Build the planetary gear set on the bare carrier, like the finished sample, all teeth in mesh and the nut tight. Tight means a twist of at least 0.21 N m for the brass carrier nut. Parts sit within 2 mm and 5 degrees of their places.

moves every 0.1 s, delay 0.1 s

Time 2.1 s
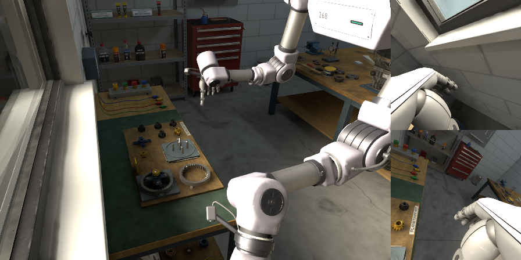C531 R512629542495600501519500598096t515488623i526605624m505606625r484606622l460602603e590592532 L517631313492600495522507597096t515512623i526395624m505394625r484394622l460398603e597585382

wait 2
Rr501490501l500498501
Rr504458494l505476507
Rr505437467l511447495
Rr504449447l512440467
Rr501477457l507461453
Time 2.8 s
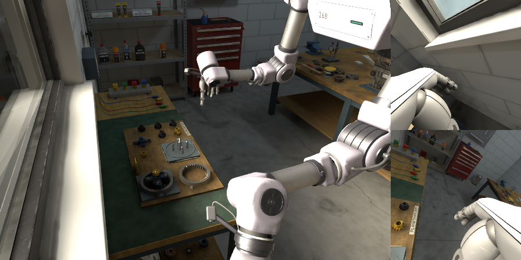C531 R512629542495600501519500598096t515488623i526605624m505606625r488563614l466575610e590592532 L517631313492600495522507597096t515512623i526395624m505394625r484394622l460398603e597585382

Rr500496479l502489465
Rr500499493l499501485
Rr500500495l500501494
R499502498498497499500t500503501i500497501m500496500 L505498500499500501500
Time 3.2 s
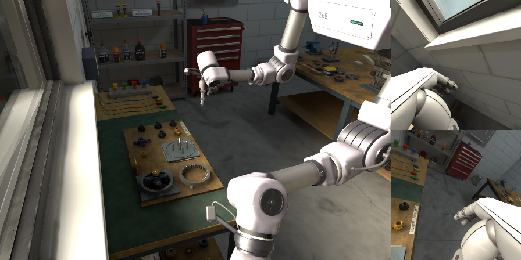C531 R512629542495600501519500598096t515488623i526605624m505606625r489539570l473537563e590592532 L517631313492600495522507597096t515512623i526395624m505394625r484394622l460398603e597585382

R498506495496492497500t500507501i499493501m500493500r500501498 L513495499497501502500
R498509492494488495500t500510501i499490501m500490500 L524490500495502503500
R498511490492486494500t500511501i499490500m500489500 L534484502494502504500
R498511489491485494500t500510500i499490500m500489500 L540478506493503505500
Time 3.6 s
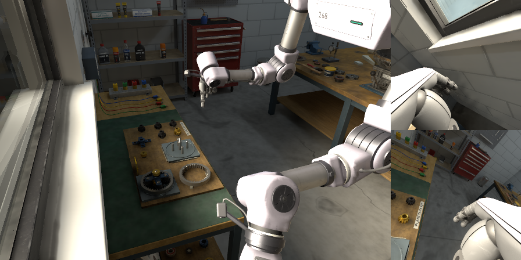C531 R512631540499600495509505600089t515495624i525598626m505599625r489540566l473537560e590592532 L522628313489599491523511597096t515512623i526395624m505394625r484394622l460398603e604588382

R498510489492485494500t500511500i499490500m500489500 L540474510492505506500
R498509489492485495500t500511500i499490500m500489500 L538471514493506506500
R498509488492485496500t500511500i499490500m500489500 L535469517494506506500
R498509488492484496500t500511500i499490500m500490500 L532468519494506505500
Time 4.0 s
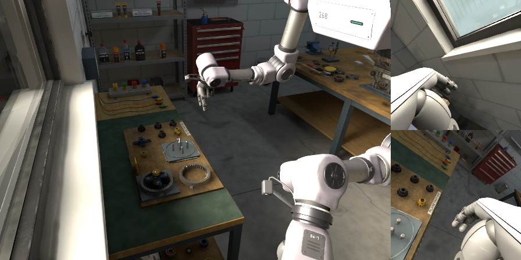C531 R511636535511598484487518598062t515508625i524585626m505585625r489540566l473537560e590591533 L539617317479596481528524593096t515512623i526395624m505394625r484394622l460398603e628592384

R498508488492484496500t500511499i500495499m500495499r500500499l500500499 L528469520495506504500
R498507488492484497500t500498500i500499500m500499500r500499500l500501500 L522474518497505504500
R499507488491484497500t500498500i500499500m500499500r500499500 L516481514498504503500
R500507487491484497500t500501500r500500501 L509489508
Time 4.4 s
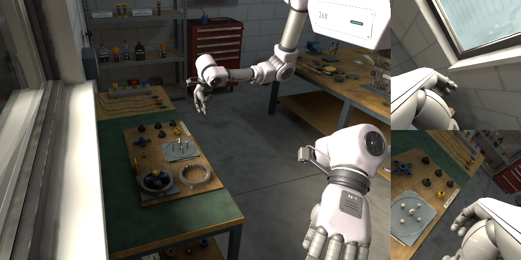C531 R511640529522595476465530589043t515519624i523577625m505577625r489540566l473538559e590591534 L551604325471593476534533588096t515512623i526395624m505394625r484394622l460398603e647590386

R499507487492484498500t501520496i499491498m500492498r500501498l500500498
R499506487492484499500t500501500i500499500m500499500r500501500l500499500 L500500500500501500500
R500506487492484499500t500497500
R501505488492484500500 L500500500500500500500
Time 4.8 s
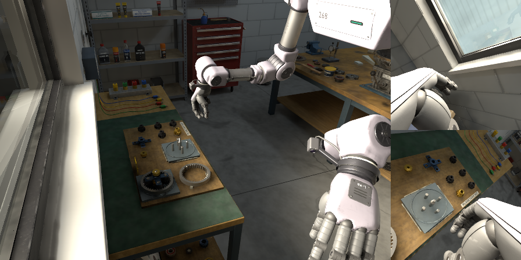C531 R511643523532590471447542573030t516527623i523572625m505572624r489540565l473538559e590591536 L553601327469592476535535587096t515512623i526395624m505394625r484394622l460398603e651589386

R501505487492484500500 L500500500
R500504487492484500500
R500503487492484501500
R500503487492483502500
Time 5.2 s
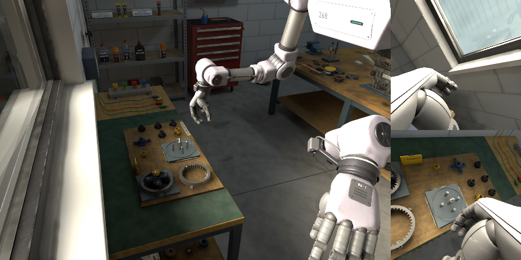C531 R512645517539587469431550553041t515519624i523575626m505575625r489540566l473537560e591590537 L553601327469592476535535587096t515512623i526395624m505394625r484394622l460398603e651589386

R501503487492484502500
R501502487492484503500
R500502487492484504500
R500502487492485504500
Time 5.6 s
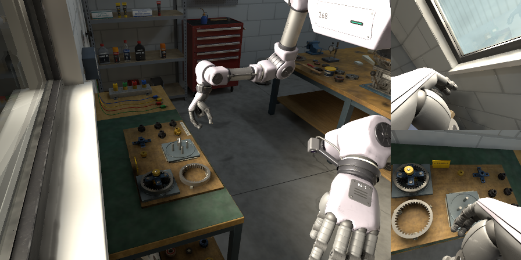C531 R512646512544584470419552527041t515519624i523575626m505575625r489540566l473537560e591590538 L553601327469592476535535587096t515512623i526395624m505394625r484394622l460398603e651589386

R500501487492485504500
R500500487492485505500
R500500487492485506500
R500499487492484506500
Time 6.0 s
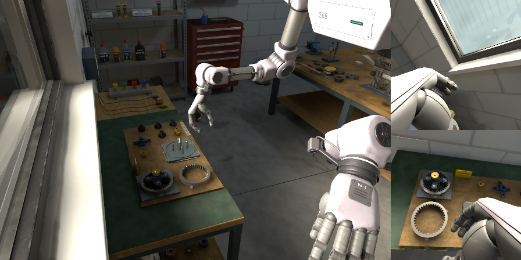C531 R512646506546584471412548501041t515519624i523575626m505575625r489540566l473537560e591589539 L553601327469592476535535587096t515512623i526395624m505394625r484394622l460398603e651589386

R500499488492485507500
R499499488492486508500
R500498487492486508500
R499497487492486509500
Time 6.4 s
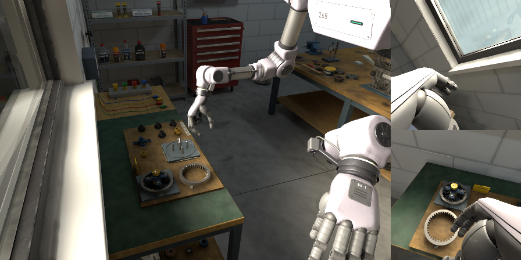C531 R512646500544585471411537475041t515519624i523575626m505575625r489540566l473537560e592589541 L553601327469592476535535587096t515512623i526395624m505394625r484394622l460398603e651589386

R499497488492487510500
R499497488492488510500
R498496488492488511500
R497495488493488512500
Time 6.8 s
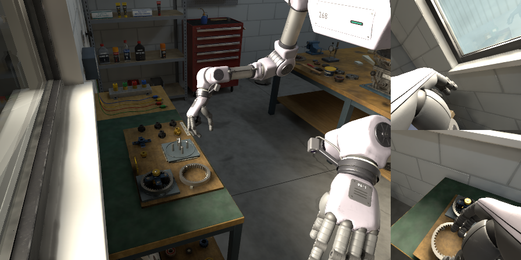C531 R511645495537588469414520453041t515519624i523575626m505575625r489540566l473537560e592588542 L553601327469592476535535587096t515512623i526395624m505394625r484394622l460398603e651589386

R497495489493489512500
R497495489493490512500
R496494489493490513500
R496493489493491514500
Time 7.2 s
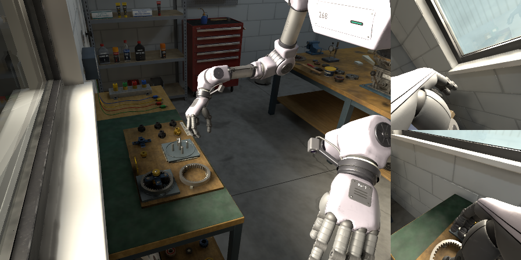C531 R510643489526590466422499438041t515519624i523575626m505575625r489540566l473537560e592588544 L553601327469592476535535587096t515512623i526395624m505394625r484394622l460398603e651589386

R495493490493492515500
R495492491494493515500
R494492491494493516500
R494491491494494516500
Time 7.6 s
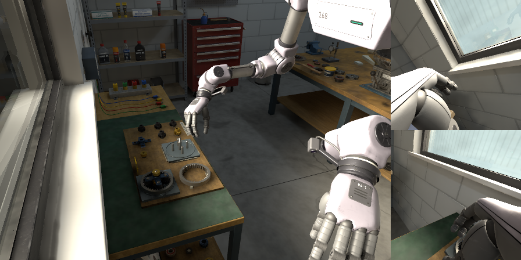C531 R507639484511591459433476430041t515519624i523575626m505575625r489540566l473537560e593587545 L553601327469592476535535587096t515512623i526395624m505394625r484394622l460398603e651589386

R493491492495495517500
R492490493495497517500
R491490494495498517500
R491490495497498517500
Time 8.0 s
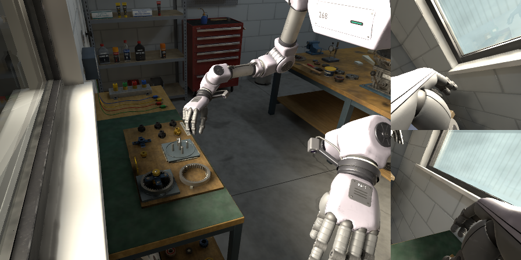C531 R503635481491587452447455428042t515519624i523575626m505575625r489540566l473537560e593586547 L553601327469592476535535587096t515512623i526395624m505394625r484394622l460398603e651589386

R491490496498499516500
R493492498498500512500
hold
R500500500
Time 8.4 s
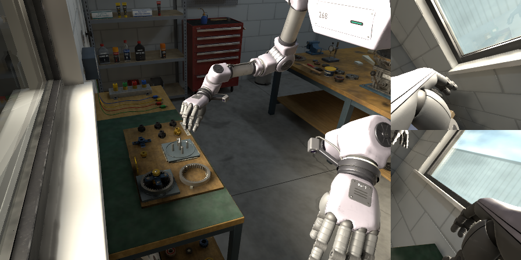C531 R498631479472581449460442429042t515519624i523575626m505575625r489540566l473537560e593585549 L553601327469592476535535587096t515512623i526395624m505394625r484394622l460398603e651589386

hold
hold
B498497503
B491488510
B483477519
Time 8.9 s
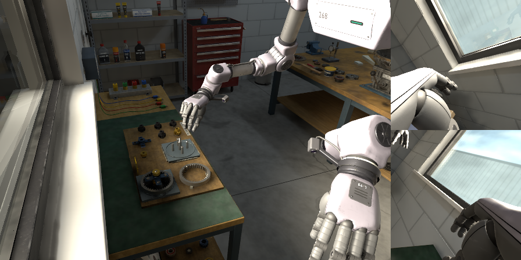C531 R498631479472581449461441429042t515519624i523575626m505575625r489540566l473537560e593585549 L553601327469592476535535587096t515512623i526395624m505394625r484394622l460398603e651589386

B475466527
B470458533
B466453538
B466452539
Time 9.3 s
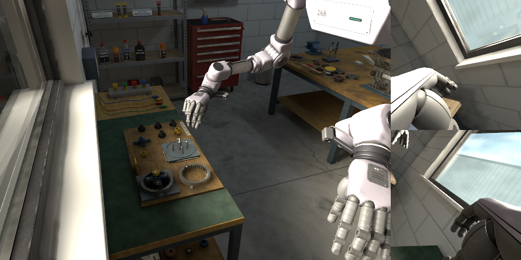C531 R502631485476581447466442426042t515519624i523575626m505575625r489540566l473537560e591585563 L569601339471592474528535589096t515512623i526395624m505394625r484394622l460398603e662589405

B467454537
B469457535
L500500500 B475465529
B482476520
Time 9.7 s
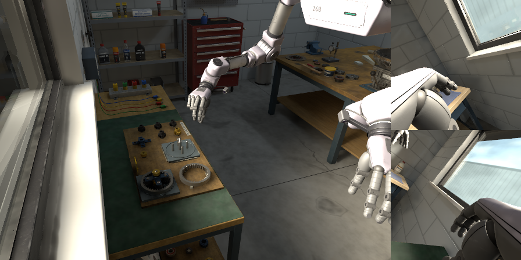C531 R507631497482581444475442423042t515519624i523575626m505575625r489540566l473537560e586585583 L589601358474592471518534592096t515512623i526395624m505394625r484394622l460398603e674589435

B491488510
hold
hold
hold
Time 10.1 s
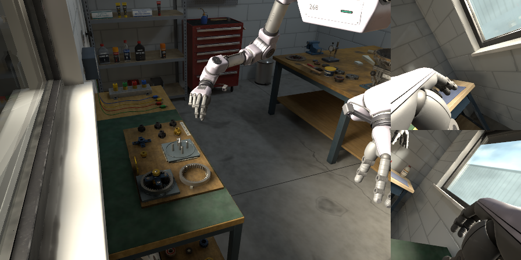C531 R508631500485581444478442422042t515519624i523575626m505575625r489540566l473537560e583585590 L596601365475592469514535593096t515512623i526395624m505394625r484394622l460398603e678589445

hold
hold
hold
R500501500 L500501500
R500505500e500505500 L500505500e500505500
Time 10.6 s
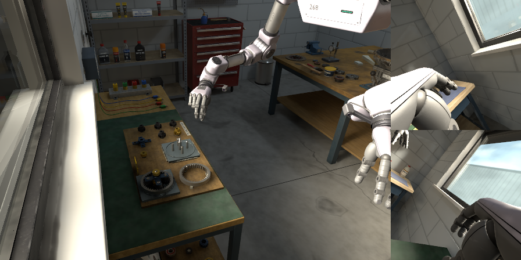C531 R508631500485581444478442422042t515519624i523575626m505575625r489540566l473537560e584585590 L596601365475592470514535593096t515512623i526395624m505394625r484394622l460398603e678589444

R500511500e500512500 L500512500e500512500
R500517500e500518501 L500517500e500518500
R500522500e500521500 L500521500e500521500
R500526500e500522498 L500525500e500521502
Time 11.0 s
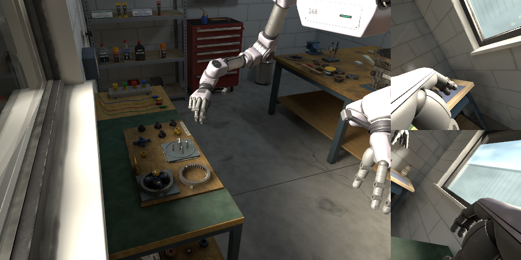C531 R508636500485581444478442422042t515519624i523575626m505575625r489540566l473537560e584590589 L596606365475592470514535593096t515512623i526395624m505394625r484394622l460398603e678594445

R500525500e500521498 L500525500e501520502
R500521500e500520500 L500521500e500520501
R500520500e500520500 L500520500e500520500
R500520500e500520500 L500521500e500521500
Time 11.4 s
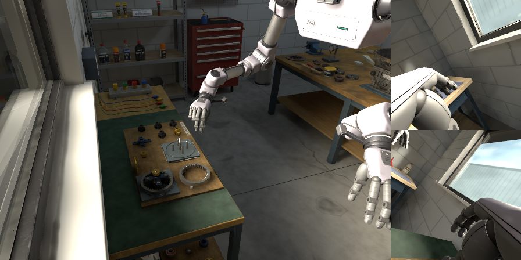C531 R508646500485581444478442422042t515519624i523575626m505575625r489540566l473537560e584599589 L596617365475592470514535593096t515512623i526395624m505394625r484394622l460398603e678603445

R500519500e500520501 L500520500e500520500
R500519500e500520500 L500519500e500520500
R500520500e500520501 L500519500e500520499
R500519500e500520501 L500519500e500520499
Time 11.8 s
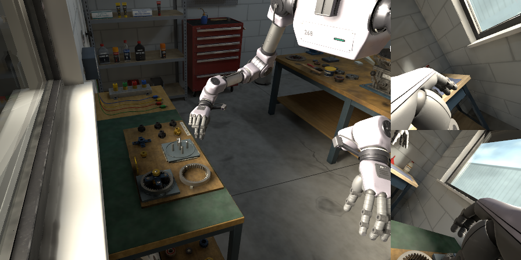C531 R508655500485581444478442422042t515519624i523575626m505575625r489540566l473537560e584608589 L596626365475592470514535593096t515512623i526395624m505394625r484394622l460398603e678612445

R500521500e500521500 L500521500e500521500
R500520500e500520500 L500520500e500520500
R500520500e500520500 L500520500e500520500
R500520500e500520500 L500520500e500520500
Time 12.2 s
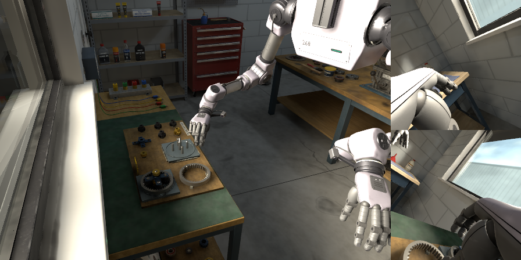C531 R508664500485581444478442422042t515519624i523575626m505575625r489540566l473537560e584617589 L596634365475592470514535593096t515512623i526395624m505394625r484394622l460398603e678621445

R500520500e500520500 L500520500e500520500
R500518500e500519501 L500518500e500519500
R500517500e500519502 L500517500e500520499
R500513500e500518503 L500512500e500519497
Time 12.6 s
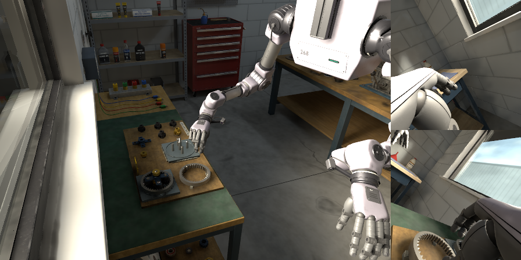C531 R508673500485581444478442422042t515519624i523575626m505575625r489540566l473537560e584626589 L596643365475592469514535593096t515512623i526395624m505394625r484394622l460398603e678630445

R500507500e500511502 L500507500e500512498
hold
hold
hold
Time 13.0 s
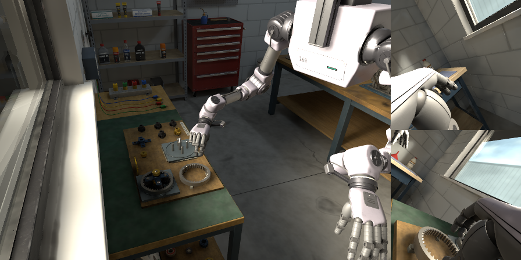C531 R508676500485581444478442422042t515519624i523575626m505575625r489540566l473537560e584631590 L596646365475592469514535593096t515512623i526395624m505394625r484394622l460398603e678635444

R500501500
hold
R499503499502500500500t500503501i500496500m500497500
R499508498504500499500t500504501i499495500m500495500
R498512496506500498500t500504500i499494500
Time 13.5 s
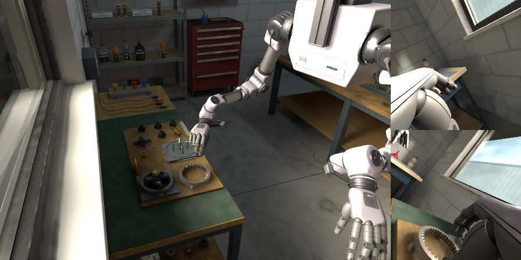C531 R508677500485582445478443421041t515519624i523574626m505575625r489540566l473537560e584631589 L596647365475592470514535593096t515512623i526395624m505394625r484394622l460398603e678635445

R497513496507501498500t500505500i499494500m500495500
R497513496508501498500t500505500i499494500m500495500
R498514496508500498500i499494500m500495500
R498513496507500498500t500505500i499494500m500495500
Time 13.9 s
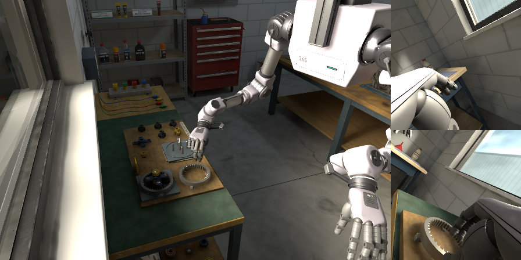C531 R507682499487587453476451416028t515525625i522567626m505568625r489540566l473537560e585634582 L596647365475592469514535593096t515512623i526395624m505394625r484394622l460398603e678635445

R499513498506500499500t500505500i499494500m500495500
R500512499t500505500i499494500m500495500
R500511500501500500500t500505500i499494500m500495500
R500508500t500505500i500498499m500495500
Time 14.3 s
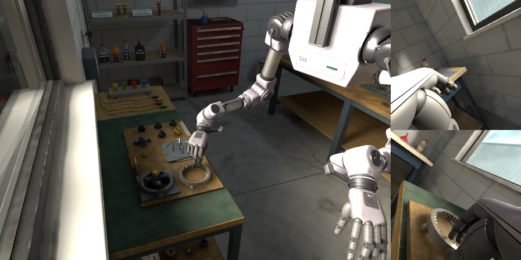C531 R506688498489591460475459412015t515530625i522560626m505562625r489540566l473537560e585636576 L596647365475592469514535593096t515512623i526395624m505394625r484394622l460398603e678635445

R500504501t500501500i500496499m500499500
R500502501t501513496i499491497m500495497r500500499l500501499
Rt503525490i499484494m500489494r500500497l500500497
Rt504533484i498479491m500484491
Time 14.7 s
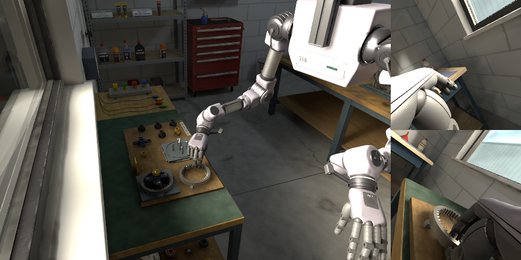C531 R506690498489591461475459412012t515533625i521559626m505560626r489540566l473537559e585636575 L596647365475592469514535593096t515512623i526395624m505394625r484394622l460398603e678635445

R500501500t504531485r500500497l500500497
Rr500500497l500500498
Rt505529486l500500498
Rr500500497l500500498
R500498500496500501500
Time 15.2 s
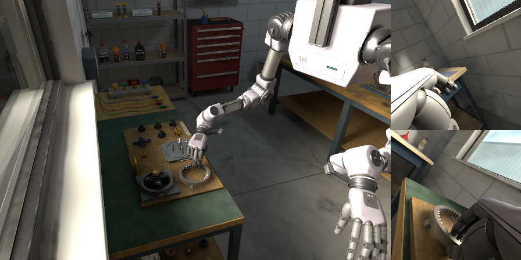C531 R506690498489591461475459412009t514535623i521558626m505559625r489540561l473537555e585636575 L596647365475592469514535593096t515512623i526395624m505394625r484394622l460398603e678635445

R501494501490500503500r500501497l500501498
R500488503489501504500
R498481505492501502500
R496475511495502501500r500501498l500501498
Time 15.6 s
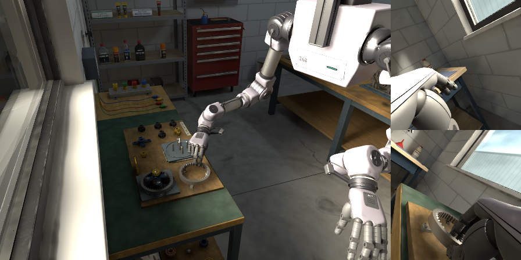C531 R506687498486586451476449417009t515535623i521559626m505560625r488541558l473538553e584635580 L596647365475592470514534593096t515512623i526395624m505394625r484394622l460398603e678635445

R492471522498503501500
R490471533499503501500
R487474540498504500500
R485480543498504500500
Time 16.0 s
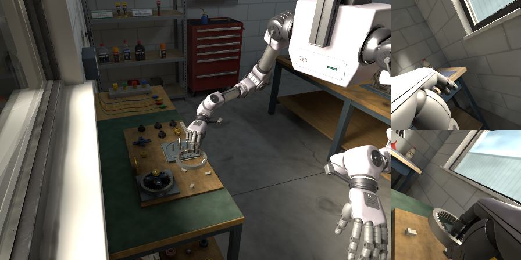C531 R503676509483585450473447419009t514535623i521559626m505560625r488542556l472539551e581628594 L596647365475592470514534593096t515512623i526395624m505394625r484394622l460398603e678635444

R485484543499504501500
R486489543499504501500
R487495542498503500500
R486500541499503500500
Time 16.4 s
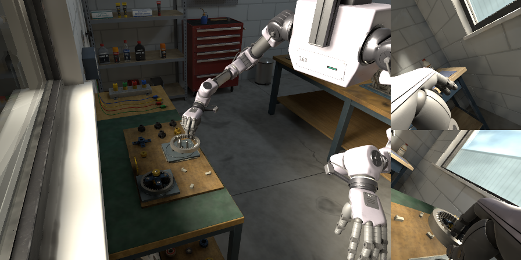C531 R497670529480585451468447421009t515535623i521559626m505560625r488542556l472539551e570608615 L596647365475592470515534593096t515512623i526395624m505394625r484394622l460398603e678635444

R486506537499504500500
R489512529498504500500
R494516517
R497513507498501501500t506529487m500484491r500501500l500501500
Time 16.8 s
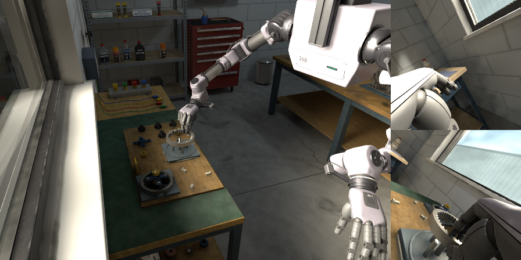C531 R491675544477585452464447423009t515535623i521559626m505560625r488542556l472539551e563597621 L596647365475592470514535593096t515512623i526395624m505394625r484394622l460398603e678635445

R499506501
R499501500
hold
hold
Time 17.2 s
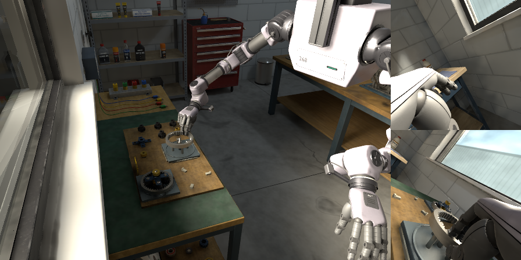C531 R491678545477584452463446424009t516535623i521559626m505559625r488543556l472540551e564601619 L596647365475592470514535593096t515512623i526395624m505394625r484394622l460398603e678635445

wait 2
R499498499
R498498499498500501500
R498498499
hold
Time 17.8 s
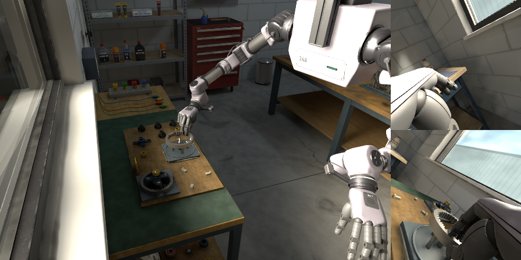C531 R491677545476584451464446424009t516535623i521559626m505559625r488543556l472540551e564601618 L596647365475592470514535593096t515512623i526395624m505394625r484394622l460398603e678635445

hold
R500505498505497498500
R499512496510495496500
R498514497507497497500
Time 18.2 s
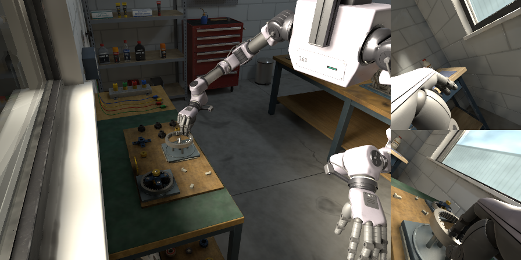C531 R491679545479586454464449422009t516535623i521559626m505559625r488543556l472540551e564602618 L596647365475592470514535593096t515512623i526395624m505394625r484394622l460398603e678635445

R499514498502499499500
R499511500504500498500
R499506498509500497500
R498503497513500496500
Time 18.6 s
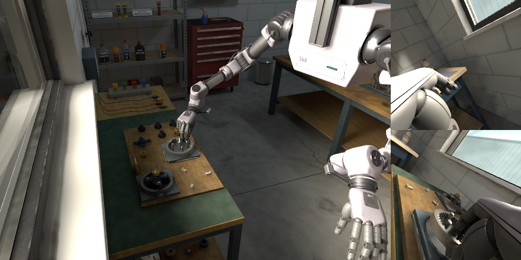C531 R491686544485591462464459416009t516535623i521559626m505559625r488543556l472540551e566609613 L596647365476592469514535593096t515512623i526395624m505394625r484394622l460398603e678635445

R499502496515500494500
R498502497516500493500
R498502498515501494500t503530487m500488494
R498501499510501497500
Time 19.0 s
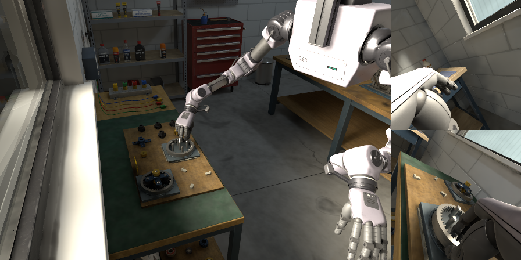C531 R491687543493598482462481409008t516534624i521557626m505557623r488543556l472540551e569615608 L596647365475592469514535593096t515512623i526395624m505394625r484394622l460398603e678635445

hold
R500500501501500500500t504532485m500490495
R500500501
R500501500501500500500t503525490i499487495m500493497
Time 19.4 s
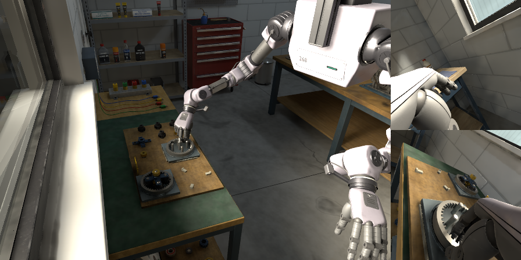C531 R490688543496600491461490408007t516533624i521556625m505556623r488543556l472540551e569618605 L596647365475592470514535593096t515512623i526395624m505394625r484394622l460398603e678635445

Rt501509498i500495499m500497499
Rt500499500i500501500m500501500
hold
Ri500500499
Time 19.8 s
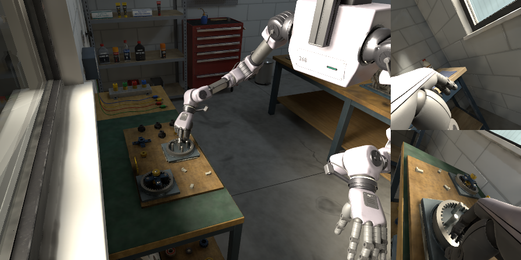C531 R490688543496600492461491408009t516532624i521557626m505557624r488543556l472540551e569618604 L596647365475592469514535593096t515512623i526395624m505394625r484394622l460398603e678635445

Rt500499500i500500499m500500499
Rt500496500i500502500m500502500
Rt500493500i501508500m500508500r500499503l500499502
Rt500489500i501513499m500514501r500499505l501498505
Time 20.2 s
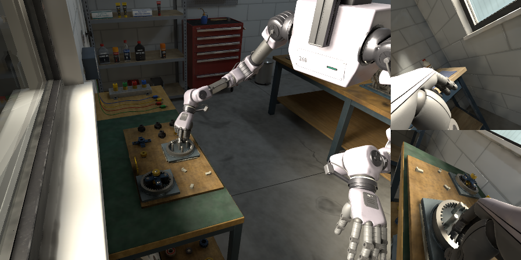C531 R490688543496600492461491408014t516530624i522560625m505559623r488543556l472540551e569618604 L596647365475592470514535593096t515512623i526395624m505394625r484394622l460398603e678635445

Rt499489500i501513500m500514502r500499505l501498506
Rt499494500r500499505l500499505
Ri501506501m500506501r500499504l500500504
Rr500498504
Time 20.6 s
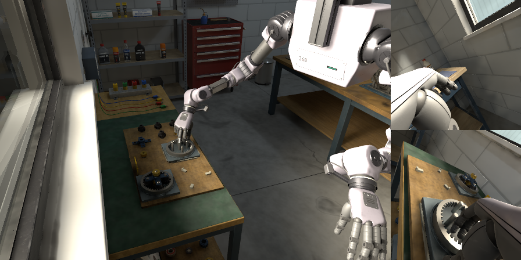C531 R490688544496600492461491408038t515519624i523573625m505572625r488541562l473538557e569618605 L596647365475592470514535593096t515512623i526395624m505394625r484394622l460398603e678635445

Rm500504500
Rm500504500
Ri500499499r500500501
Ri500498500m500504501
R500497498
R500494498
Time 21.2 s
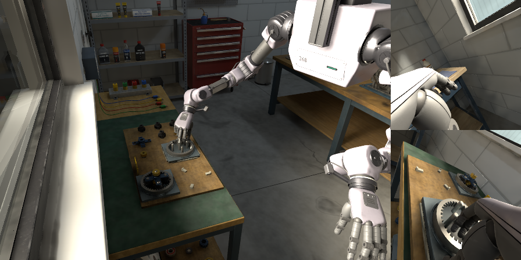C531 R490688544496600492461491408040t515519624i523575625m505574625r489540566l473538559e569618605 L596647365475592470514535593096t515512623i526395624m505394625r484394622l460398603e678635445

R500488500
R500483503
R495481512502500499500
R489482522503502498500m500498500
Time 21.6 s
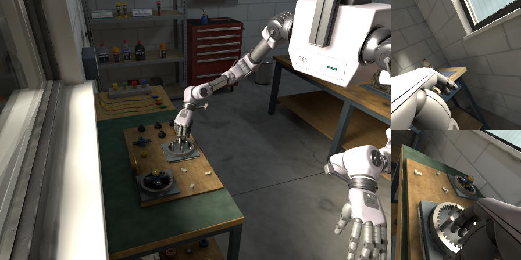C531 R490683544496600492461491408041t515519624i523574626m505577626r489540566l473538559e568614608 L596647365475592470514535593096t515512623i526395624m505394625r484394622l460398603e678635445

R484487531504503498500m500497499
R482493536504503498500
R481497536503503499500m500498500
R483500532503503499500
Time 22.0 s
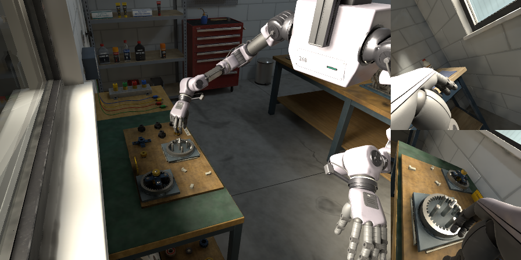C531 R484678557499600497457497410040t515519624i523574626m505575625r489540566l473538559e561602616 L596647365475592470514534593096t515512623i526395624m505394625r484394622l460398603e678635445

R488503523503502499500
R493505515502501499500
R497504508
hold
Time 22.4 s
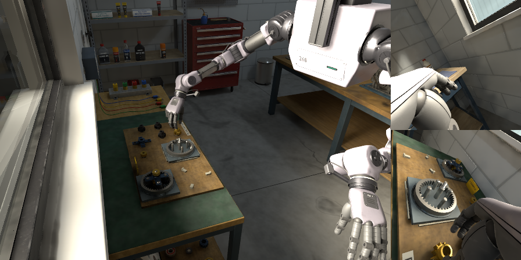C531 R479679568500600501455501411039t515519624i523574626m505574626r489540566l473538559e557599617 L596647365475592470514535593096t515512623i526395624m505394625r484394622l460398603e678635445

hold
hold
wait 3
R500501501
hold
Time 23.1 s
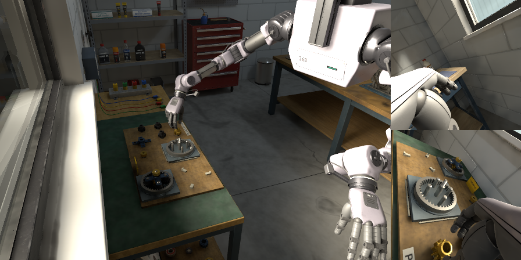C531 R479679569500600501455501411039t515519624i523574626m505574626r489540566l473538559e557599617 L596647365475592470514535593096t515512623i526395624m505394625r484394622l460398603e678635445

R500500500
hold
R500500500t500501500i500497500m500498500
R501505500500499500500t500505500i499494500m500494500
R501509500499498501500i499494500
R501510499t500504500i499494500m500494500
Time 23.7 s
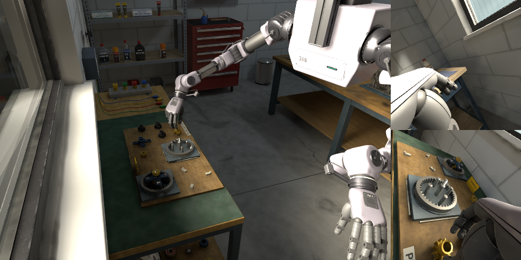C531 R479680569500600501455501411036t515520624i523571626m505572626r489540566l473538559e558600616 L596647365475592470514535593096t515512623i526395624m505394625r484394622l460398603e678635445

R500510499t500504500i499494500m500494500
R500509499t500504500i499494500m500494500
R500508500t500504500i499493500m500494500
Rt500504500i499493499m500494499
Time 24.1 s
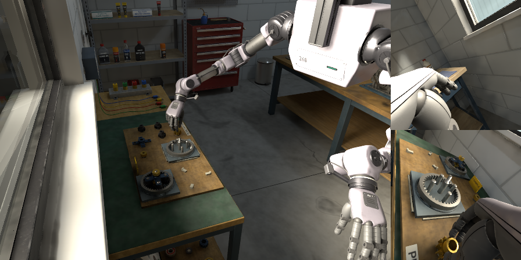C531 R479684568500600500456500410023t515526624i522563626m505564626r489540566l473538559e559604614 L596647365475592469514535593096t515512623i526395624m505394625r484394622l460398603e678635445

Rt500501500i500497499m500499499
Rt501513496i499493497m500495497r500500499l500500499
Rt503526491i499487495m500489495r500500497l500500497
Rt504534486i499482493m500485493
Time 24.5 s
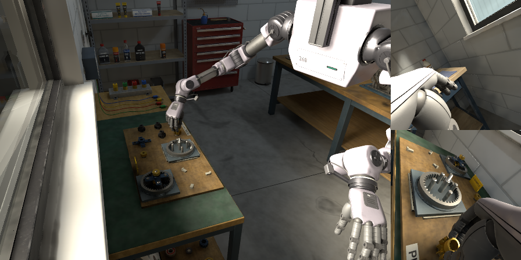C531 R479685568500600500456500410018t515527624i522561626m505561625r489540566l473538559e559605613 L596647365475592469514535593096t515512623i526395624m505394625r484394622l460398603e678635445

R500500500t504531487m500485493r500500497
Rt504532487i498481493m500484493r500500497l500500498
Rl500500498
R500499500r500500497l500500498
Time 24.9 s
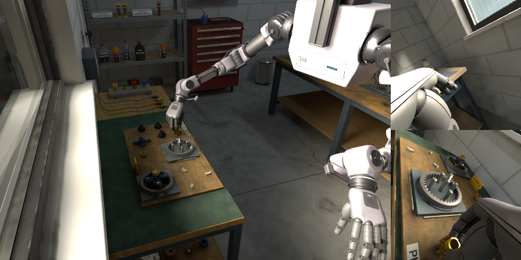C531 R479685568500600500456500410016t515530624i522560626m505560625r489540562l473538556e559605613 L596647365475592470514535593096t515512623i526395624m505394625r484394622l460398603e678635445

R500496500r500501497l500501498
R500491499
R500481495r500501497l500501498
R501472488
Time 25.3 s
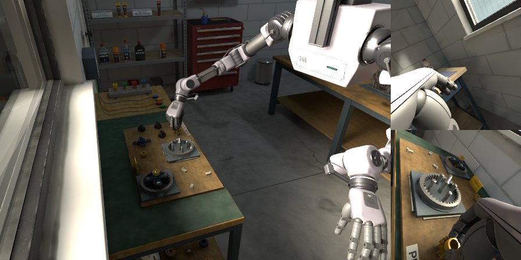C531 R479684568500600500456500410016t515529624i522560626m505560625r488541559l473539554e559603614 L596647365475592470514535593096t515512623i526395624m505394625r484394622l460398603e678635445

R503469475
R505471462r500501499l500501498
R507475453
R507480450
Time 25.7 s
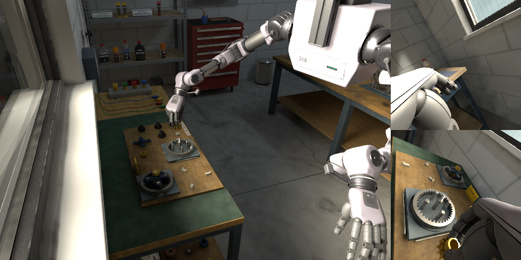C531 R480671558499600500456500410016t515529624i522560626m505560625r488542556l472539552e557598617 L596647365475592470514535593096t515512623i526395624m505394625r484394622l460398603e678635445

R506484450
R506489453
R505497464500499500500
R503504477
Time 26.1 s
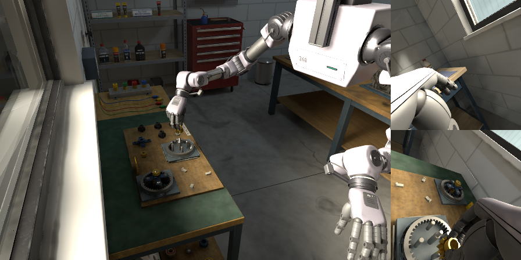C531 R483664537500600500456500410016t515529624i522560626m505560625r488542556l472540551e560614604 L596647365476592469514535593096t515512623i526395624m505394625r484394622l460398603e678635445

R501504489
R500501497
hold
hold
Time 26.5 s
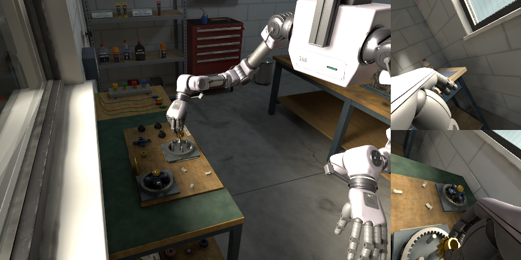C531 R484665531500600500457500410016t515529624i522560626m505560625r488542556l472540551e561621596 L596647365475592469514535593096t515512623i526395624m505394625r484394622l460398603e678635445

R500505500498498501500
R500510499497496501500
R501514499
R500516499
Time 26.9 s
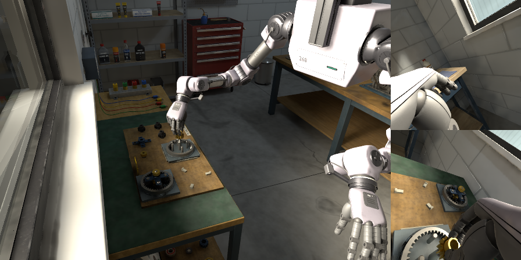C531 R484668530499600498459498409016t515529624i522560626m505560625r488542556l472540551e562621596 L596647365475592470514535593096t515512623i526395624m505394625r484394622l460398603e678635445

R500521499
R500524500
R500522500
R500518500
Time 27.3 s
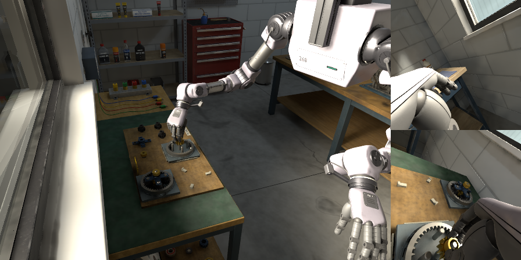C531 R484677530499600498460497408016t515529624i522560626m505560625r488542556l472540551e564625591 L596647365475592469514535593096t515512623i526395624m505394625r484394622l460398603e678635445

R500515500
R500513500
R500508500
hold
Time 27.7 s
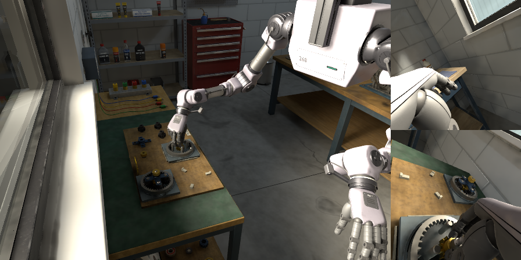C531 R484684530499600498460497408016t515529624i522560626m505560625r488542556l472540551e565628588 L596647365475592469514535593096t515512623i526395624m505394625r484394622l460398603e678635445

hold
Rt503525491i499486495m500488495r500501500
Rt501509498i500495499m500496499r500501500
Rt500499500i500501500m500501500r500499500
Rr500499500
Ri500501500
Rt500500499m500501500
Rt500498500i500503500m500503500
Rt500494500i501508499m500508499r500499503l500499502
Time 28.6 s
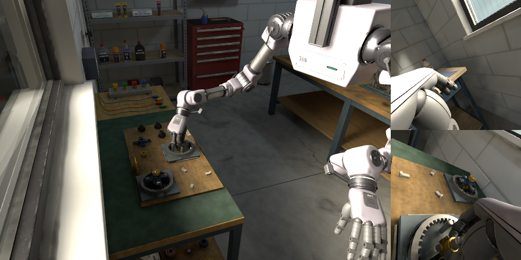C531 R484685530499600498460497408021t515527624i522562626m505562626r488542556l472540551e565628587 L596647365475592470514535593096t515512623i526395624m505394625r484394622l460398603e678635445

Rt500491500i501512499m500511499r500499505l500499504
Rt500494500i501509499r500500506l500499504
Rt500498500i500504500m500504500r500499506l500499505
Rt500501500r500499505l500499504
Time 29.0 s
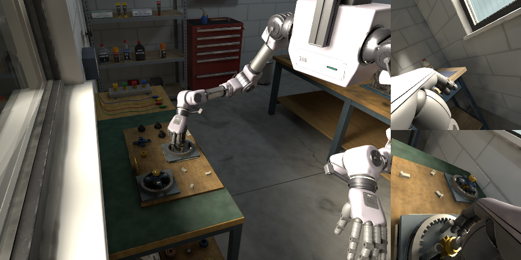C531 R484685530499600498460497408039t515519624i523573625m505573625r488541561l473539554e565628587 L596647365475592469514535593096t515512623i526395624m505394625r484394622l460398603e678635445

Rl500499504
hold
R500499500r500500501
R500497500
R500494500
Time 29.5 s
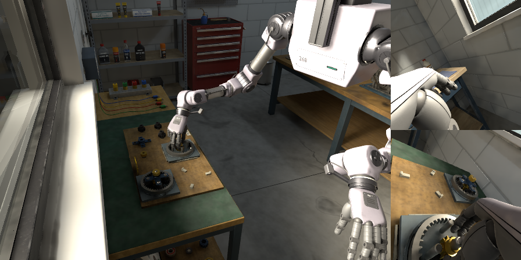C531 R484684530499600498460497408038t515520624i523573625m505573625r489540566l473538559e565628588 L596647365475592469514535593096t515512623i526395624m505394625r484394622l460398603e678635445

R500487500
R499478502500501500500
R493471512500506500500
R486468522500510500500
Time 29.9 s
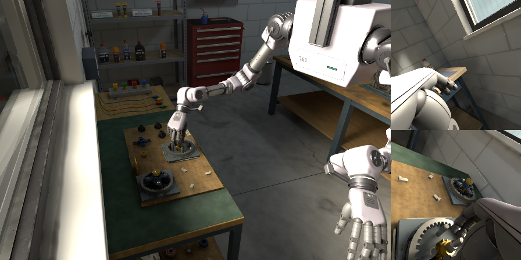C531 R484679530499600498459497409038t515520624i523573625m505573625r489540566l473538559e565626591 L596647365475592470514535593096t515512623i526395624m505394625r484394622l460398603e678635445

R480474533500512500500
R475484539501512499500
R473493543501512499500
R472498544500512500500
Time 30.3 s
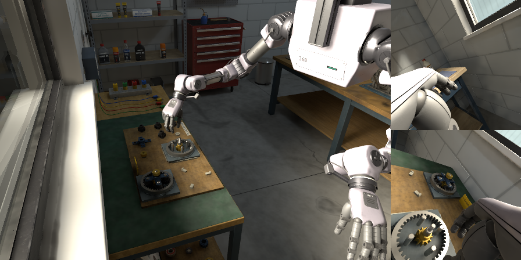C531 R476668543499600499445498417038t515520624i523573625m505573625r489540566l473538559e559614605 L596647365475592470514534593096t515512623i526395624m505394625r484394622l460398603e678635445

R473503544500512500500
R474506543501512500500
R474509542501512500500
R474512541501512500500
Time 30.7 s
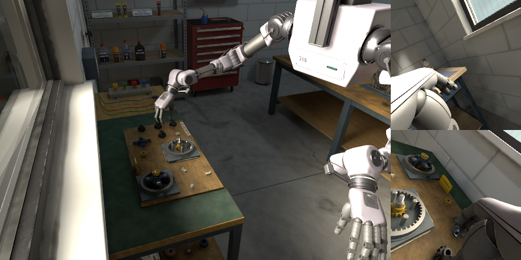C531 R464669563499600499430499428038t515520624i523573625m505573625r489540566l473538559e554604611 L596647365475592470514535593096t515512623i526395624m505394625r484394622l460398603e678635445

R475515540501512500500
R478517535500511500500
R484517524500509500500
R491515513501506500500
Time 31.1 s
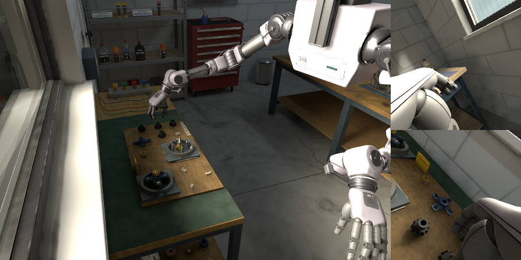C531 R453675580500600499419499442038t515520624i523573625m505573625r489540566l473538559e550605607 L596647365475592470514535593096t515512623i526395624m505394625r484394622l460398603e678635445

R497510505
hold
hold
hold
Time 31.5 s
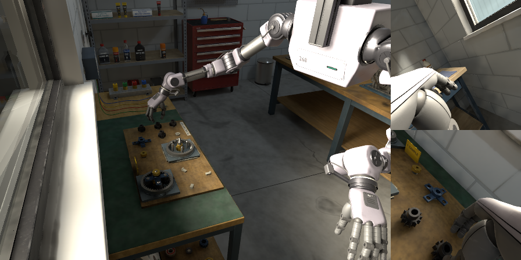C531 R451679584500600500416500446038t515520624i523573625m505573625r489540566l473538559e548608603 L596647365475592469514535593096t515512623i526395624m505394625r484394622l460398603e678635445

R501505500t500501501i500498500m500499501
R501510500t500504501i500495500m500496501
R500511500i500495500m500495500
R500510500t500506500i499495500m500494500
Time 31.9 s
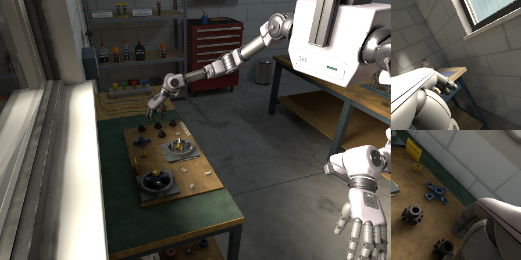C531 R451681584500600500416500446035t515521625i523571625m505572626r489540566l473538559e548609602 L596647365475592470514535593096t515512623i526395624m505394625r484394622l460398603e678635445

R500509500t500506500i499495500m500494500
R500509500t500506500i499495500m500495500
R500505500t500506500i499494500m500494500
Rt500505500i499494500m500494500
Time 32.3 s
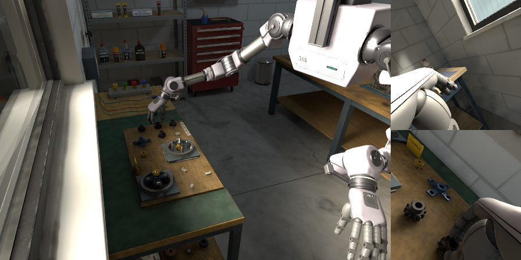C531 R451685584500600500416500446021t515528625i522565626m505565626r489540566l473538559e547611599 L596647365475592469514535593096t515512623i526395624m505394625r484394622l460398603e678635445

Rt500501500i499494500m500494500
Rt501509497i500496498m500496498
Rt502522492i499491496m500492495r500500497l500500498
Rt504534485i499486494m500487492
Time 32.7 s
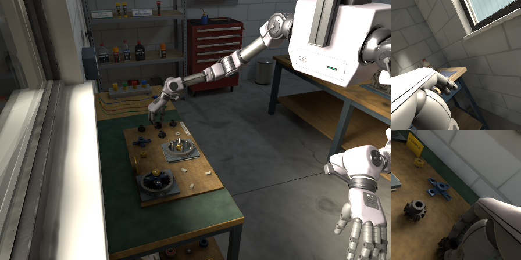C531 R451685584500600500416500446017t514529625i522560626m505560626r489540566l473538559e547611599 L596647365475592469514535593096t515512623i526395624m505394625r484394622l460398603e678635445

Rt504535484i499484493m500485492r500500497l500500497
Rt504533485i499483493m500484492r500500497
Rr500500497l500500498
Rt505532486r500500497l500500498
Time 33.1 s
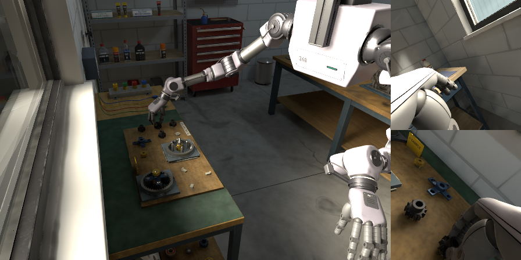C531 R451686584500600500416500446013t514533624i522561625m505561625r489540562l473538556e547611598 L596647365475592470514535593096t515512623i526395624m505394625r484394622l460398603e678635445

Rr500501497l500500498
R499499501
Rr500501497l500501498
hold
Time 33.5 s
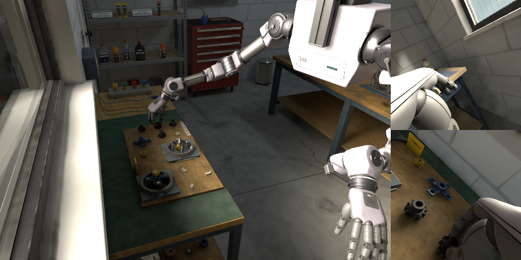C531 R451686584500600500416500446014t514532624i522561625m505561625r488541559l473538554e547611598 L596647365475592469514535593096t515512623i526395624m505394625r484394622l460398603e678635445

hold
R500495500r500501499l500501498
R500490499500501500500
R504482494500504500500
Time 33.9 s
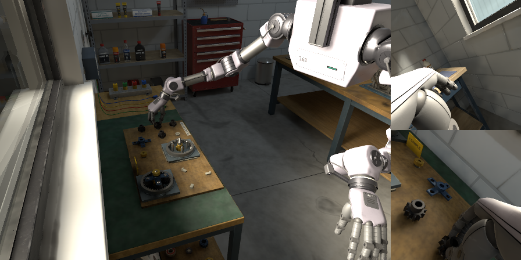C531 R451685584500600500416500446014t514532624i522561625m505561625r488542556l473539552e547611599 L596647365475592469514535593096t515512623i526395624m505394625r484394622l460398603e678635445

R510477486500508500500
R518478473500511500500
R525482461500513500500
R529487454500515500500
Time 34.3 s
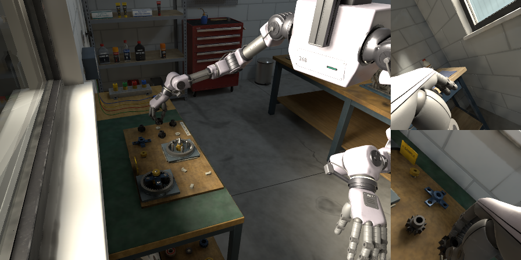C531 R455676578500600501411500455014t514532624i522561625m505561625r488542556l472539551e554609606 L596647365475592470514534593096t515512623i526395624m505394625r484394622l460398603e678635445

R530490454499516500500
R529493455499516500500
R529495455500516500500
R527497456500515500500
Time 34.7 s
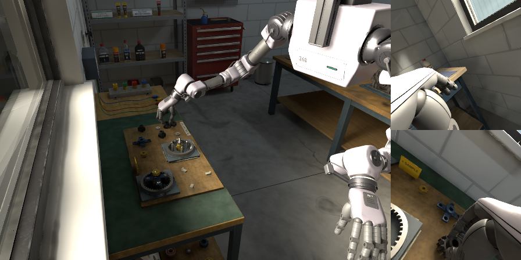C531 R468671558500600500403500477014t514532624i522561625m505561625r488542556l472539551e565619601 L596647365476592469514535593096t515512623i526395624m505394625r484394622l460398603e678635445

R526499458500514500500
R520503467500511500500
R513506478500507500500
R506504491500503499500
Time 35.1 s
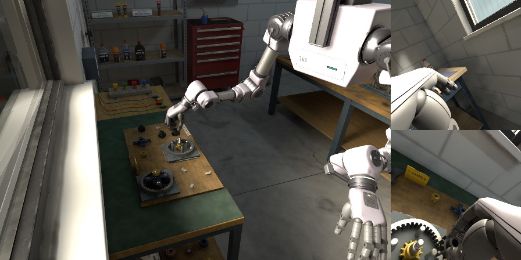C531 R479671541499600500400499498014t514532624i522561625m505561625r488542556l472539551e576634579 L596646365476592469514535593096t515512623i526395624m505394625r484394622l460398603e677635445

hold
hold
hold
hold
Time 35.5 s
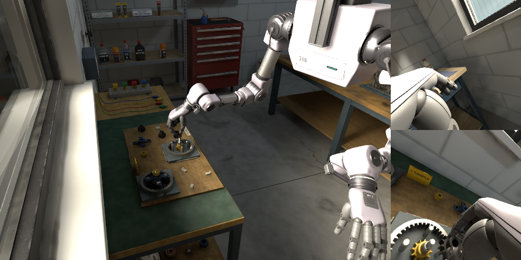C531 R481672538500600500400500501014t514532624i522561625m505561625r488542556l472539551e577635575 L596647365475592470514535593096t515512623i526395624m505394625r484394622l460398603e678635445

hold
R500500500
R500501500
hold
hold
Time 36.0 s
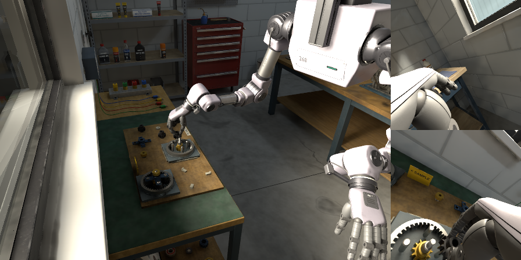C531 R481673538500600500400500500014t514532624i522561625m505561625r488542556l472539551e577635575 L596647365475592469514535593096t515512623i526395624m505394625r484394622l460398603e678635445

hold
R501504500500497502500
R502509501500495503500
R502513501501496502500
R500514500
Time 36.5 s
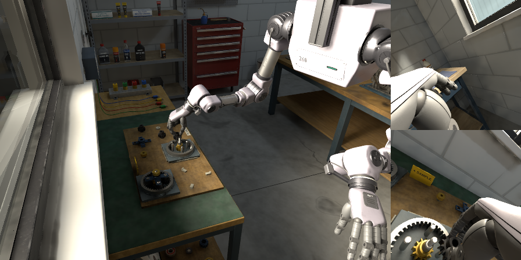C531 R481675539498600500400498497014t514532624i522561625m505561625r488542556l472539551e579635576 L596647365475592470514535593096t515512623i526395624m505394625r484394622l460398603e678635445

R499514499
R500515500
R500513501499500501500
R500512500
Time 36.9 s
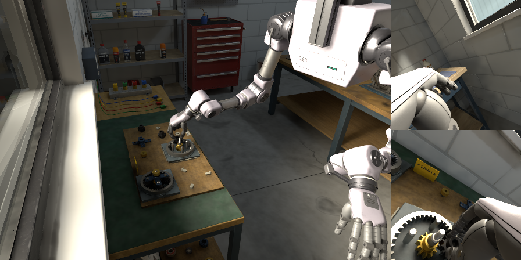C531 R481681539497600501400497495014t514532624i522561625m505561625r488542556l472539551e581636575 L596647365475592469514535593096t515512623i526395624m505394625r484394622l460398603e678635445

R500507500
hold
hold
R499500500t504525490i499487495m500488494r500501500l500501500
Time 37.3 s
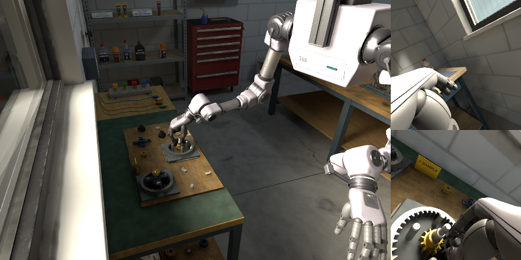C531 R481685539497600500400497495014t514532624i522561625m505561625r488542556l472539551e581636574 L596647365475592469514535593096t515512623i526395624m505394625r484394622l460398603e678635445

Rt501509498i500495499m500496499r500501500
Rt500499500i500501500m500501500r500499500l500499500
R500500500r500499500l500499500
Ri500501500m500502500
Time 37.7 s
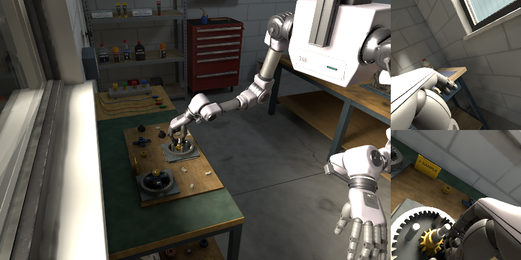C531 R481685539497600500400497495016t515530625i522562625m505561625r488543556l472540551e581636574 L596647365475592470514535593096t515512623i526395624m505394625r484394622l460398603e678635445

Rt500500499i500501500
Rt500498499i500503499m500503500
Rt500494500i501507500m500508501r500499503l500499502
Rt500491500i501510500m500513500r500499505l500499504
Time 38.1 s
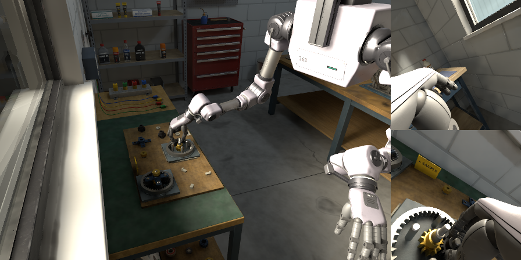C531 R481685539496600500400496495019t515529624i522564625m505563625r488542556l472539551e581636574 L596647365475592470514535593096t515512623i526395624m505394625r484394622l460398603e678635445

Ri501507500m500508500r500499505l500499506
Rt500496500r500499506l500499505
Ri500501500m500502500r500499505l500499504
Rl500500503
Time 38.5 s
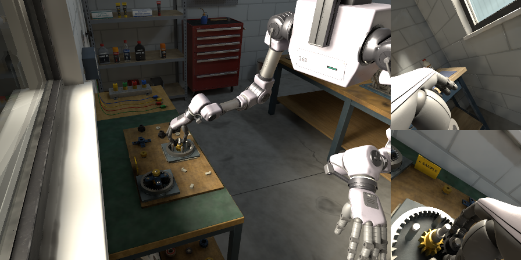C531 R481685539496600500400496495037t514521624i523572625m505573625r489541562l473538556e581636574 L596647365475592470514535593096t515512623i526395624m505394625r484394622l460398603e678635445

Rm500501501r500500502
R499499500
R499497500
R500495500
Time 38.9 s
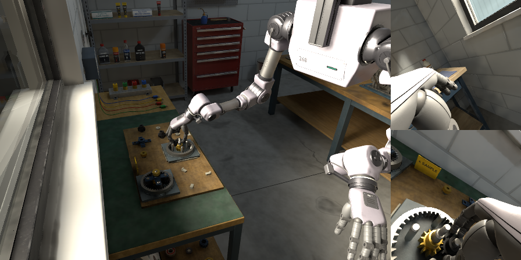C531 R481684539497600500400497495038t514520624i523573625m505574626r489540566l473538559e581636574 L596647365475592470514535593096t515512623i526395624m505394625r484394622l460398603e678635445

R500488500m500499499
R497481502500501500500
R485479511500504499500
R472480520500506499500
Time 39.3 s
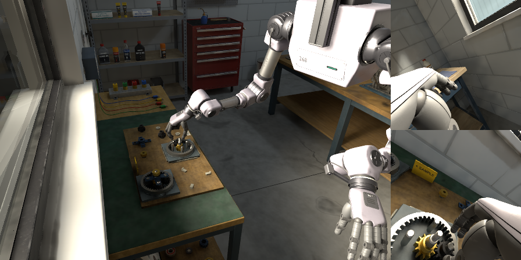C531 R480678539497600500400497496038t514520624i523573625m505573625r489540566l473538559e580636576 L596647365475592470514535593096t515512623i526395624m505394625r484394622l460398603e678635445

R464485526501507499500
R461491528500508499500
R461495528500508500500
R460497529500508500500
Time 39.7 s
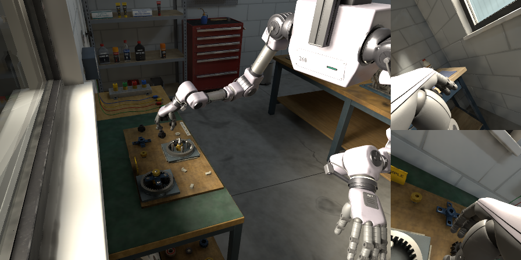C531 R464673551498600500400498508038t514520624i523573625m505573625r489540566l473538559e566631581 L596647365475592470514535593096t515512623i526395624m505394625r484394622l460398603e678635445

R460499529500508500500
R459500529500508500500
R460502528500508500500
R461504528501508500500
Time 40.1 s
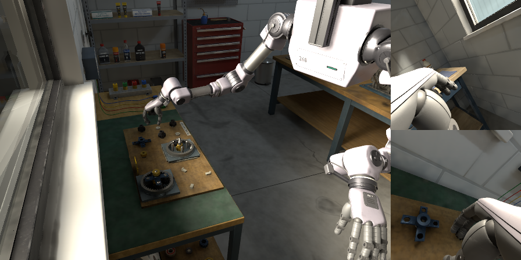C531 R447673563499600500402499519038t514520624i523573625m505573625r489540566l473538559e552625581 L596647365475592469514535593096t515512623i526395624m505394625r484394622l460398603e678635445

R463508526501508500500
R466511523501507500500
R477512516500505500500
R487512509500503500500
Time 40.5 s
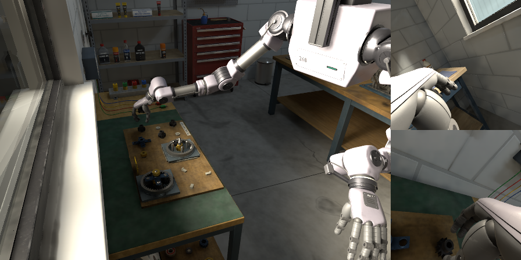C531 R431676575500600500405501530038t514520624i523573625m505573625r489540566l473538559e537618572 L596647365475592469514535593096t515512623i526395624m505394625r484394622l460398603e678635445

R495509503
R499504500
hold
hold
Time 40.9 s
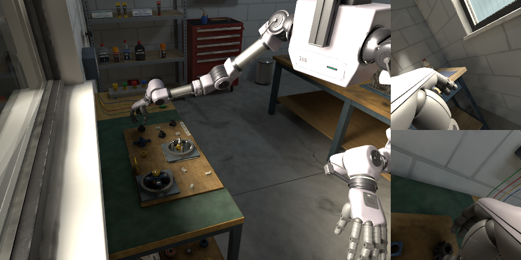C531 R429679576500600500405501532038t514520624i523573625m505573625r489540566l473538559e532614567 L596647365475592469514535593096t515512623i526395624m505394625r484394622l460398603e678635445

hold
hold
R500500499
hold
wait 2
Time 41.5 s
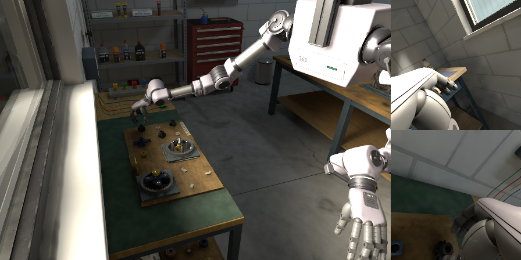C531 R429679576500600500405500532038t514520624i523573625m505573625r489540566l473538559e532615567 L596647365475592469514535593096t515512623i526395624m505394625r484394622l460398603e678635445

R501504501t501503500i500498500m500498500
R502509502501501500500t501504500i500496500m500496500
R502511501t500504500
R501510500t500504500i500496500m500496500
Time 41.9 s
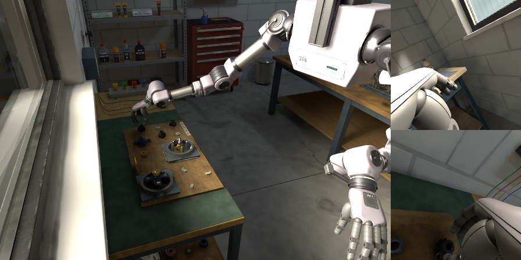C531 R430681576500600501406500533032t515523624i523570625m505571625r489540566l473538559e532615567 L596647365475592469514535593096t515512623i526395624m505394625r484394622l460398603e678635445

R500510500t500503500i500496500m500496500
R500508500t500503500i500496500m500496500
R500504500t500503500i500496500m500496500
Rt500504500i500496500m500496500
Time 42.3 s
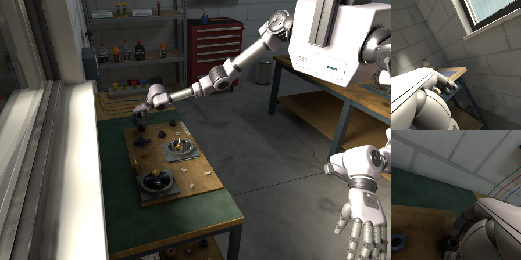C531 R430685576500600501406500533024t515527624i522566625m505566625r489540566l473538559e531614564 L596647365475592469514535593096t515512623i526395624m505394625r484394622l460398603e678635445

Rt500504500i500496500m500496500
Rt500504500i500496500m500496500
Rt500499500i500501500m500496500
Rt501511497i500495498m500496498r500500499l500500499
Rt502523491i499489496m500491495r500500497l500500497
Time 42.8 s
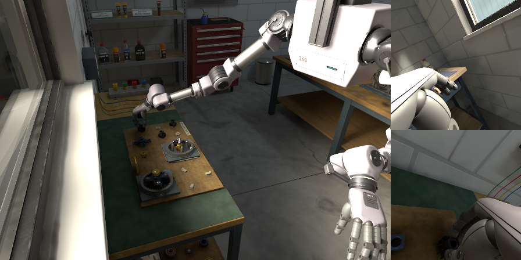C531 R430685576500600501406500533018t515529624i522563625m505561625r489540566l473538559e531614564 L596647365475592470514535593096t515512623i526395624m505394625r484394622l460398603e678635445

Rt503525491i499488496m500490495
Rt502522492m500491496r500500497
R500496500t503522492i499488496m500490495r500500497l500500498
R500491499m500489495l500500498
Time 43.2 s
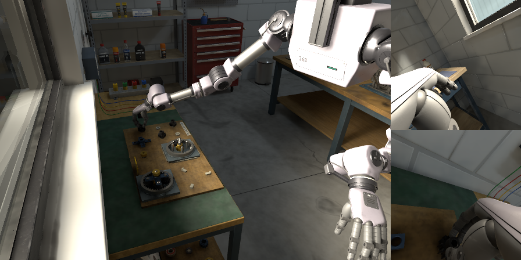C531 R430685576500600501406500533014t515532624i522562625m505561624r489540562l473538556e531614564 L596647365475592470514535593096t515512623i526395624m505394625r484394622l460398603e678635445

R503483496500502500500t503523491i499487496r500500497l500500498
R508478491500505500500t503524491r500501497l500501498
R518477481500508500500t503526490m500488495l500501498
R526480472500510500500t504529488i499485494m500486494r500501498l500501498
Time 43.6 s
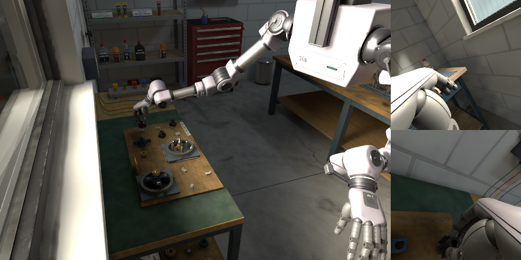C531 R432678574500600501407500538014t515532624i522562625m505561624r488541559l473538554e535617568 L596647365475592470514535593096t515512623i526395624m505394625r484394622l460398603e678635445

R531485466500511500500t504530487i499484494m500486493r500501498l500501498
R532489465499511500500m500485493
R532492465499511499500r500501499l500501499
R531494465500511499500
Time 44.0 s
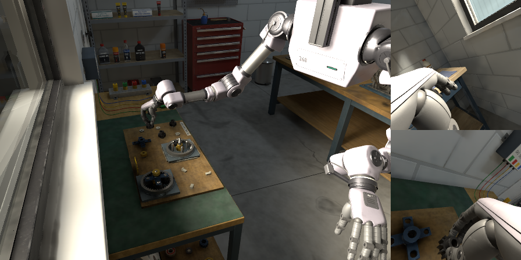C531 R446671559499600500415499552014t515533624i522562625m505561625r488542556l472540552e546625568 L596647365476592469514535593096t515512623i526395624m505394625r484394622l460398603e678635445

R532496464500512499500
R533497463500512499500
R532499464500511500500
R532500464500511500500
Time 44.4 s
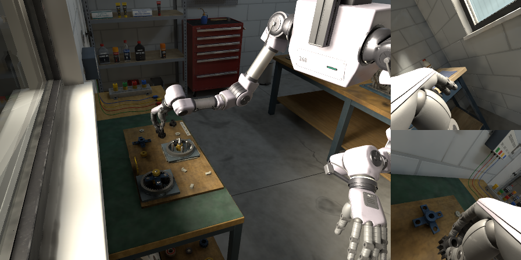C531 R460669544500600500425500567014t515533624i522562625m505561625r488542556l472540551e554631557 L596647365476592469514535593096t515512623i526395624m505394625r484394622l460398603e678635445

R531502465500511499500
R527504469500509499500
R520507477500507499500
R513508486500505499500
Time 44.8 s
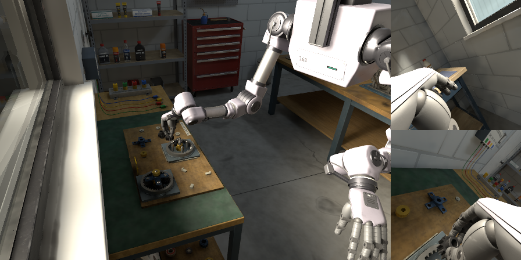C531 R473671530500600500436500577014t515533624i522562625m505561625r488542556l472540551e563635543 L596647365476592469514535593096t515512623i526395624m505394625r484394622l460398603e678635445

R505504494
R501501498
hold
hold
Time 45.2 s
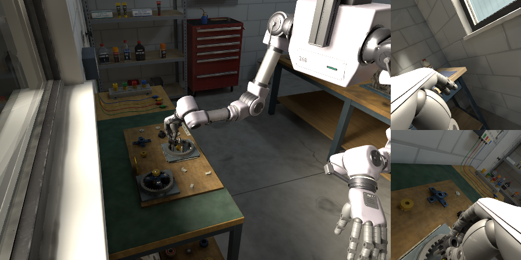C531 R475672527500600500439500579014t515533624i522562625m505561625r488542556l472540551e565635539 L596647365475592469514535593096t515512623i526395624m505394625r484394622l460398603e678635445

R500504500501499501500
R500509499502498503500
R501513499
R500515500501500501500
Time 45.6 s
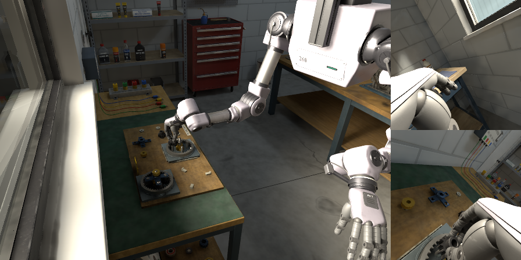C531 R475675527498600502437497578014t515533624i522562625m505561625r488542556l472540551e567635539 L596647365475592470514535593096t515512623i526395624m505394625r484394622l460398603e678635445

R499515500
R500514500
R500513500
R500513500
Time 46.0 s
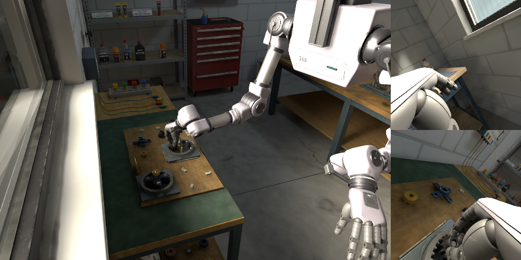C531 R475682527498600503438496578014t515533624i522562625m505561625r488542556l472540551e567635538 L596647365475592470514535593096t515512623i526395624m505394625r484394622l460398603e678635445

R500507500
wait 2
R500501500t504523492i499488496m500489495
Rt501508498i500496499m500496499
Rt500499500i500501500m500501500
hold
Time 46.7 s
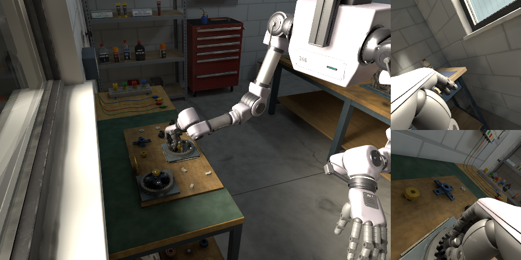C531 R475684527498600503438496578015t515532624i522562625m505562625r488542556l472540551e567635538 L596647365475592470514535593096t515512623i526395624m505394625r484394622l460398603e678635445

Ri500501500m500501500
Rt500500499i500501500m500501500
Rt500498500i500503500m500503500
Rt500493500i501508500m500507500r500499503l500499502
Rt501489501i501511500m500510500r500499505l500498505
Rt501492500i501507500m500507500r500499505l501498506
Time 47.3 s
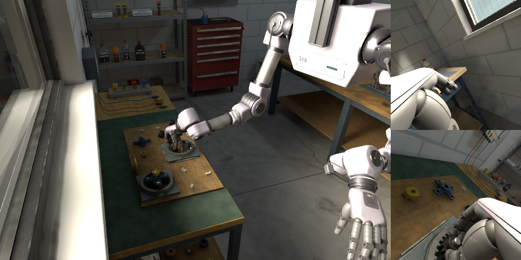C531 R475685527498600503438496578023t514528624i522567625m505566625r488542557l472540552e567635538 L596647365475592470514535593096t515512623i526395624m505394625r484394622l460398603e678635445

Rt500496500m500503500r500499506
Ri500503500r500500502l500500503
Ri500501500r500500503l500500502
Ri500499500r500500504
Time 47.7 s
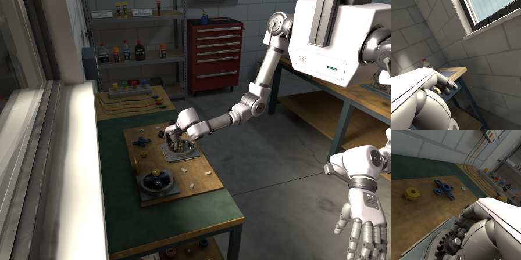C531 R475685527498600503438496578038t515520624i523574625m505573625r489541563l473538558e567635538 L596647365475592470514535593096t515512623i526395624m505394625r484394622l460398603e678635445

R500499500r500499505
R500497500r500499504
R500494500
R500487502r500500499
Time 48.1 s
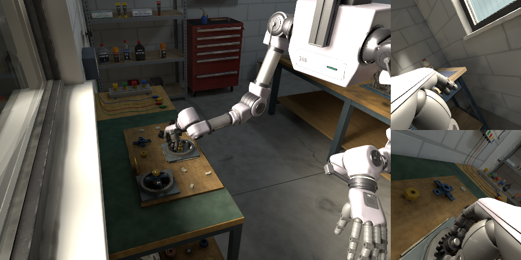C531 R475684527498600503438496578037t515520624i523573625m505573625r489540568l473538559e567635538 L596647365475592470514535593096t515512623i526395624m505394625r484394622l460398603e678635445

R497480506500501500500
R489481521499502500500r500500498
R480486536499504500500
R477493546499505499500
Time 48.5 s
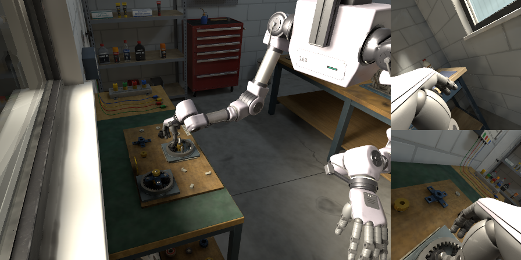C531 R472677533498600502440497580037t515520624i523573625m505573625r489540566l473538559e565635542 L596646365475592469514535593096t515512623i526395624m505394625r484394622l460398603e678635445

R476497547499505499500
R477501546499505499500
R478505543499504499500
R484509532499503500500
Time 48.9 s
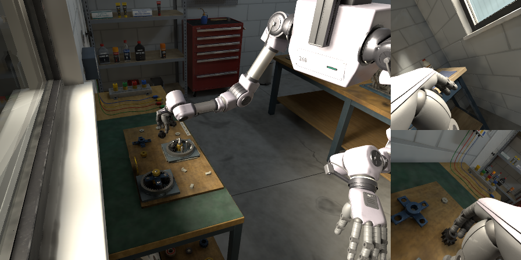C531 R462676553500600500446500584037t515520624i523573625m505573625r489540566l473538559e555632556 L596647365475592470514534593096t515512623i526395624m505394625r484394622l460398603e678635445

R490510520500502500500
R496507508500501500500
R499502502
hold
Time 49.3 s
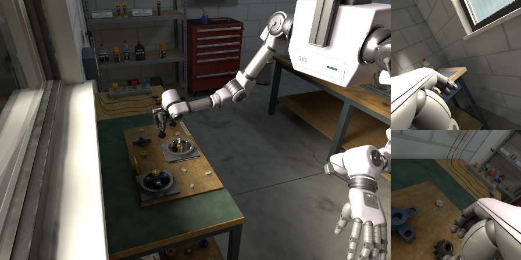C531 R458679561500600499448501585037t515520624i523573625m505573625r489540566l473538559e551629561 L596647365475592470514535593096t515512623i526395624m505394625r484394622l460398603e678635445

hold
R501505500t500501500i500499500m500499500
R501509500501500500500t500504500i500496500m500495500
R501511500
R500510500t500504500i500496500m500495500
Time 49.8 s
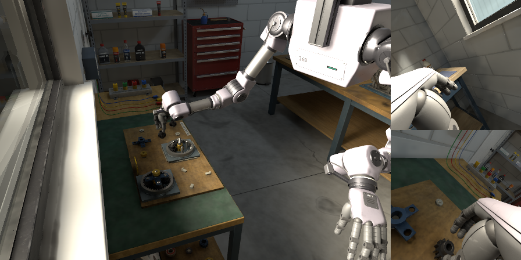C531 R458681561500600500448500585035t515521624i523571625m505571625r489540566l473538559e551629561 L596647365475592470514535593096t515512623i526395624m505394625r484394622l460398603e678635445

R500509500t500503500i500496500m500495500
R500508500t500503500i500496500m500495500
Rt500503500i500496500m500495500
Rt500503500i500496500m500495500
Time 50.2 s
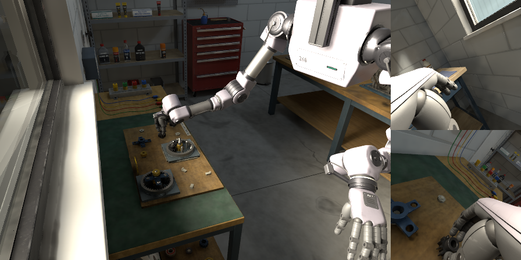C531 R458685561500600500448500585025t515526624i522566625m505565625r489540566l473538559e551630559 L596647365475592470514535593096t515512623i526395624m505394625r484394622l460398603e678635445

Rt500503500i500496500m500499500
Rt500503500i500496500m500501500
Rt500501500i500496500
Rt501504499i500498499m500497499
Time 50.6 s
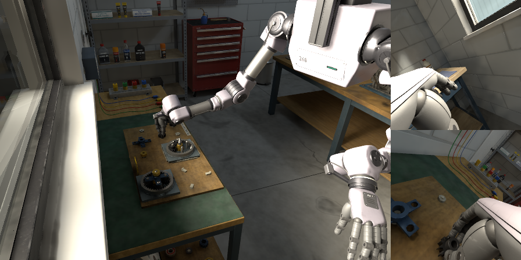C531 R458685561500600500448500585019t515528624i522562625m505562625r489540566l473538559e551630559 L596647365475592470514535593096t515512623i526395624m505394625r484394622l460398603e678635445

Rt502515496i499493498m500492497r500500498l500500498
Rt502519494i499492497m500490496r500500497
Rt501517495r500500497l500500497
R500496500t502519493i499490496m500491496r500500497
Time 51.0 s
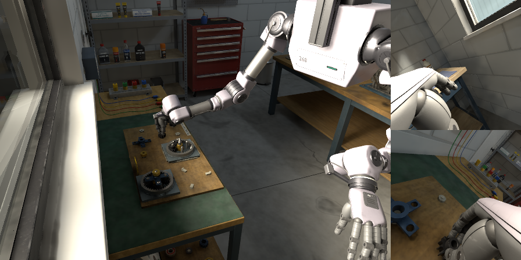C531 R458685561500600500448500585015t515531624i522561625m505561625r489540564l473538558e551630559 L596647365475592470514535593096t515512623i526395624m505394625r484394622l460398603e678635445

R501491500t502521493i499489496m500490496r500500497l500500498
R504481497500501500500t502522493i499488496m500489496r500500497l500500498
R509473491r500500497l500500498
R519470483t502523492i499487496m500488495r500501497l500501498
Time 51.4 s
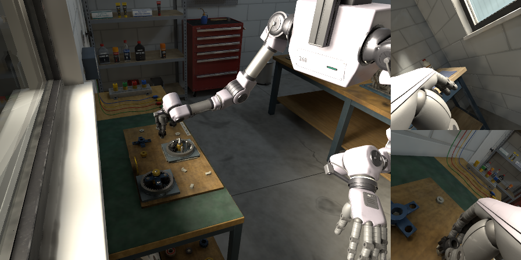C531 R459681561500600500448500586014t515531624i522561625m505560625r489540561l473538555e552630561 L596647365475592470514535593096t515512623i526395624m505394625r484394622l460398603e678635445

R529470476500501499500t503526489i499485494m500486493l500501498
R534473472t503529487i499484493m500485492r500501498l500501498
R537477468500501499500t504531487i499483493m500484492r500501498l500501498
R538484467500501500500
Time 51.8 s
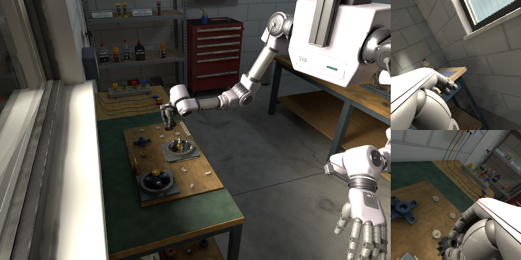C531 R470668551500600500449499586014t515531624i522560625m505560625r488541558l473539552e559633558 L596647365475592470514535593096t515512623i526395624m505394625r484394622l460398603e678635445

R539490467500501500500r500501499l500501499
R537503469500502499500
R530516474
R519521483
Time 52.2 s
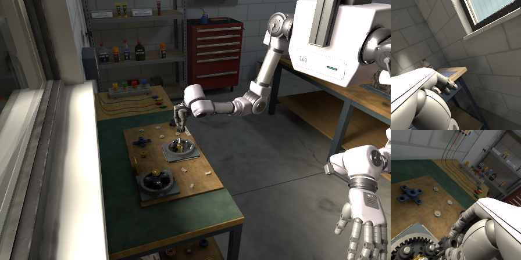C531 R487664538500600501451499587014t515531624i522560625m505560625r488542556l472540551e572637546 L596647365476592469514535593096t515512623i526395624m505394625r484394622l460398603e678635445

R508520494
R501511499
R500504500
hold
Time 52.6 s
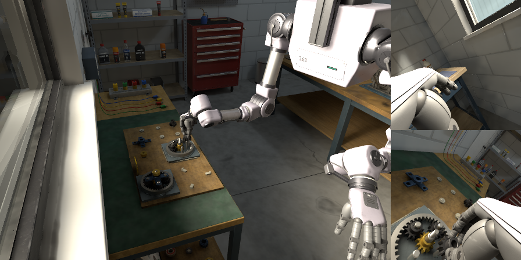C531 R492672533500600501452499587014t515531624i522560625m505560625r488542556l472540551e578638542 L596647365475592470514535593096t515512623i526395624m505394625r484394622l460398603e678635445

hold
hold
hold
R500503500501496500500
R500508500503492500500
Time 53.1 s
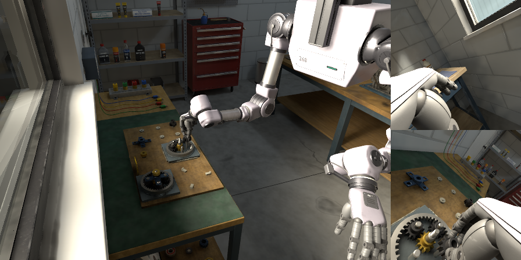C531 R492672533500600501451500587014t515531624i522560625m505560625r488542556l472540551e578638542 L596647365475592470514535593096t515512623i526395624m505394625r484394622l460398603e678635445

R500512500502494500500
R500514500
R499515500
R500515500
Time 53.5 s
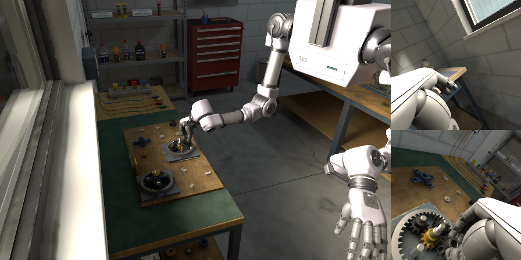C531 R492678533500600503445498583014t515531624i522560625m505560625r488542556l472540551e581639543 L596647365475592470514535593096t515512623i526395624m505394625r484394622l460398603e678635445

R500515500500500500500
R500513500
R500507500
hold
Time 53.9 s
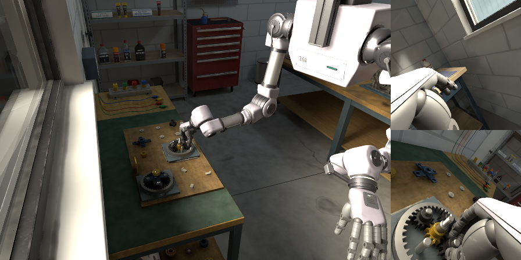C531 R492684533500600503445498583014t515531624i522560625m505560625r488542556l472540551e581639543 L596647365475592469514535593096t515512623i526395624m505394625r484394622l460398603e678635445

hold
R500500500t502516495i499492498m500492497
Rt500501500i500499500m500499500
Rt500499500i500501500m500501500
hold
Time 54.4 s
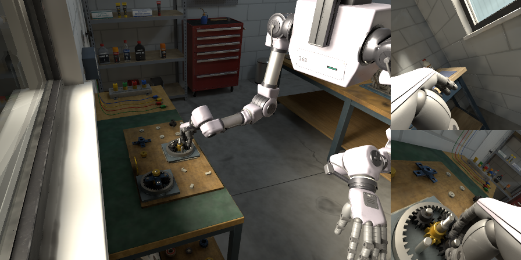C531 R492684533500600503445498583015t515531624i522561625m505561626r488542556l472540551e581639543 L596647365475592470514535593096t515512623i526395624m505394625r484394622l460398603e678635445

Rt500500499i500501499m500501499
Rt500499500
Rt500496500i500505500m500505500
Rt500492500i501510500m500510500r500498505l500499504
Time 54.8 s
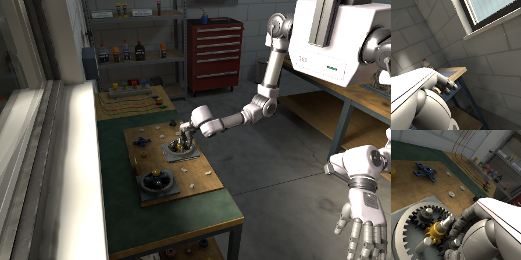C531 R492684533500600503445498583019t515529624i522563625m505562625r488542556l472540551e581639543 L596647365475592470514535593096t515512623i526395624m505394625r484394622l460398603e678635445

Rt500492500m500510500r500497506
Rt500495500r500498508l500499504
Rl500499504
Rr500501504l500499504
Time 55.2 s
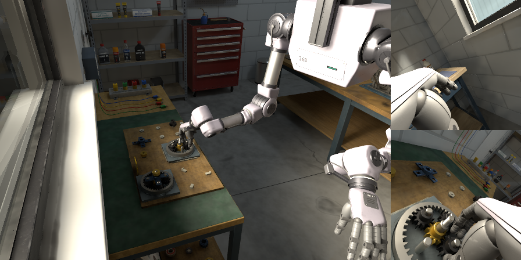C531 R492684533500600503445498583036t515521624i523572625m505573625r489539562l473539555e581639543 L596647365475592470514535593096t515512623i526395624m505394625r484394622l460398603e678635445

hold
Ri500500501r500500501l500499502
R500499500t501500501
R500496500
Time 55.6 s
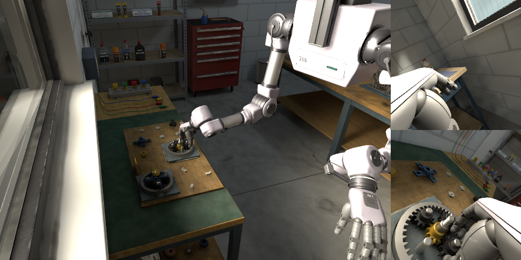C531 R492684533500600503445498583038t515520624i523573625m505573625r489540566l473538559e581639543 L596647365475592470514535593096t515512623i526395624m505394625r484394622l460398603e678635445

R500490501500499500500
R499481502
R495478513500495500500
R488481530500489500500t500500499
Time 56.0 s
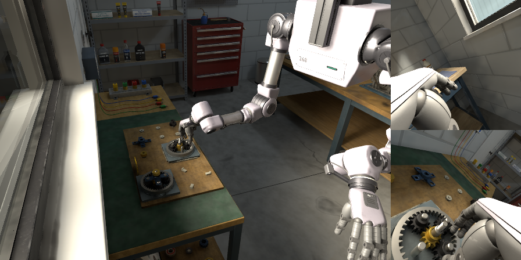C531 R491678534500600503443498582037t515520625i523572626m505573625r489540566l473537559e581639544 L596647365475592469514535593096t515512623i526395624m505394625r484394622l460398603e678635445

R484486544500486499500
R481490550499485499500
R480494551499484500500
R481497551499484500500
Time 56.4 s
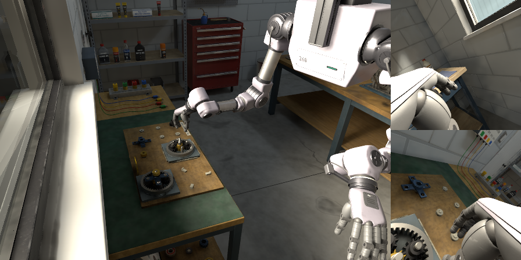C531 R484673553500600502427499569037t516521624i523572626m505573625r489540566l473537559e577638565 L596647365475592470514534593096t515512623i526395624m505394625r484394622l460398603e678635444

R482500551499484500500
R481502550499485500500
R481505550499485500500
R482508547499486501500
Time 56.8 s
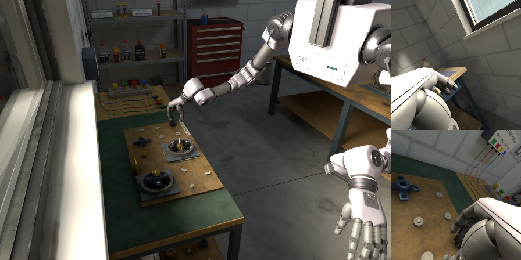C531 R476673575501600501413500549037t516520624i523572626m505573625r489540566l473537559e571624598 L596647365475592470515534593096t515512623i526395624m505394625r484394622l460398603e678635444

R486511539499488501500
R491513527499490500500
R495511513500494500500
R498506505
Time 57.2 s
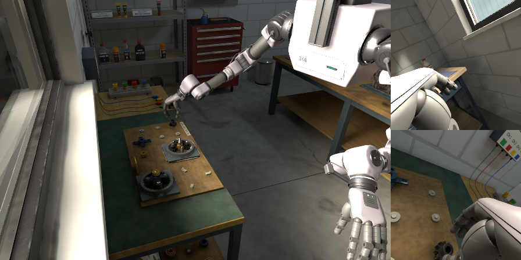C531 R470678590501600500406501533037t516520624i523572626m505573625r489540566l473537559e568610613 L596647365475592470514534593096t515512623i526395624m505394625r484394622l460398603e678635445

hold
hold
hold
R502505500t499502500i500495499m500497500
R503510501t499504500i499494499m500496500
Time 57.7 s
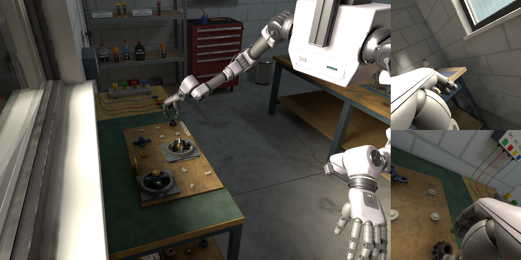C531 R470679591500600500405500533037t516520624i523572626m505573625r489540566l473537559e568610613 L596647365475592470514535593096t515512623i526395624m505394625r484394622l460398603e678635445

R502512500m500496501
R500510500500501501500t500504500i500496500m500496500
R500509500t500503500i500497500m500495500
R500508500t500503501i500497501m500494500
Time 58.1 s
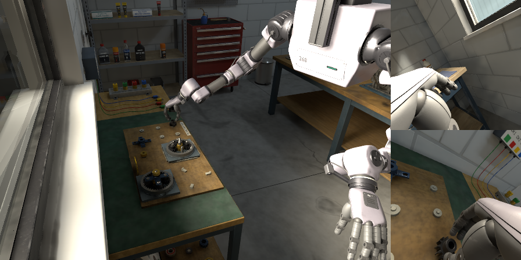C531 R471683591500600500406500533028t515524624i522566625m505569626r489540566l473537559e569613610 L596647365475592469514535593096t515512623i526395624m505394625r484394622l460398603e678635445

R500505500t500503500i500496500m500495500
Rt500504500i500496500m500495500
Rt500505500i499494500m500495500
Rm500495500
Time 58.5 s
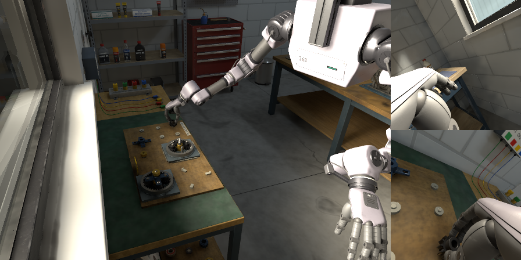C531 R471685591500600500406500534019t515528624i522562625m505562625r489540566l473537559e570615608 L596647365475592469514535593096t515512623i526395624m505394625r484394622l460398603e678635445

Rt501506499i500497499m500497499
R501501500t502519493i499492496m500492495r500500498l500501498
Rt504531487i499486494m500487492r500500497l500500497
Rt504532486i499484494m500485492
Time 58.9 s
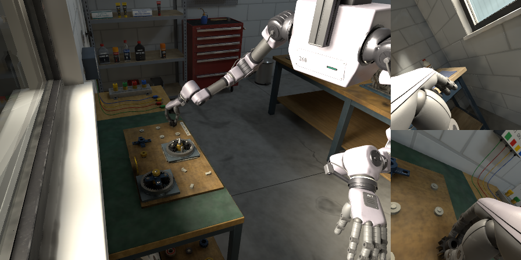C531 R471685591500600500406500534016t515530625i522561625m505560625r489540565l473537559e570615608 L596647365475592470514535593096t515512623i526395624m505394625r484394622l460398603e678635445

R500499500t504532486i499483493m500484492r500500497l500500498
R500496500r500500497l500500498
R500491500500499500500t503531487i499482493l500500498
R500481496500496500500r500500497l500500498
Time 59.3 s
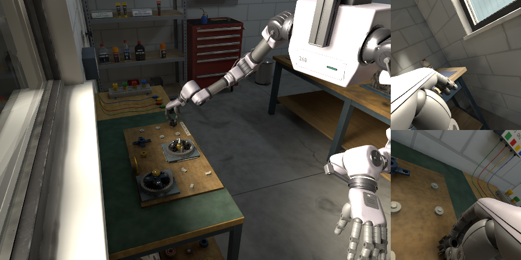C531 R471685591500600500406500534014t515532624i522561625m505560625r489540561l473538556e570615609 L596647365475592470514535593096t515512623i526395624m505394625r484394622l460398603e678635445

R502473489500492500500
R505469477500487500500t505531486r500501497l500501498
R508469466499484500500
R510471459499483499500
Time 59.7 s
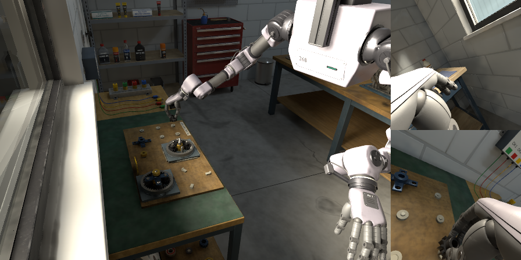C531 R472675586499600500403499522014t514532624i522560625m505560625r489540558l473538554e568606616 L596647365475592470514535593096t515512623i526395624m505394625r484394622l460398603e678635445

R510475458500483499500r500501499l500501498
R510477455500482500500
R511480453499482500500
R511484453499483500500r500501499l500501499
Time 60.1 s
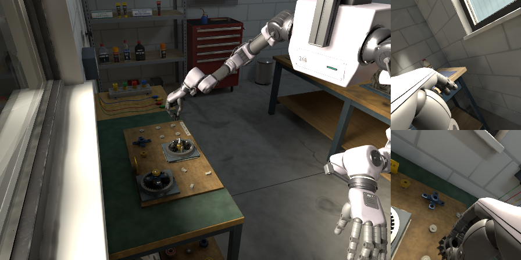C531 R477663567499600500400499496014t514532624i522560625m505560625r488542557l472539551e567603618 L596647365475592469514535593096t515512623i526395624m505394625r484394622l460398603e678635445

R511487452500483500500
R511490450500482500500
R511495451500483499500
R511503452500483499500
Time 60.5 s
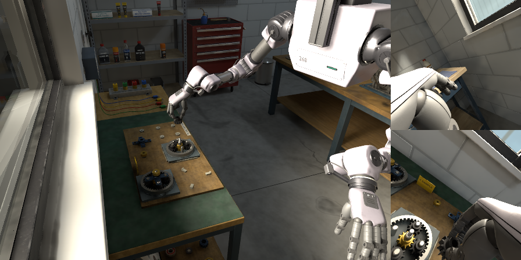C531 R482657546499600500405499470014t514532624i522560625m505560625r488543556l472540550e569618605 L596647365476592469514535593096t515512623i526395624m505394625r484394622l460398603e677635445

R511511453499482500500
R509522462499483500500
R507531473500485500500
R504530485500488500500
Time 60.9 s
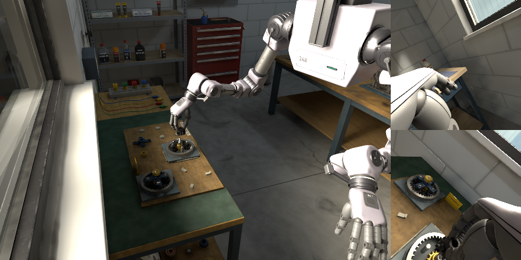C531 R486662526500600499415500447014t514532624i522560625m505560625r488543556l472540550e574632582 L596646365476592469514535593096t515512623i526395624m505394625r484394622l460398603e677635445

R501521495500492500500
R500511500500496500500
R500503500
hold
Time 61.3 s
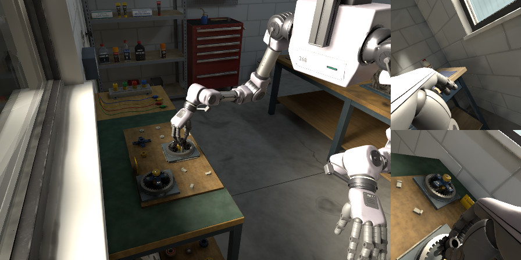C531 R487672522500600500423500436014t514532624i522560625m505560625r488543556l472540550e576635577 L596647365475592470514535593096t515512623i526395624m505394625r484394622l460398603e678635445

hold
hold
hold
R499504500499503502500
R498509499499505504500
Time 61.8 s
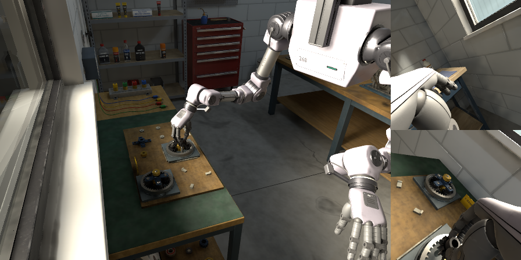C531 R487672522500600499423499436014t514532624i522560625m505560625r488543556l472540550e576635577 L596647365475592470514535593096t515512623i526395624m505394625r484394622l460398603e678635445

R500513498
R500514499500501501500
R499515500
R500516500
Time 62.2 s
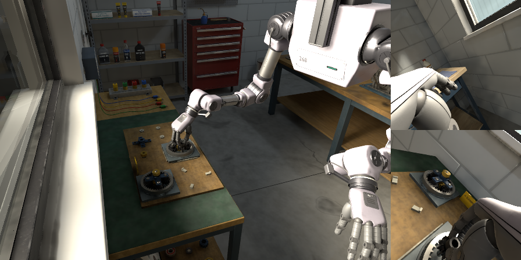C531 R487678522497600499420497440014t514532624i522560625m505560625r488543556l472540550e579636574 L596647365475592469514535593096t515512623i526395624m505394625r484394622l460398603e678635445

R500515500
R500513500
R500508500
hold
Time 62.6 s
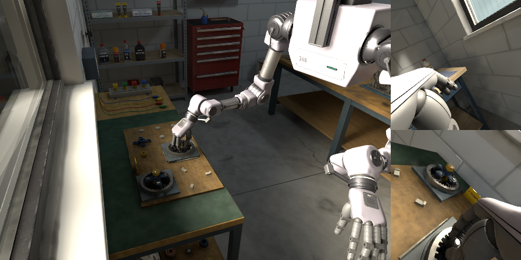C531 R487684522497600499420496440014t514532624i522560625m505560625r488543556l472540550e580637572 L596647365475592469514535593096t515512623i526395624m505394625r484394622l460398603e678635445

hold
Rt503516495i499491497m500492497
Rt500499500i500499500m500499500
Ri500501500m500501500
hold
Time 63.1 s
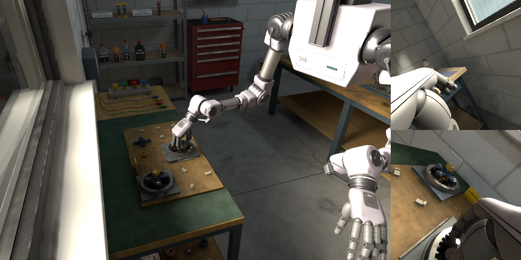C531 R487684522496600498420496440015t515530624i522560625m505561625r488543556l472540550e580637572 L596647365475592470514535593096t515512623i526395624m505394625r484394622l460398603e678635445

Rt500501500i500501500m500501500
Rt500500499i500502500m500501500
Rt500496500i501506500m500505500r500500501
Rt500492500i501511500m500510499r500498505l500499504
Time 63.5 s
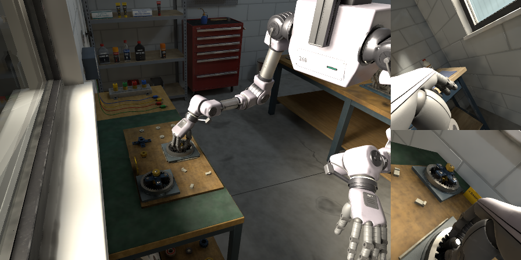C531 R487684522496600499420496440018t514529624i522562625m505562626r488543556l472540550e580637572 L596647365475592470514535593096t515512623i526395624m505394625r484394622l460398603e678635445

Rt501490500i501512500m500511499r500499505l501497505
Rt501490500i501512500m500511500r500499505l501498506
R499500500i501512500r500499505l500499505
Rr500499505l500500504
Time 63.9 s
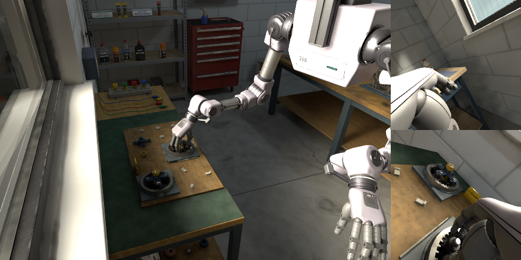C531 R487685522497600499420496440040t515519624i523574625m505574625r488541561l473537555e581637572 L596647365475592470514535593096t515512623i526395624m505394625r484394622l460398603e678635445

Ri500503500m500502500
Ri500499500
Ri500498500r500500502
hold
R500499500
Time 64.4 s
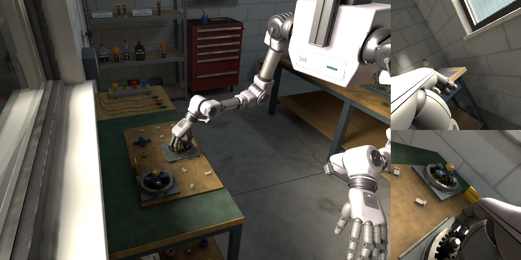C531 R487685522497600499420496440049t515515624i523579625m505579625r489540566l473537559e580637572 L596647365475592469514535593096t515512623i526395624m505394625r484394622l460398603e678635445

R500496500
R500491500r500500499
R500484500
R494476502500502500500
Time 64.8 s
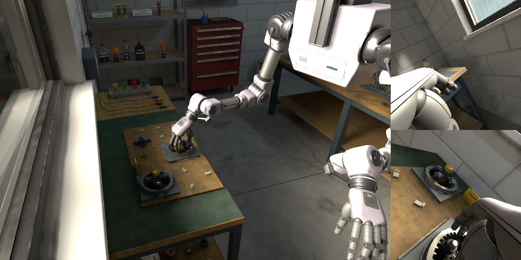C531 R487682522496600499420496440048t515515624i523579625m505579625r489540566l473537559e580637573 L596647365475592470514535593096t515512623i526395624m505394625r484394622l460398603e678635445

R484470507500504499500
R473473512500506499500
R463482517501506499500
R458491520501506499500
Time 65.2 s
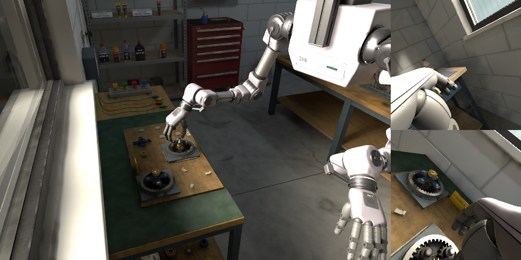C531 R478671526497600499416497445048t515515624i523579625m505579625r489540566l473537559e573634576 L596647365475592470514535593096t515512623i526395624m505394625r484394622l460398603e678635445

R456497520500507500500
R456502520500507500500
R456506520500507500500
R456510520500506500500
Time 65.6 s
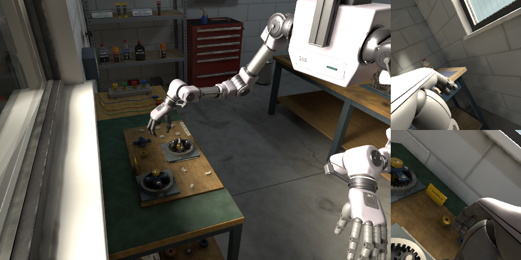C531 R459670534499600500411499454048t515515624i523579625m505579625r489540566l473537559e558629577 L596647365475592470514535593096t515512623i526395624m505394625r484394622l460398603e678635445

R457512520501506500500
R459515519501506500500
R462518517501506500500
R471519513501505500500
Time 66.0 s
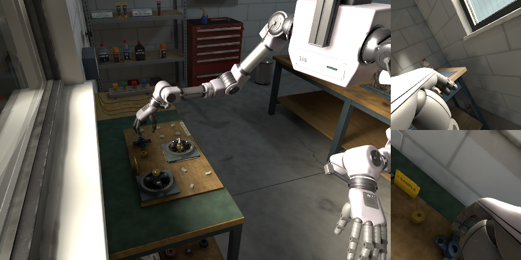C531 R441676543500600500407500462048t515515624i523579625m505579625r489540566l473537559e544623571 L596647365475592469514535593096t515512623i526395624m505394625r484394622l460398603e678635445

R483518507501504500500
R493514503
R498507500500501501500
hold
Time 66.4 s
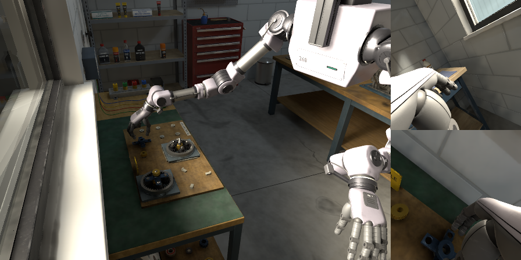C531 R434682546501600500406501467048t515515624i523579625m505579625r489540566l473537559e536619563 L596647365475592469514535593096t515512623i526395624m505394625r484394622l460398603e678635445

hold
R501505500t500502500i500499500m500499500
R501510501t500505500i500496500m500495500
R501512501
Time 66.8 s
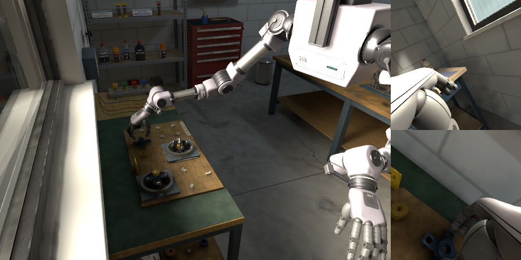C531 R434683546500600500406500467047t515516624i523579625m505578625r489540566l473537559e536619563 L596647365475592470514535593096t515512623i526395624m505394625r484394622l460398603e678635445

R501511500t500504500i500496500m500495500
R500509500t500503500i500496500m500495500
R500507500t500503500i500496500m500495500
Rt500503500i500496500m500495500
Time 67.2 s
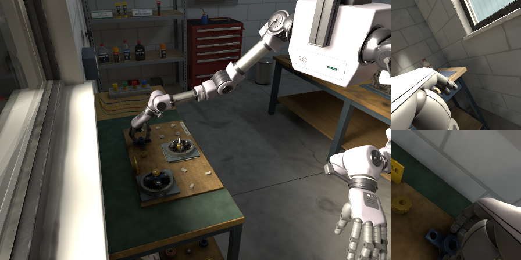C531 R434688547500600500406500467036t515521624i523573625m505571625r489540566l473537559e535618561 L596647365475592469514535593096t515512623i526395624m505394625r484394622l460398603e678635445

R500501500t500503500i500497500m500495500
Rt500504500i500496500m500495500
R500501500m500501500
Rt500499500i500497500m500501500
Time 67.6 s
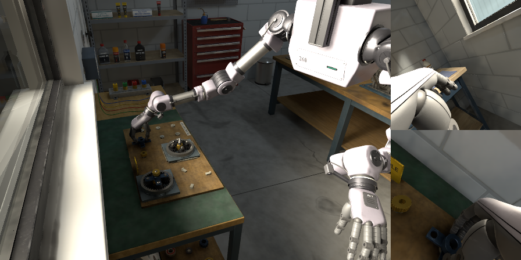C531 R434688546500600500406500467030t515523624i522569625m505567626r489540566l473537559e535618560 L596647365475592469514535593096t515512623i526395624m505394625r484394622l460398603e678635445

Ri500496501
Rt500506499i500499500m500496499
Rt501520495i499493498m500490497r500500498l500500498
Rt503532489i499488495m500485494r500500497
Rt503534488i499485495m500485494r500500497l500500497
Ri499485495m500484493r500500497
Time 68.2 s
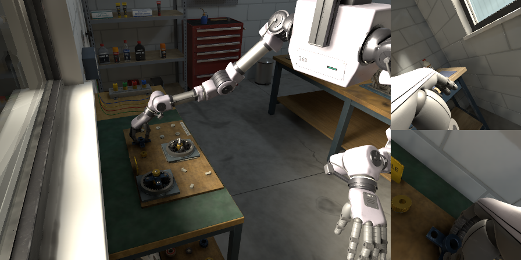C531 R434688546500600500406500467027t515525624i522567625m505567625r489540564l473537558e535618560 L596647365475592470514535593096t515512623i526395624m505394625r484394622l460398603e678635445

Rr500500497l500500498
Ri499485495r500500497l500500498
Rr500500497l500500498
hold
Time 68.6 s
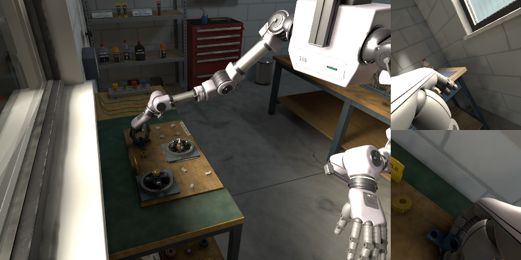C531 R434688546500600500406500467026t515526624i522567625m505567625r489540560l473537555e535618560 L596647365475592470514535593096t515512623i526395624m505394625r484394622l460398603e678635445

Rr500501497l500501498
hold
hold
R500497500r500501499l500501499
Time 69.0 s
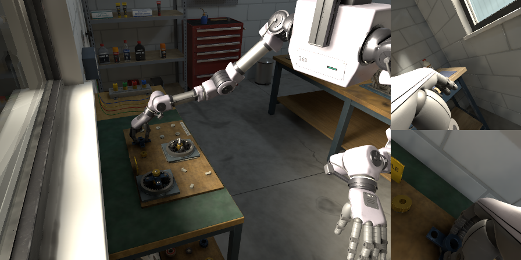C531 R434688546500600500406500467026t515526624i522567625m505567625r488541557l473538553e535618560 L596647365475592470514535593096t515512623i526395624m505394625r484394622l460398603e678635445

R501492500
R505481499
R512473496t504529490i499487496m500485494r500501499l500501499
R526471491t503524492i499489497m500487495
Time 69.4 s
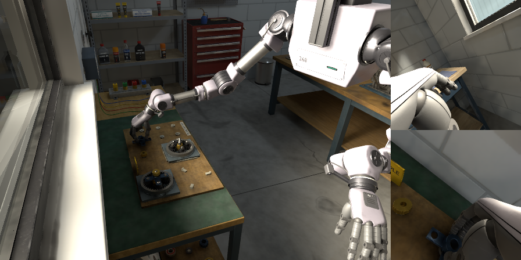C531 R436685546500600500406500467026t515526624i522567625m505567625r488542556l472539552e537620563 L596647365475592470514535593096t515512623i526395624m505394625r484394622l460398603e678635445

R539474486t504528491i499487497m500486495
R546480485t504531489i499486496m500484494
R548484484t504532488i499485495m500483493
R550487483500501499500i499484495
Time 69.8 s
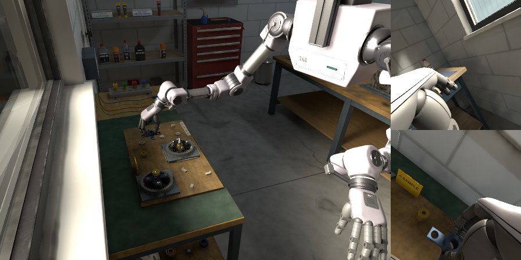C531 R451674541499600500406500467026t515526624i522567625m505567625r488543555l472540551e551627574 L596647365475592470514535593096t515512623i526395624m505394625r484394622l460398603e678635445

R550490483
R548493483
R546495485
R535499488
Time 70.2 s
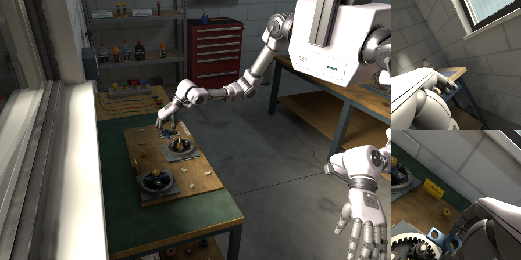C531 R472669534500600501405500468026t515526624i522567625m505567625r488543555l472540551e567632578 L596647365475592470514535593096t515512623i526395624m505394625r484394622l460398603e678635445

R524502492
R510501496
hold
hold
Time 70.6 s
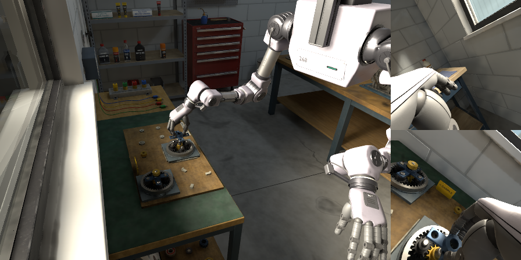C531 R484669530500600500405500468026t515526624i522567625m505567625r488543555l472540551e577635576 L596647365476592469514535593096t515512623i526395624m505394625r484394622l460398603e678635445

hold
R501504500499500501500
R502509500498500501500
R502512500
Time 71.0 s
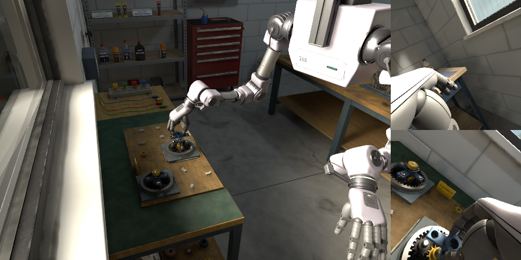C531 R483670530500600500405500468026t515526624i522567625m505567625r488543555l472540551e577635577 L596647365475592469514535593096t515512623i526395624m505394625r484394622l460398603e678635445

R500513500499499500500
R500514500
R500513501
R500513500
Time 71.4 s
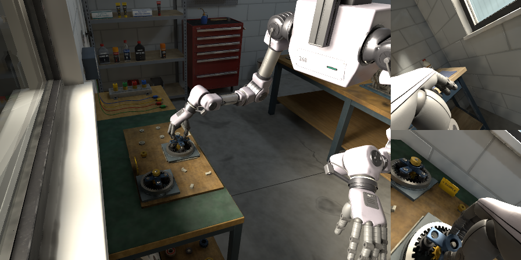C531 R484675530500600498406499467026t515526624i522567625m505567625r488543555l472540551e579635576 L596647365475592469514535593096t515512623i526395624m505394625r484394622l460398603e678635445

R500511500
R500506500
hold
R500501500
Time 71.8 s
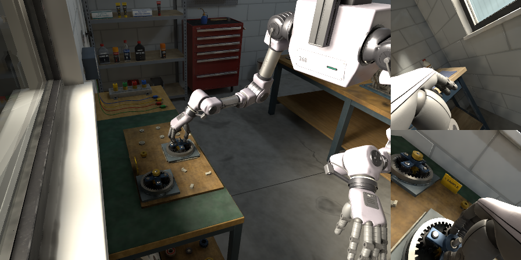C531 R484680530499600498406499467026t515526624i522567625m505567625r488543555l472540551e580636575 L596647365475592469514535593096t515512623i526395624m505394625r484394622l460398603e678635445

hold
R500502500t503524492i499488496m500487495
Rt501509498i500496499m500495498
Rt500499500i500501500m500501500
hold
Ri500501500m500501500
Rt500499500i500501500m500501500
Rt500498500i500503500m500503500
Rt500493500i501506500m500507500r500499503l500499502
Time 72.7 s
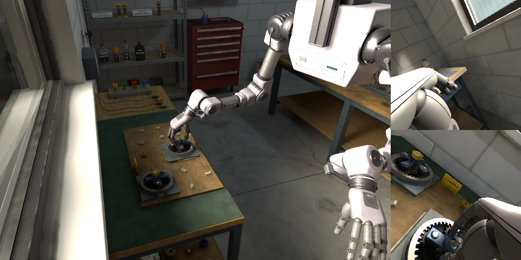C531 R484680530500600498406499467030t515523624i522569625m505569625r488543555l472540551e580636575 L596647365475592470514535593096t515512623i526395624m505394625r484394622l460398603e678635445

Rt500491500i501507500m500509500r500499505l500498505
Ri500504500r500499506l501498506
Rt500493500r500499505l500499505
Rt499493501m500504500r500499505l500500504
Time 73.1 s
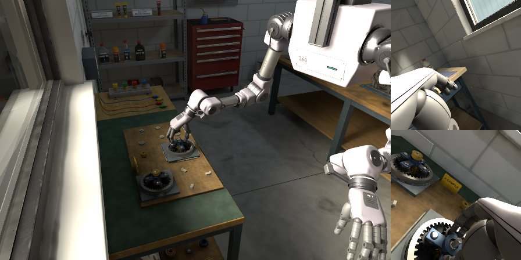C531 R483680530499600498406499467041t516520624i523575625m505576625r488542561l473538556e580636575 L596647365475592470514535593096t515512623i526395624m505394625r484394622l460398603e678635445

Rr500499504l500500502
Rt499493501m500503501r500499503
R502501500t499493501i500501500
R502499500
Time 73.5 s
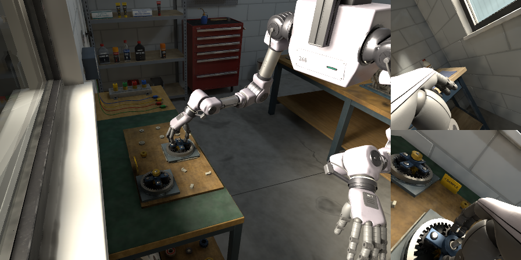C531 R483680530499600498406499467042t515519624i523575625m505577625r489540566l473538559e580636575 L596647365475592469514535593096t515512623i526395624m505394625r484394622l460398603e678635445

R502496500500500500500t499492501
R501488500
R497480500500498500500t499495500m500498500
R480477495500496500500t500503500
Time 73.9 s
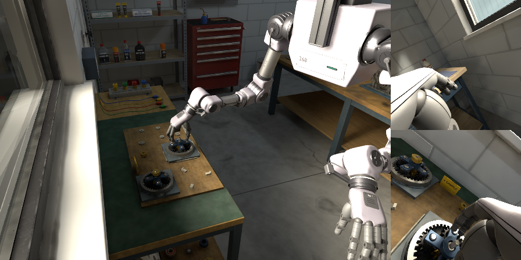C531 R484676530499600498406499467050t514512625i523576625m505579626r489540566l473538559e580636576 L596647365475592470514535593096t515512623i526395624m505394625r484394622l460398603e678635445

R464480490501494500500t501506499
R454490487501493500500
R452501486500493500500m500499500
R450509486500492500500t500501500
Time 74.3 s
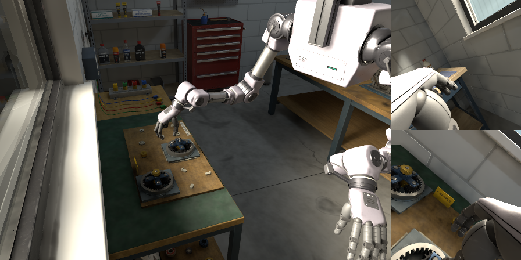C531 R468670526500600499409499458044t515517624i523576625m505577626r489540566l473538559e566634572 L596647365475592469514535593096t515512623i526395624m505394625r484394622l460398603e678635445

R451515486501492500500
R455520487501493501500
R462522489500494501500
R473522492500495501500
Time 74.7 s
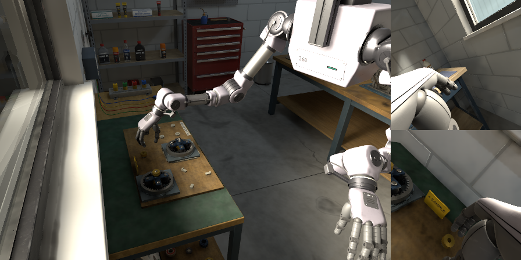C531 R448677520500600500414500448043t515518624i523576625m505576626r489540566l473538559e547628558 L596647365475592469514535593096t515512623i526395624m505394625r484394622l460398603e678635445

R484518495501497501500
R495512498
hold
hold
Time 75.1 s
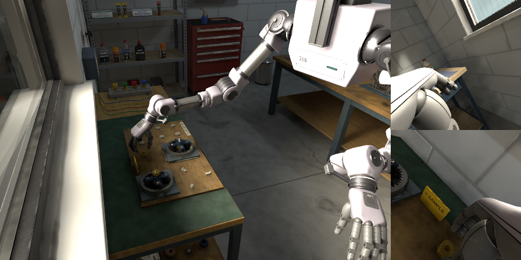C531 R442683518500600500416500445043t515518624i523576625m505576626r489540566l473538559e539622550 L596647365475592469514535593096t515512623i526395624m505394625r484394622l460398603e678635445

hold
R499505500499499500500t500501500i500499500m500498500
R499510501t500504500i500495500m500494500
R499511501
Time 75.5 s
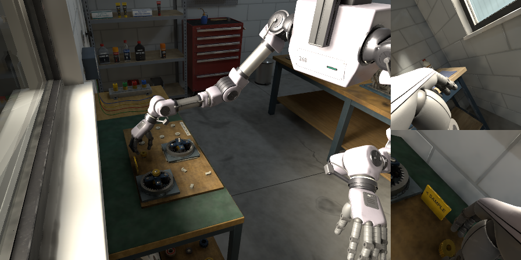C531 R442685518500600499417499444042t515518624i523576625m505575626r489540566l473538559e539622550 L596647365475592469514535593096t515512623i526395624m505394625r484394622l460398603e678635445

R500510500t500504500i500495500m500494500
R500509500t500504500i500496500m500494500
R500508500t500504500i500496500m500494500
R500505500t500504500i500496500m500494500
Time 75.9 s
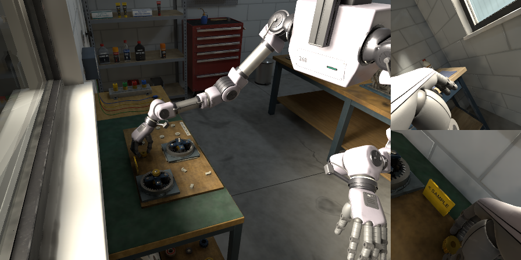C531 R441689519500600499417499444030t515523624i522569625m505567626r489540566l473538559e538621548 L596647365475592469514535593096t515512623i526395624m505394625r484394622l460398603e678635445

Rt500504500i500496500m500494500
Rt500499500i500496500m500499499
Ri500495500m500500499
Rt500502500i500499500m500498499
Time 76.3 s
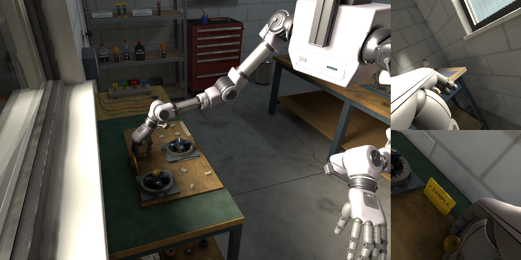C531 R441690518500600499417499444025t515524625i522565625m505563626r489540566l473538559e537621548 L596647365475592469514535593096t515512623i526395624m505394625r484394622l460398603e678635445

Rt501516496i500495498m500492497r500500499l500500499
Rt502527492i499491497m500487495r500500497l500500497
Rt502526492i499490497
R500499500i499489497m500487495r500500497
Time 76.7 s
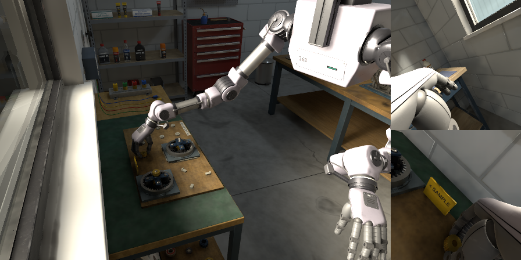C531 R441690519500600499417499444022t515527624i522564625m505562625r489540564l473538557e538621548 L596647365475592470514535593096t515512623i526395624m505394625r484394622l460398603e678635445

R499496500r500500497l500500498
R500491500500499499500t502525492i499488496m500486494l500500498
R504483501500495499500t502526491r500500497l500500498
R509476503500491500500r500501497l500501498
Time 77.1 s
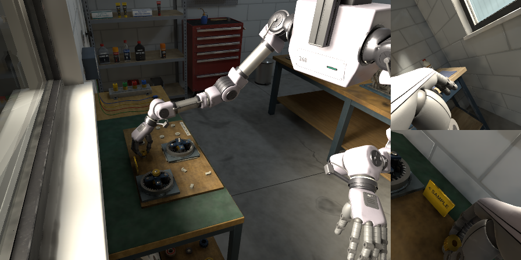C531 R442687518500600499418500443021t515527624i522564625m505562625r489540561l473538555e538621549 L596647365475592470514535593096t515512623i526395624m505394625r484394622l460398603e678635445

R518475506500487500500t503530489i499487496m500484493l500501498
R525477508500484500500t504533487i499485494m500483491r500501498l500501498
R531480509500483500500r500501498l500501498
R533484509500483499500m500482491
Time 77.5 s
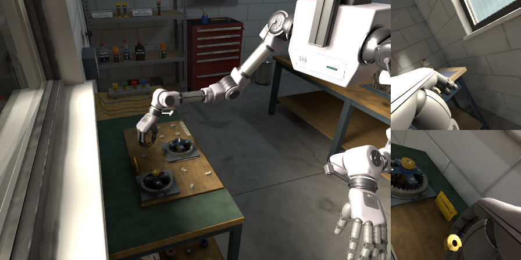C531 R450676521499600500431500428021t515527624i522564625m505562625r488541558l473539552e543624559 L596647365475592470514534593096t515512623i526395624m505394625r484394622l460398603e678635445

R535486510500482499500i499485495m500483492r500501499l500501499
R535487510500483499500
R535489510499483499500
R535492510499483499500
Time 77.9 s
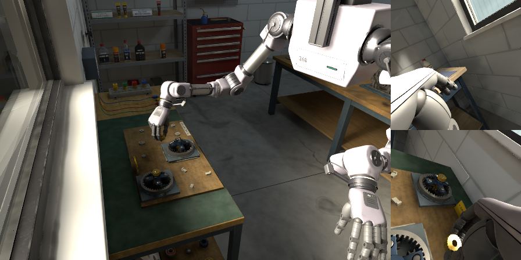C531 R465670525500600501451500413021t515527624i522564625m505562625r488542556l472540551e550626574 L596647365475592470514534593096t515512623i526395624m505394625r484394622l460398603e678635445

R536494511500483499500
R535497511500483499500
R526502508499487499500
R517506505499491499500
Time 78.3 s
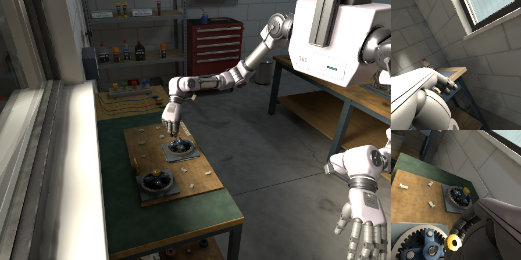C531 R480668530500600500474500403021t515527624i522564625m505562625r488542556l472540551e555623589 L596647365475592470514534593096t515512623i526395624m505394625r484394622l460398603e678635445

R508505502500495499500
R503502501
hold
hold
R500505499
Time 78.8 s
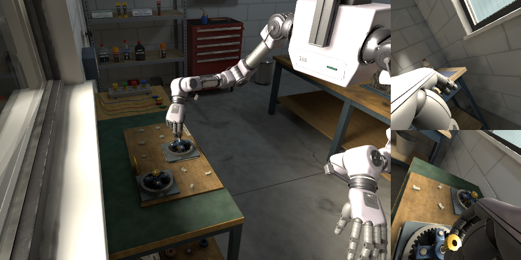C531 R484670531501600500481500402021t515527624i522564625m505562625r488542556l472540551e557621592 L596647365475592470514535593096t515512623i526395624m505394625r484394622l460398603e678635445

R500510499500500501500
R500512499
R500512500
R500507500
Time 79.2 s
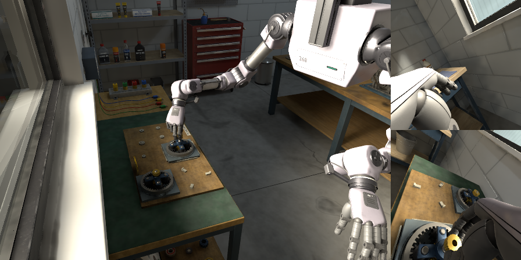C531 R484674530500600500481500402021t515527624i522564625m505562625r488542556l472540551e558623590 L596647365475592469514535593096t515512623i526395624m505394625r484394622l460398603e678635445

hold
hold
R500500500500508500500
R500500500500518500500
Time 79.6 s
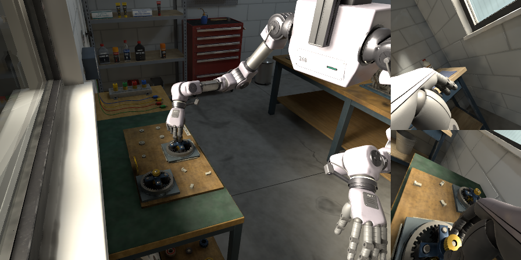C531 R484675530500600500481500402021t515527624i522564625m505562625r488542556l472540551e558624590 L596647365475592469514535593096t515512623i526395624m505394625r484394622l460398603e678635445

R500500500500532500500
R500500500500543500500
R501500500500549500500
R500500499500551500500
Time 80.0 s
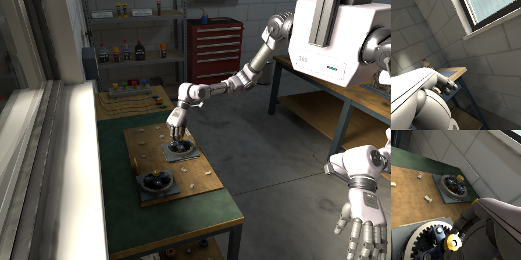C531 R483675530500600500440500420021t515527624i522564625m505562625r488542556l472540551e568628589 L596647365475592470514535593096t515512623i526395624m505394625r484394622l460398603e678635445

R500500499500550500500
R500500499501550500500
R500500499501551500500
R500500499501551500500
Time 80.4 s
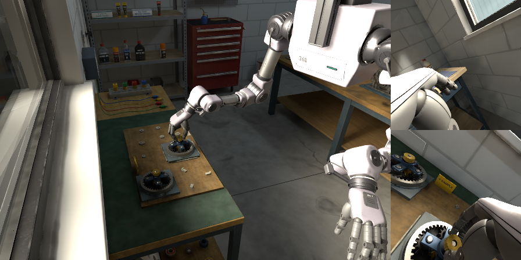C531 R483675531500600499401500483021t515527624i522564625m505562625r488542556l472540551e580637571 L596647365475592469514535593096t515512623i526395624m505394625r484394622l460398603e678635445

R499500499501550500500
R499500499501551500500
R499500499501550500500
R499500499500551499500
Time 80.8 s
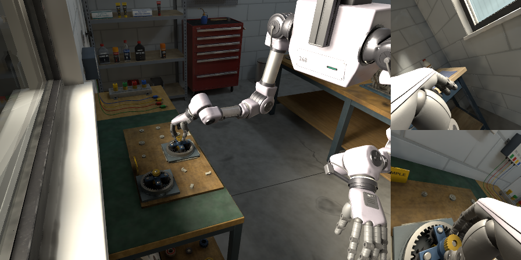C531 R483675531500600499417500556021t515527624i522564625m505562625r488542556l472540551e579639549 L596647365476592469514535593096t515512623i526395624m505394625r484394622l460398603e678635445

R499500499500552499500m500482491r500501499
R499500499500549499500
R499499499501539499500
R498499499500527499500
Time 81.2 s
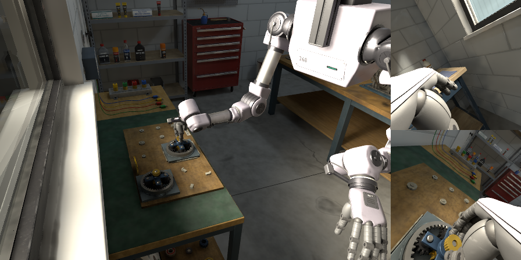C531 R484675531499600499478500598021t514527624i522564625m505562625r488543555l472540551e565634537 L596647365475592469514535593096t515512623i526395624m505394625r484394622l460398603e678635445

R498499499500514499500
hold
hold
Rt504525492i499489497m500486494
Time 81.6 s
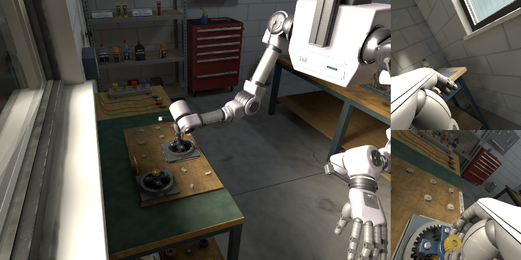C531 R484675531500600501503499600021t514527624i522564625m505562625r488543555l472540551e559632534 L596647365475592469514535593096t515512623i526395624m505394625r484394622l460398603e678635445

R498500499499498500500t501509498i500496499m500495498
R498500499499493500500t500499500i500501500m500501500
R498500499499486500500
R499500498500470499500i500501500
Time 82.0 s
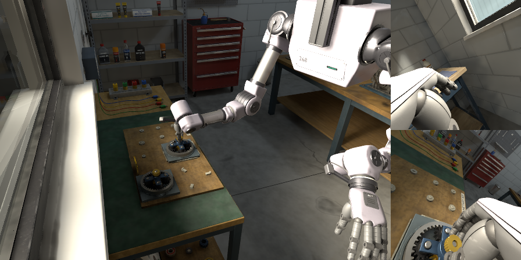C531 R483675531499600500496500600024t514525624i522565625m505564626r488543555l472540551e560632534 L596647365475592470514535593096t515512623i526395624m505394625r484394622l460398603e678635445

R499500499500454499500t500499500i500501500m500500499
R500500499500446500500t500497500i500503500m500501499
R500500499500445501500t500495500i501506500m500506499r500499503l500499502
R501500500499445500500t501496500i500505500m500507500r500497506l501498505
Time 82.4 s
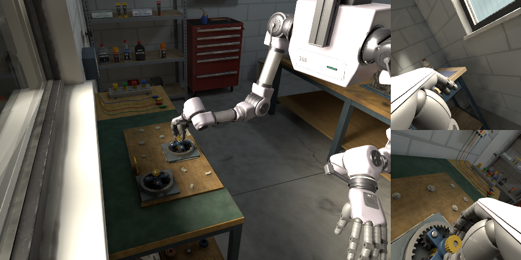C531 R483675530500600500434500575028t514523624i522567625m505566625r488543555l472540551e572637541 L596647365475592470514534593096t515512623i526395624m505394625r484394622l460398603e678635445

R501500500499446500500t501499500i500502500m500505500r500498507l501498506
R500500501500445500500t501501500m500501500r500498506l500499505
R501501500499446500500t500502500m500499500r500499505l500500504
R501501500499445500500
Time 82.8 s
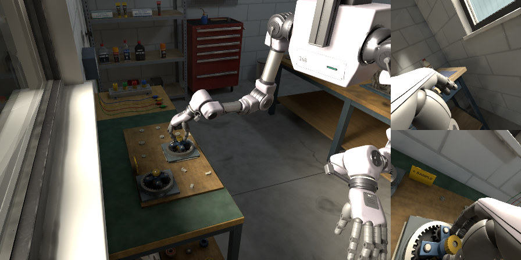C531 R483675530500600501400500501035t515521624i523571625m505572625r489540563l473538557e581639561 L596647365475592470514534593096t515512623i526395624m505394625r484394622l460398603e678635445

R500500501499446500500r500500502
R500500501499446499500
R500500501499445499500
R500500501499445499500
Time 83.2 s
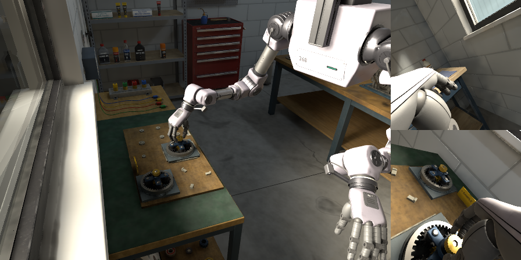C531 R484675530499600501431500427033t515523624i523571625m505571625r489540566l473538559e573631584 L596647365475592470514534593096t515512623i526395624m505394625r484394622l460398603e678635445

R500499501499446498500
R500499501499445498500
R499499500499445498500
R500499500500444499500
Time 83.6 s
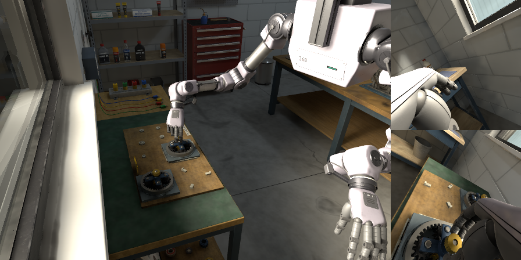C531 R484676531499600501506501400033t515523624i523571625m505571625r489540566l473538559e556623588 L596647365475592469514535593096t515512623i526395624m505394625r484394622l460398603e678635445

R500499499500445499500
R501499500500455498500
R501498500501468498500
R501498501501483498500
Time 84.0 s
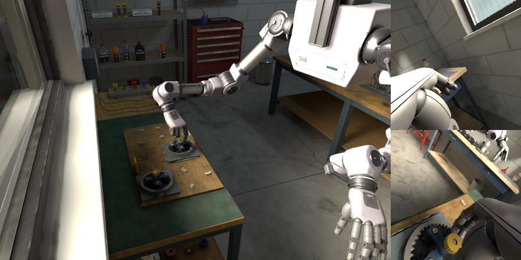C531 R483675530499600499570500429033t515523624i523571625m505571625r489540566l473538559e542622569 L596646365475592469514535593096t515512623i526395624m505394625r484394622l460398603e678635445

R500499500
hold
hold
hold
hold
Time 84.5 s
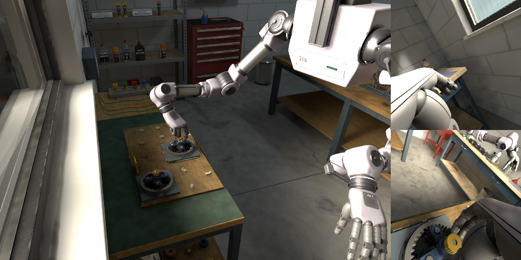C531 R484675531500600500577500436033t515523624i523571625m505571625r489540566l473538559e539621563 L596647365475592470514535593096t515512623i526395624m505394625r484394622l460398603e678635445

Rt500503500i500497500m500497500
R501500500t500505500i500496500m500495500
R501500500500501500500t500505500i500496500m500495500
Rt500505500i500496500m500495500
R500500500500501500500t500499500i500495500m500495500
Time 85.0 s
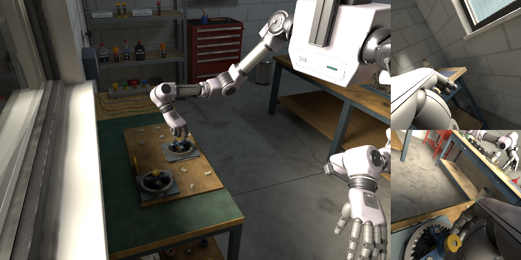C531 R484675531500600500576500435026t515526625i522567625m505566625r489540566l473538559e539621564 L596647365475592470514535593096t515512623i526395624m505394625r484394622l460398603e678635445

R500500500500502500500t500501500i500499500m500499500
R500500500500503500500t501514496i500495498m500495497r500500499l500500499
R500500500500507500500t503528491i499489496m500490495r500500497l500500497
R500500500500524500500t504535486i499484495m500485493
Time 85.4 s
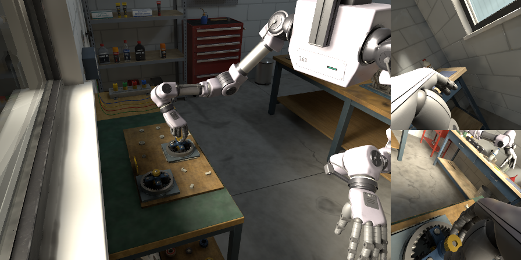C531 R484675531500600500574500432023t514527624i522566625m505565625r489540565l473538559e540622565 L596647365475592470514535593096t515512623i526395624m505394625r484394622l460398603e678635445

R500500499500541500500i499484495r500500497
R500500499500549500500i499483495m500485494r500500497l500500498
R500500499500551500500t505532487l500500498
R500500499499552501500r500500497l500500498
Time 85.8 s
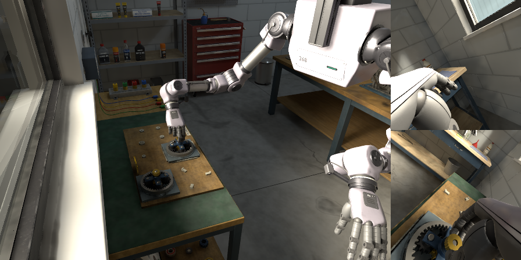C531 R484675531501600501522501403021t514529624i522565625m505564625r489540561l473538556e548623579 L596647365475592470514534593096t515512623i526395624m505394625r484394622l460398603e678635445

R500500499499551501500r500501497l500501498
R500500499499550501500
R500501498500550501500t506533486m500485493r500501498l500501498
R500501498500550500500
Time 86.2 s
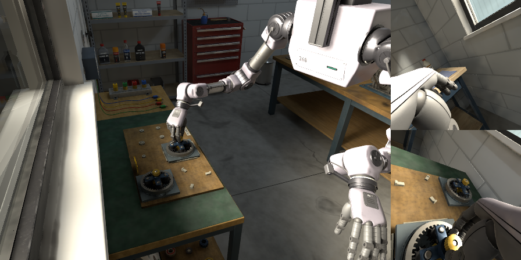C531 R484675530500600500448500414021t514529624i522565625m505564625r488541558l473539553e564625591 L596647365475592470514534593096t515512623i526395624m505394625r484394622l460398603e678635445

R499500499500551500500r500501498l500501498
R499500499501551500500
R499501499501550500500
R499501499501551500500
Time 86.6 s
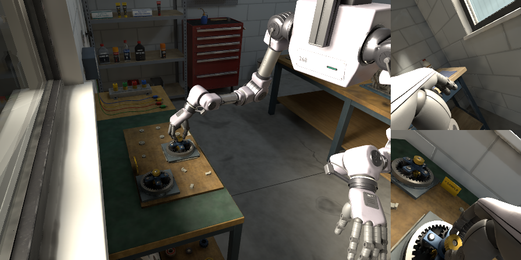C531 R484675530501600499404500473021t514529624i522565625m505564625r488542556l472540551e578635577 L596647365476592469514535593096t515512623i526395624m505394625r484394622l460398603e678635445

R499500499501552500500
R499500499502552500500
R499500499502551499500
R498500499501551499500
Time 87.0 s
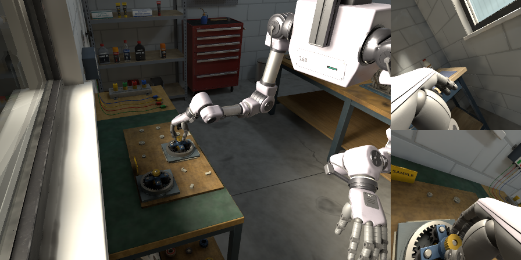C531 R484675530500600499412500547021t514529624i522565625m505564625r488542556l472540551e581639554 L596647365476592469514535593096t515512623i526395624m505394625r484394622l460398603e678635445

R499500499501552499500
R499500499501551499500
R499500499501549499500
R499500500501540499500
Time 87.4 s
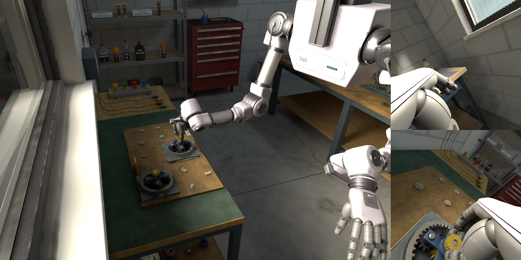C531 R484676530499600499469501595021t514529624i522565625m505564625r488542556l472540551e569636539 L596647365475592469514535593096t515512623i526395624m505394625r484394622l460398603e678635445

R499500500501527498500
R499500500501515498500
hold
hold
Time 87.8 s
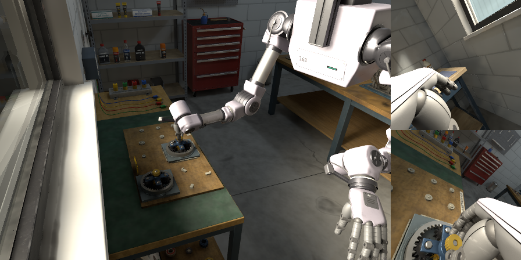C531 R483676530499600500503500600021t513529624i522565625m505564625r488542556l472540551e559632534 L596647365475592469514535593096t515512623i526395624m505394625r484394622l460398603e678635445

hold
R500500500500499499500t503517495i499492497m500492497
R500500500500497500500t500501500i500499500m500499500
R500500500500493500500t500499500i500501500m500501500
R500500499500487499500
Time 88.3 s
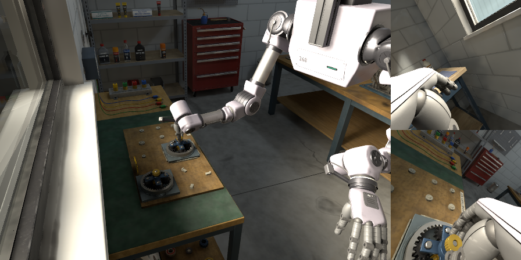C531 R483675531499600500500500600023t513527625i522565625m505565625r488542556l472540551e559632534 L596647365475592470514535593096t515512623i526395624m505394625r484394622l460398603e678635445

R499500499500471499500t500500499i500501500m500501500
R500500499500454499500i500501500m500501500
R502501499500447500500t500496500i500505500m500504500
R502500500500446500500t501495500m500506500r500499505l500499504
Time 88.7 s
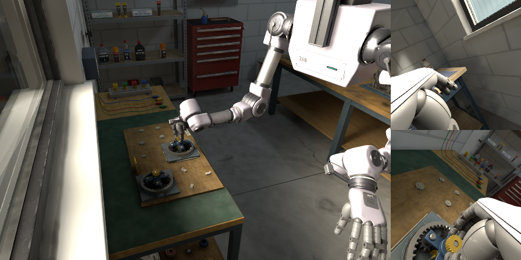C531 R483676530500600500451501587027t514525624i522567626m505567625r488542556l472540551e568636538 L596647365475592470514535593096t515512623i526395624m505394625r484394622l460398603e678635445

R501500500500445500500t501497501r500498506l501498505
R500500500500444501500t501499500i500501500m500501500r500499508l501498506
R500500500500445501500t501501500m500499500l500499504
R500500500500444500500r500500504l500500503
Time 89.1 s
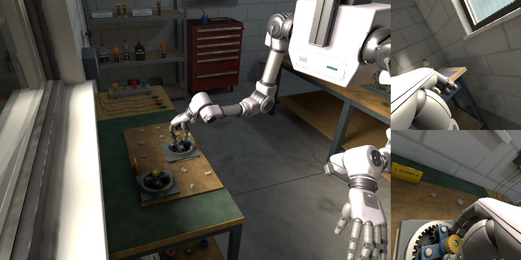C531 R483676530500600500403500524035t514522624i523571625m505572625r489540563l473538557e581639555 L596647365475592470514534593096t515512623i526395624m505394625r484394622l460398603e678635445

R500500501499444500500m500499500
R501500501499445499500
R501500500499445499500l500500501
R500499500499444499500
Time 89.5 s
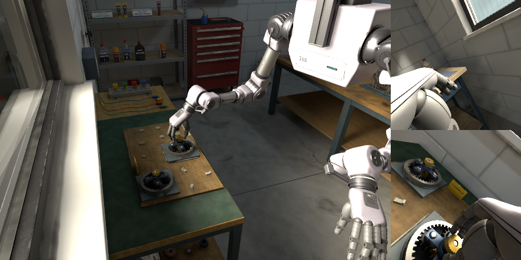C531 R484676530500600501417500444034t515522624i523571625m505571625r489540566l473538559e577634579 L596647365475592470514534593096t515512623i526395624m505394625r484394622l460398603e678635445

R500500501499444499500
R500499501499444499500
R499499501499444499500
R499499500499444499500
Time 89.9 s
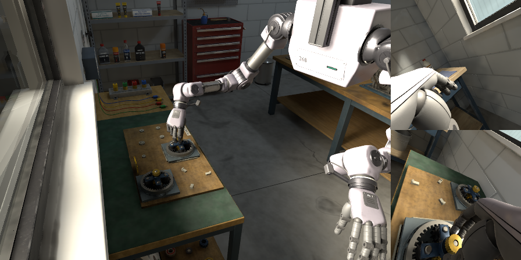C531 R484676530499600501486501401033t515522624i523571625m505571625r489540566l473538560e560625590 L596647365475592470514535593096t515512623i526395624m505394625r484394622l460398603e678635445

R499499500499445499500
R500499500500447499500
R501498499500456499500
R501498499500467498500
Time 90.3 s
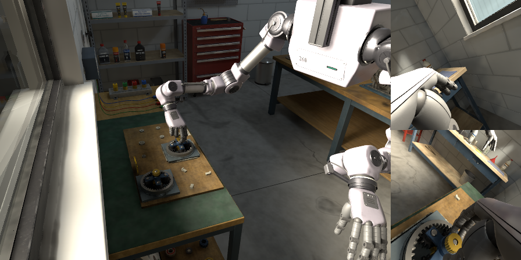C531 R484676531499600499561500421033t515522624i523571625m505571625r489540566l473538560e544623573 L596647365475592469514535593096t515512623i526395624m505394625r484394622l460398603e678635445

R501499500501483498500
R500499500501494499500
hold
hold
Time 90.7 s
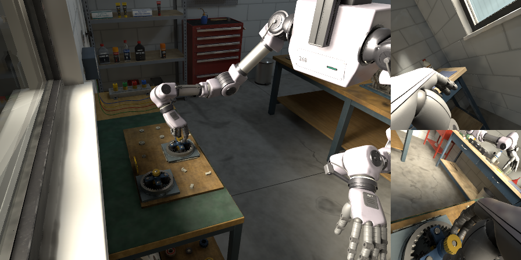C531 R484675530500600499577500436033t515522624i523571625m505571625r489540566l473538560e539621564 L596647365475592469514535593096t515512623i526395624m505394625r484394622l460398603e678635445

Rt500501500i500498500m500498500
R500500500500501500500t500505500i499495500m500495500
Ri499495500m500495500
R500501501500501500500t500504500i499494500m500495500
R500500500500501500500t500499500i499494500m500495500
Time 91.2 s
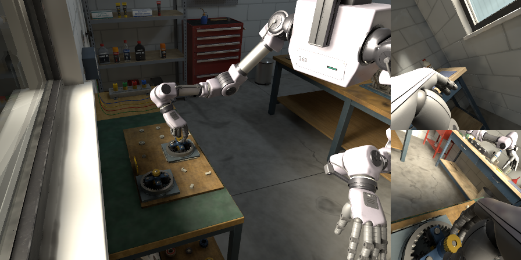C531 R484675530500600500576500435027t515525624i522567626m505567625r489540566l473538560e539621564 L596647365475592470514535593096t515512623i526395624m505394625r484394622l460398603e678635445

R500500500501502500500t500501500i500498500m500499500
R500500500501503500500t501514497i499493498m500495498r500500499l500500499
R500500501500507500500t503527491i499488495m500490495r500500497l500500497
R500501501500524500500t504535486i499483494m500485493
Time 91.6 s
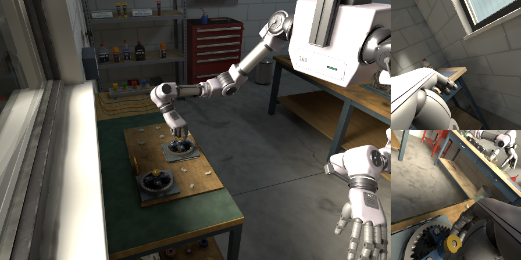C531 R484675530500600500574500433024t515525625i522565626m505565625r489540566l473538560e540622564 L596647365475592469514535593096t515512623i526395624m505394625r484394622l460398603e678635445

R500501500500541500500t505533487r500500497
R501500500499548500500i498481493m500484493r500500497l500500498
R501500500499551500500l500500498
R501500499500551500500t506532487r500500497l500500498
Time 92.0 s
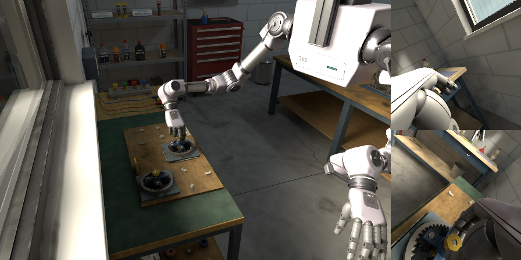C531 R484676531500600501532501405021t513528624i522565625m505564625r489540562l473538556e548623579 L596647365475592470514534593096t515512623i526395624m505394625r484394622l460398603e678635445

R501500499500550501500l500500498
R501500499499551501500m500485494r500501497l500501498
R501500499499552501500
R501500499499551501500r500501498l500501498
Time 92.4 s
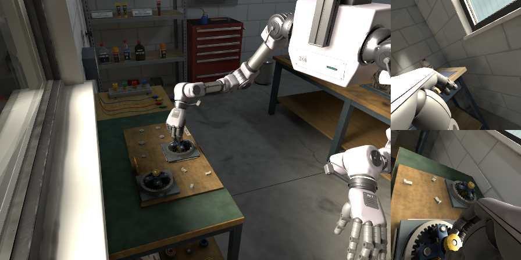C531 R484676531501600501457501410021t514528624i522565625m505563625r489540559l473538554e563626590 L596647365475592470514534593096t515512623i526395624m505394625r484394622l460398603e678635445

R501500498500552501500
R500500498500551500500m500485493r500501499l500501498
R500500498500551500500
R500500498501551501500
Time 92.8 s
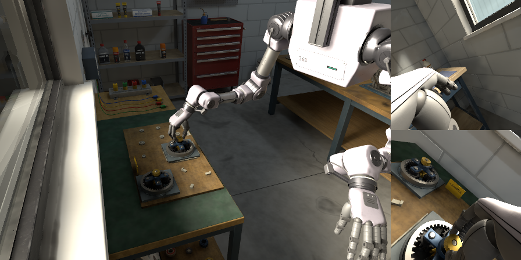C531 R484676531501600499407500464021t513528624i522565625m505563625r488542557l472539552e578635577 L596647365475592469514535593096t515512623i526395624m505394625r484394622l460398603e678635445

R500500498501551500500
R499500498501552500500
R499500498501552500500t507533487r500501499l500501500
R499500498501550500500
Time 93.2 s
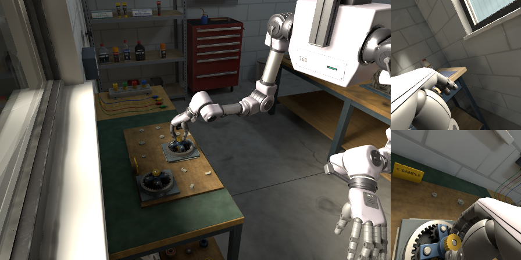C531 R484676531500600499408501539021t513528624i522565625m505563625r488542556l472540551e580639554 L596647365476592469514535593096t515512623i526395624m505394625r484394622l460398603e678635445

R499500498501551500500
R498500498501551500500
R498500499500550500500
R498500499500540500500
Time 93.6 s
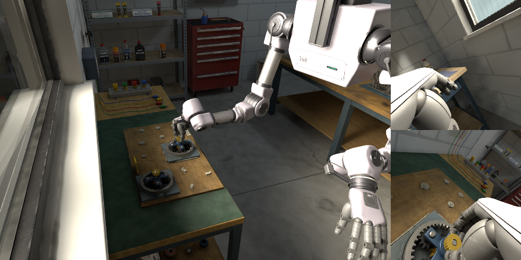C531 R484676531500600500460500592021t514528624i522565625m505563625r488543556l472541551e569636539 L596647365476592469514535593096t515512623i526395624m505394625r484394622l460398603e678635445

R498499499501528500500
R498499499501515499500
hold
hold
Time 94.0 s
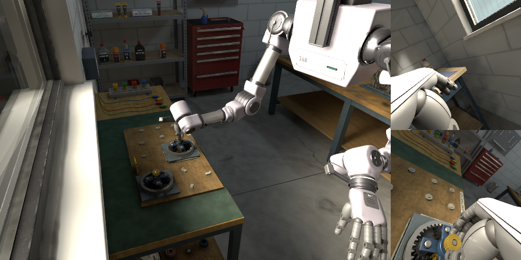C531 R484676530500600500503500600021t514528624i522565625m505563625r488543556l472541551e559632534 L596647365475592469514535593096t515512623i526395624m505394625r484394622l460398603e678635445

R498500499500499501500t506526491i499486496m500489496
R498500499500498501500t502509498i500495499m500496499
R498500499499494500500t500499500i500501500m500500499
R498500499499487500500m500500499
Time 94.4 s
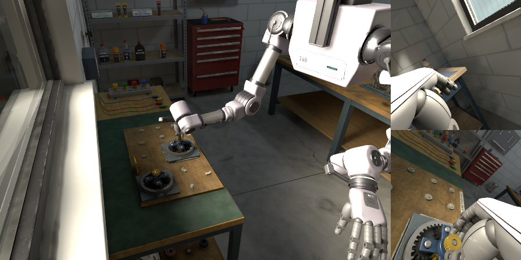C531 R484676530500600500502500600022t514528624i522565626m505564625r488543556l472541551e559632534 L596647365476592470514535593096t515512623i526395624m505394625r484394622l460398603e678635445

R498500499500470500500t500499500m500500499
R500500499500454500500i500501500m500501500
R501500499500448500500t500498500i500503500m500501500
R501500500500445500500t500495500i500505500m500504500r500499503l500499502
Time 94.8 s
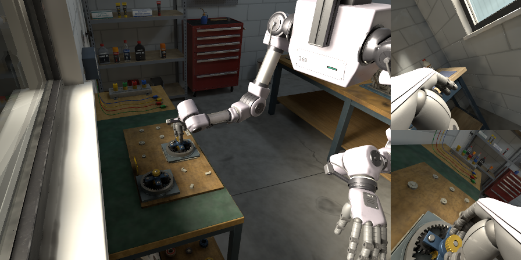C531 R483676530500600500461500592026t514525624i522566625m505567625r488543556l472541551e568636538 L596647365475592470514535593096t515512623i526395624m505394625r484394622l460398603e678635445

R500500500500445501500t501496500m500505500r500497506l501498505
R501500500499444501500t501498500i500502500r500497507l501497505
R501500500499446500500t501501500m500501500r500498506l500498505
R500500500499444500500r500500504l500499504
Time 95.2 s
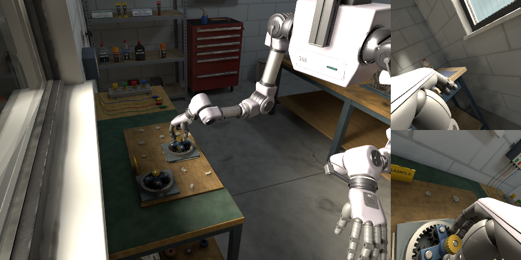C531 R484676530500600500406500533035t515521624i523571625m505571625r489540561l473538555e581639555 L596647365475592470514534593096t515512623i526395624m505394625r484394622l460398603e678635445

R500500501499445500500r500500503
R500500501499446500500
R500500500499446500500
R500500500499445499500
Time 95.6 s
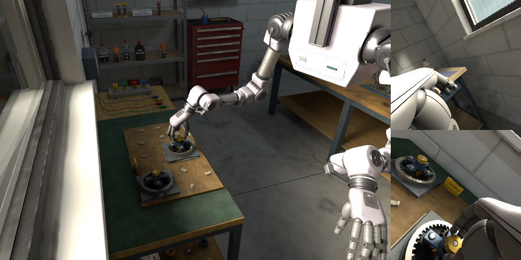C531 R484676530500600501412500452033t515523624i523571625m505571625r489540565l473537559e576634579 L596647365475592470514534593096t515512623i526395624m505394625r484394622l460398603e678635445

R500500501499445499500
R500499501499445499500
R500499501499445498500
R500499500499446498500
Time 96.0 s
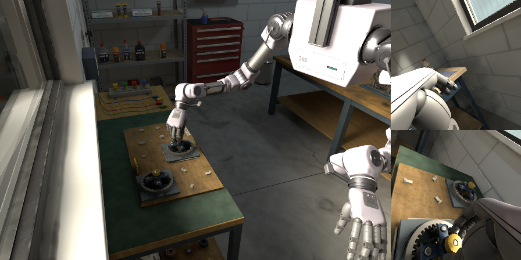C531 R484676530499600501477501403033t515523624i523571625m505571625r489540566l473537559e560625589 L596647365475592470514535593096t515512623i526395624m505394625r484394622l460398603e678635445

R499498500500445499500
R500499500500447499500
R500499499500455498500
R501499499501467498500
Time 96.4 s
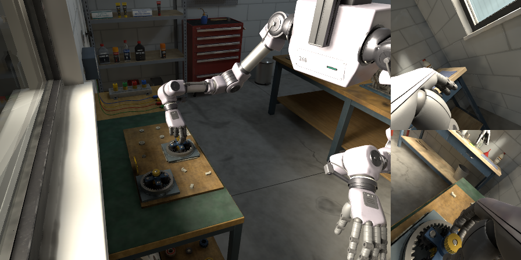C531 R483676531498600500554501416033t515523624i523571625m505571625r489540566l473537559e544623573 L596647365475592469514535593096t515512623i526395624m505394625r484394622l460398603e678635445

R501498500501482498500
hold
hold
hold
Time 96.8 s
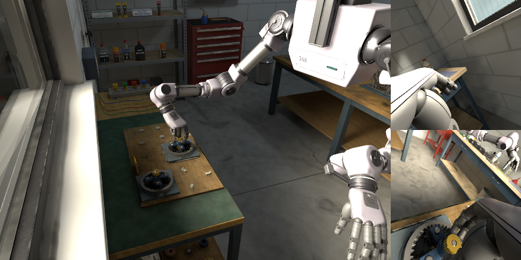C531 R484676530500600499577500436033t515523624i523571625m505571625r489540566l473537559e539621563 L596647365475592469514535593096t515512623i526395624m505394625r484394622l460398603e678635445

Rt500502500i500498500m500498500
R500501500500501500500t500505500i499495500m500495500
Ri499495500
Rt500504500i499494500m500495500
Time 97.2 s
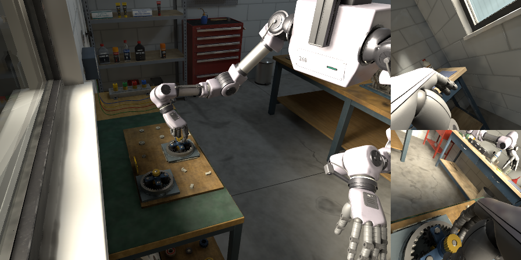C531 R484676530500600500576500435028t515525624i522568626m505568625r489540566l473537559e539621563 L596647365475592470514535593096t515512623i526395624m505394625r484394622l460398603e678635445

R500500500500501500500t500499500i499494500m500495500
R500500500500502500500i500499500m500495500
R500500501500503500500t500508499i500496499m500498499
R500500501500507500500t502522494i499490497m500493497r500501498l500500498
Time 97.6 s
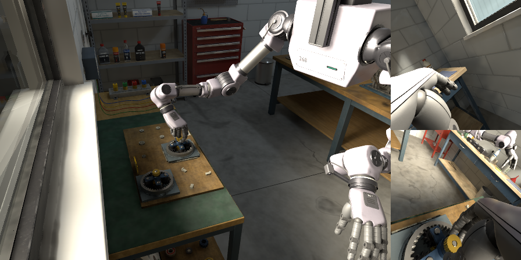C531 R484676530500600500575500434025t515524625i522565626m505564626r489540566l473537559e539621564 L596647365475592469514535593096t515512623i526395624m505394625r484394622l460398603e678635445

R500500501500524500500t504533488i499484494m500488494r500500497
R500500500500541500500t503526491i499486495m500489495r500500497l500500497
R500500500500549500500t504526491i499485495m500488495r500500497
R500500499500551500500t505529489i499483494m500486494r500500497l500500498
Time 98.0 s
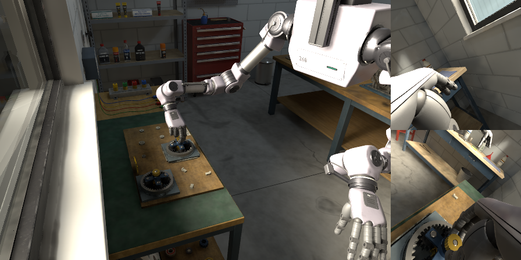C531 R484676531500600501540500408021t514528624i522565625m505564625r489540563l473537556e545623574 L596647365475592470514534593096t515512623i526395624m505394625r484394622l460398603e678635445

R500500499500551501500t505532487i498482494m500485493r500500497l500500498
R500500499499551501500r500501497l500500498
R500500499499550501500r500501497l500501498
R500500499500551501500l500501498
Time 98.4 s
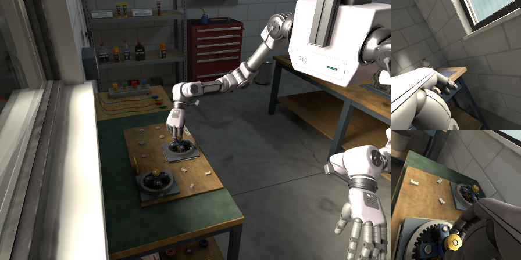C531 R484676531501600500466501406021t514528624i522565626m505564625r488541559l473537554e560624590 L596647365475592470514534593096t515512623i526395624m505394625r484394622l460398603e678635445

R500500499500551501500r500501498l500501498
R500500499500550501500
R499500499500551501500
R499500499501551500500r500501499l500501499
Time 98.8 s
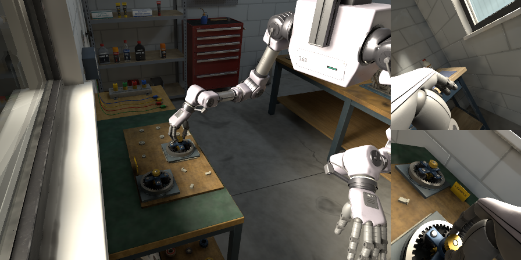C531 R484676530501600499410500455021t514528624i522565626m505564625r488542556l473539552e575633582 L596647365475592469514535593096t515512623i526395624m505394625r484394622l460398603e678635445

R499500499501551500500
R499500499501552500500
R499500499501552500500
R499500499501550500500
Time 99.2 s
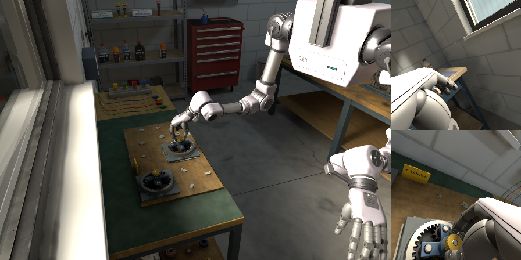C531 R484676530500600499405501531021t514528624i522564625m505564625r488543556l472539551e581639559 L596647365476592469514535593096t515512623i526395624m505394625r484394622l460398603e678635445

R499500499501550500500t506533486l500501500
R499500499501552499500
R499500499501552499500
R499499500501549499500
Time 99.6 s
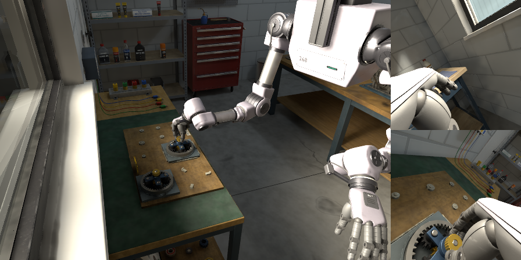C531 R484676530500600499452501588021t514528624i522564625m505564625r488543556l472540551e573637542 L596647365475592469514535593096t515512623i526395624m505394625r484394622l460398603e678635445

R499499500501539499500
R499499500501528499500
R499499500501515499500
hold
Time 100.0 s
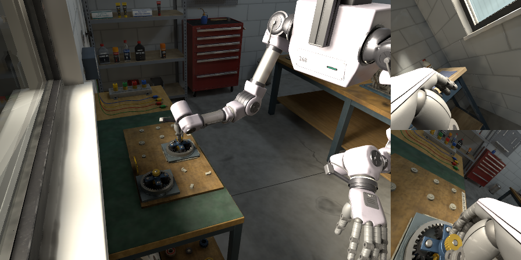C531 R483676530499600500502500600021t514528624i522564625m505564625r488543556l472540551e560632534 L596647365475592469514535593096t515512623i526395624m505394625r484394622l460398603e678635445

hold
R499499500500499500500t505525491i499486495m500489495
R499499500500497500500t502509498i500495499m500496499
R499499500500494500500t500499500i500501500m500501500
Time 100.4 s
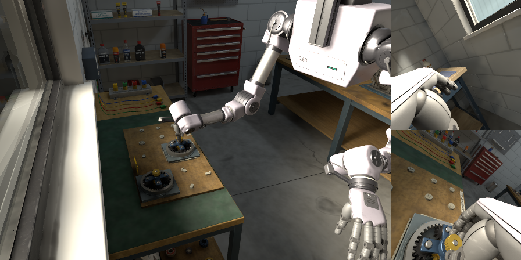C531 R483676530500600500502500600021t514528624i522564625m505564625r488543556l472540551e559632534 L596647365475592469514535593096t515512623i526395624m505394625r484394622l460398603e678635445

R499499499500487500500
R499500499500470500500i500501500m500501500
R500500499500454499500t500500499i500501500
R502501500500447500500t500498500i500503500m500502500
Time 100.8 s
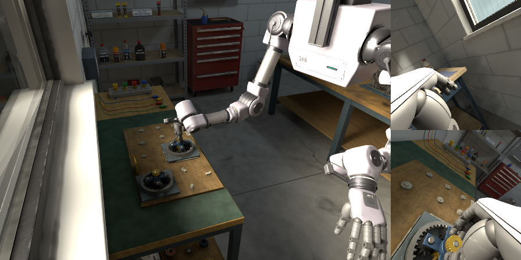C531 R483676530500600499470501595026t514526624i522566626m505567625r488543556l472540551e564634536 L596647365475592470514535593096t515512623i526395624m505394625r484394622l460398603e678635445

R501500500500444500500t500495500i500505500m500505500r500499503l500499502
R500500500500445500500m500506499r500499505l500499504
R500500500500445501500t501498500m500503500r500499505l500499504
R501500500500446501500r500499506l500499505
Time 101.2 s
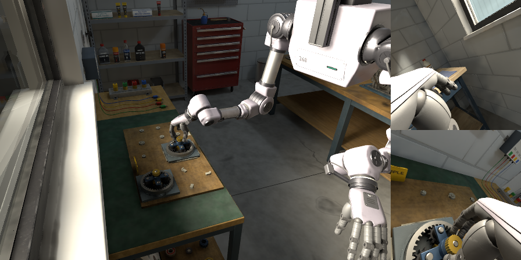C531 R483676530501600500409501542035t514521624i523571626m505572625r488542559l472539554e579639550 L596647365475592470514534593096t515512623i526395624m505394625r484394622l460398603e678635445

R501500500499446500500t501501500m500499500r500499505l500499504
R500499500499445500500m500499500r500499504l500499503
R500499501499445500500t500501500l500499502
R501500501499444500500
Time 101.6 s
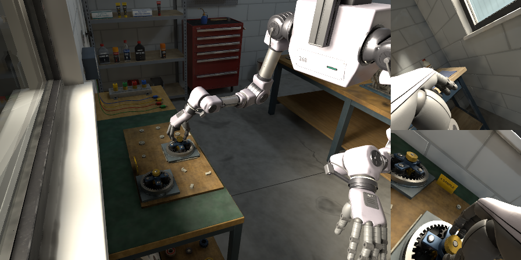C531 R484676530500600501408500461034t515522624i523571626m505571625r489541565l473538558e579636573 L596647365475592470514534593096t515512623i526395624m505394625r484394622l460398603e678635444

R501500500499445499500
R500500500499444499500
R499499501499446499500
R500499501499445499500
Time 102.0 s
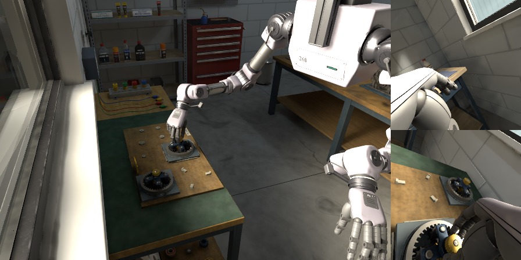C531 R484676530499600501466501406033t515523624i523571626m505571625r489540565l473538559e564626590 L596647365475592470514535593096t515512623i526395624m505394625r484394622l460398603e678635445

R500499500499444499500r500500501
R499499500500444499500
R500499499500447499500
R500498499500455499500
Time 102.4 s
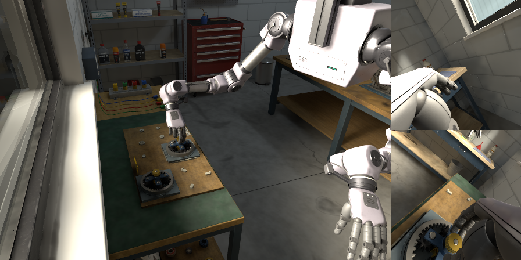C531 R484676531499600500545501411033t515523624i523571626m505571625r489540566l473538559e548623579 L596647365475592469514535593096t515512623i526395624m505394625r484394622l460398603e678635445

R500498499500467499500
R501499500500482498500
R501500500501494499500
hold
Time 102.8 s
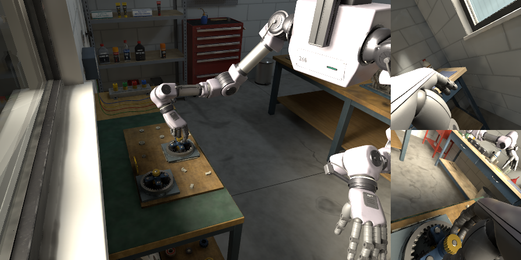C531 R484676530500600499576500436033t515523624i523571626m505571625r489540566l473538559e540621564 L596647365475592469514535593096t515512623i526395624m505394625r484394622l460398603e678635445

hold
Rt500501500i500497500m500498500
Rt500505500i499494500m500495500
R500500500500501500500i499494500m500495500
Rt500504500i499493499m500495500
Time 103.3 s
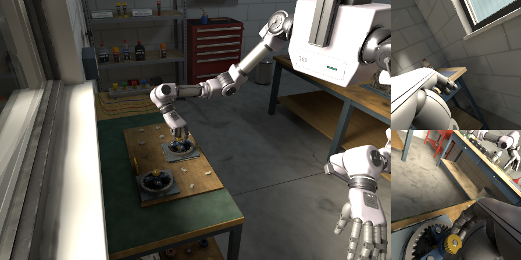C531 R484676531500600500577500436030t515524624i522569626m505569625r489540566l473538559e539622563 L596647365475592470514535593096t515512623i526395624m505394625r484394622l460398603e678635445

R500500500500501500500t500499500i500498499m500495500
R500500500500502500500t500501500i500497499m500499500
R500500501500503500500t501514497i499492498m500495498r500500498l500500499
R499500501500507500500t503527491i499486496m500490495r500500497l500500497
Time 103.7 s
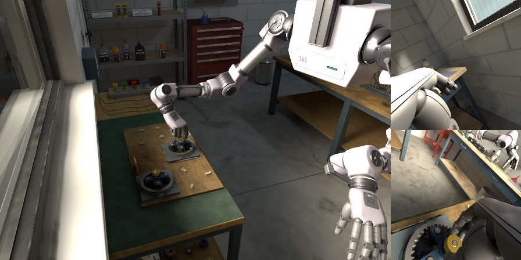C531 R484676530500600500575500434026t515525625i522566625m505565626r489540566l473538559e540622564 L596647365475592469514535593096t515512623i526395624m505394625r484394622l460398603e678635445

R499500500500524500500t504535486i499482494m500485493
R500500500500542500500t505533487r500500497
R501500500500549500500i498480493m500485493r500500497l500500498
R501500500499551500500l500500498
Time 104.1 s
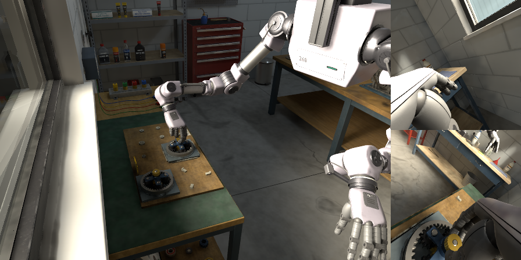C531 R484676531500600501549501413021t514528624i522565625m505564625r489540563l473538556e545623574 L596647365475592470514534593096t515512623i526395624m505394625r484394622l460398603e678635445

R500500500499551500500r500500497l500500498
R500500500499551501500l500501498
R500500499500550501500
R500500499500551501500r500501497l500501498
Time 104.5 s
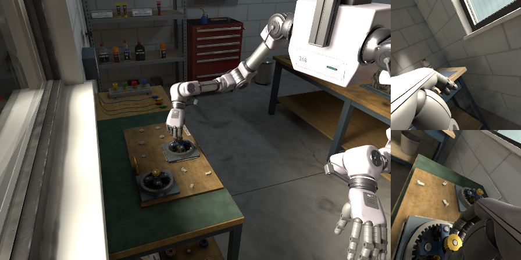C531 R484676530501600500475501403021t514528624i522565625m505564625r489541559l473538554e560624590 L596647365475592470514534593096t515512623i526395624m505394625r484394622l460398603e678635445

R500500499500552501500
R500500499500550501500
R500500499500551501500i498481494r500501499l500501499
R500500499501551501500
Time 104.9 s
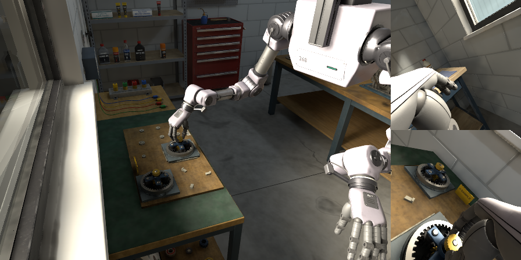C531 R484676530501600500415500447021t513528624i522565625m505564625r488541557l473539552e575633582 L596647365475592470514535593096t515512623i526395624m505394625r484394622l460398603e678635445

R499500499501551500500
R499500499501551500500t507533486r500501499l500501499
R499500499501552500500
R499500499501552500500
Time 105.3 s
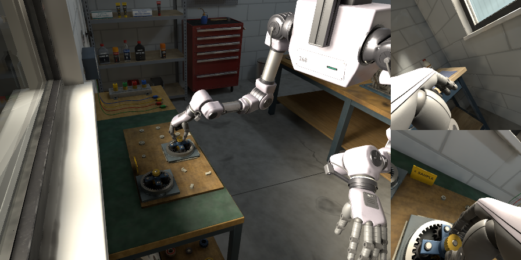C531 R484676530500600499402500520021t514528624i522564626m505564625r488543556l472540551e581639560 L596647365476592469514535593096t515512623i526395624m505394625r484394622l460398603e678635445

R499500499501552500500
R499500499501551499500
R499500499501550499500
R499500499501549499500
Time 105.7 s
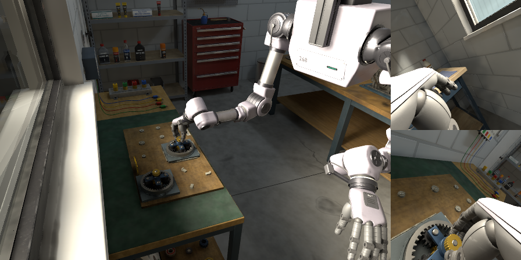C531 R484676531499600499444501583021t514528624i522565626m505563625r488543555l472540551e573637542 L596647365476592469514535593096t515512623i526395624m505394625r484394622l460398603e678635445

R499500499501539499500
R499499499501528499500
R499499500501515499500
hold
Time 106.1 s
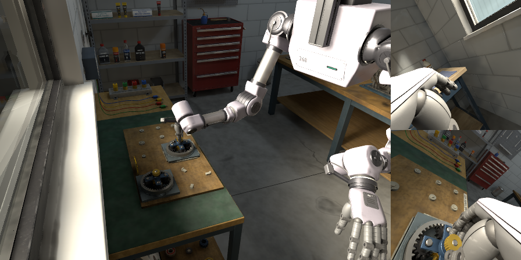C531 R484676531499600500499500600021t514528624i522565626m505564625r488543555l472540551e560632534 L596647365475592469514535593096t515512623i526395624m505394625r484394622l460398603e678635445

hold
hold
R499500499500499500500t503518495i499490497m500493497
R499500499500497500500t500501500i500499500m500499500
R499500500500494499500t500499500i500501500m500501500
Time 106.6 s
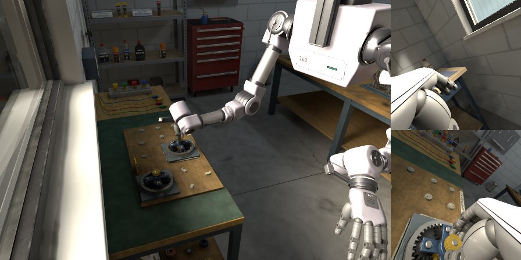C531 R484676531499600500503500600022t514528624i522565626m505564625r488543555l472540551e559632534 L596647365475592469514535593096t515512623i526395624m505394625r484394622l460398603e678635445

R499500499500488499500
R499500499500470500500t500500499i500501500m500501500
R500500499500453500500i500501500
R502500500500447500500t500496500i500505500m500503500r500500501
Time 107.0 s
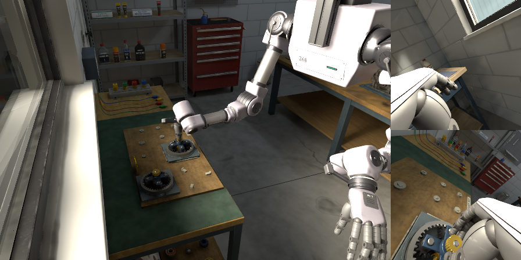C531 R483676530500600500478500598026t514526624i522566626m505567625r488543555l472540551e564634536 L596647365475592469514535593096t515512623i526395624m505394625r484394622l460398603e678635445

R501500500500445500500t501495500i501505499m500506499r500498505l500499504
R500500500500445500500t501497500r500499505
R500500500499445500500m500502500r500499505l500499504
R501500500499445501500t500501500r500499505l500499504
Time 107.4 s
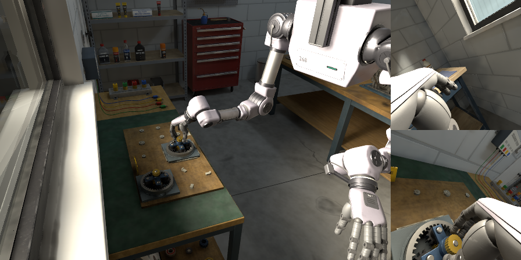C531 R483676530501600500414500552035t515521624i523571625m505571624r488542559l472540554e579639550 L596647365475592470514534593096t515512623i526395624m505394625r484394622l460398603e678635445

R501500500499445501500r500499505l500499504
R501500500499445500500i500499500r500499504l500499504
R500499501499445500500l500499502
R500500501499444500500
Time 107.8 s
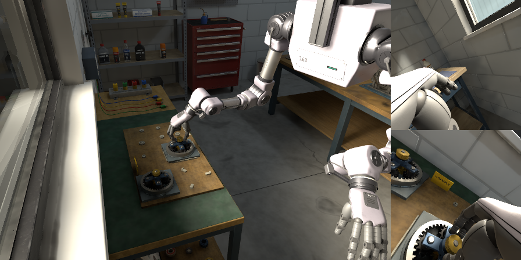C531 R484676530500600501404500472034t515522624i523571625m505571625r489541565l473538558e580636573 L596647365475592470514534593096t515512623i526395624m505394625r484394622l460398603e678635444

R500500501499445499500
R500500500499446499500
R499499501500446499500
R499499501500445499500
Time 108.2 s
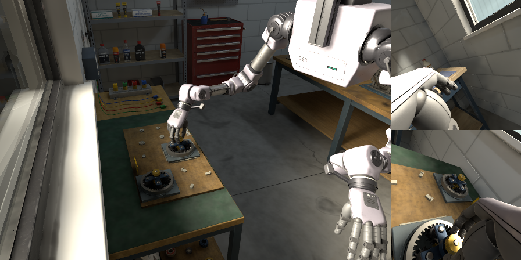C531 R484677530499600501457500410034t515522624i523571625m505571625r489540566l473538559e565626590 L596647365475592470514535593096t515512623i526395624m505394625r484394622l460398603e678635445

R500499500499444498500
R500499500499444498500
R500499499500446499500
R500498499500455499500
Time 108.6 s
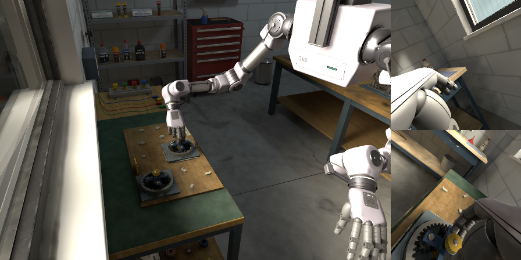C531 R484677531499600500536501407034t515522624i523571625m505571625r489540566l473538559e548623579 L596647365475592469514535593096t515512623i526395624m505394625r484394622l460398603e678635445

R501498499501468498500
R501499501501484498500
R501499500501494499500
hold
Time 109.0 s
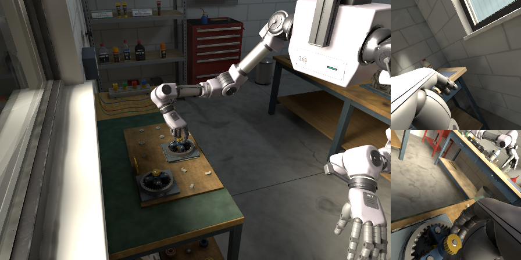C531 R484676530500600499576500435034t515522624i523571625m505571625r489540566l473538559e540622564 L596647365475592469514535593096t515512623i526395624m505394625r484394622l460398603e678635445

R500500500
Rt500501500i500499500m500499500
Rt500504500i500496500m500496500
R500500500500501500500m500496500
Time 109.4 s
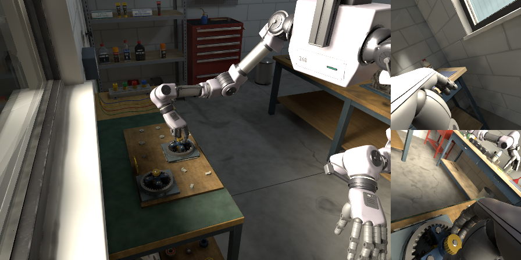C531 R484676531500600500577500436033t515522624i523570625m505571625r489540566l473538559e539622563 L596647365475592469514535593096t515512623i526395624m505394625r484394622l460398603e678635445

Rt500503500i500496500m500496500
R500500500500501500500t500503500i500496500m500496500
Rt500498500i500498500m500496500
R500500500500502500500i500501500m500495500
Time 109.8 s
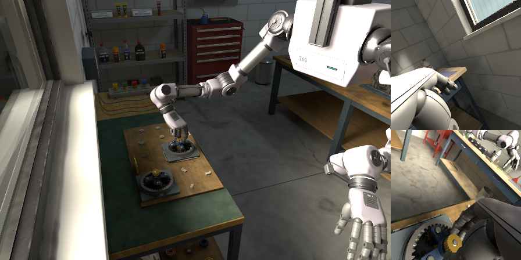C531 R484676531500600500576500435026t515525624i522566625m505566625r489540566l473538559e540622563 L596647365475592470514535593096t515512623i526395624m505394625r484394622l460398603e678635445

R500500500500503500500t501511497i500494498m500496498r500500499l500500499
R500500501500507500500t502524493i499488496m500491495r500500497l500500497
R499500501500524500500t502521494i499490497m500492496
R500500500500541500500t502520494i499490497m500491496r500500497
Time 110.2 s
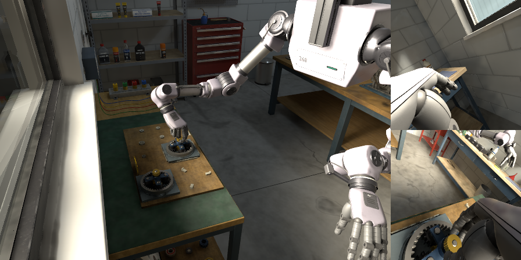C531 R484676530500600500572500431023t515527623i522565625m505564625r489540565l473538558e540622565 L596647365475592469514535593096t515512623i526395624m505394625r484394622l460398603e678635445

R500500500500549500500t503523493i499488496m500490496r500500497l500500498
R500500500499551500500t503526491i499486496m500488495l500500498
R500500500499552501500t504529489i499484495m500487494r500500497l500500498
R500500500499551501500t504530488m500486494l500501498
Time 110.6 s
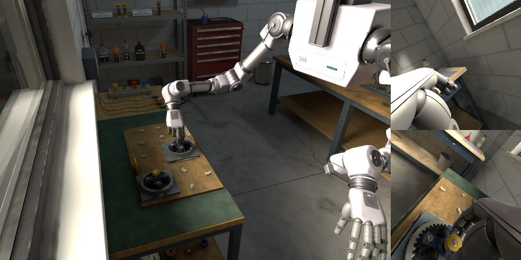C531 R484676531500600501513501401021t514528624i522565625m505564624r489540561l473538555e552623584 L596647365475592470514534593096t515512623i526395624m505394625r484394622l460398603e678635444

R500500499499551501500i499483494r500501497l500501498
R500500499500550500500l500501498
R500500499500551501500
R499500499500550501500t506530488r500501498l500501498
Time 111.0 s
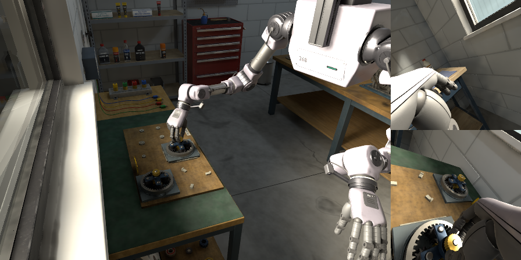C531 R484676530501600500440501420021t514528624i522565625m505564624r488541558l473539553e568628589 L596647365475592470514534593096t515512623i526395624m505394625r484394622l460398603e678635445

R499500499500551501500
R499500499501551500500
R499500499501551500500
R499500499501551500500
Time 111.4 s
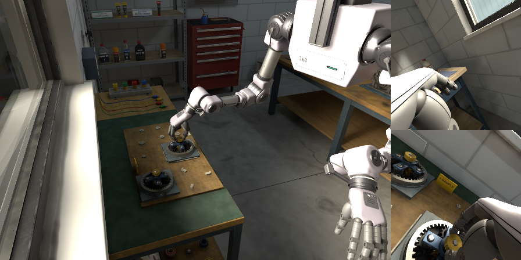C531 R484676530501600499401500483021t514528624i522565625m505564624r488542556l472540551e580637571 L596647365476592469514535593096t515512623i526395624m505394625r484394622l460398603e678635445

R499500499501551500500
R499500499502551500500
R499500499502551500500
R499500499501551500500
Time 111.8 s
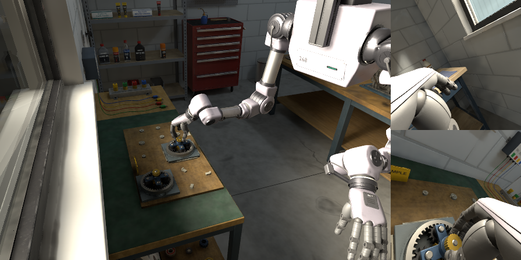C531 R484676530500600499417501556021t514528624i522564625m505563624r488542556l472540551e579639549 L596647365476592469514535593096t515512623i526395624m505394625r484394622l460398603e678635445

R499500499501551499500
R499500499501549499500
R499500500501539499500
R499500500500526499500
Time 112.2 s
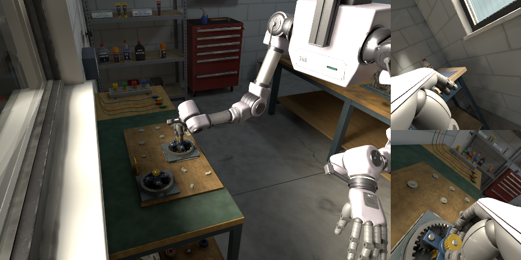C531 R484677530499600500478500598021t514528624i522564625m505564624r488542556l472540551e565634536 L596647365475592469514535593096t515512623i526395624m505394625r484394622l460398603e678635445

R499499500500514499500
hold
hold
Rt505523492i499488496m500490496r500501500
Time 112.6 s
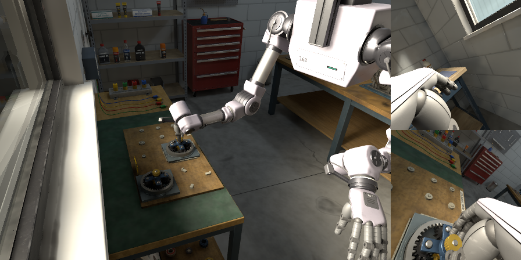C531 R484676530500600500503500600021t514528624i522564625m505564624r488542556l472540551e559632534 L596647365475592469514535593096t515512623i526395624m505394625r484394622l460398603e678635445

R499500500500497500500t502508498i500496499m500497499r500501500
R499500500500493500500t500499500i500501500m500501500r500499500
R499500499500487499500r500499500
R499500499500471499500i500501500m500501500
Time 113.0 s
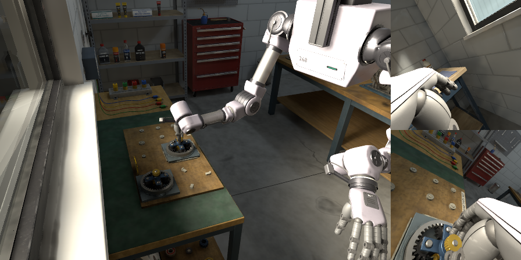C531 R484676531499600500499500600023t514526624i522565625m505564625r488543556l472540551e560632534 L596647365475592470514535593096t515512623i526395624m505394625r484394622l460398603e678635445

R500500499500454500500t500500499i500501500
R502501500500446500500t500498500i500503500m500502500
R501500500500444500500t500496500i500503500m500503499
R500499500500445501500t500497500m500503499
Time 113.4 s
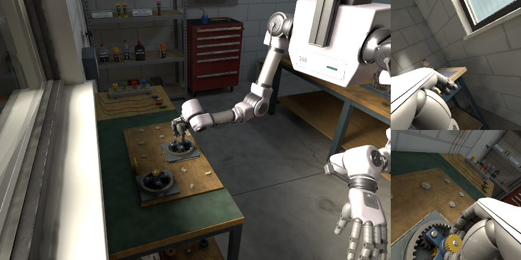C531 R483677530501600500442501582027t514525623i522567625m505567625r488542556l472540551e573637542 L596647365476592470514535593096t515512623i526395624m505394625r484394622l460398603e678635445

R500500500500444501500t500498500m500502500r500499503l500499502
R501501500500445500500i500501500r500499505l500499504
R501500500499445500500t501500501m500501501r500499505l500499505
R500499500499445500500r500499506l500499505
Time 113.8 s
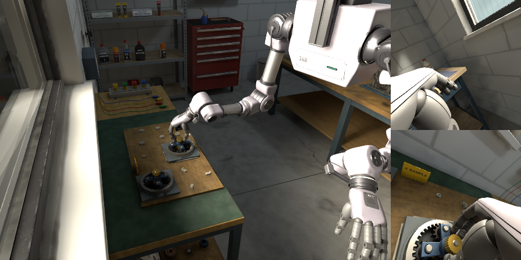C531 R484677530500600501401500512032t514522624i522569625m505570625r488541558l473539553e581639561 L596647365475592470514534593096t515512623i526395624m505394625r484394622l460398603e678635444

R500500501499446500500i500501500r500499505l500499504
R500500500499445500500r500500504l500499503
R501500500499444499500l500500502
R500499501499444499500r500500501
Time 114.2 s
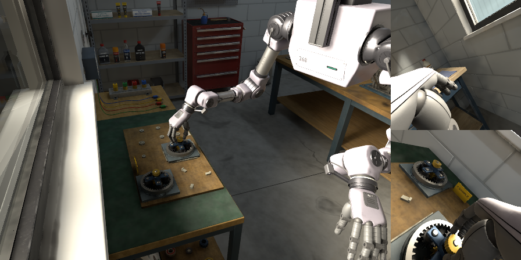C531 R484677530499600501424500435033t515522625i523571625m505571625r489540565l473538558e573632584 L596647365475592470514534593096t515512623i526395624m505394625r484394622l460398603e678635445

R499499501499445499500
R500499501499445499500
R500499500499447499500
R500499500500454499500
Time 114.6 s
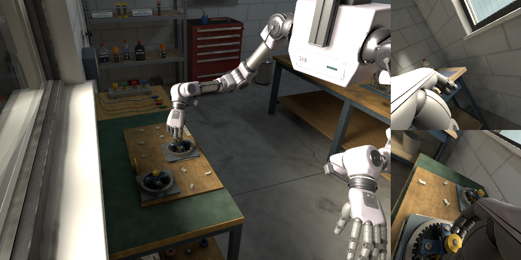C531 R484677531499600501496501400033t515522625i523571625m505571625r489540566l473538559e556624587 L596647365475592469514535593096t515512623i526395624m505394625r484394622l460398603e678635445

R500499499500466498500
R501499500500482498500
R500499500500493499500
hold
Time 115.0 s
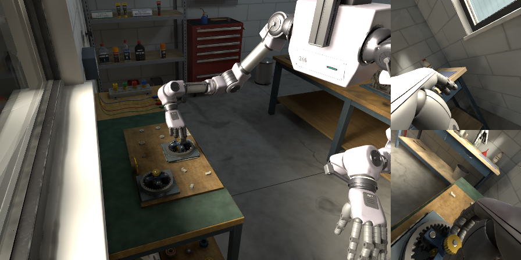C531 R484676530499600499545500411033t515522625i523571625m505571625r489540566l473538559e546623576 L596647365475592469514535593096t515512623i526395624m505394625r484394622l460398603e678635445

hold
Rt500503500m500499500
R500500500500501500500t500506500i500496500m500495500
hold
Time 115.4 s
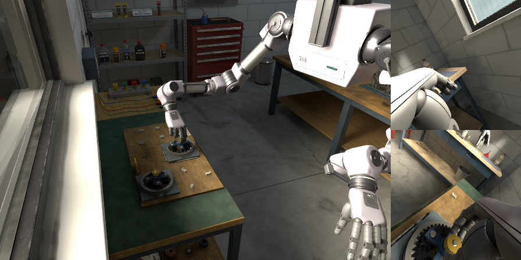C531 R484676530500600500546500411033t515523625i523571625m505571625r489540566l473538559e545623575 L596647365475592469514535593096t515512623i526395624m505394625r484394622l460398603e678635445

R500500501500501500500t500505500i500496500m500495500
Rt500500499i500496500m500495500
R501500500500502500500t500501499i500501500m500499500
R500500500500503500500t501514497i500495499m500495498r500500499l500500499
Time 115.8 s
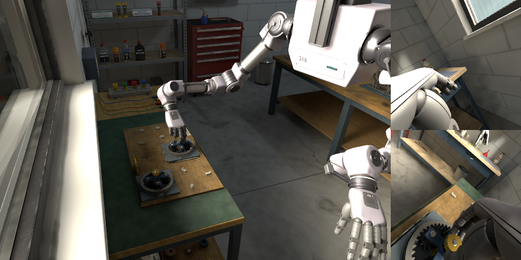C531 R484676531500600500545500411025t515526625i522567625m505565626r489540566l473538559e546623576 L596647365475592470514535593096t515512623i526395624m505394625r484394622l460398603e678635445

R500500500500507500500t503527491i499490497m500490495r500500497l500500497
R500500500500524500500t503527491i499488497m500489495
R500500499500541500500t503525492r500500497
R501500499500549500500t503524492m500489496r500500497l500500498
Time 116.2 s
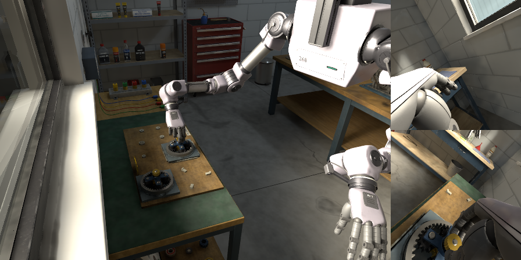C531 R484676531500600500529500404021t515529624i522566625m505565625r489540563l473538557e549623580 L596647365475592470514535593096t515512623i526395624m505394625r484394622l460398603e678635445

R500500499500550500500t504528490i499486496m500487495l500500498
R500500499499550500500t504531488i499485495m500485494r500500497l500500498
R500500498499551501500t505533486i499484494m500485493r500501497l500501498
R500500498500551501500l500501498
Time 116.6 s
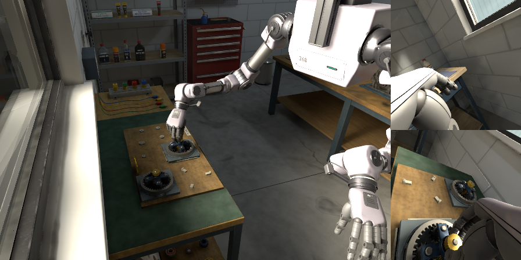C531 R484676531501600500456501410021t514529624i522566625m505564625r489540560l473538555e564626590 L596647365475592470514534593096t515512623i526395624m505394625r484394622l460398603e678635445

R499500498501551501500m500485493r500501498l500501498
R499500499501550501500i499485495r500501498l500501498
R499500499501550501500
R498500499501550500500
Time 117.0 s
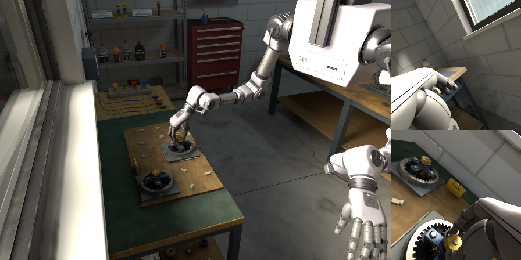C531 R484677530501600499406500466021t514529624i522565625m505564625r488541557l473539552e578635576 L596647365476592469514535593096t515512623i526395624m505394625r484394622l460398603e678635445

R498500499501550500500r500501499l500501499
R498500499501551500500
R498500499501550500500
R498500500501550500500
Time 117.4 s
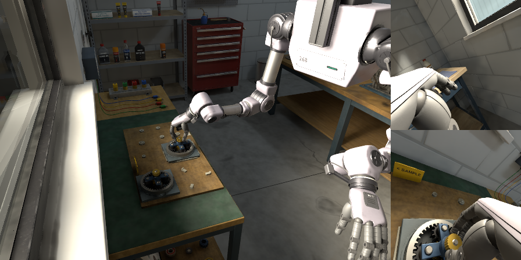C531 R484677530500600499408501540021t514529624i522565625m505564625r488543556l472540551e581639554 L596647365476592469514535593096t515512623i526395624m505394625r484394622l460398603e678635445

R498500500501550499500
R498500500501552499500
R499500500502549499500
R499500500501538499500
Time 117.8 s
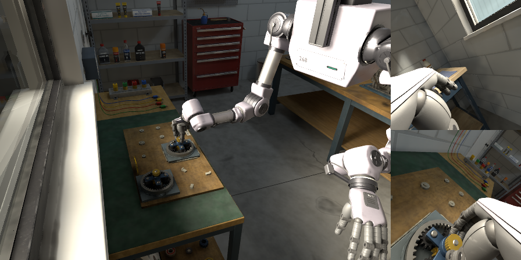C531 R483677530499600499461501592021t512529624i522565625m505564625r488543556l472540551e569636539 L596647365475592469514535593096t515512623i526395624m505394625r484394622l460398603e678635445

R499500501501526499500t508533486
R500499501501515499500
hold
Rt512533486m500483493
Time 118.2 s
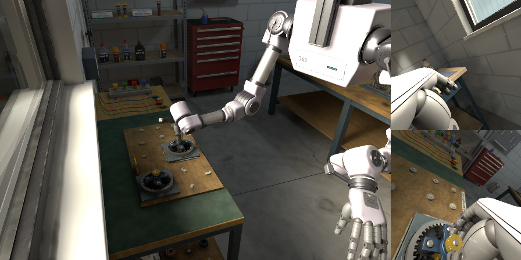C531 R483677530499600500502500600021t510529624i522565625m505565625r488543556l472540551e559632534 L596647365475592469514535593096t515512623i526395624m505394625r484394622l460398603e678635445

hold
Rt509526491i499489497m500487495
R500500500500500500500t502509498i500496499m500496499
R500500500500498500500t499500500i500501500m500501500
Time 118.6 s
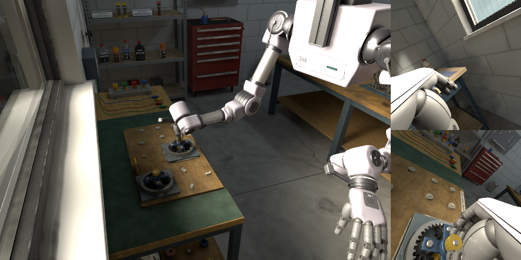C531 R483677530500600500503500600021t511529624i522565625m505565625r488543556l472540551e559632534 L596647365475592469514535593096t515512623i526395624m505394625r484394622l460398603e678635445

R501500500500494500500t499499500
R501500500500489500500i500501500m500501500
R501501500500477500500t500500499i500501500
R501500501500466500500t500498500i500503500m500503500
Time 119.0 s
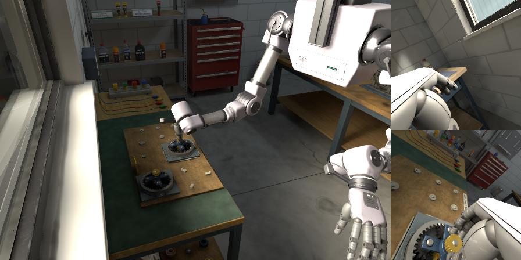C531 R483677530500600500493500600025t510527624i522567625m505567625r488543556l472540551e561633535 L596647365475592469514535593096t515512623i526395624m505394625r484394622l460398603e678635445

R501500501500461500500t502494500i500505500m500506500r500499503l500499502
R501500501500459500500t504495500m500505500r500499505l501498505
R500500501500460500500t504497500m500501500r500499505l501498506
R500500500500461500500t503500500i500500501r500499506l500498505
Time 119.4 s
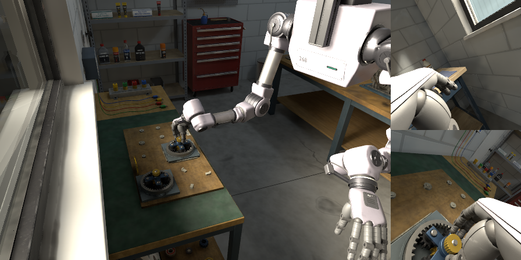C531 R484677531500600500441500581035t512522624i523571625m505572625r488542558l472539553e573637542 L596647365475592470514534593096t515512623i526395624m505394625r484394622l460398603e678635445

R500500500499469501500t501501500i500499500r500499505l500499504
R500500500499478501500r500499504
R500500500500489500500
hold
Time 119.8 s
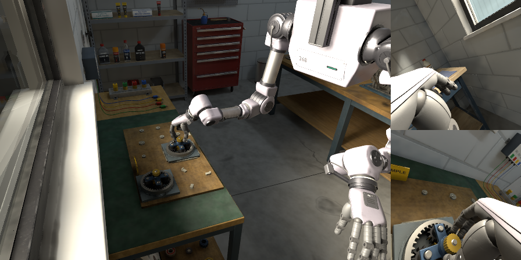C531 R484677531500600500411500545034t515522624i523571625m505571625r489540565l473537559e580639552 L596647365475592470514534593096t515512623i526395624m505394625r484394622l460398603e678635445

Rr500500501
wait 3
Rt500503500i500498500m500496500
R500500501t500504500i500496500m500495500
R500500501500501500500t500504500m500495500
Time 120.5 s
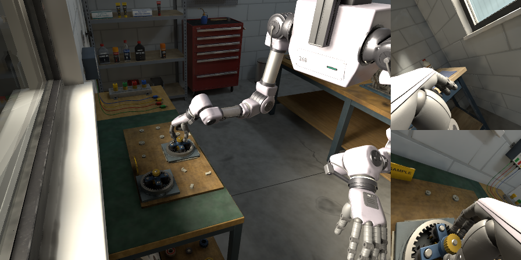C531 R484677531500600500409500542033t515523624i523571625m505570625r489540566l473537559e581639553 L596647365475592470514535593096t515512623i526395624m505394625r484394622l460398603e678635445

Rt500504500i500496500m500495500
R500500500500501500500t500499500i500496500m500495500
R501500499500502500500i500501500m500495500
R502500499500504500500t501507499i500498500m500497499
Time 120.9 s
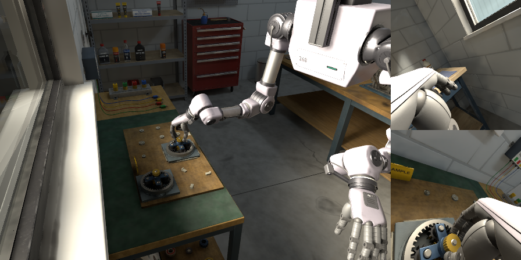C531 R484677531500600500410500543025t515525624i522567625m505564626r489540566l473537559e581639553 L596647365475592470514535593096t515512623i526395624m505394625r484394622l460398603e678635445

R503501498500506500500t502520495i499491498m500492496r500500497l500501498
R503501497500510500500t503531489i499485495m500486492l500500497
R503500497499514500500t504531488i499483494m500483492r500500497
R502500497499517500500t505530488i498480494m500482492r500500497l500500498
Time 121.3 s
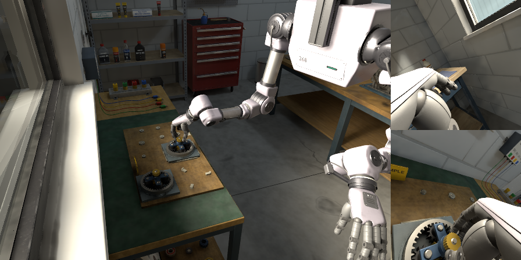C531 R484677531500600501414499552021t514530624i522567626m505564625r489540564l473538557e580639550 L596647365475592470514535593096t515512623i526395624m505394625r484394622l460398603e678635445

R501500497500517500500i498480494l500500498
R501500497500517499500i498480493r500500497l500500498
R501500497500517499500r500500497l500501498
R501500497500517500500
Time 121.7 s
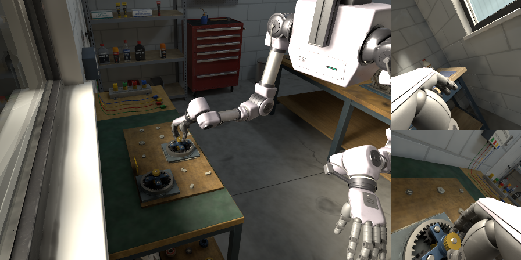C531 R484676530500600500430500571020t512531623i522567626m505564625r489540561l473538555e577638544 L596647365475592470514535593096t515512623i526395624m505394625r484394622l460398603e678635445

R501500497499518500500t509529488r500501497l500501498
R501500497499518499500
R500500496500517499500
R500500496500517500500r500501499l500501499
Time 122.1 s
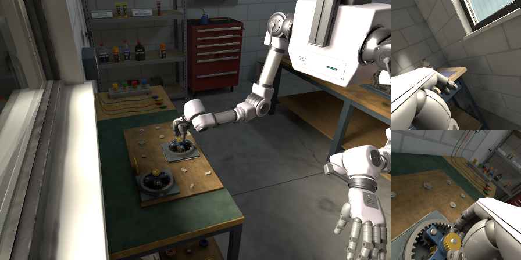C531 R484677530500600500450500587019t511531623i522567625m505563625r488541557l473539552e572637540 L596647365475592470514535593096t515512623i526395624m505394625r484394622l460398603e678635445

R500500496499518500500
R499500496499518500500t511530488r500501499l500501499
R499500496500516500500
R500500496500511500500t513530488
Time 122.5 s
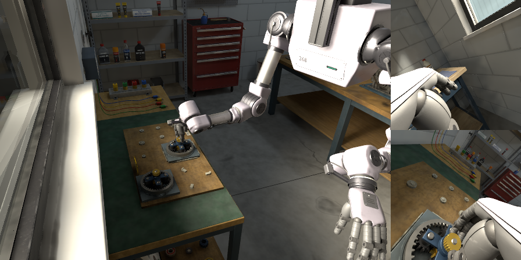C531 R484677530500600500473500596019t510531623i522566625m505563625r488542556l472540551e567635536 L596647365475592470514535593096t515512623i526395624m505394625r484394622l460398603e678635445

hold
hold
Rt512529488i498479493m500487494
Rt508522492i498483495m500492496
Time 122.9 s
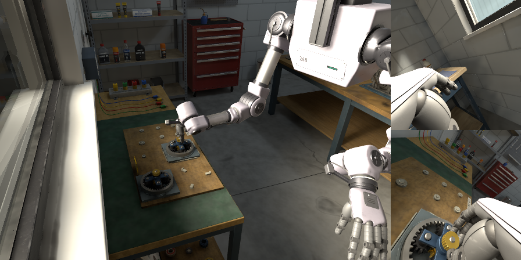C531 R485677530500600501482499598016t513532623i522568625m505559624r488542556l472540551e565634535 L596647365476592470514534593096t515512623i526395624m505394625r484394622l460398603e678635445

Rt503508498i499494499m500497499
Rt500499500i500500499m500501500
Rt500499500i500500499
R496500497499500500500i500500499
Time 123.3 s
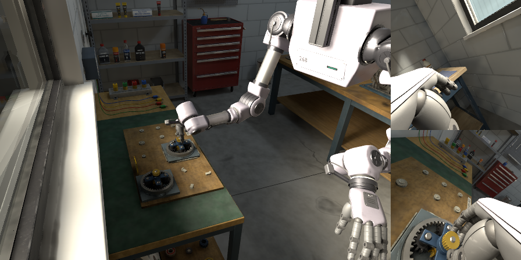C531 R485677530500600501483499598020t512531623i523570625m505561625r488542556l472540551e565634535 L596647365476592470514534593096t515512623i526395624m505394625r484394622l460398603e678635445

Rt501499500m500499499
Rt501497500i500502500m500501499
Rt502492500i501505500m500508500r500499503l500499502
Rt502489500i501510500m500514500r500498506l500499504
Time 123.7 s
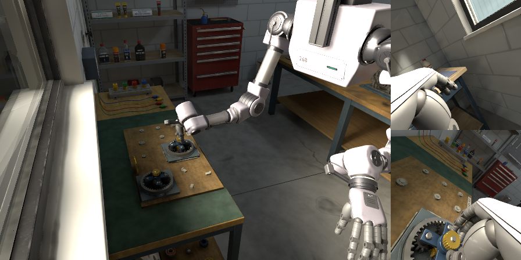C531 R485677530501600500483500599024t513528624i523572625m505563624r488542556l472540551e565634535 L596647365476592470514535593096t515512623i526395624m505394625r484394622l460398603e678635445

Rt502490500m500516500r500497507l500499504
Rt501494501i500504500m500511500r500499506l500499505
Ri500499500m500502501r500500504l500499504
Ri500497501m500497501r500500503l500499504
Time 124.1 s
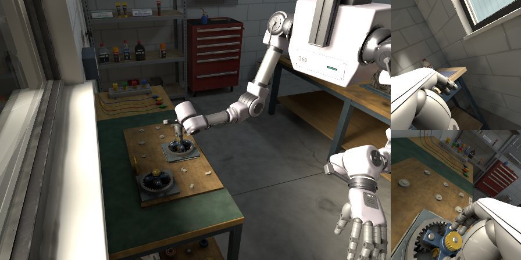C531 R484677529500600500483500598048t515517624i524580625m505580624r489540564l473538557e564634535 L596647365475592469514535593096t515512623i526395624m505394625r484394622l460398603e678635445

Ri500497500r500500502
hold
hold
R500492500
R500483501500499501500
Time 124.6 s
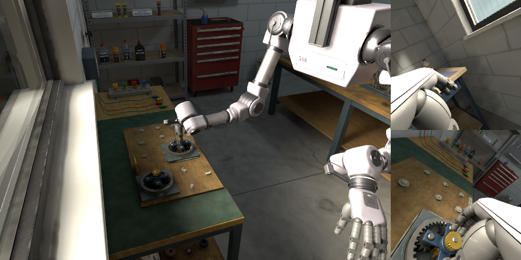C531 R484677529500600500482500598044t515517625i523577625m505576625r489540566l473538560e564634535 L596647365475592470514535593096t515512623i526395624m505394625r484394622l460398603e678635445

R498476503503495502500
R497473508507491504500
R495474514509488505500
R493478520509487506500
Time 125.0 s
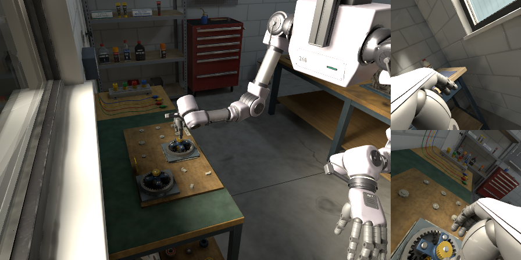C531 R483667531496600505476495597044t515517625i523577625m505576625r489540566l473538560e565634535 L596647365475592470514535593096t515512623i526395624m505394625r484394622l460398603e678635445

R491481524510486506500
R490484525510487506500
R490486526509487506500
R490487527509487506500
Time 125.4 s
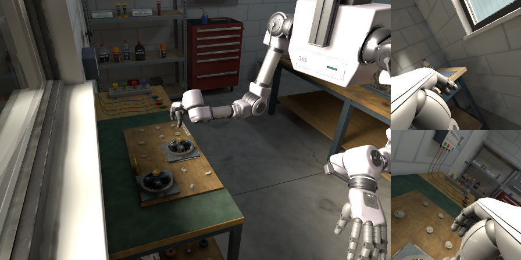C531 R479658541486597517458478588044t515517625i523577625m505576625r489540566l473538560e569636543 L596647365475592470514535593096t515512623i526395624m505394625r484394622l460398603e678635445

R490488527509487507500
R490489526509487507500
R490488527509487506500
R490488528509486506500
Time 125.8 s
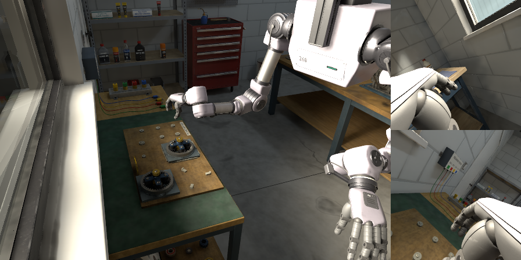C531 R474653553472593526444463574044t515517625i523577625m505576625r489540566l473538560e573638557 L596647365475592470514534593096t515512623i526395624m505394625r484394622l460398603e678635445

R490488528509486506500
R491489527509488506500
R493489522508490506500
R494491517506491504500
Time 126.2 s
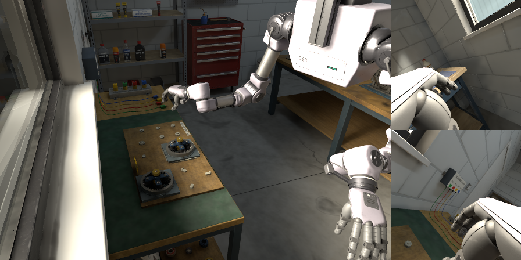C531 R469647566459586532435448556044t515517625i523577625m505576625r489540566l473538560e575634577 L596647365475592470514534593096t515512623i526395624m505394625r484394622l460398603e678635445

R497495509503495502500
hold
hold
hold
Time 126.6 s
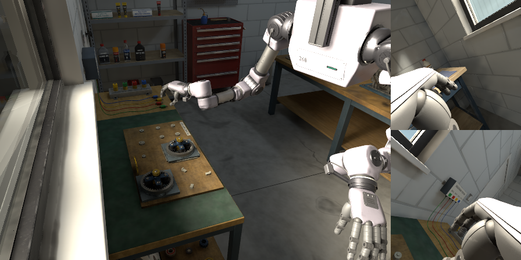C531 R468644570453582533433443547044t515517625i523577625m505576625r489540566l473538560e576631586 L596647365475592470514535593096t515512623i526395624m505394625r484394622l460398603e678635445

hold
hold
hold
hold
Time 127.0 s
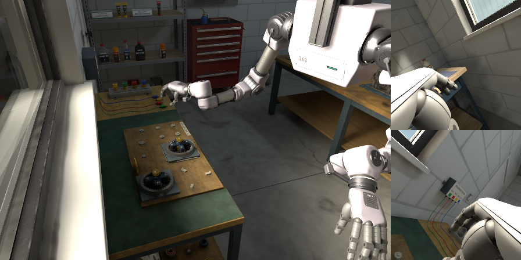C531 R468644570453582533433443547044t515517625i523577625m505576625r489540566l473538560e576631586 L596647365475592470514535593096t515512623i526395624m505394625r484394622l460398603e678635445

hold
hold
hold
hold
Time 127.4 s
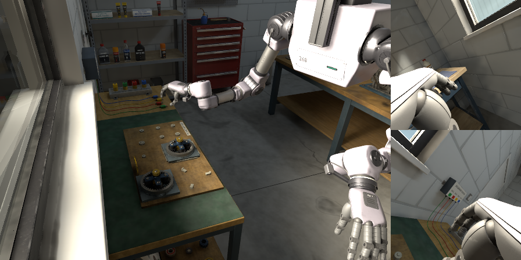C531 R468644570453582533433443547044t515517625i523577625m505576625r489540566l473538560e576631586 L596647365475592470514535593096t515512623i526395624m505394625r484394622l460398603e678635445

hold
hold
hold
hold
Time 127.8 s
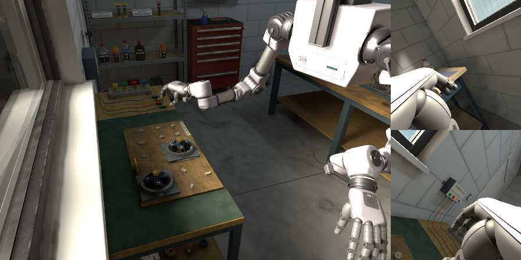C531 R468644570453582533433443547044t515517625i523577625m505576625r489540566l473538560e576631586 L596647365475592470514535593096t515512623i526395624m505394625r484394622l460398603e678635445

done
